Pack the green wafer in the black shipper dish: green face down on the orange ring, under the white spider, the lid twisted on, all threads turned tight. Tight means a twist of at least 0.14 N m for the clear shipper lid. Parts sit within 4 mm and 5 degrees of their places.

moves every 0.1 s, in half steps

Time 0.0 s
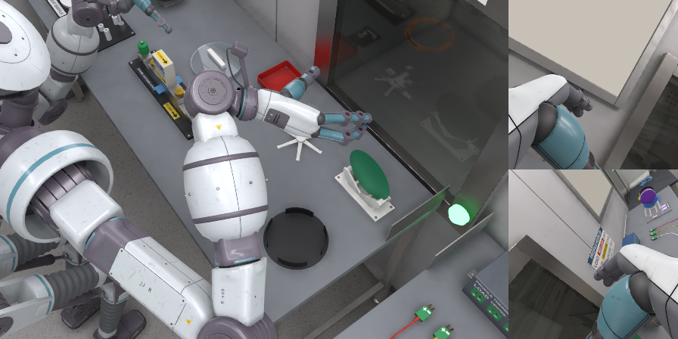C557 R531698418573532560560511421119t521486652i530630654m506630655e482741314 L439743543588529463454537419119t521513652i530370654m506370654e314834536

hold
B499499500
B497496500
B494492500
B491488500
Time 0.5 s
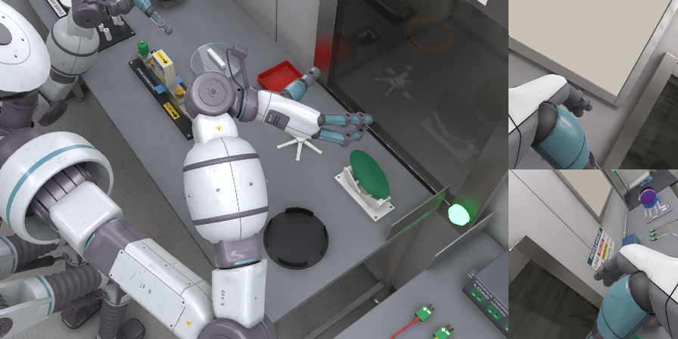C557 R531698417573532560560511421119t521486652i530630654m506630655e482740312 L439743542588529463454536419119t521513652i530370654m506370654e315834534

B488484500
B486480500
B484477500
B481474501
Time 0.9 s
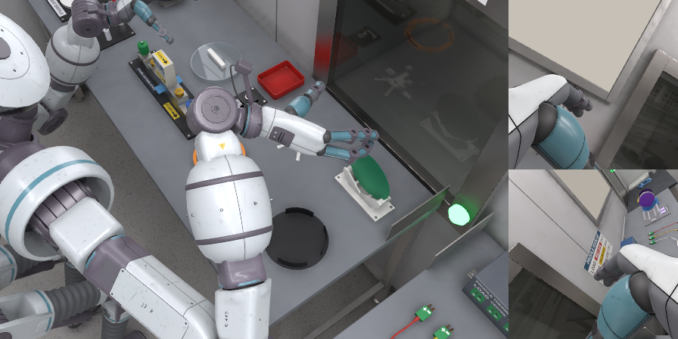C557 R533698407573532560560511421119t521486652i530630654m506630655e484740302 L441743531588529463454537419119t521513652i530370654m506370654e316834524

B479471501
B477468500
B475466500
B474465500
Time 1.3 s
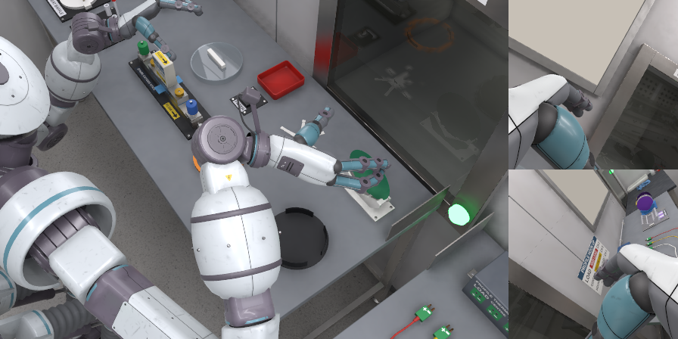C557 R536698391573532560560511421119t521486652i530630654m506630655e487740286 L444743515588529463454537419119t521513652i530370654m506370654e319834507

B473464501
B473462501
B472461501
B472461500
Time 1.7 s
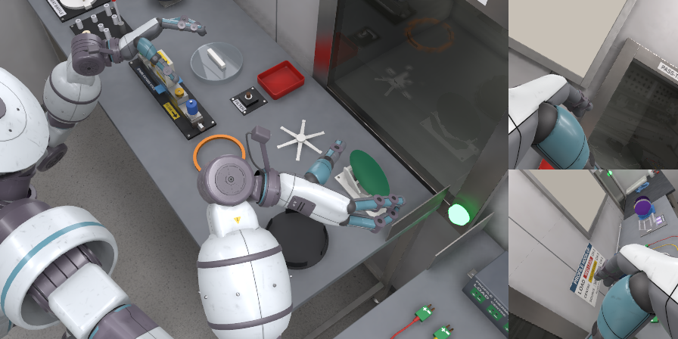C557 R540698371573532560561511421119t521486652i530630654m506630655e491740267 L448743495588529463454537419119t521513652i530370654m506370654e323834487

B472462500
B473463500
B473464500
B474465500
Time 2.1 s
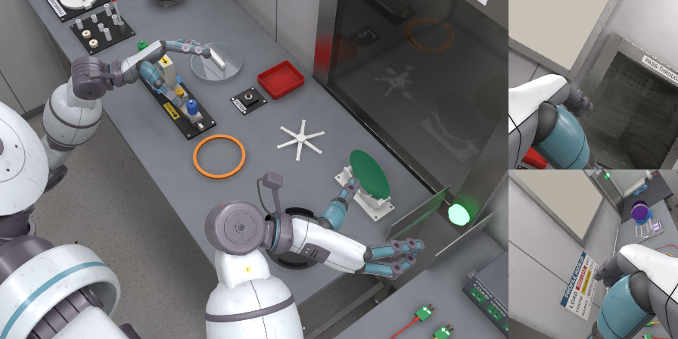C557 R544698351573532561561511421119t521486652i530630654m506630655e495741247 L452743475588529463454537419119t521513652i530370654m506370654e327834467

B476467501
B478469501
B480472500
B482475500
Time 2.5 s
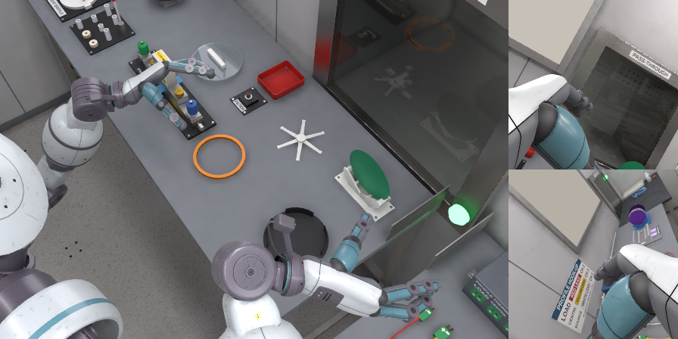C557 R547698335573532561561511421119t521486652i530630654m506630655e498741231 L455743459588529464454537419119t521513652i530370654m506370654e330834451

B484478500
B486482500
B489486500
B492489501
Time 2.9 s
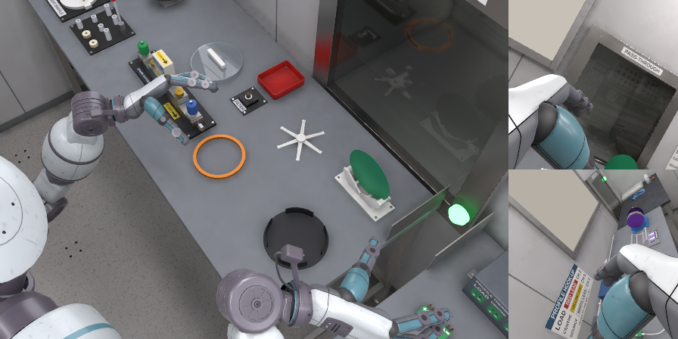C557 R549698325573532561561511421119t521486652i530630654m506630655e500741220 L456743449588529464454537419119t521513652i530370654m506370654e332834441

B495493501
hold
hold
hold
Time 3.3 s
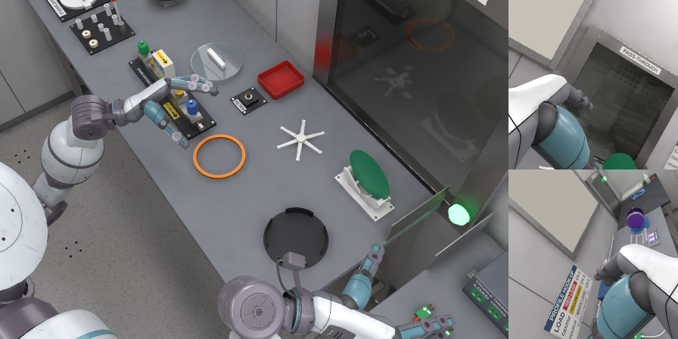C557 R549698323573532561561511421119t521486652i530630654m506630655e501741219 L457743447588529464455537419119t521513652i530370654m506370654e332834439

Lm500501500
Li498500500m500515501
Li495500500m500553484
Li493500499m502569455
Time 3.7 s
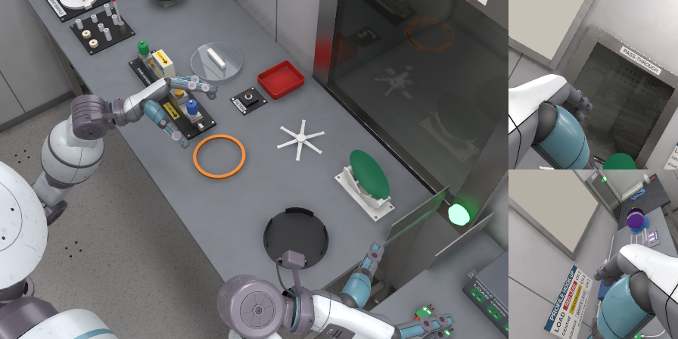C557 R549698323573532561561511421119t521486652i530630654m506630655e501741219 L457743447588529464454537419111t521514652i528371654m505394653e332834439

Li494500499m503552446
Lm502521462
hold
Lm500501492
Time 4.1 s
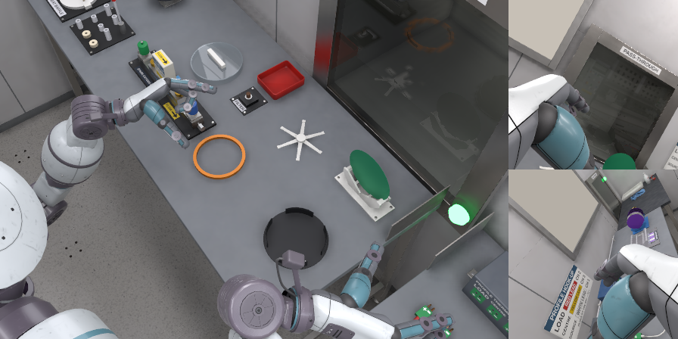C557 R549698323573532561561511421119t521486652i530630654m506630655e501741219 L457743447588529464454537419085t521514652i522371653m508446599e332834439

Lm500500494
Li500502501
L500510500500498507500t500497501i500511502
L500528500501498522500t500493502i500514502
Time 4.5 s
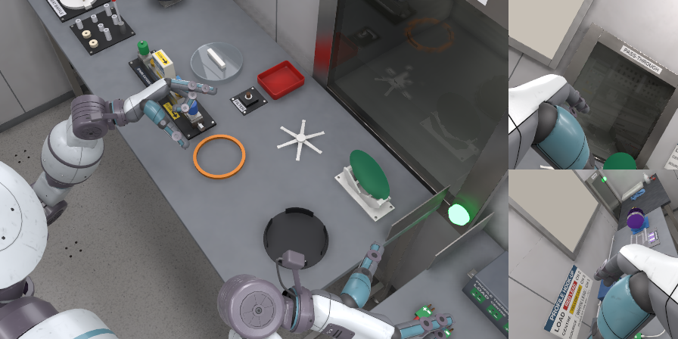C557 R549698323573532561561511421119t521486652i530630654m506630655e501741219 L457744447588531464454536419083t521513652i522375654m508446593e332834439

L500540500503496530500t500490501i500514501
L501544503502494534500t500489501i500511500
L501546503504494535500t500490500i500510500
L501544503504494535500t500490499i500510494
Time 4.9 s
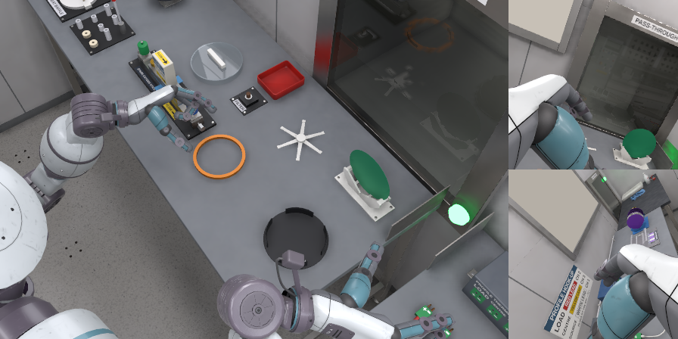C557 R549698323573532561561511421119t521486652i530630654m506630655e501740219 L456755448579552468450526417060t522500654i522392655m508446593e331827447

L500546500504494535500t500491500i501510489
L500546500504494535500t500491499i502509484
L502546501504492535500t500491495i502509486
L502546501506490536500t501489487i502509492
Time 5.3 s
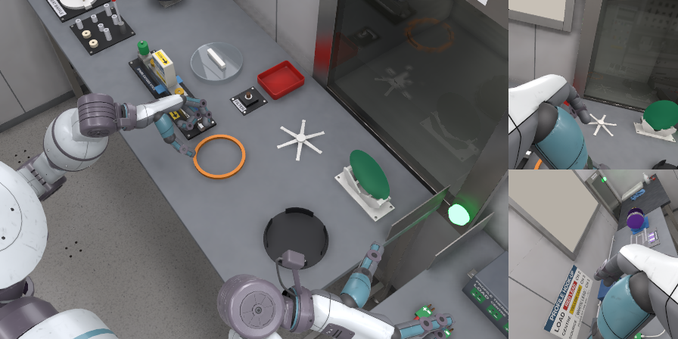C557 R549698323573532561561511421119t521486652i530630654m506630655e501740219 L456766448565571473449515415041t522487652i524407638m508446593e334820454

L502546501507490535500t502489482i501509497
L503546499507492535500t502491485
L504546500507490535500t501492492i501505500
L504546500508490533500t500491497i500505500
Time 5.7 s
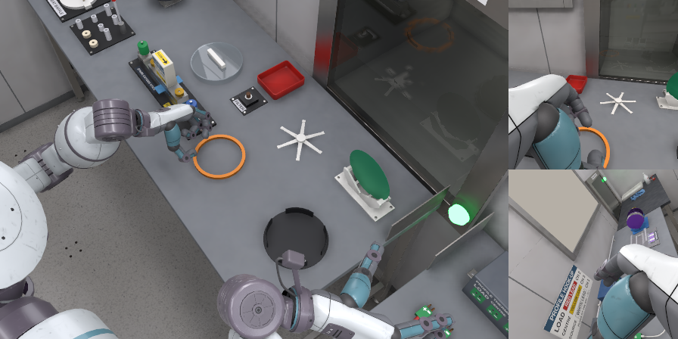C557 R549698323573532561561511421119t521486652i530630654m506630655e501740219 L456777448547586481453506412023t524474634i525416635m508446593e340814459

L504548500508490533500t500492499e529462525
L504548498510490534500t500496500i500502500e523448535
L503548499510488534500e524442538
L503548499511488532500t500498500e526442535
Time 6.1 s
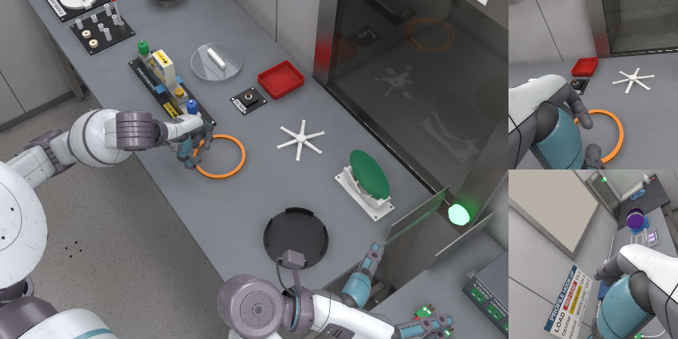C557 R549698323573532561561511421119t521486652i530630654m506630655e501740219 L456788449525596490460501408014t524467633i526419635m508446593e345804466

L505544499510490530500t500499500e522428541
L505538499508492526500t500499499i500503499m500500499e514406551
L502528501505494519500t500499500i500501500m501500500e509414543
L499518502504496512500i500501500e506444525
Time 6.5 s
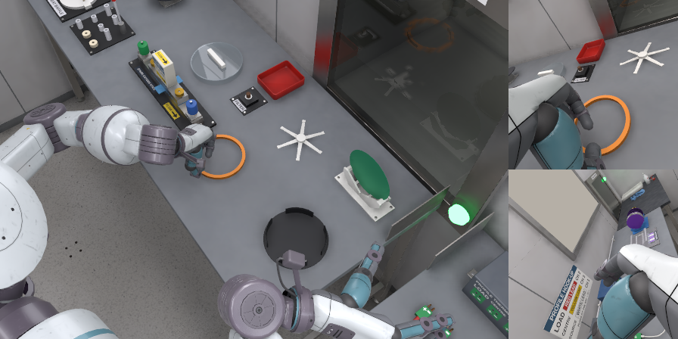C557 R549698323573532561561511421119t521486652i530630654m506630655e501740219 L456797449507600497466500406012t524466633i526421635m508446592e349787475

L500512500503498507500i500499500m500500501e505464515
L500508500501498505500t500499500i500499500e504470512
L500508500501498505500e508472510
L503508499501498505500e508472510
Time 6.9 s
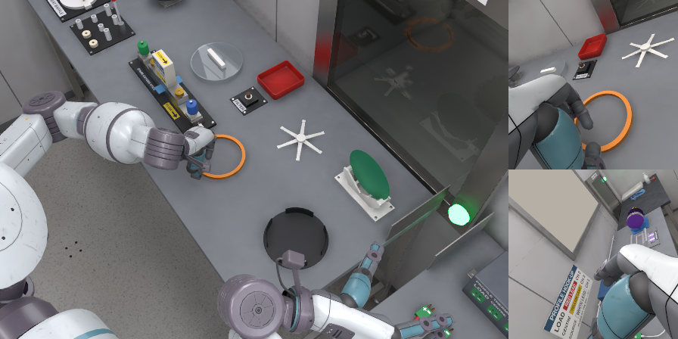C557 R549698323573532561561511421119t521486652i530630654m506630655e501740219 L455799449502600500468500405011t524465633i526420635m508446593e350780478

L503508499501498505500e507478507
hold
hold
L500504500
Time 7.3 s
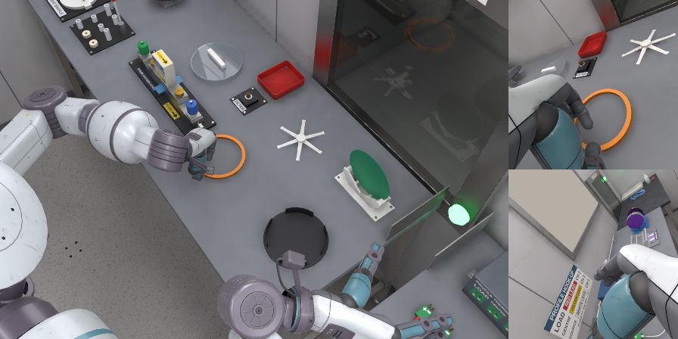C557 R549698323573532561561511421119t521486652i530630654m506630655e501741219 L455800449500600500469500405011t524465633i526420635m508446593e351777478

L501526503e486486508
L501552505t500498499i500502499m500500499e479468515
L503562507499500497500t500499500i500501500m500499500e478472513
L501562505i500501500m500499500e481498505
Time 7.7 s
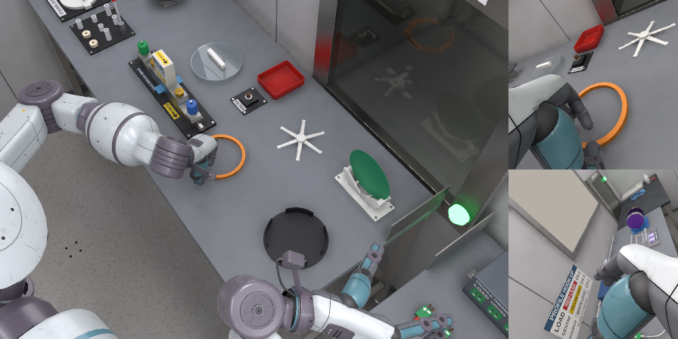C557 R549698323573532561561511421119t521486652i530630654m506630655e501741219 L456809450500600500469500405010t524463633i526421635m508446592e348773480

L501548503t500496499i500504499m500500498
L500534500t500492497i501507497m500501496
L500514500t500500501i500500501m500501501
Lt500502501i500499501m500500502
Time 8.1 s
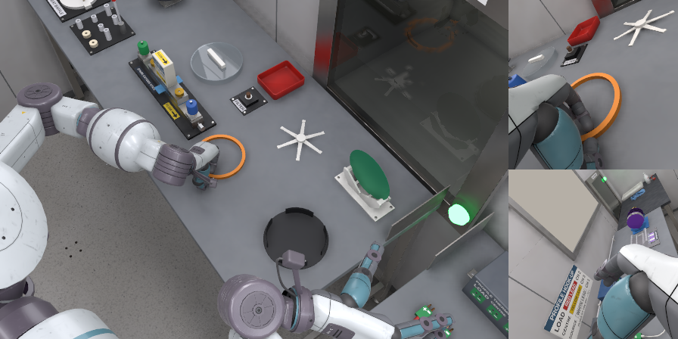C557 R549698323573532561561511421119t521486652i530630654m506630655e501741219 L456817451501600500469500405002t524459631i527425633m509446590e347775480

Lt500503502i499497502
L500502500
Li499498501
hold
Lt500495500i500502501
Lt500494500i500504501
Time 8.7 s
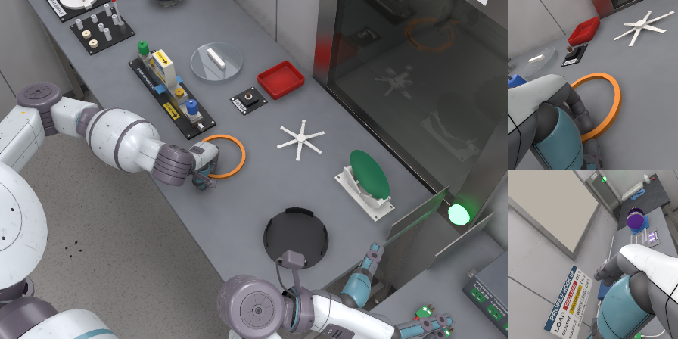C557 R549698323573532561561511421119t521486652i530630654m506630655e501741219 L456817451501600500469500405004t524459633i526424635m509446592e347776480

hold
Lt500497500i501505500
Lt500498500i501505500
L500502500t500497500
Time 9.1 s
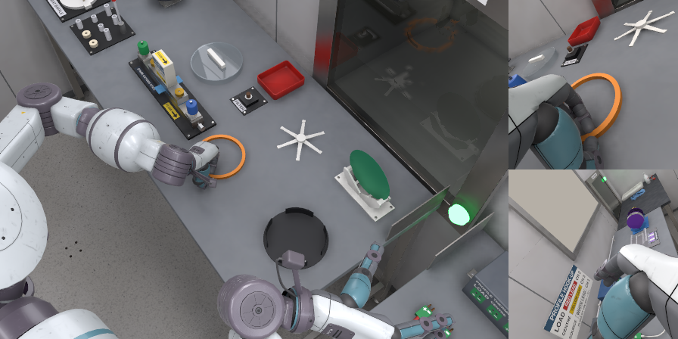C557 R549698323573532561561511421119t521486652i530630654m506630655e501741219 L456817451501600500469500405000t524455634i527429635m509446592e347776480

Lt500500499i499500500
Lt500497497i500502498m500500498
Lt501494496i501505497m500501496
Lt501493497i501506497
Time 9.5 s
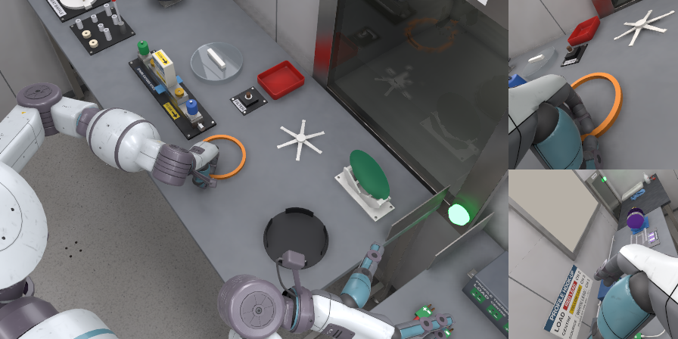C557 R549698323573532561561511421119t521486652i530630654m506630655e501741219 L456817451501600500469500405000t524455632i527430634m509446590e347776480

Li501507497m500500496
Lm500500496
L500502500t501493497m500500496
Lm500500496
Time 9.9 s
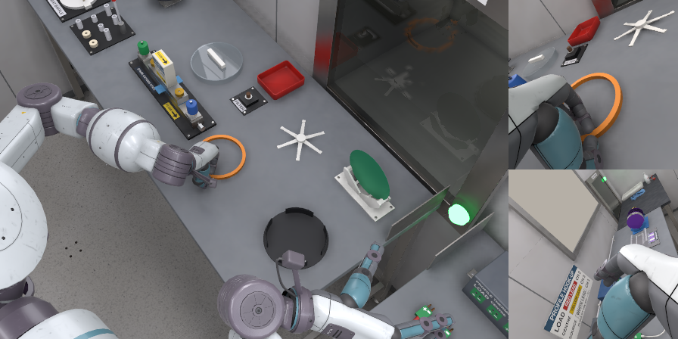C557 R549698323573532561561511421119t521486652i530630654m506630655e501741219 L456817451501600500469500405000t524454632i527430634m509446585e347776480

Lm500500496
hold
Lm500499497
hold
hold
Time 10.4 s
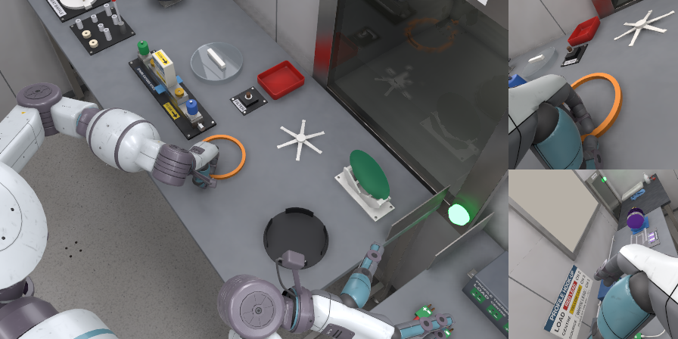C557 R549698323573532561561511421119t521486652i530630654m506630655e501741219 L456817451501600500469500405000t524454632i527430634m509445580e347776480

L498486499502500501500m500499498
L499466497503502502500
L502440497510502499500e518460509
L506424490515502495500e527424517
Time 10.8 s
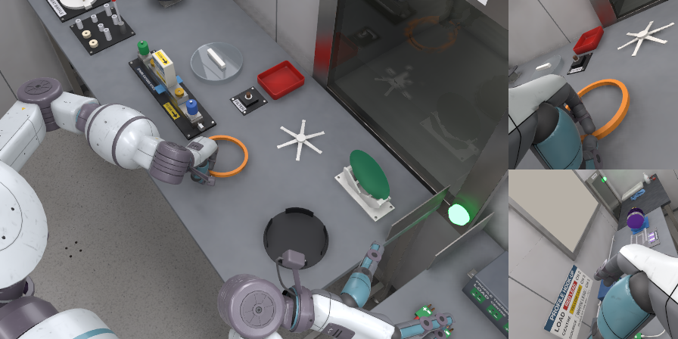C557 R549698323573532561561511421119t521486652i530630654m506630655e501740219 L456808450501600505468505405000t524454632i527430635m509444578e348772481

L522430469516506493500e547396515
L539450444512514496500e567390506
L553472429505518499500e578400496
L557492422502520501500e583438483
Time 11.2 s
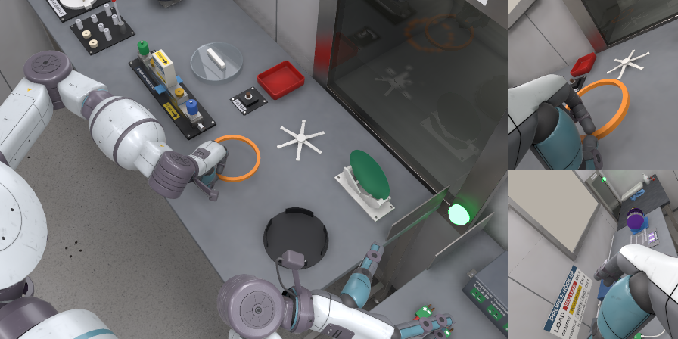C557 R549698323573532561561511421119t521486652i530630654m506630655e501740219 L465799438505599512459514410000t524454632i527430635m509444578e361750482

L560500422499520502500e581480475
L558502421497520501500e572502474
L558500421498520499500e573502469
L558498421499520497500e572500467
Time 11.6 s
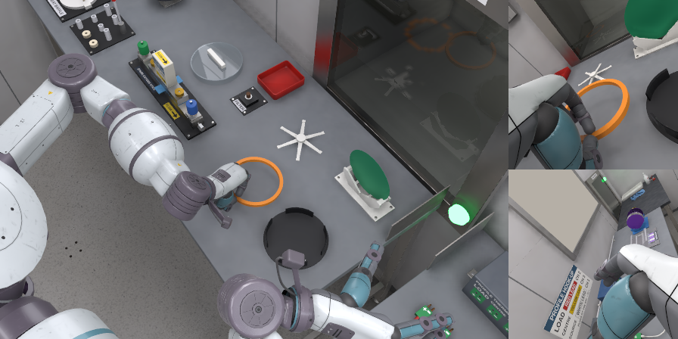C557 R549698323573532561561511421119t521486652i530630654m506630655e501740219 L478799421506599511446513417000t524454632i527430635m509444578e379747477

L558498421498522499500e568502466
L558500421498522499500e568500462
L560500422499520497500e567500459
L558500421499520497500e563502459
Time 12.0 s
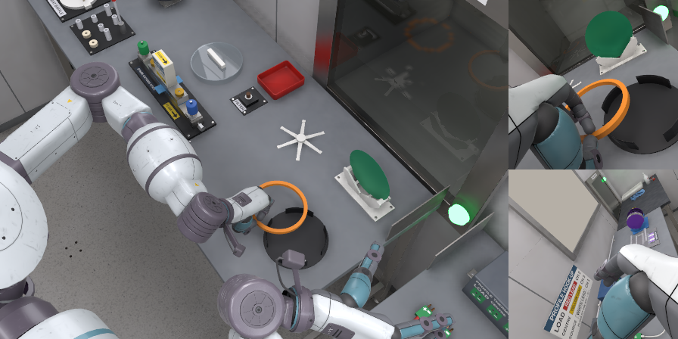C557 R549698323573532561561511421119t521486652i530630654m506630655e501740219 L491799404508599510434513426000t524454632i527430635m509444578e394747469

L555506426499520497500e558504458
L549514436501518498500e548508464
L532524456500512500500t502494498i502508496e533516473
L515530479498506499500e512518488
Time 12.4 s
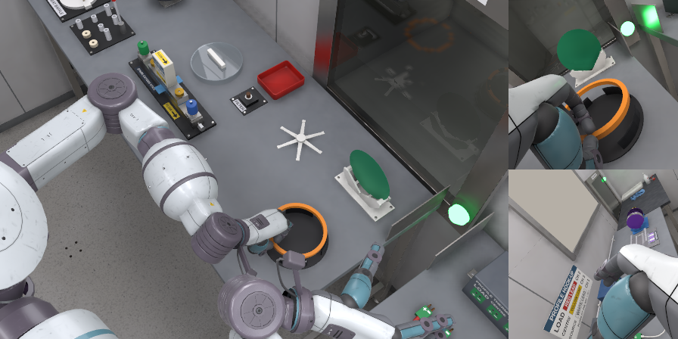C557 R549698323573532561561511421119t521486652i530630654m506630655e501740219 L500803392509599510426513434000t524454632i528430635m509444578e405748461

L503522495
L500506500
hold
hold
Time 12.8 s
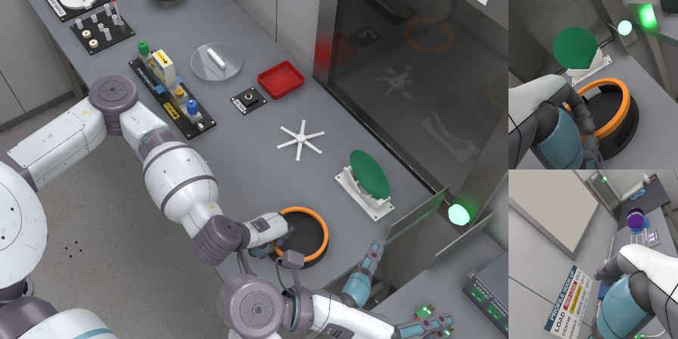C557 R549698323573532561561511421119t521486652i530630654m506630655e501740219 L501805391510599509426513434000t524454633i528431635m509444578e405750460

L499502502499498497500
L498504503499496495500
L498504503497494493500
L499502502497494493500
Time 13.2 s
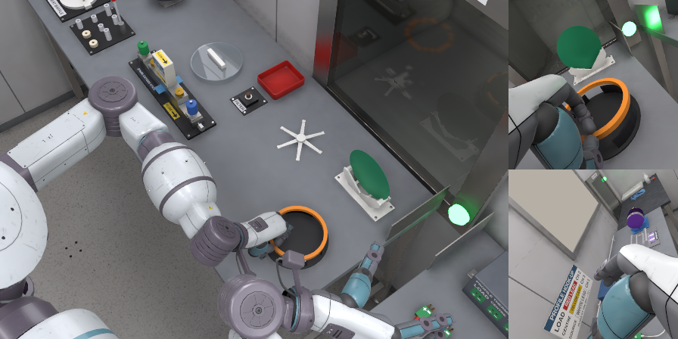C557 R549698323573532561561511421119t521486652i530630654m506630655e501741219 L501805392513599508429515432000t524454633i528431635m509444578e404752461

L497504501499496495500
L497504501499496495500
L497504501497496493500
L499506502497496493500
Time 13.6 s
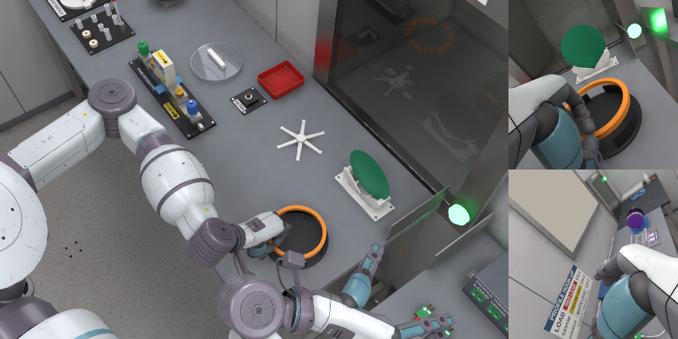C557 R549698323573532561561511421119t521486652i530630654m506630655e501741219 L500806392517598506431517429000t524454633i528431635m509444578e403754461

L499512502
L499518502499498497500
L500522500
L500524500e501506498
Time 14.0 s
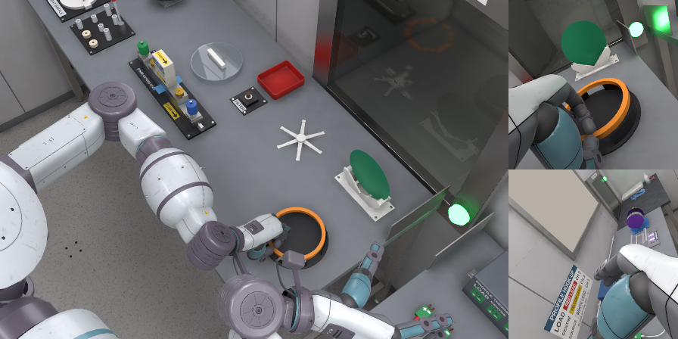C557 R549698323573532561561511421119t521486652i530630654m506630655e501741219 L500810392519598506433517428000t524454633i528431635m509444578e402757461

L500522500
L500520500
L500522500
L500520500
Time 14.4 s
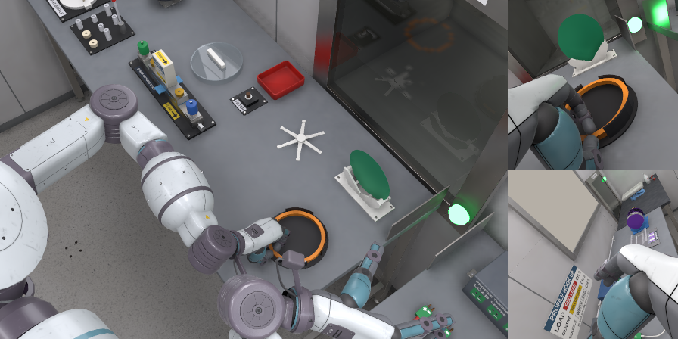C557 R549698323573532561561511421119t521486652i530630654m506630655e501741219 L500815392519598506433517428000t524454633i528431635m509444578e402759461

L500512500
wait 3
Lt501496499i500504498
L500502500t500500501i500501500
Lt500501500i500499500
L500498500
L500482500t500502500i500499500
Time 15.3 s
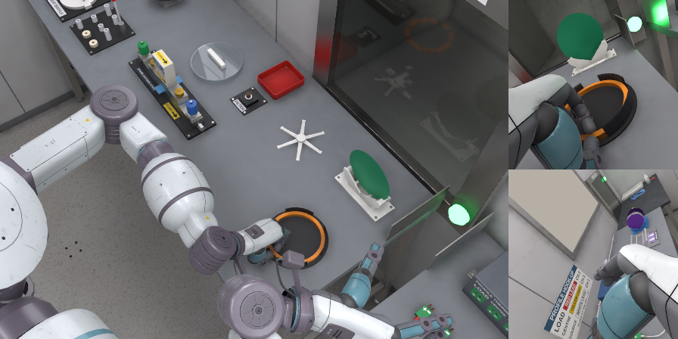C557 R549698323573532561561511421119t521486652i530630654m506630655e501741219 L500815392519598506433517428000t524455633i528430635m509444578e402760461

L500462500t500502500i500498500e502476504
L500442500t500505500i499494500m500501504e505462503
L500432500t500508500i498491500m500501507e505458503
L500442500m500500507
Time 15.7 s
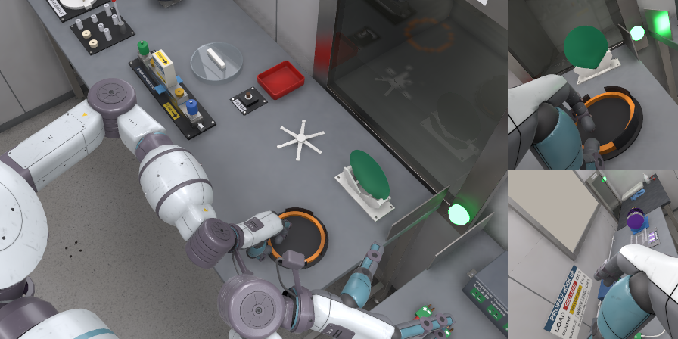C557 R549698323573532561561511421119t521486652i530630654m506630655e501741219 L500804392519598506433518428005t524460633i527424635m509445582e403753462

L500460500i499496500m500500508
L499480502m500500507
Li500499500m500501506
Lm500500503
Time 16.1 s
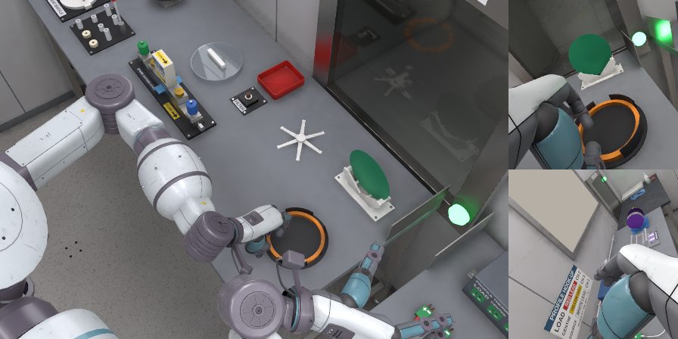C557 R549698323573532561561511421119t521486652i530630654m506630655e501741219 L500799392519598506433517428011t524464633i526420635m509446591e403751462

hold
hold
Lt500504505i499495507m500500505
Lt500517516i499480517m499497524
Lt500531520i501463518m497472550
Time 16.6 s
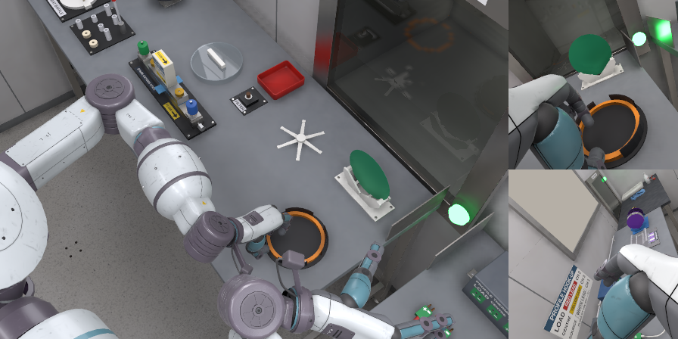C557 R549698323573532561561511421119t521486652i530630654m506630655e501741219 L500799392519598506433517428030t524475645i525404650m508445610e403751462

Lt500537514i503464510m497434553
Lt498530503i505474500m499438533
Lm500460509
Lt498509498m500480500
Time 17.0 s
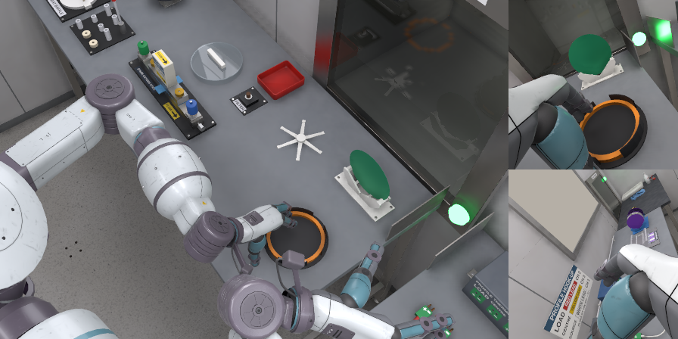C557 R549698323573532561561511421119t521486652i530630654m506630655e501741219 L500799392519598506433517428113t522511653i529375655m506378655e403751462

hold
Lm500494500
L507494507t500492502i500500499m500506500
L522486518499502497500t500488502i500503500m500511500
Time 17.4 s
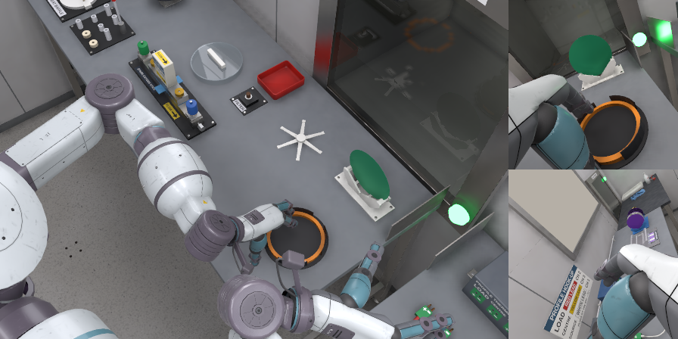C557 R549698323573532561561511421119t521486652i530630654m506630655e501741219 L501798393519598506432518428113t522510653i529378656m506374655e403750462

L535476531497504493500t500486501i500505499m500512500e485486512
L546470544495506492500t499489500i501504498m500510500e477486519
L553464551496506491500t499491499m500510500e478486517
L556462553495506490500t500491500i500504499m500510500e483486513
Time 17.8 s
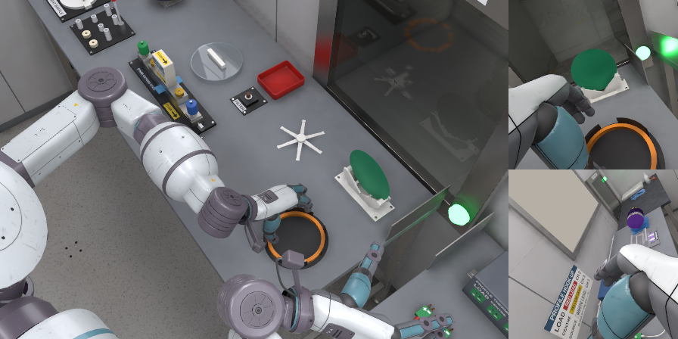C557 R549698323573532561561511421119t521486652i530630654m506630655e501741219 L512791403525597503431520431087t521494653i530384655m506389655e399747465

L559462553494506491500t500490500i500507500m500510500e483490513
L561464554494508491500t500489500i500510500m500511500e488492509
L562464556493508493500t500490500i500510500m500511500e488492509
L561464558493506496500t500491500i500510500m500511500e495492504
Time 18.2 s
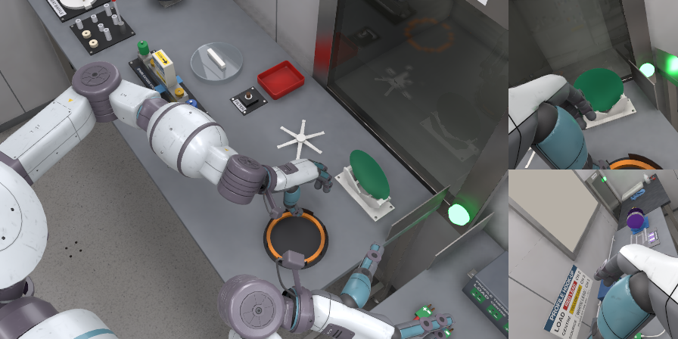C557 R549698323573532561561511421119t521486652i530630654m506630655e501741219 L525783415529596497428519433062t521482653i530396655m506402655e397745467

L562464556492506498500t500492500i500511500m500511500e499490502
L563466555489508498500t500492500i500511500m500511500e504492498
L563466557488508500500t500491500i500511500m500505500e511490493
L563466557489508503500t500492500i500511500m500505500e516486489
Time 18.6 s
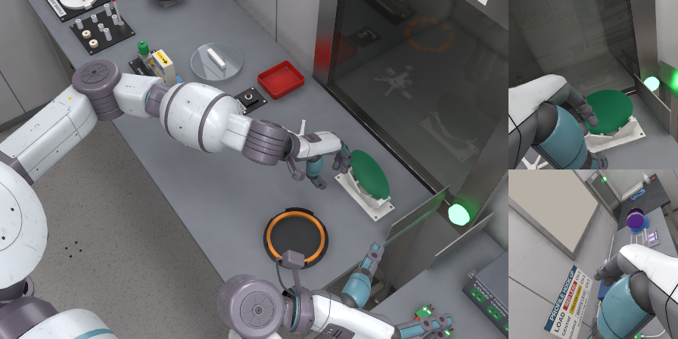C557 R549698323573532561561511421119t521486652i530630654m506630655e501740219 L538775427528595488424514436039t521472654i530410655m506413655e398742466

L564470556488508504500t500500499i500501500m500502500e525488482
L566468557486508503500t500496499i500503499m500505499e533488476
L563470555488508504500t500499500i500503500m500501500
L557472549488508504500t500499500i500502500
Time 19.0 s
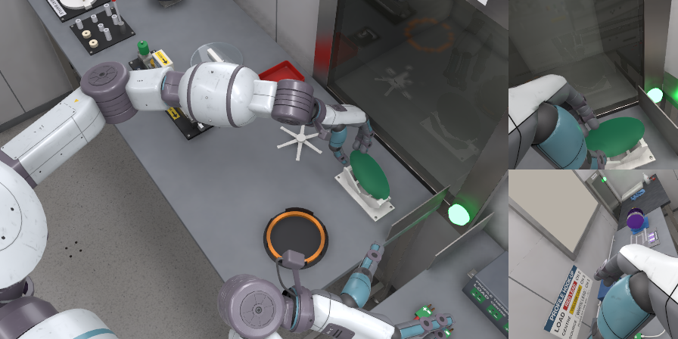C557 R549698323573532561561511421119t521486652i530630654m506630655e501740219 L551768438522595477420505440032t521469653i530415654m506417654e405739461

L548480541490506505500t501494499i500505499m500502499
L535486531492504505500t500499500i500501500m500499500
L522492518495502501500t500498500i500501500m500501500
Lt499502501i500498501m500499501
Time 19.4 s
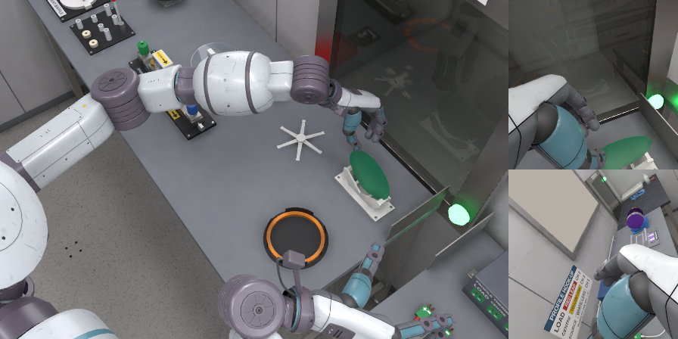C557 R549698323573532561561511421119t521486652i530630654m506630655e501740219 L558765444519594471418499443029t522466653i530417654m506417654e412738455

Lt499500500i500500501
Lt500501500
Li500501500
hold
L501502498t500499500i500503499m500502499
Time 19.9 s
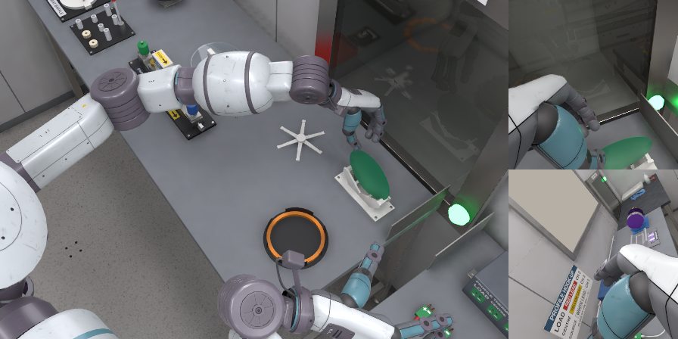C557 R549698323573532561561511421119t521486652i530630654m506630655e501740219 L557765444520594471418500443030t521467653i530417655m506417655e412738455

L502516492503500499500t500496501i500506500m500506500
L508534484504498498500t500496500e500508500
L510544480t500496500i500505500m500505500e505518496
L510544483i500501500m500501500e503520495
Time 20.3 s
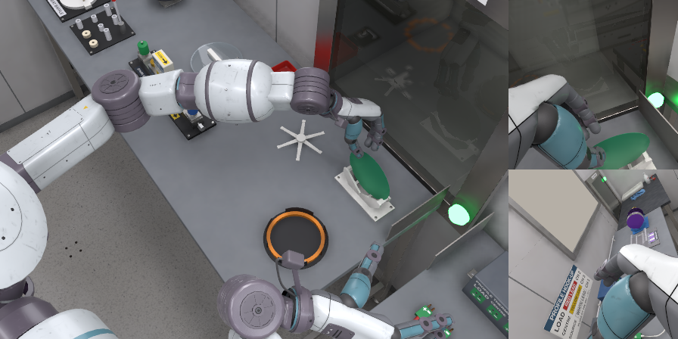C557 R549698323573532561561511421119t521486652i530630654m506630655e501741219 L559771441521594473419501442020t521463653i530423655m506423655e413740455

L508542486t500496499i500503499m500501499
L506534490t500499500i500501500m500501500
L506518494t500497500i500501500
Lt500497499i500502499
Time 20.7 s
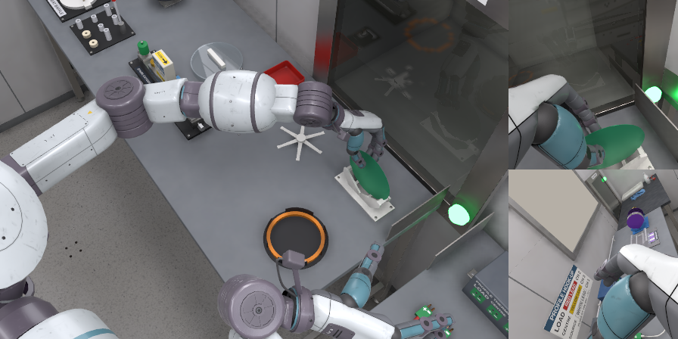C557 R549698323573532561561511421119t521486652i530630654m506630655e501741219 L561778439521594473419501442016t522461653i530425655m506424654e414744453

L500500500t499500500i500501500
Lt500499500m500501500
L499500502t500502501i500499501
Lt500498500i500503500m500505500
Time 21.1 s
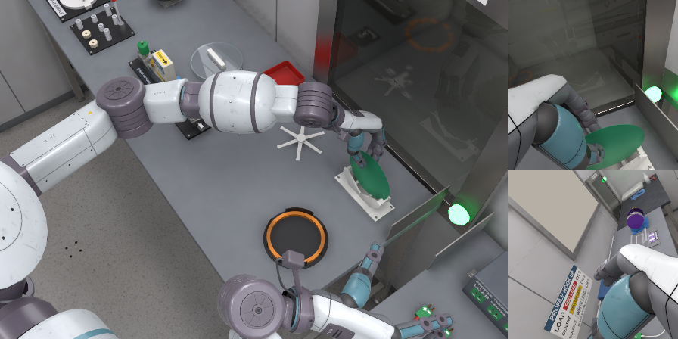C557 R549698323573532561561511421119t521486652i530630654m506630655e501741219 L560778439521594473419501442014t521460653i530425655m506425655e414744453

Lt500496500i500505500m500505500
Li500506500m500505500
Lt500496500i500505500m500505500
Lt500496500i500506500m500505500
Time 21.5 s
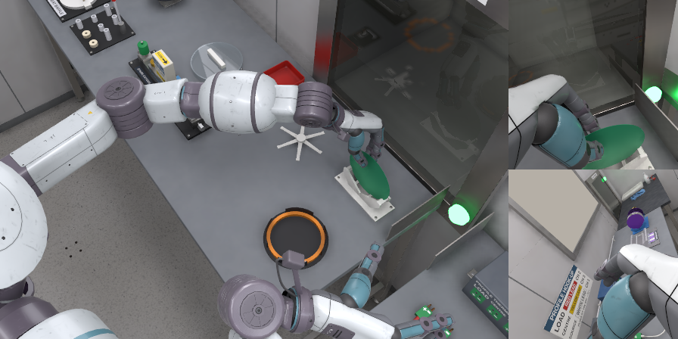C557 R549698323573532561561511421119t521486652i530630654m506630655e501741219 L560778439521594473419501442003t522455653i530432655m506432655e414744453

Lm500505500
Lt500496501
Lt500499500i500503499m500501499
Lt501493497i500506497m500503498
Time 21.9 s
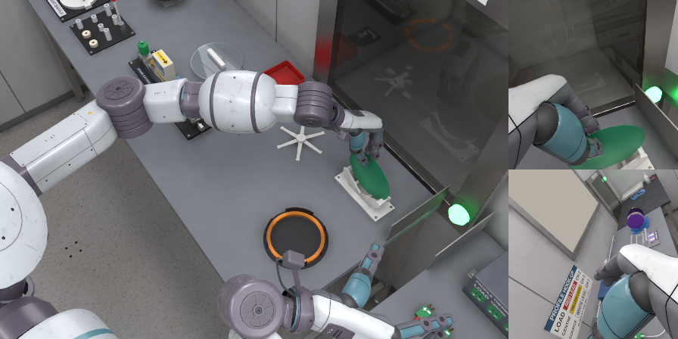C557 R549698323573532561561511421119t521486652i530630654m506630655e501741219 L561778439521594473419501442000t522453654i530435655m506434655e414744453

Lt501487495i500510496m500505497
Lt502484494i499511496m501506497
hold
hold
Lm500505498
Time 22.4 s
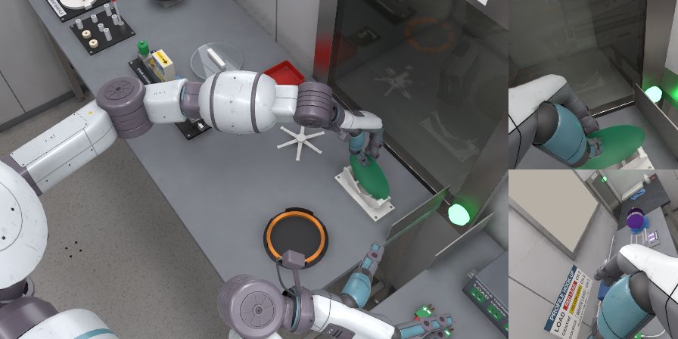C557 R549698323573532561561511421119t521486652i530630654m506630655e501741219 L561778439521594473419501442000t522452653i529436655m506435654e414744453

hold
L498486499
L497468501
L497452501
L498446499
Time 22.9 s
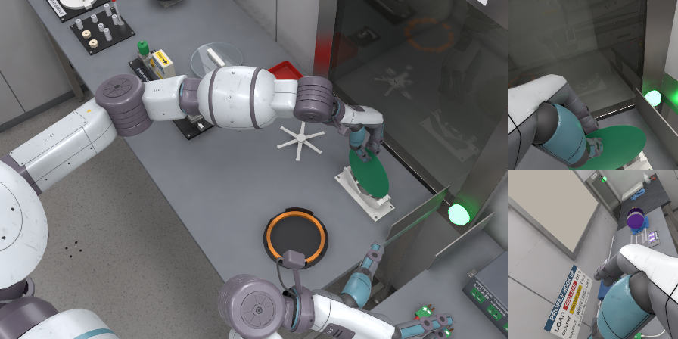C557 R549698323573532561561511421119t521486652i530630654m506630655e501741219 L560772439521594473419502442000t522452653i529436655m506436654e414741453

L498430496501500498500e500460500
L493416496e496452502
L470426480510498495500e473460521
L444452454519498488500e454474540
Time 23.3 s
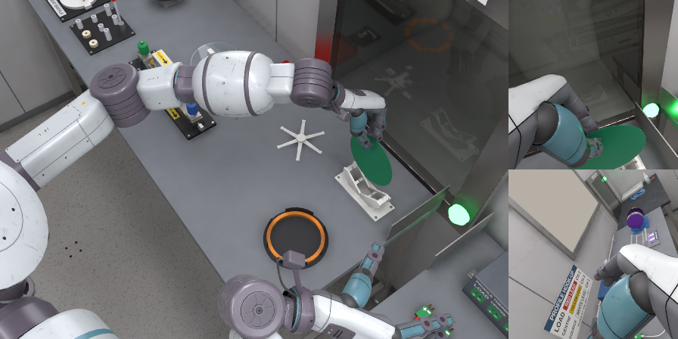C557 R550698323573532561561511421119t521486652i530630654m506630655e501741219 L558757437523594476419505441000t522452653i529436655m506436654e412732455

L426480441526496485500e439486550
L418502435527494483500e445494544
L418518431527496483500e455504536
L420526432528496484500e465504526
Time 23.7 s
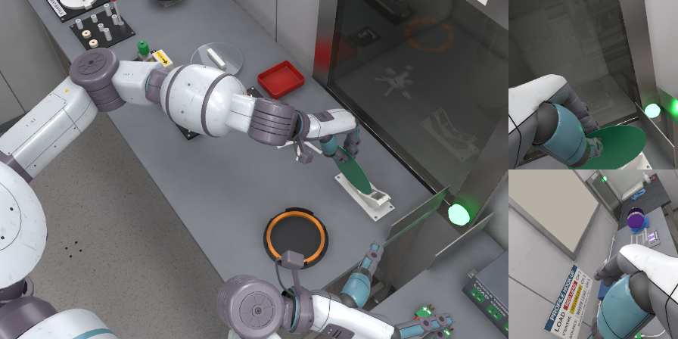C557 R549698323573532561561511422119t521486652i530630654m506630655e501741219 L541755424536593496423527442000t522452653i529436655m506436654e400731464

L421532433528496484500e479506515
L421532433527496483500e488510509
L420538435526494485500e495512504
L422542436526494485500e508512495
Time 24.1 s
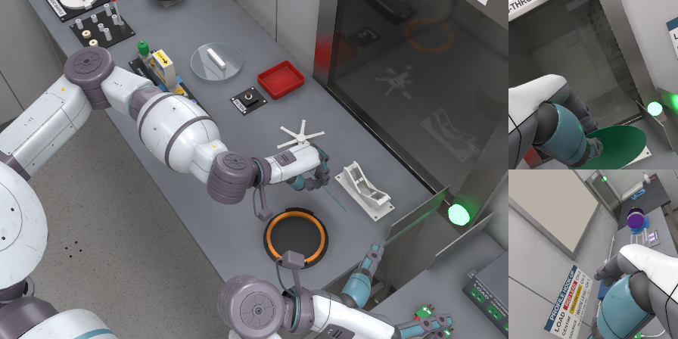C557 R549698323573532561561511421119t521486652i530630654m506630655e501741219 L525762411547587517430548447000t522452653i529436655m506436654e396733467

L423544434526496485500e516514489
L424546437526496485500e525516482
L428546442526494485500e533516476
L436550447522494487500e536522473
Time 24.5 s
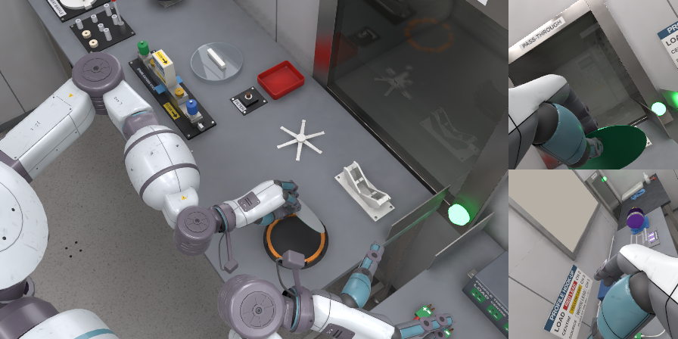C557 R549698323573532561561511421119t521486652i530630654m506630655e501741219 L509771398556575534439566455000t522452653i529436655m506436654e400736465

L459548463516496493500e530520478
L481544481508498498500e518524485
L494532494e509518494
hold
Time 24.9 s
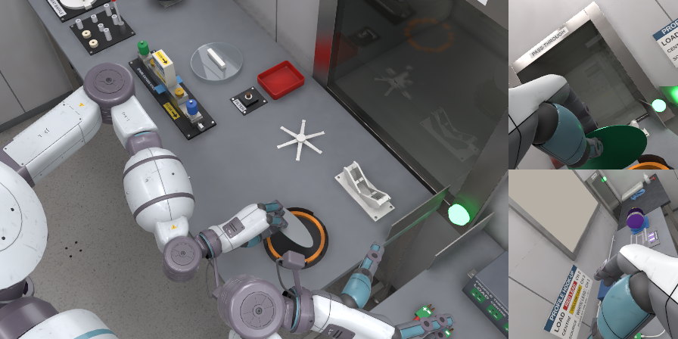C557 R549698323573532561561511421119t521486652i530630654m506630655e501740219 L503779393558571540442571460000t522452653i529436655m506436654e404740462

L499502497500500500500
hold
L500500500
L502500501
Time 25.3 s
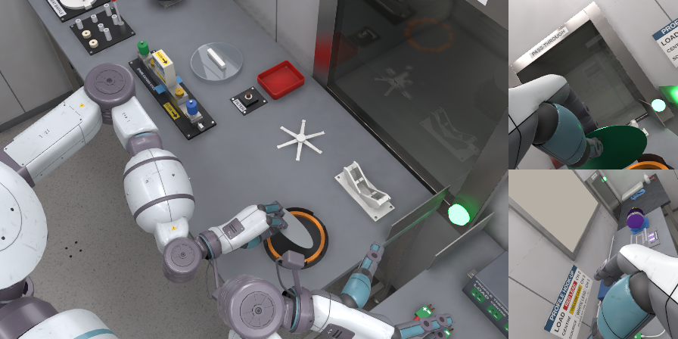C557 R549698323573532561561511421119t521486652i530630654m506630655e501740219 L503779393558570540442571460000t522452653i529436655m506436654e405741461

L513510506503498495500
L525522508507494493500
L532534513508494491500e520518482
L534538514506494490500e519516484
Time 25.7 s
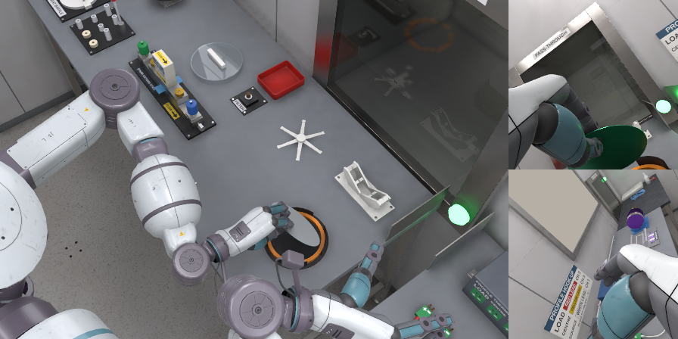C557 R549698323573532561561511421119t521486652i530630654m506630655e501740219 L508783395560566545447575461000t522452653i529436655m506436654e407743459

L523534512504496493500e512520488
L512524507e503518495
L503512502e501508498
hold
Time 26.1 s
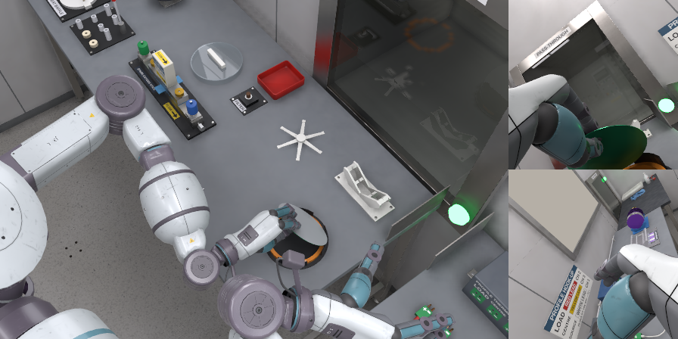C557 R549698323573532561561511421119t521486652i530630654m506630655e501740219 L512788397561563547450577461000t522452653i529436655m506436654e409747457

hold
hold
Lt501488496i500508497m500503498
Lt500495499i500503499m500501500
Lt500501500i500499500m500499500
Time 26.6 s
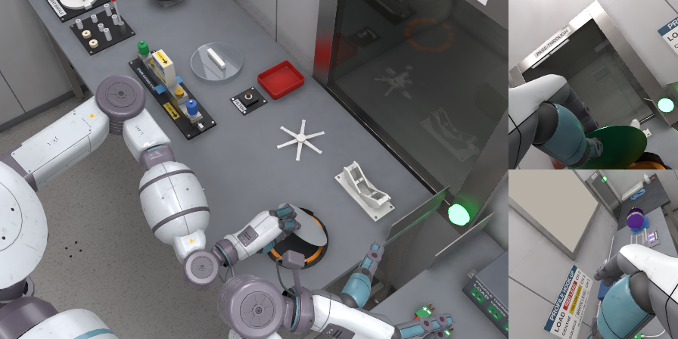C557 R549698323573532561561511421119t521486652i530630654m506630655e501741219 L511788397561563547450577461000t521453653i529436655m506435654e409747457

hold
Li500499500
Lt500501500m500499500
Lt500502500i500498500m500497500
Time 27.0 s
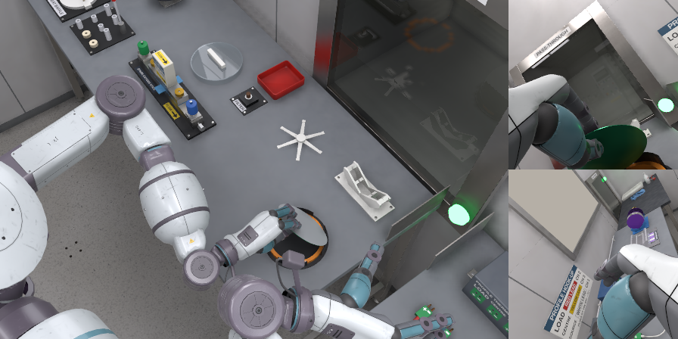C557 R549698323573532561561511421119t521486652i530630654m506630655e501741219 L511788397561563547450577461000t521454653i529434655m506434654e409747457

Lt500507500i500492500m500492500
Lt500509500i500489500m500490500
Lm500492500
hold
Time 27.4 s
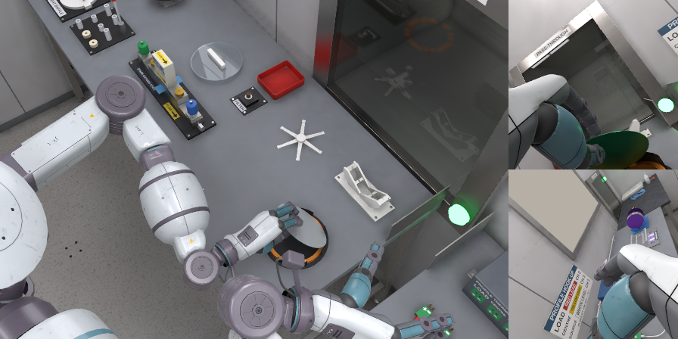C557 R549698323573532561561511421119t521486652i530630654m506630655e501741219 L511788397561563547450577461018t521463653i529425655m506424654e409747457

hold
L500502500
L490506496498500503500
L478512489496502507500
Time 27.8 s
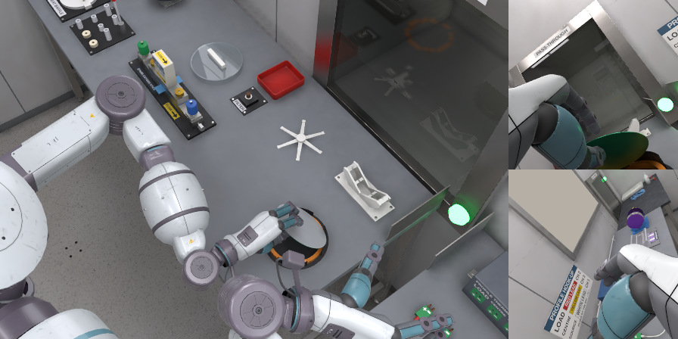C557 R549698323573532561561511421119t521486652i530630654m506630655e501741219 L511789397561564547449577461020t521464653i529423655m506423654e409747458

L476518485493502507500
L479520485493500507500e497514501
L484524488494500510500e501508498
L487528490494500510500e498514499
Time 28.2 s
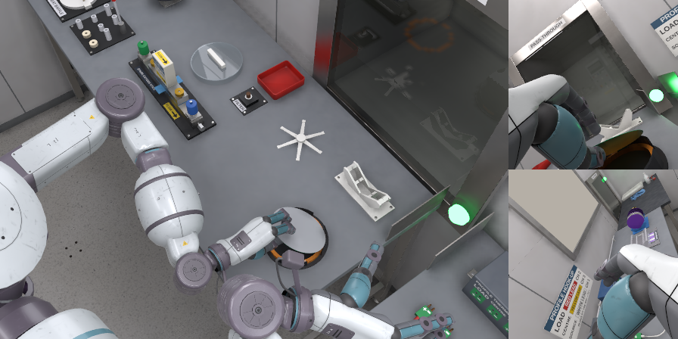C557 R549698323573532561561511421119t521486652i530630654m506630655e501741219 L506794393557570543444571458020t521464653i529423655m506423654e408750458

L488532493494500510500e497518501
L490532494493500507500e498518499
L491532495493500507500
L493526493495500509500
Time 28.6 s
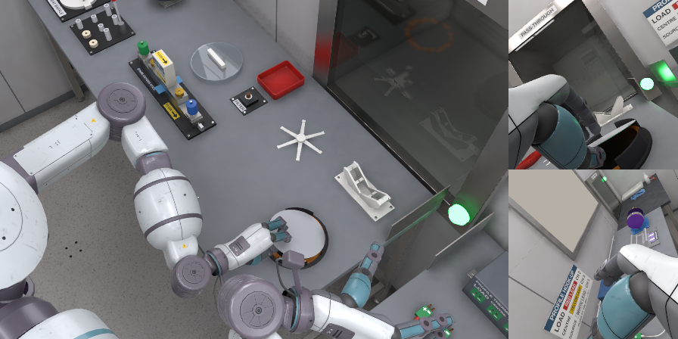C557 R549698323573532561561511421119t521486652i530630654m506630655e501741219 L504801392552576539440565454020t521464653i529423655m506423654e407754458

L493520493496500507500
L493516493497500505500
L493514496
L493510496
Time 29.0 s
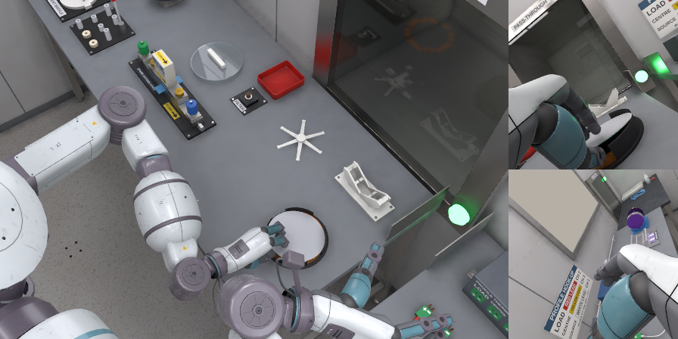C557 R549698323573532561561511421119t521486652i530630654m506630655e501741219 L502805390549578538437562453020t521464653i529423655m506423654e407757458

L493508496
L493508496e501500498
L491506492t500499500e502502497
L489502491t500498500e504498498
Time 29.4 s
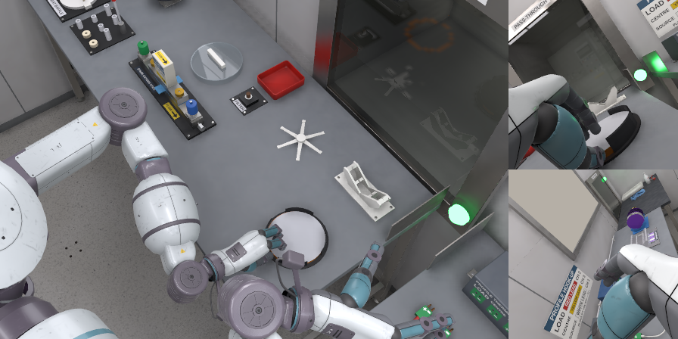C557 R549698323573532561561511421119t521486652i530630654m506630655e501740219 L500807389549578538438562453020t521464653i529423655m506423654e407758457

L486492489t500497500
L486480489t500498500
L490482494
L497492498
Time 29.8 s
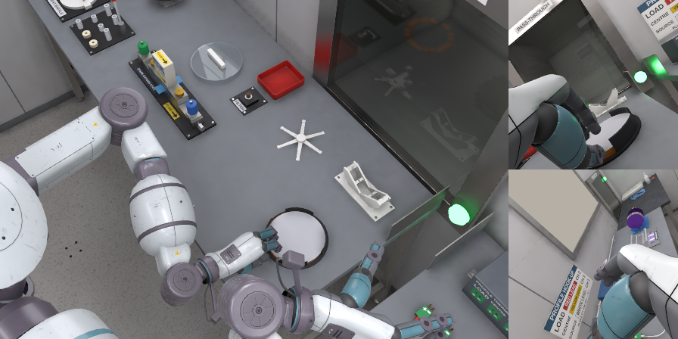C557 R549698323573532561561511421119t521486652i530630654m506630655e501741219 L497804387549578538438562453018t521461653i529423655m506423654e408757457

hold
hold
hold
L497476498
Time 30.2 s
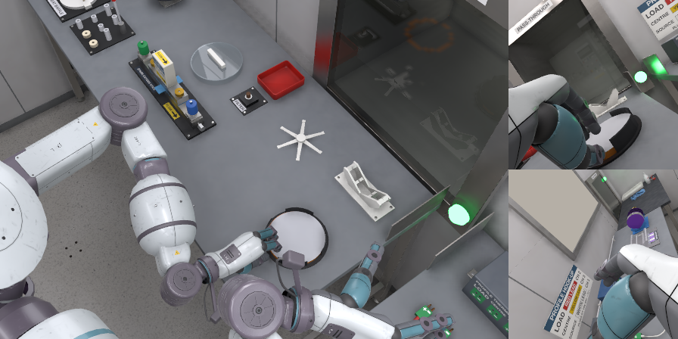C557 R549698323573532561561511421119t521486652i530630654m506630655e501741219 L497803387549578538437562453018t521461653i529423655m506423654e408757457

L491452495e502474504
L488438493e502464504
L487438490e503468502
L491450492e502474504
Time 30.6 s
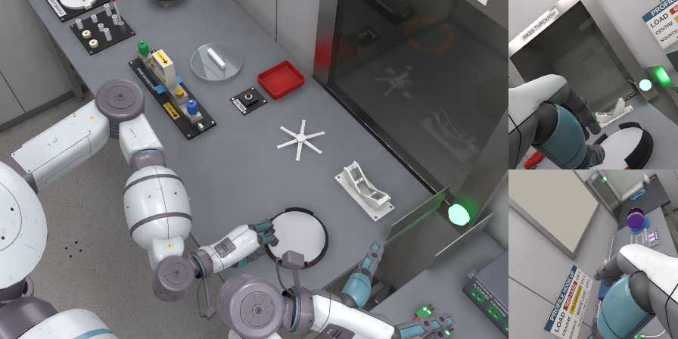C557 R549698323573532561561511421119t521486652i530630654m506630655e501740219 L495790385549578537437562453018t521461653i529423655m506423654e408751458

L493470496e502484501
L498484499e502490501
hold
L500500500
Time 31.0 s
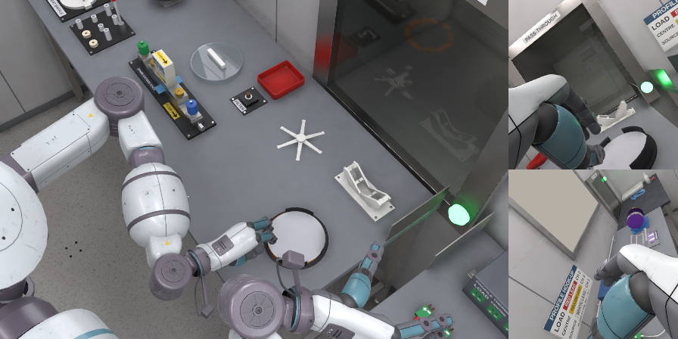C557 R549698323573532561561511421119t521486652i530630654m506630655e501741219 L495787385549578538437562453018t521461653i529423655m506423654e409748458

hold
Li500499500
Lt500506502i500492502m500504497
Lt500521503i498475503m501517482
Lt500534502i494463501m502524460
Lt500543497i493459496m502514452
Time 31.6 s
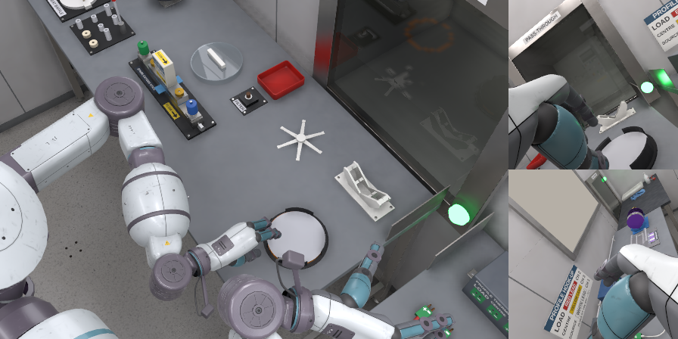C557 R549698323573532561561511421119t521486652i530630654m506630655e501741219 L495787385549578538437562453041t521481656i527398658m507441633e409748458

Lt500533496i494473495m501503463
Lm501500481
Li499496499m501501492
Lm500501496
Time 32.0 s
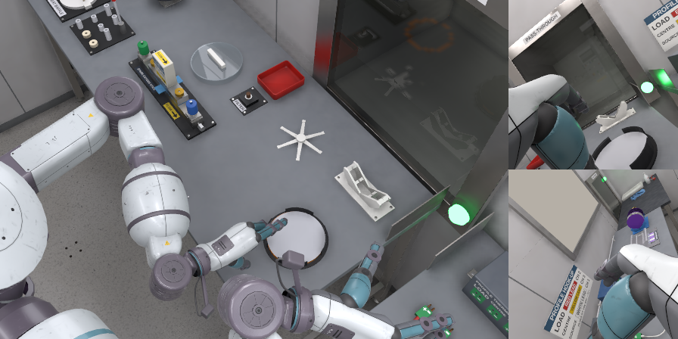C557 R549698323573532561561511421119t521486652i530630654m506630655e501741219 L495787385549578538438562453084t521513652i521371653m509446595e409748458

hold
L502500508496498500500t500492502i500503501
L506500525488494500500t500488501i500506501
L511498544481488500500t500486501i500509501
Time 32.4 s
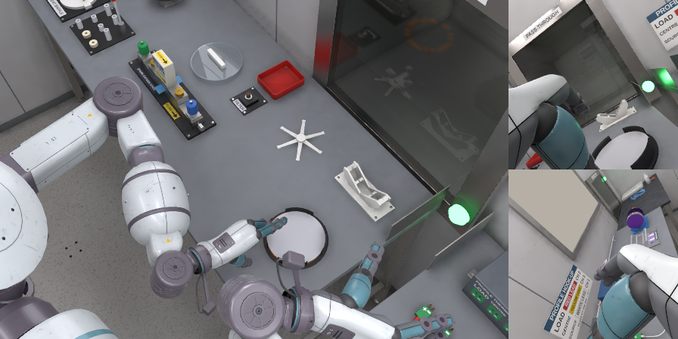C557 R549698323573532561561511421119t521486652i530630654m506630655e501741219 L495787387549580536439560449075t521507653i521376655m508446593e407750459

L515498560475484499500t500488500i500509500e459524529
L517500569472482499500t500489500i500506498e455522531
L516500570472482499500t500489500e454526528
L517500571472480499500t500489500i500504499e458528523
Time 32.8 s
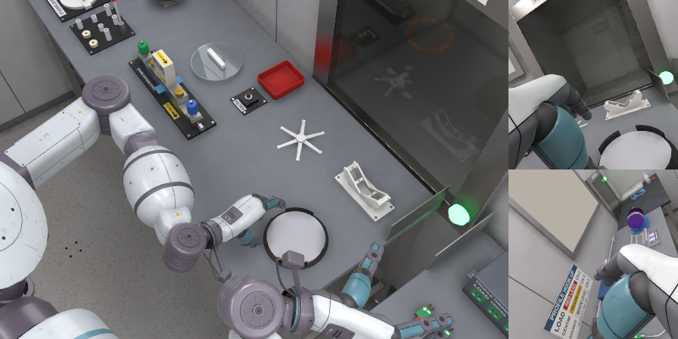C557 R549698323573532561561511421119t521486652i530630654m506630655e501741219 L498788401545586525447548431054t521492653i522388654m508446593e397755465

L518498574472478499500t500489500i500507500e462524519
L517502576474476500500t500490500i500510500e466524517
L519504577477476500500t500491500i500511500e474522512
L519504580479474499500t500492500i500510500e479518508
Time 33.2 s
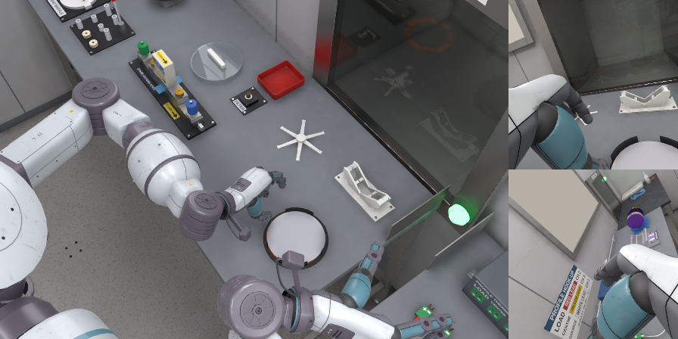C557 R549698323573532561561511421119t521486652i530630654m506630655e501741219 L502788417541590515460532414036t521479653i522399654m508446593e390761469

L520506582481472500500t500493500i500510500e485516505
L520506582481470500500t500499500i500510500e489516503
L521510585484470500500t500498500i500504500e493514500
L521510588487468499500t500502500e498510499
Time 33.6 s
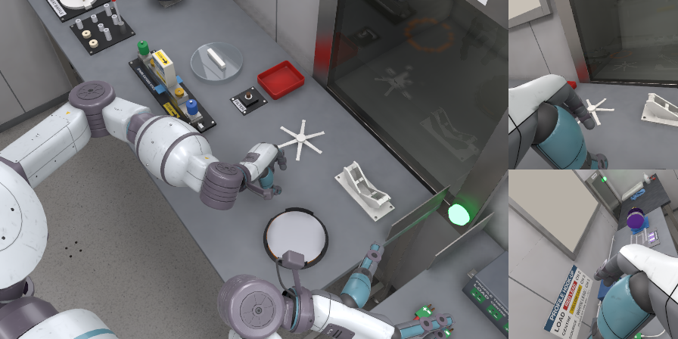C557 R549698323573532561561511421119t521486652i530630654m506630655e501740219 L506789435539592510480519404026t521474653i522410654m508446593e387764470

L521512588489468498500t500497500i500503500m500500499e502510497
L522514586490466496500t500501500i500500501m500499500e507510493
L521512588490466496500t501500500i500500501e510506492
L521514588492466498500t501494499i501506499m500500499e512506491
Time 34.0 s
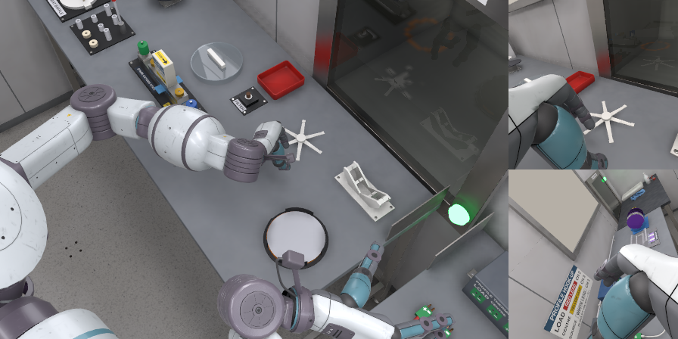C557 R549698323573532561561511421119t521486652i530630654m506630655e501740219 L510792454537592511505510401026t521474653i522409655m508446592e388766468

L521512588493466496500t500499500i500503499m500500501e519506488
L521512581493468496500e520504486
L518510570495474497500e519500488
L513508555497480498500e515498491
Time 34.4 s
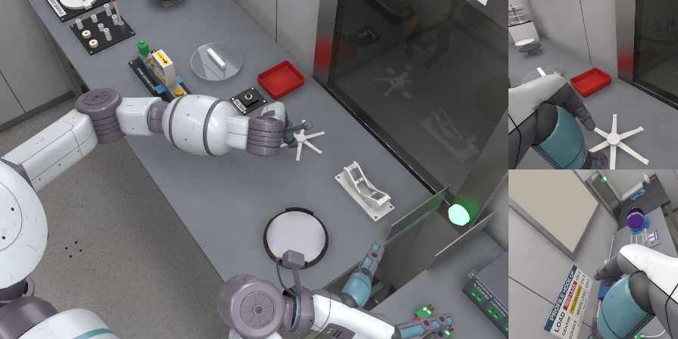C557 R549698323573532561561511421119t521486652i530630654m506630655e501740219 L514795472537592514528504404023t522472653i522412654m508446593e392767466

L509506536499486497500
L506502518499492497500
L503502507
hold
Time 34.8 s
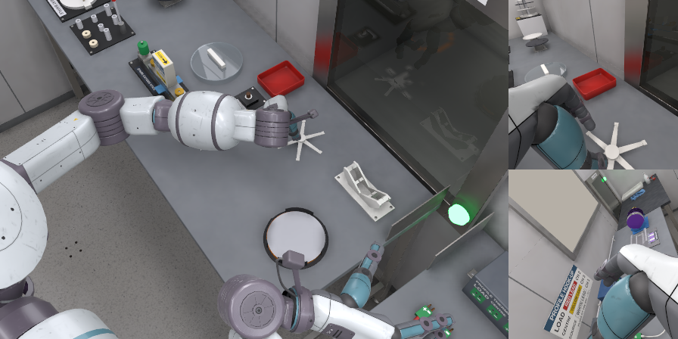C557 R549698323573532561561511421119t521486652i530630654m506630655e501740219 L515796478537592515534502406023t522472653i522412654m508446593e394767465

L500500500
hold
L503506502t500498500i500501500
L515524507502498501500t500497500i500502500m500500499
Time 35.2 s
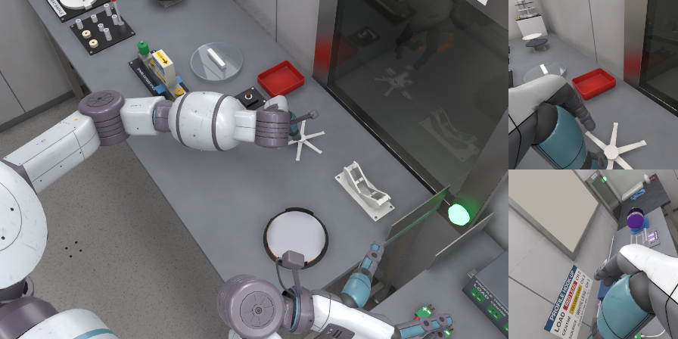C557 R549698323573532561561511421119t521486652i530630654m506630655e501741219 L516797478537592516535502406022t522472653i522412654m508446593e394767465

L524544510t499500500i500499500m501500500
L530556512t500499500i500501500m501500500e519518481
L527556509501498498500t500494499i500506499m500500498e515516483
L515544507t500499500i500501500m499500500
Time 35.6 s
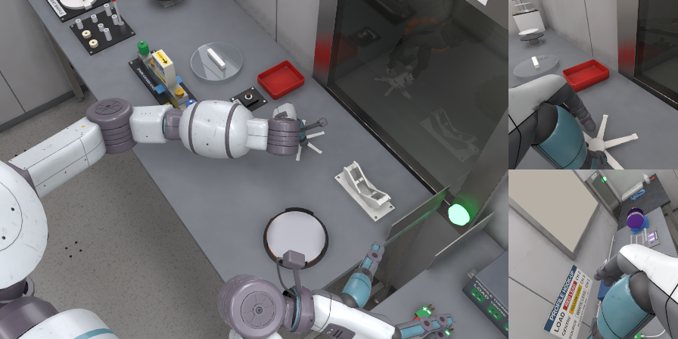C557 R549698323573532561561511421119t521486652i530630654m506630655e501740219 L521808480536592517536503407017t522468653i523415654m509446591e398770461

L503528502t500501500
L500512500
hold
Lt500501500
hold
Lt500498500i500501500
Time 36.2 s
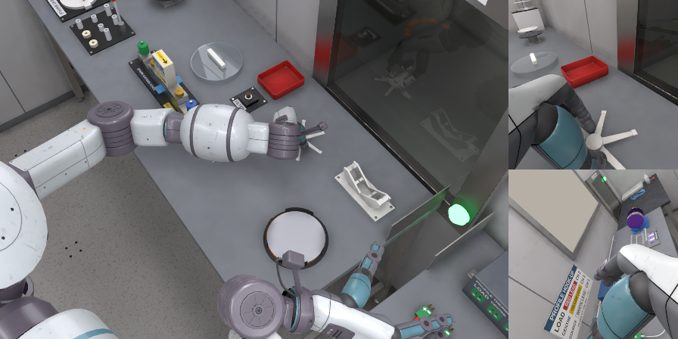C557 R549698323573532561561511421119t521486652i530630654m506630655e501741219 L521811481536592517536503407020t521470653i522413654m508446592e398772460

L500502500t500496500i500504500
Lt500496500
L500502500t500496500i500504500
Lt500496500i501504500
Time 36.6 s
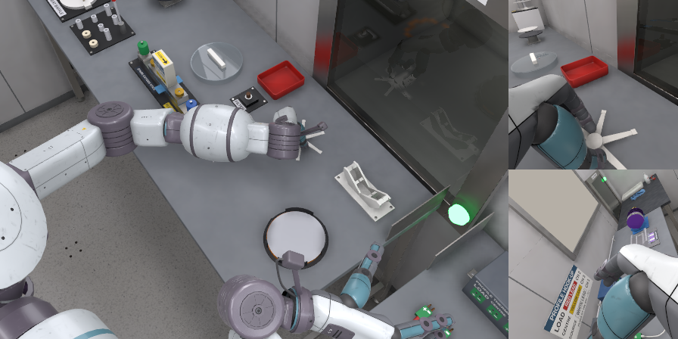C557 R549698323573532561561511421119t521486652i530630654m506630655e501741219 L521811480537592517536503407014t522466653i523417655m508446592e398772460

Li500504500
Lt499496500i500504500
Lt499496500i499499500
Lt499500500i500501500
Lt500497499i501505499
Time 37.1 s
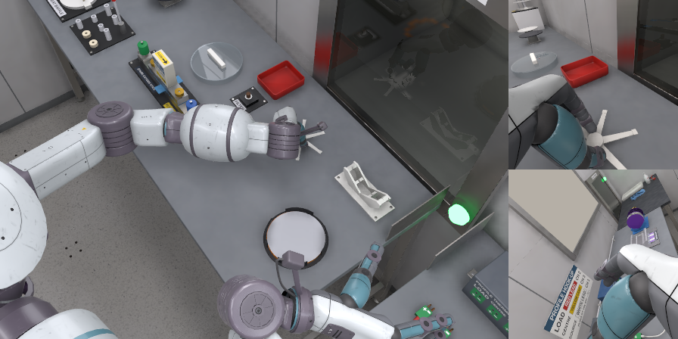C557 R549698323573532561561511421119t521486652i530630654m506630655e501741219 L521811480537592517536503407011t522464654i523418655m508446593e398772460

Lt500493498i501509498m500500497
Lt500491497i501510497m500501496
Lm500500496
L500496500t500492498i501508498m500500496
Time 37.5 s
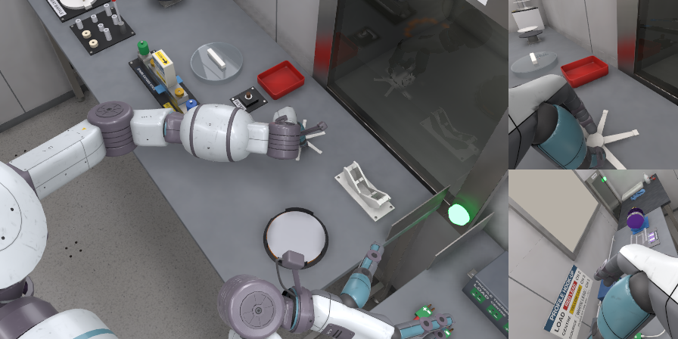C557 R549698323573532561561511421119t521486652i530630654m506630655e501741219 L521811481536592517536503407010t522464653i523420654m508446589e398772460

L501478498500502500500t500495499i501505499m500500496
L502454497t500496500i500504500m500500496
L500428496m500500497e506462509
L498420480499504502500m500499498e505458510
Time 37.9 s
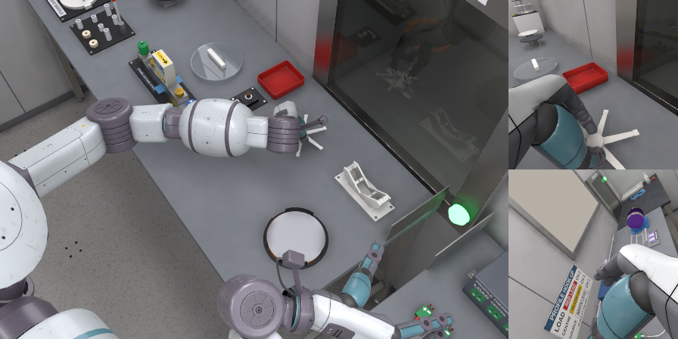C557 R549698323573532561561511421119t521486652i530630654m506630655e501741219 L522802480537592516535503406010t521464653i523420655m508446584e399768461

L494432449499510502500t501495499i501504499e503472507
L492458418499516502500i501505498e501490503
L490476402501518503500t501494498i501506498m500500499e500498500
L488490397501520503500t501493498m500500498e500482504
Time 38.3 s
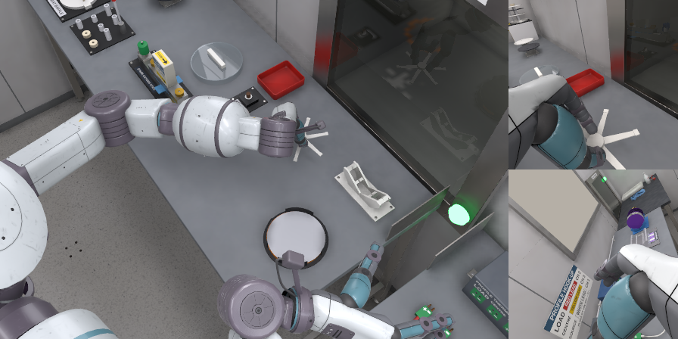C557 R549698323573532561561511421119t521486652i530630654m506630655e501741219 L520791464537592513526503403011t522464653i523421655m508445583e399765462

L489496395499520502500t501491498i501507498m500500497e499464509
L488498397497520501500i501508498m500499497e505454508
L488500397497520501500t501490498e509446505
L488502397499522502500e513456498
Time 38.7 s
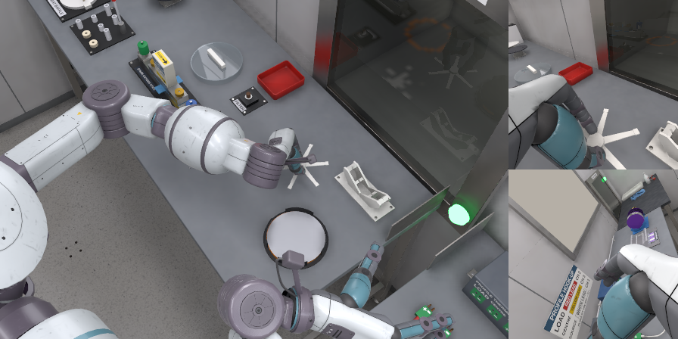C557 R549698323573532561561511421119t521486652i530630654m506630655e501741219 L518791442539592507511503401010t522463653i523421655m508444579e400755464

L488504397499522502500e515486491
L488506397497520501500e518506485
L488508397498520499500e521494485
L489510399498520499500t501492498m500500499e523472486
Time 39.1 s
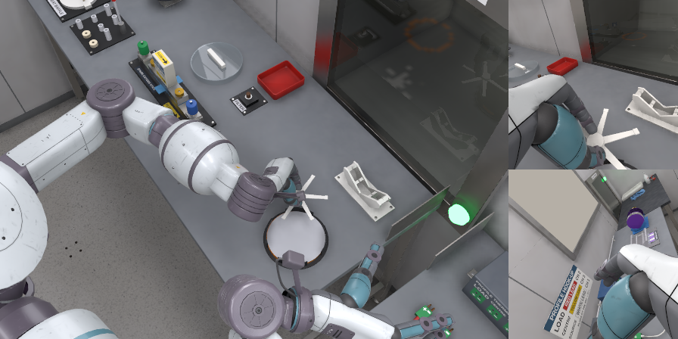C557 R549698323573532561561511421119t521486652i530630654m506630655e501741219 L516792419540592501496503400010t522463653i523421655m508444579e404753461

L488514404498520499500t501493498i501507498e525480482
L491522419497516501500t501492498i501508498e520502482
L494532449499510502500t501495499i500505499
L497532477i500504499m500500501
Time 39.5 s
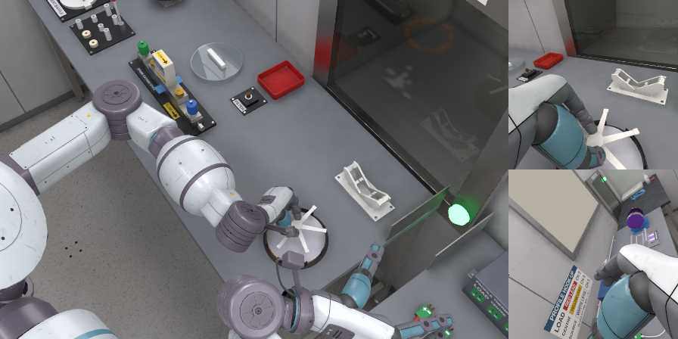C557 R549698323573532561561511421119t521486652i530630654m506630655e501740219 L514796402540592497484503401011t522464653i523421655m508444578e408752457

L499520495t501496499i500503499m500501503
Lm500501504
hold
Lm500500502
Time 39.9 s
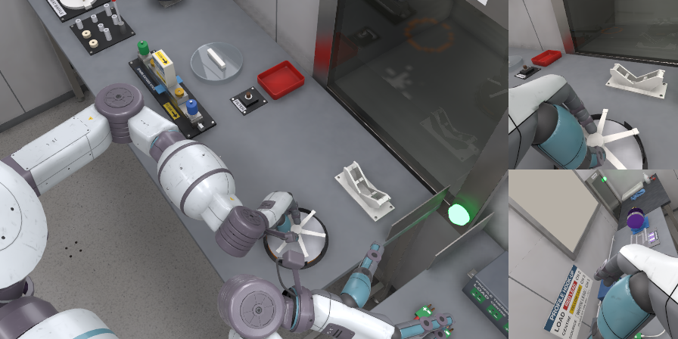C557 R549698323573532561561511421119t521486652i530630654m506630655e501740219 L514799401539592496484503401010t522463653i523420655m509445582e408753457

L502502501
L503508502498500503500
L502514504497500505500
L502516504497500505500
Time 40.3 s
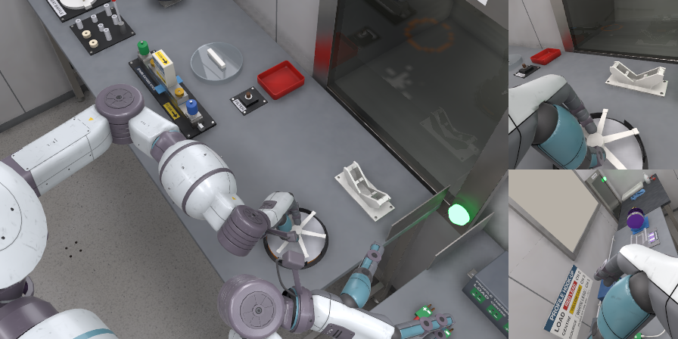C557 R549698323573532561561511421119t521486652i530630654m506630655e501740219 L514800401537593495484501401010t522463653i523420655m509445583e408754457

L502518501498500503500
L502520501
L500522500e500504500
L500522500
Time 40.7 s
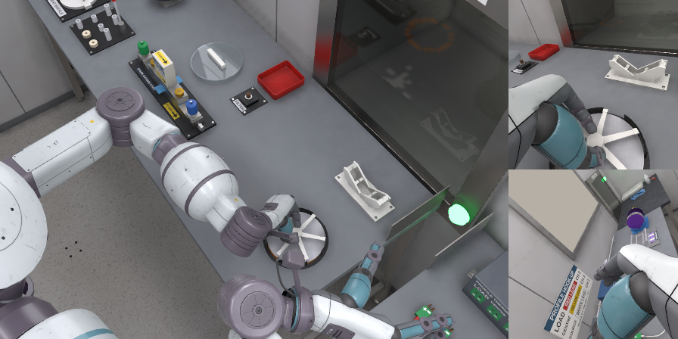C557 R549698323573532561561511421119t521486652i530630654m506630655e501741219 L514805401536593494484500401010t522463653i523420655m509445583e408756457

L500518500
hold
L500502500
hold
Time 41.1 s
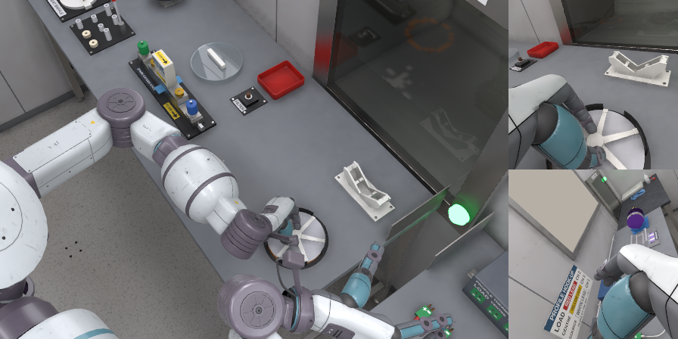C557 R549698323573532561561511421119t521486652i530630654m506630655e501741219 L514807401536593494484500401010t522463653i523420655m509445583e408757457

hold
L500502500t500498500i500503500
Lt500499500i500501500
Lt500501500i500499500
L500500500
Lt500501500i500499500
L500496500t500501500i500498500
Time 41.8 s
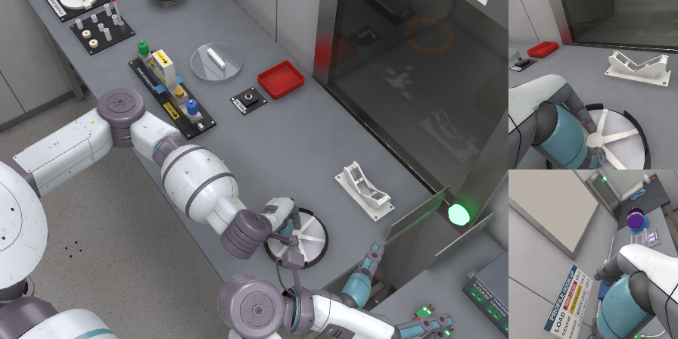C557 R549698323573532561561511421119t521486652i530630654m506630655e501741219 L514807401536593494484500401013t522465653i523418655m509445583e408757457

L500480500t500505500i499496500
L500460500t500509500i499492500m500501504
L500444500m500501506e502468504
L500438500m500500506e502462504
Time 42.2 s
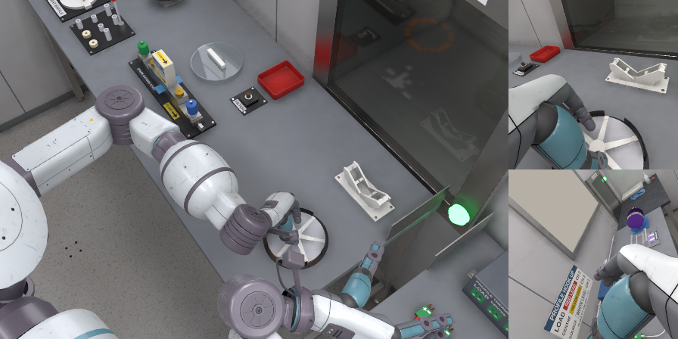C557 R549698323573532561561511421119t521486652i530630654m506630655e501741219 L514800401536593494484500401023t522472653i522411655m509446587e409754457

L500446500m500500505e503468502
L500462500
L500482500m500500503
L502494501
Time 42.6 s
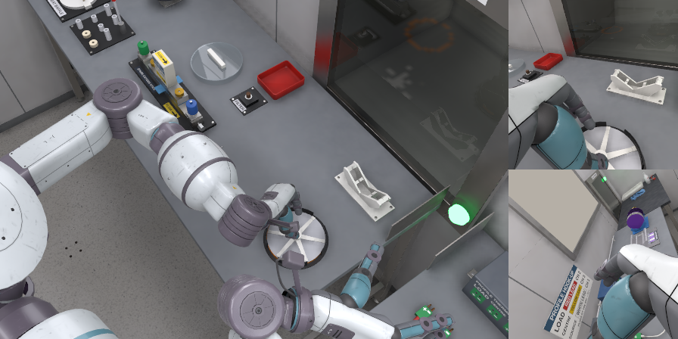C557 R549698323573532561561511421119t521486652i530630654m506630655e501741219 L514791401536593494484500401025t522474653i522410655m509446592e409749457

hold
L500500500
hold
Lt500505501i500494501m500499505
Lt499516502i500481502m499497523
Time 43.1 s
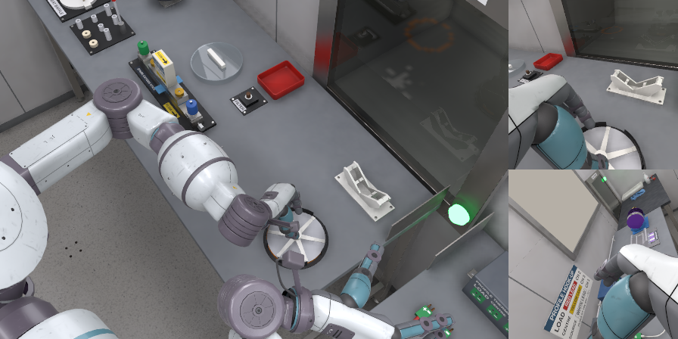C557 R549698323573532561561511421119t521486652i530630654m506630655e501741219 L514791401536593494484500401031t521477654i522406656m509446596e409749457

Lt500529501i502474501m497473550
Lt500532498i503472498m496434553
Lt501523497i507479497m499437534
Lm500459509
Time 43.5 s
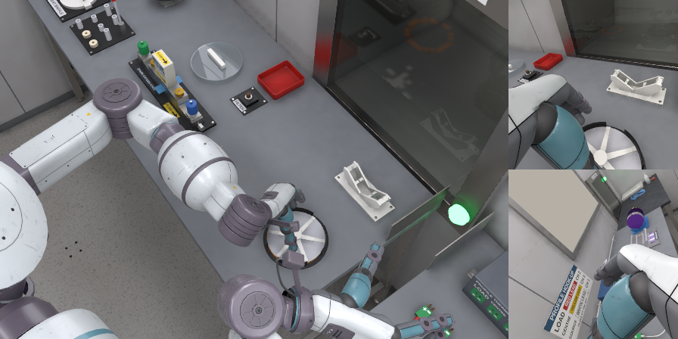C557 R549698323573532561561511421119t521486652i530630654m506630655e501741219 L514791401536593494484500401112t522511653i527373654m505384655e409749457

Lt500505499m501480500
hold
hold
L487496537503506502500t500492502i500506502m500504500
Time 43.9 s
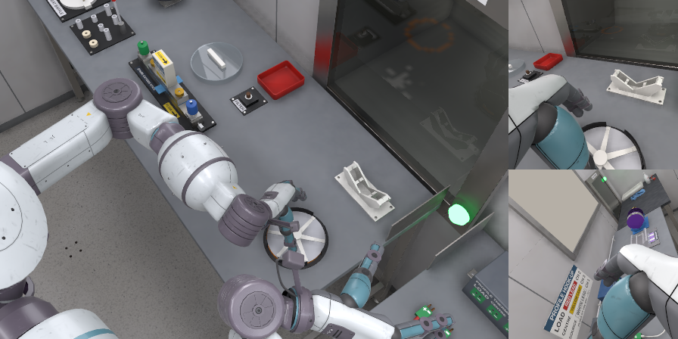C557 R549698323573532561561511421119t521486652i530630654m506630655e501741219 L514791402536593494483500401119t522514652i529370653m506370655e409749457

L475492576505512503500t500488502i500510502m500509500e442480549
L466490601507512504500t500486501i500512501m500511500e423478561
L463490602507514504500t500488500i500510500m500511500e417482559
L464490600507514504500t500490500i500508499m500510500e414482556
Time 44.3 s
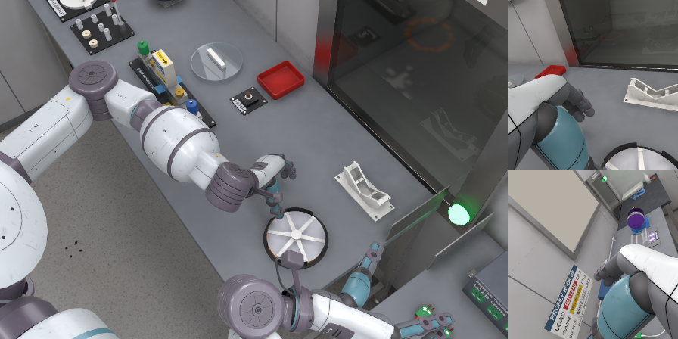C557 R549698323573532561561511422119t521486652i530630654m506630655e501741219 L506789423532595496473505404091t522497653i529385655m506384655e394745469

L466488598508514502500t500490500i500509500m500510500e413482550
L467490600508514502500t500490500i501510500m500511500e415484544
L464490600507514504500t500489500i501510500m500511500e412486540
L464490600507512504500t500490500i500510500m500511500e415486535
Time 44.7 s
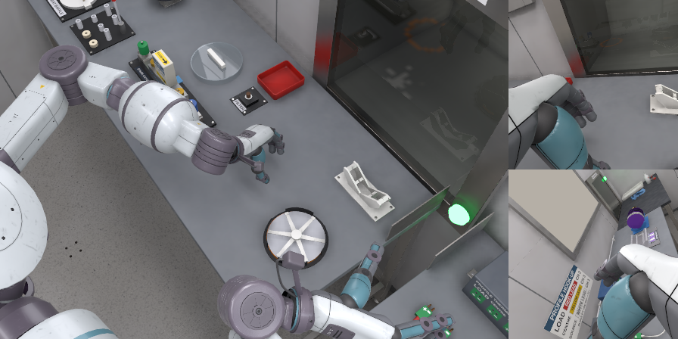C557 R549698323573532561561511422119t521486652i530630654m506630655e501741219 L499787445529596498463509407066t522484653i530398655m506398655e376742478

L466490601507512504500t500491500i500510500m500511500e418486530
L466492601507514504500t500492500i500511500m500511500e419488525
L464490600507514504500t500491500i500511500m500511500e418490523
L464490600507514504500t500491500i500506500m500505500e423490519
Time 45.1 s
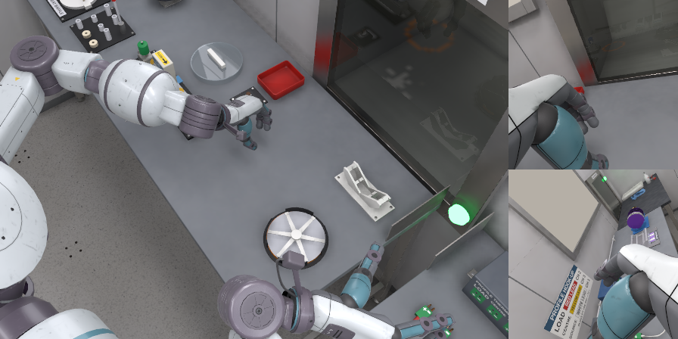C557 R549698323573532561561511422119t521486652i530630654m506630655e501741219 L491785466526597500454513412041t522473654i530411655m506412655e358739484

L466490598507514504500t500497500i500506500m500505500e428492514
L467488600507514504500t500497500e430492511
L466490601507514504500t500498499i500503499e431492509
L466492601505514503500t500493499i500505499m500503499e442494507
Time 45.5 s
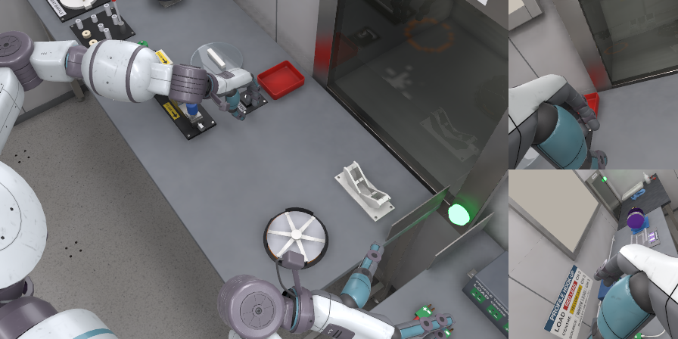C557 R549698323573532561561511422119t521486652i530630654m506630655e501741219 L483782488522597503444515419032t522469653i530416654m506415655e343737486

L464492600505514503500t499500500i500501500m500501500e443496505
L464488600507514504500t500501500i500499500e454494502
L467490600507514504500e460492501
L467494600504514505500e467494501
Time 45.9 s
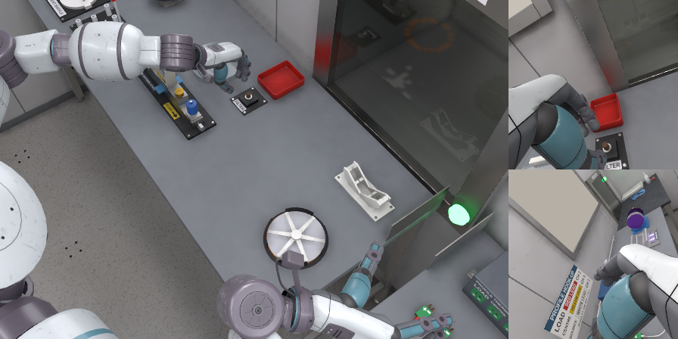C557 R549698323573532561561511421119t521486652i530630654m506630655e501741219 L475780510519598504435516426032t522469653i530416654m506416655e332735487

L466496601503514507500e469496500
L466500601504514509500e481500500
L466504601504514509500e493496500
L467512600500514512500
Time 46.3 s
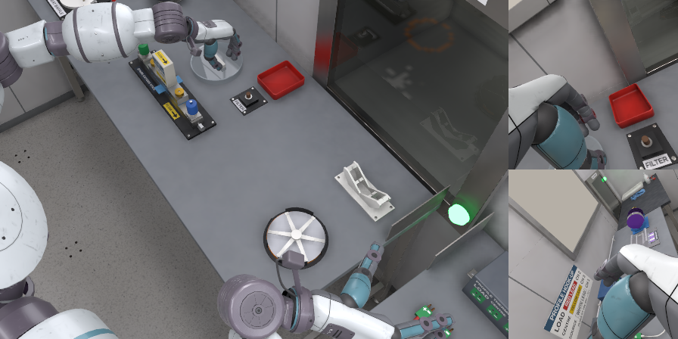C557 R549698323573532561561511421119t521486652i530630654m506630655e501741219 L467781532513599504426513434032t522469653i530416654m506416655e328735487

L468514598499514513500
L471522593496514514500
L474522585496512514500
L480520567497510512500
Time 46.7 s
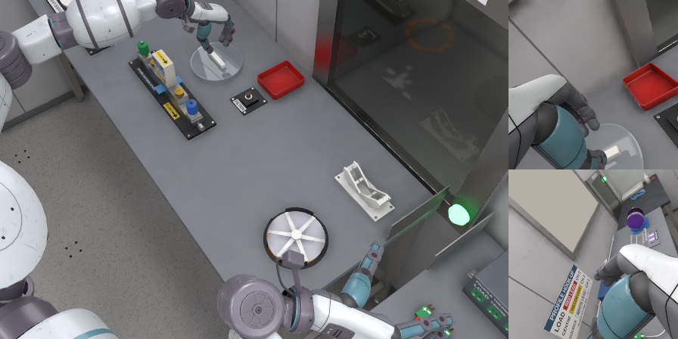C557 R549698323573532561561511421119t521486652i530630654m506630655e501740219 L460785551503600500419502441032t522469653i530416654m506416655e333736487

L485516547499506509500e524500498
L494508522500504504500e513496498
hold
L500498500
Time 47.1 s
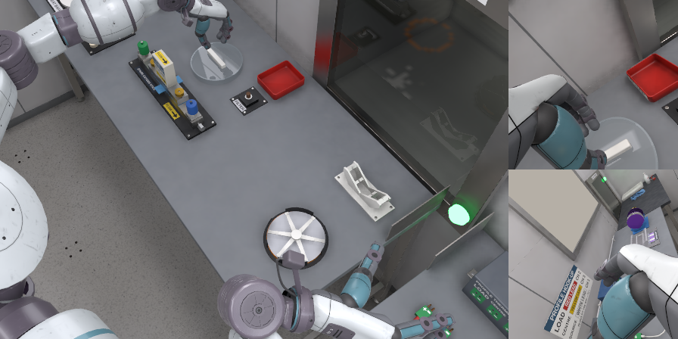C557 R549698323573532561561511421119t521486652i530630654m506630655e501740219 L459786556500600499418500443032t522469653i530416654m506416655e337736487

hold
L500504500t500499501m500502500
L501524503t500500501i500499500m500501499
L500548504502498501500t500496499i500502500m500502499
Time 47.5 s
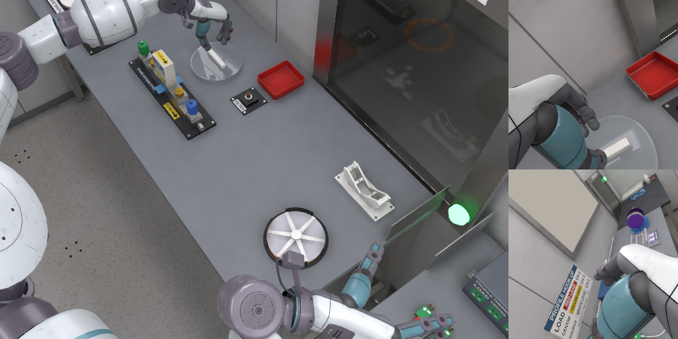C557 R549698323573532561561511421119t521486652i530630654m506630655e501741219 L458790556500600500418500443031t522468654i530416654m506417654e337737487

L500564504t500498499i500500501m500501500
L500566504t500499500m500499501
L499552502t500497500i500501500m500499500e498518499
L500536500t500493499i500504499m500502500e497510498
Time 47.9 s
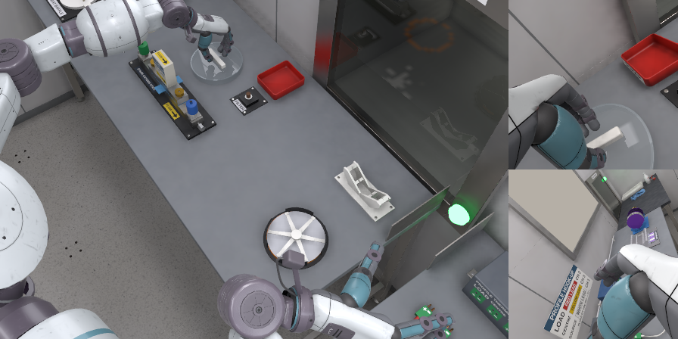C557 R549698323573532561561511421119t521486652i530630654m506630655e501741219 L458802557499600500418500443027t522465653i530417655m506417654e338743487

L500516500501498498500t500501500i500502500m499500500
Lt500499500i500503500m500501500
L500500500500500500500t500503501i500500501
Li500500499
Li500499500
Lt500498500i500504500m500501500
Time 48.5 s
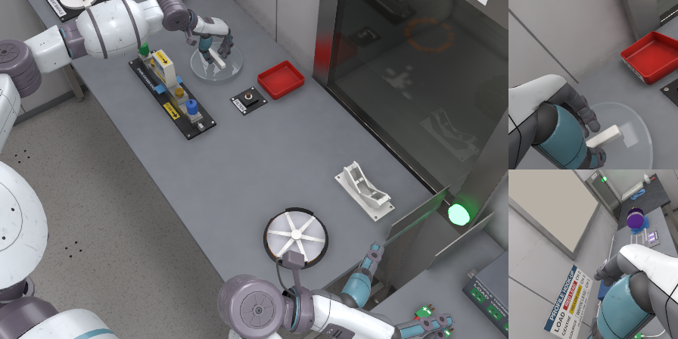C557 R549698323573532561561511421119t521486652i530630654m506630655e501741219 L458804557500600501418500442026t522465653i530419654m506418654e338743487

L500502500t500495500m500505500
Lt500495500i500506500
Lt500495500i500506500m500505500
Lt500495500i500506500m500505500
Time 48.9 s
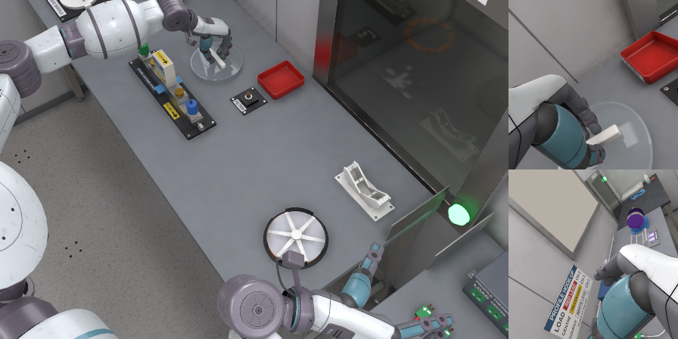C557 R549698323573532561561511421119t521486652i530630654m506630655e501741219 L458804557500600501418500442016t522460654i530425655m506423654e338744487

Lt500501500i500506500m500505500
Li500501499m500505500
Lt500492498i500506498m500501499
Lt502478494i499511496m500502498
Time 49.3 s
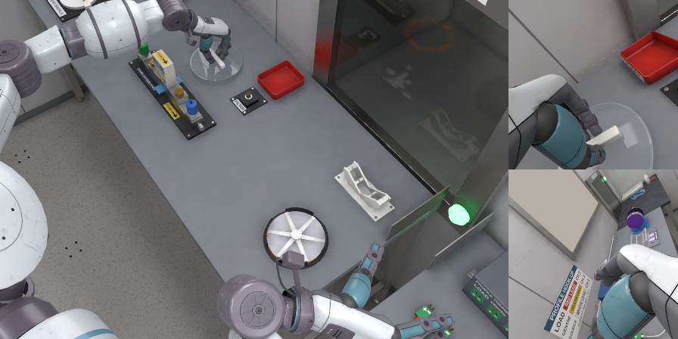C557 R549698323573532561561511421119t521486652i530630654m506630655e501741219 L458804557500600501418500442013t522461654i530428655m506428655e338744487

L500498500t503469489i499518493m500506496
L500482500t503469488i499520492m500508496
L498460499498502499500m500509496
L499430497i500521492
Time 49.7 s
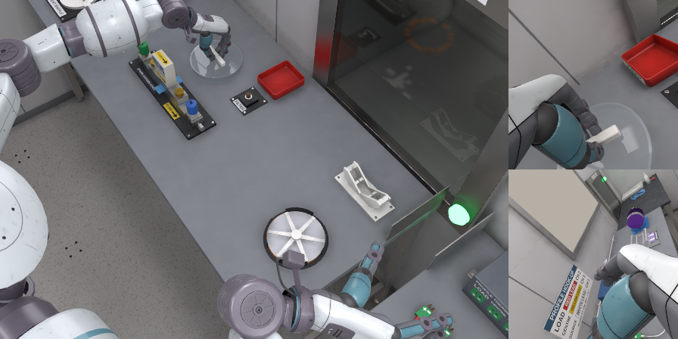C557 R549698323573532561561511421119t521486652i530630654m506630655e501741219 L458800557500600500418500443010t521458653i529428655m505427654e337742487

L501410494500500500500m501509496e502458501
L507402481500496500500e502450501
L514406462500494500500e500454500
L521428438499492502500e498462499
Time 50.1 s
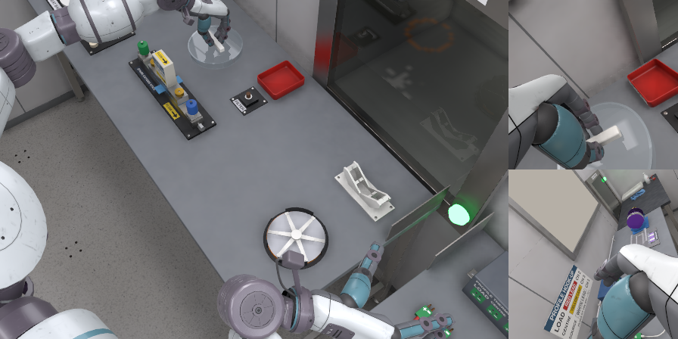C557 R549698323573532561561511421119t521486652i530630654m506630655e501740219 L460781552500600500419500441010t521458653i531428655m506426654e337733487

L527446421502490501500e494466499
L533474408502488501500e497474498
L534488402500486500500
L536500400499486502500
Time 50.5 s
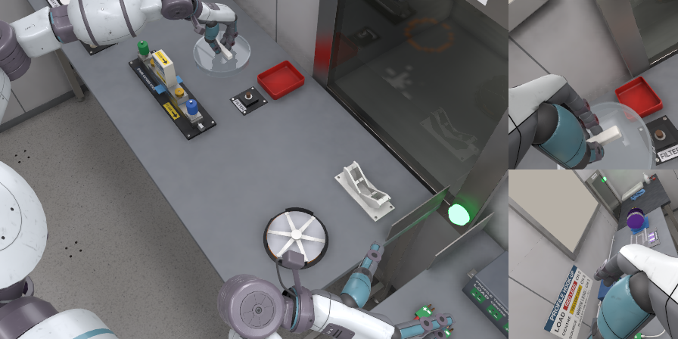C557 R549698323573532561561511421119t521486652i530630654m506630655e501740219 L467773533500600501425501434010t521458653i531428655m506426654e336728486

L534506402499486502500
L536506400498488499500e527490498
L536508400500488500500e528486496
L536508400500486500500e538490495
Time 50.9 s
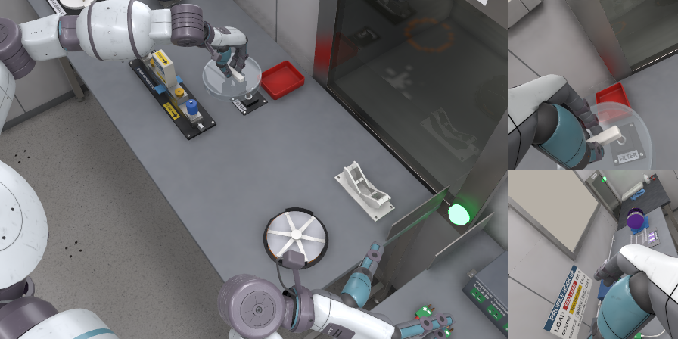C557 R549698323573532561561511421119t521486652i530630654m506630655e501741219 L475775512500600500432500427010t521458653i531428655m506426654e341726486

L536510400500486500500t505471489m500510496e544492494
L536510400499488502500e552494492
L536510400499488502500e553492490
L534512402500486500500e559490487
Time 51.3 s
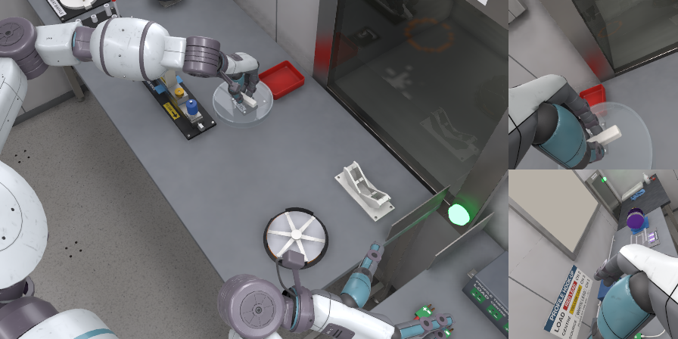C557 R549698323573532561561511421119t521486652i530630654m506630655e501740219 L483777490500600500440500420010t522458653i531428655m506427654e352724484

L534510402500486500500e563490485
L536510400499488502500e570496482
L537510401499488502500e575496478
L537510401500488500500e577496474
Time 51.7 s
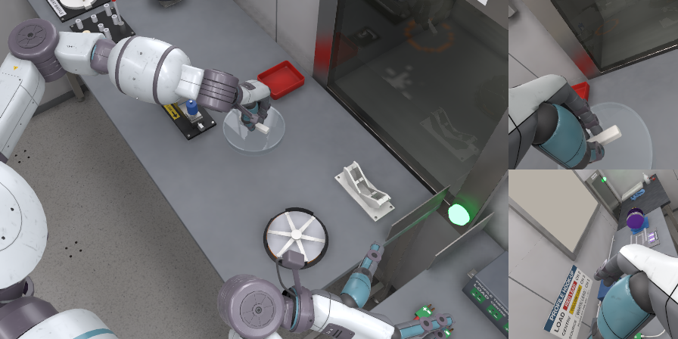C557 R549698323573532561561511421119t521486652i530630654m506630655e501740219 L491780468500600500448500414010t522458653i531428655m506427654e366723481

L536510400500486500500e576496472
L534510399500486500500e582498466
L536508400500488500500e582496461
L536512400500488500500e585502456
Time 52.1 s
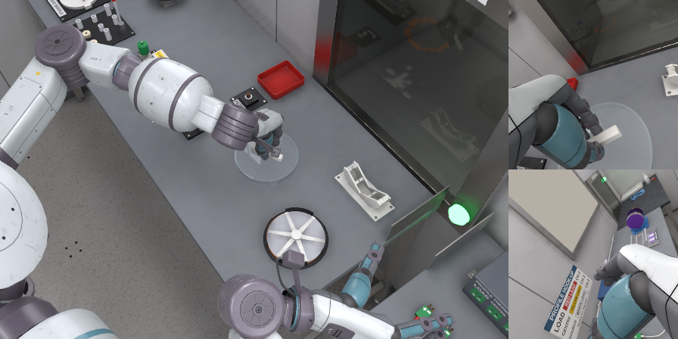C557 R549698323573532561561511421119t521486652i530630654m506630655e501740219 L499782447500600500457500410010t522458653i531428655m506427654e383722474

L534510402500488500500e582504454
L534510402499486502500e583502448
L536510400499486502500
L536510400502488501500
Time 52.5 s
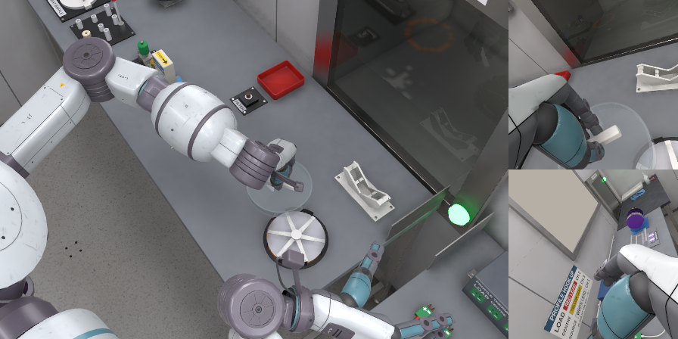C557 R549698323573532561561511421119t521486652i530630654m506630655e501740219 L507784425500600499467499406010t522458653i531428655m506427654e401723463

L534512402502488501500e580508434
L534514406500488500500e572488432
L531520416500488500500e561478434
L519528442e543494453
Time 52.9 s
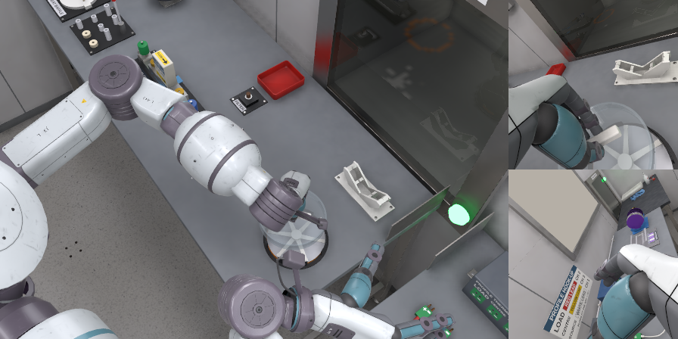C557 R549698323573532561561511421119t521486652i530630654m506630655e501740219 L514788405500600500476500403010t522458653i531428655m506427654e417722448

L509534470500496500500e521526480
L502522492e505530499
hold
L500498500
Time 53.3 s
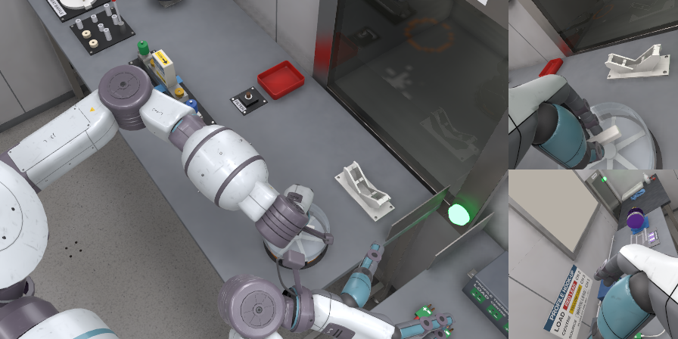C557 R549698324573532561561511421119t521486652i530630654m506630655e501741219 L515793401500600500478500403010t522458653i531428655m506427654e420726446

hold
hold
hold
L500502500
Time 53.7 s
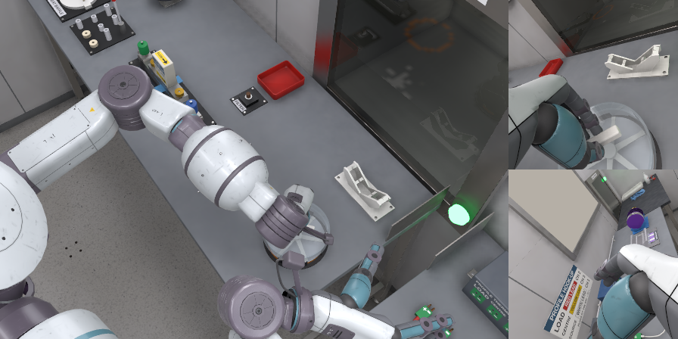C557 R549698323573532561561511421119t521486652i530630654m506630655e501741219 L516793401500600500477500403010t522458653i531428655m506427654e421726446

L502506501
L502510501
L503510499
L503510499501500498500
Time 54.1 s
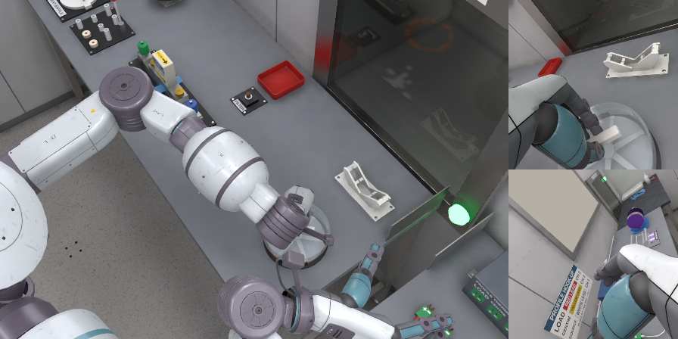C557 R549698323573532561561511421119t521486652i530630654m506630655e501741219 L516795401500600500477500403010t522458653i531428655m506427654e421727445

L502510501
L500510500
L500510500
L500510500
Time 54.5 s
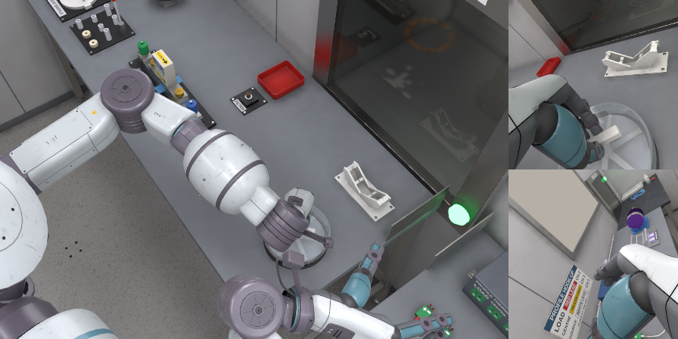C557 R549698323573532561561511421119t521486652i530630654m506630655e501741219 L516797401500600500477500403010t522458653i531428655m506427654e421729445

L500510500
L500512500
L500512500
L500512500
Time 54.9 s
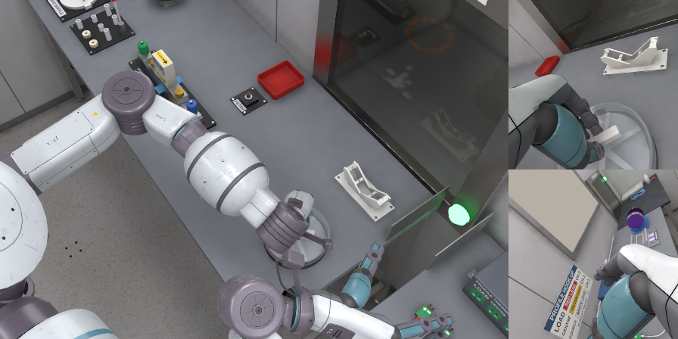C557 R549698323573532561561511421119t521486652i530630654m506630655e501741219 L516800401500600500477500403010t522458653i531428655m506427654e421730445

L500510500t505471489i498521491
L500510500
L500510500
L500512500498500499500e497528505
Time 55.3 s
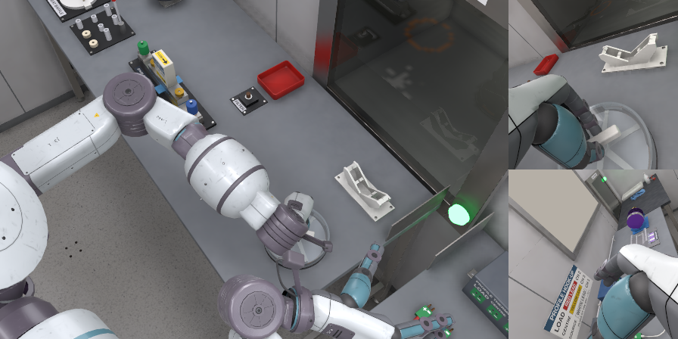C557 R549698323573532561561511421119t521486652i530630654m506630655e501741219 L516802401500600501477501403010t522458653i529428655m506427654e421732445

L500500500500500500500e500500500
hold
L501500498
hold
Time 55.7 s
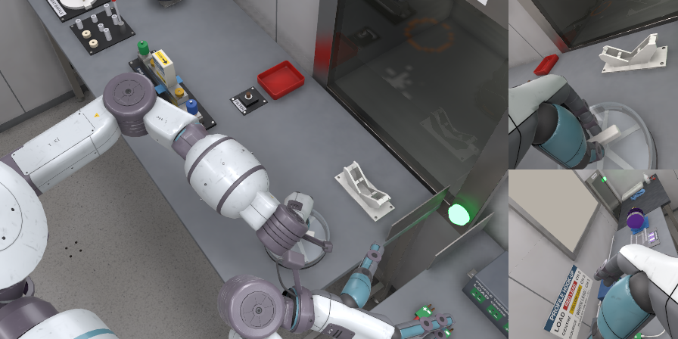C557 R549698323573532561561511421119t521486652i530630654m506630655e501741219 L516802401500600501477501403010t522458653i529428655m506427654e421732445

hold
hold
L501500498498502499500
L501504498497510501500
L500506500497522501500
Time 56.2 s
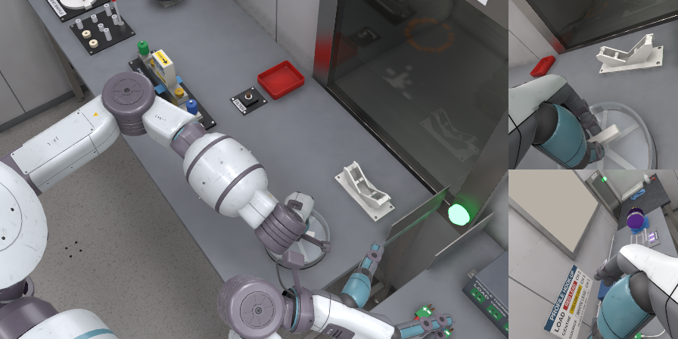C557 R549698323573532561561511421119t521486652i530630654m506630655e501741219 L516802401500600500472500404010t522458653i529428655m506427654e421732446

L500508500499542502500
L499510497500558500500
L499510497498568499500
L499510497497574501500
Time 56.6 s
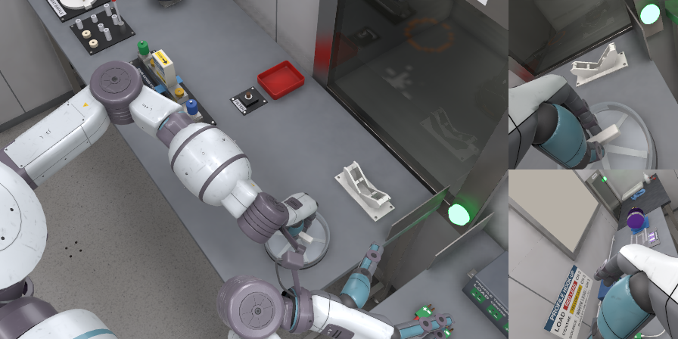C557 R549698323573532561561511422119t521486652i530630654m506630655e501741219 L516802401500600500434500425010t522458653i529428655m506428654e413731454

L499510497497576501500
L499510497498578499500
L498510499498578499500
L498510499497576501500
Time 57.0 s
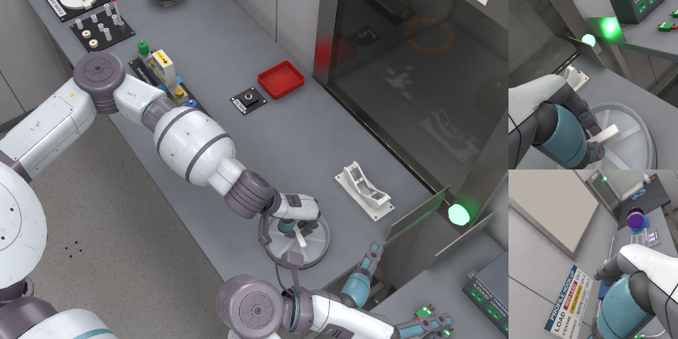C557 R549698323573532561561511422119t521486652i530630654m506630655e501741219 L516802401500600500404500472010t522458653i529428655m505428654e401734464

L498510499497576501500
L497512498497578501500
L497512498497578501500
L498512499499576502500
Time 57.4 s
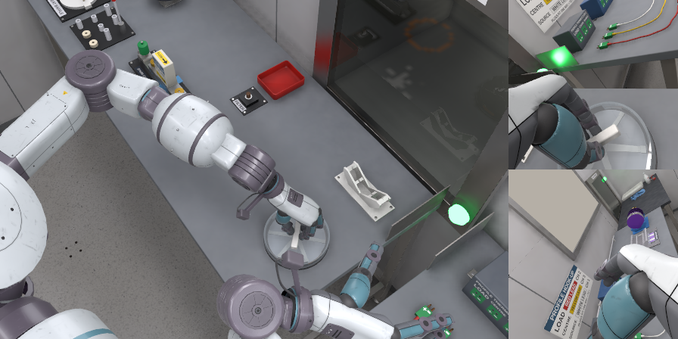C557 R549698323573532561561511421119t521486652i530630654m506630655e501741219 L516802401500600500404500528010t522458653i529428655m505428654e394737469

L498510499499576502500
L498512499497578501500
L498512499497578501500
L498510499499576502500
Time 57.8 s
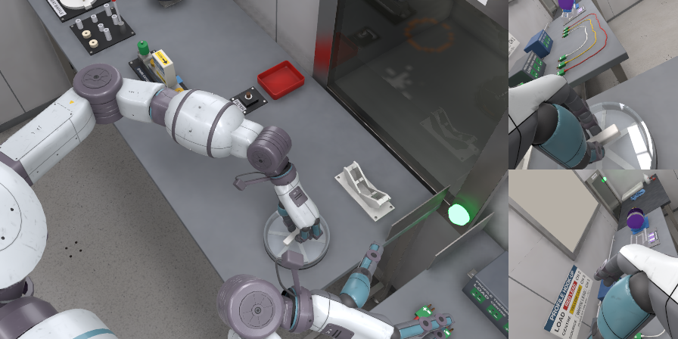C557 R549698323573532561561511421119t521486652i530630654m506630655e501741219 L516802401501600499434501575010t522458653i529428655m506428654e396747467

L498512499499576502500
L498512499499576502500
L498510499500576500500
L500510500500576500500
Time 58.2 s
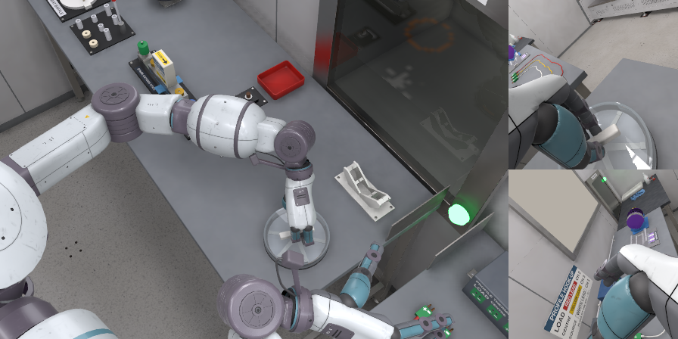C557 R549698323573532561561511421119t521486652i530630654m506630655e501740219 L515803401501600499484501599009t522458653i529428655m506428654e407754459

L500510500501570503500t503470488
L500512500501560503500
L500512500502552501500
L500510500502546501500
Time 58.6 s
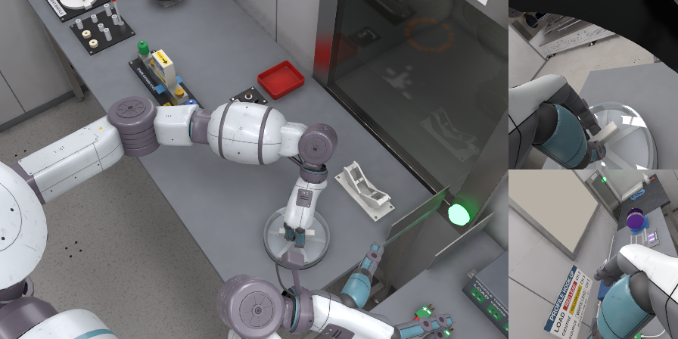C557 R549698323573532561561511421119t521486652i530630654m506630655e501740219 L515803401501600499526501597009t524458653i529427655m506430653e418755448

L500510500502540501500t500471489m501506497
L500510500502532501500
L500512500502524501500
L500510500502518501500
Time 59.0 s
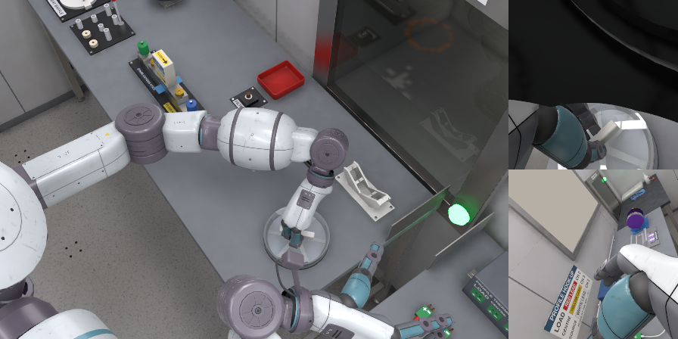C557 R549698323573532561561511421119t521486652i530630654m506630655e501740219 L515803401500600499545501589009t525458653i529427655m506431653e423754442

L499510502500506500500t498471489m500504498
L499512502500492500500
L499512502502486501500
L500510500502486501500
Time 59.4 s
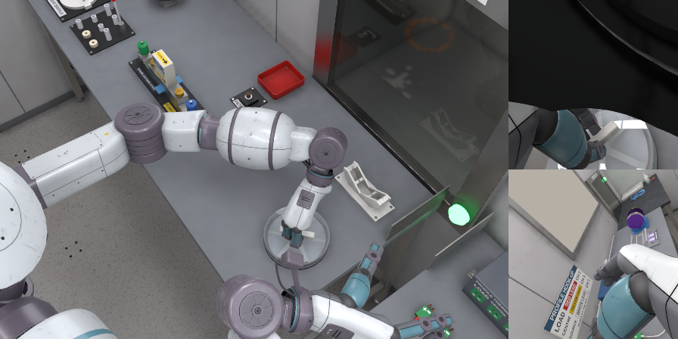C557 R549698323573532561561511421119t521486652i530630654m506630655e501741219 L515803401500600499540501592009t524458653i529427655m506430653e423754442

L500510500500492500500
hold
Lt498471489i500523491
hold
Lt498477491i500519493m500504498
Lt499491498i499507498m500502500e499496502
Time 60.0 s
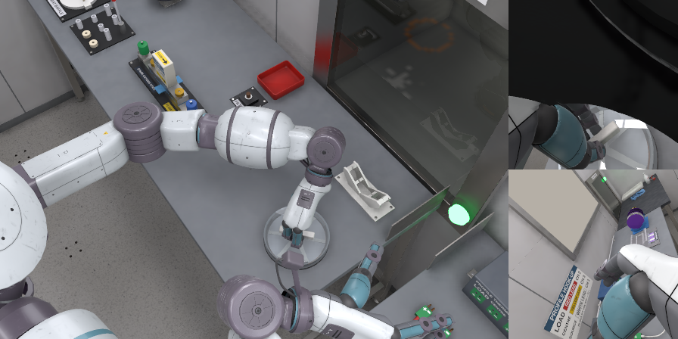C557 R549698323573532561561511421119t521486652i530630654m506630655e501741219 L515803401500600499537501593009t524458653i530427655m506429653e422755443

Lt499500500i499500500m500499500
L498508499t500501500i499499500e500486504
L500504500i500499500m500499500e500480504
L500488500i500498500m500499500e500470504
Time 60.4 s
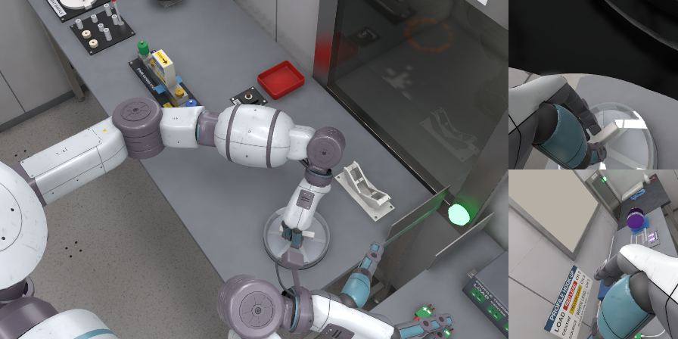C557 R549698323573532561561511421119t521486652i530630654m506630655e501741219 L515803401500600499538501593013t524461654i529426655m506428653e422751444

L499468502t500501500i500497500m500497500e499456506
L497440501500498500500t499505499i500493499m500493500e498448508
L496424500499496497500t498508499i500491499m500490500e495454511
L486424501500488493500t498510500i500490500m500488501e469464535
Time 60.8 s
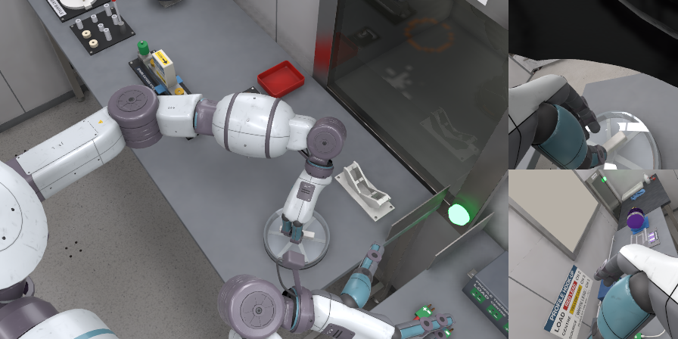C557 R549698323573532561561511421119t521486652i530630654m506630655e501741219 L515791401501600499536500593024t524465653i529419654m506421653e421741446

L475434503498478487500t498510500i500490500m500488501e445474560
L468446506496472484500t499511500i500490500m500488501e428484571
L466456505494472482500t499511500i501490500m500489500e426492567
L467462503492472483500m500492500e427498561
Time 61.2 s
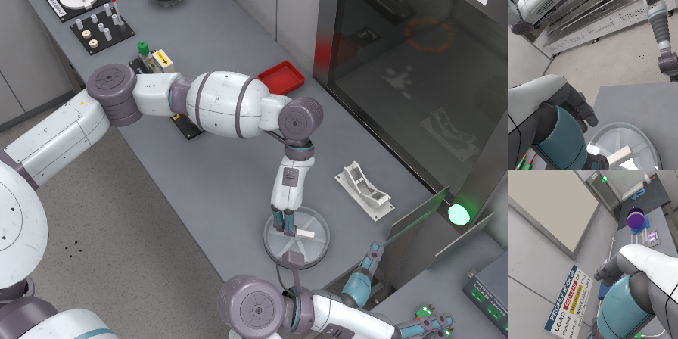C557 R549698323573532561561511422119t521486652i530630654m506630655e501741219 L509779401512599499518498598052t522478653i530406655m506406655e408737459

L466464502492472483500i500496500e425512557
L467464503492472483500e425516553
L469466505492472483500
L475470503491478488500
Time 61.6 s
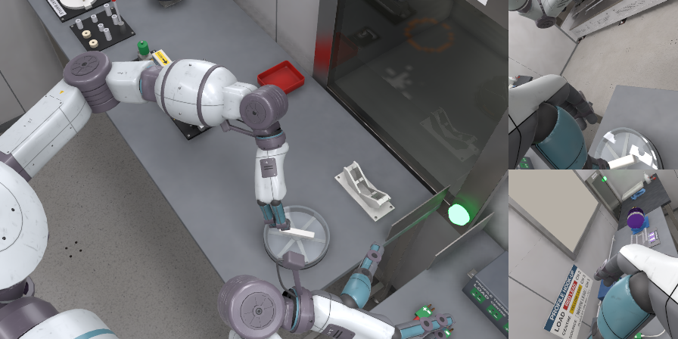C557 R549698323573532561561511422119t521486652i530630654m506630655e501741219 L503771402525597499497502600059t521482653i530402655m506402655e392738470

L478476501492484490500
L486486501495488492500
L493492500496494495500
L497496501497498498500
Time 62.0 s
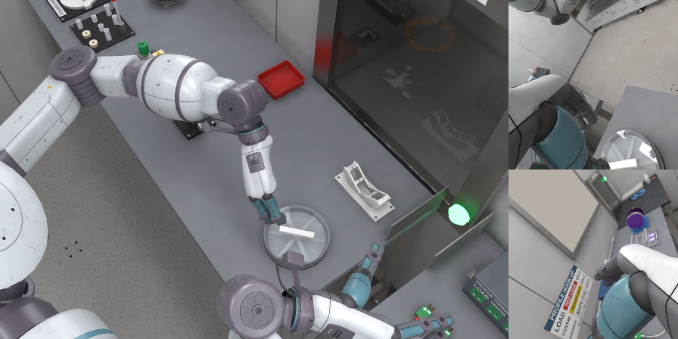C557 R549698323573532561561511421119t521486652i530630654m506630655e501741219 L500767402531595497488507599059t521482653i530402655m506402655e385738474

hold
hold
hold
hold
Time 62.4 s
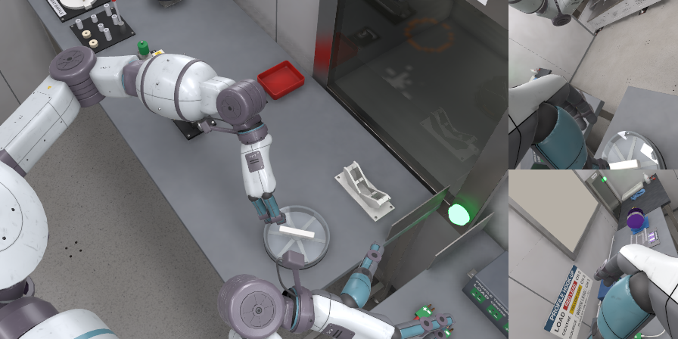C557 R549698323573532561561511421119t521486652i530630654m506630655e501741219 L500767402531595497488507599059t521482653i530402655m506402655e384739474

hold
hold
hold
hold
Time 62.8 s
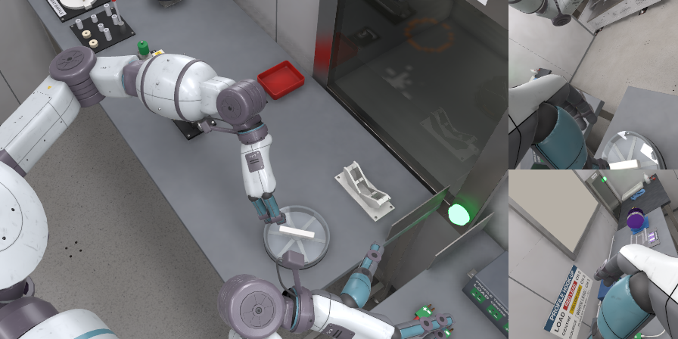C557 R549698323573532561561511421119t521486652i530630654m506630655e501741219 L500767402531595497488507599059t521482653i530402655m506402655e384739474

done
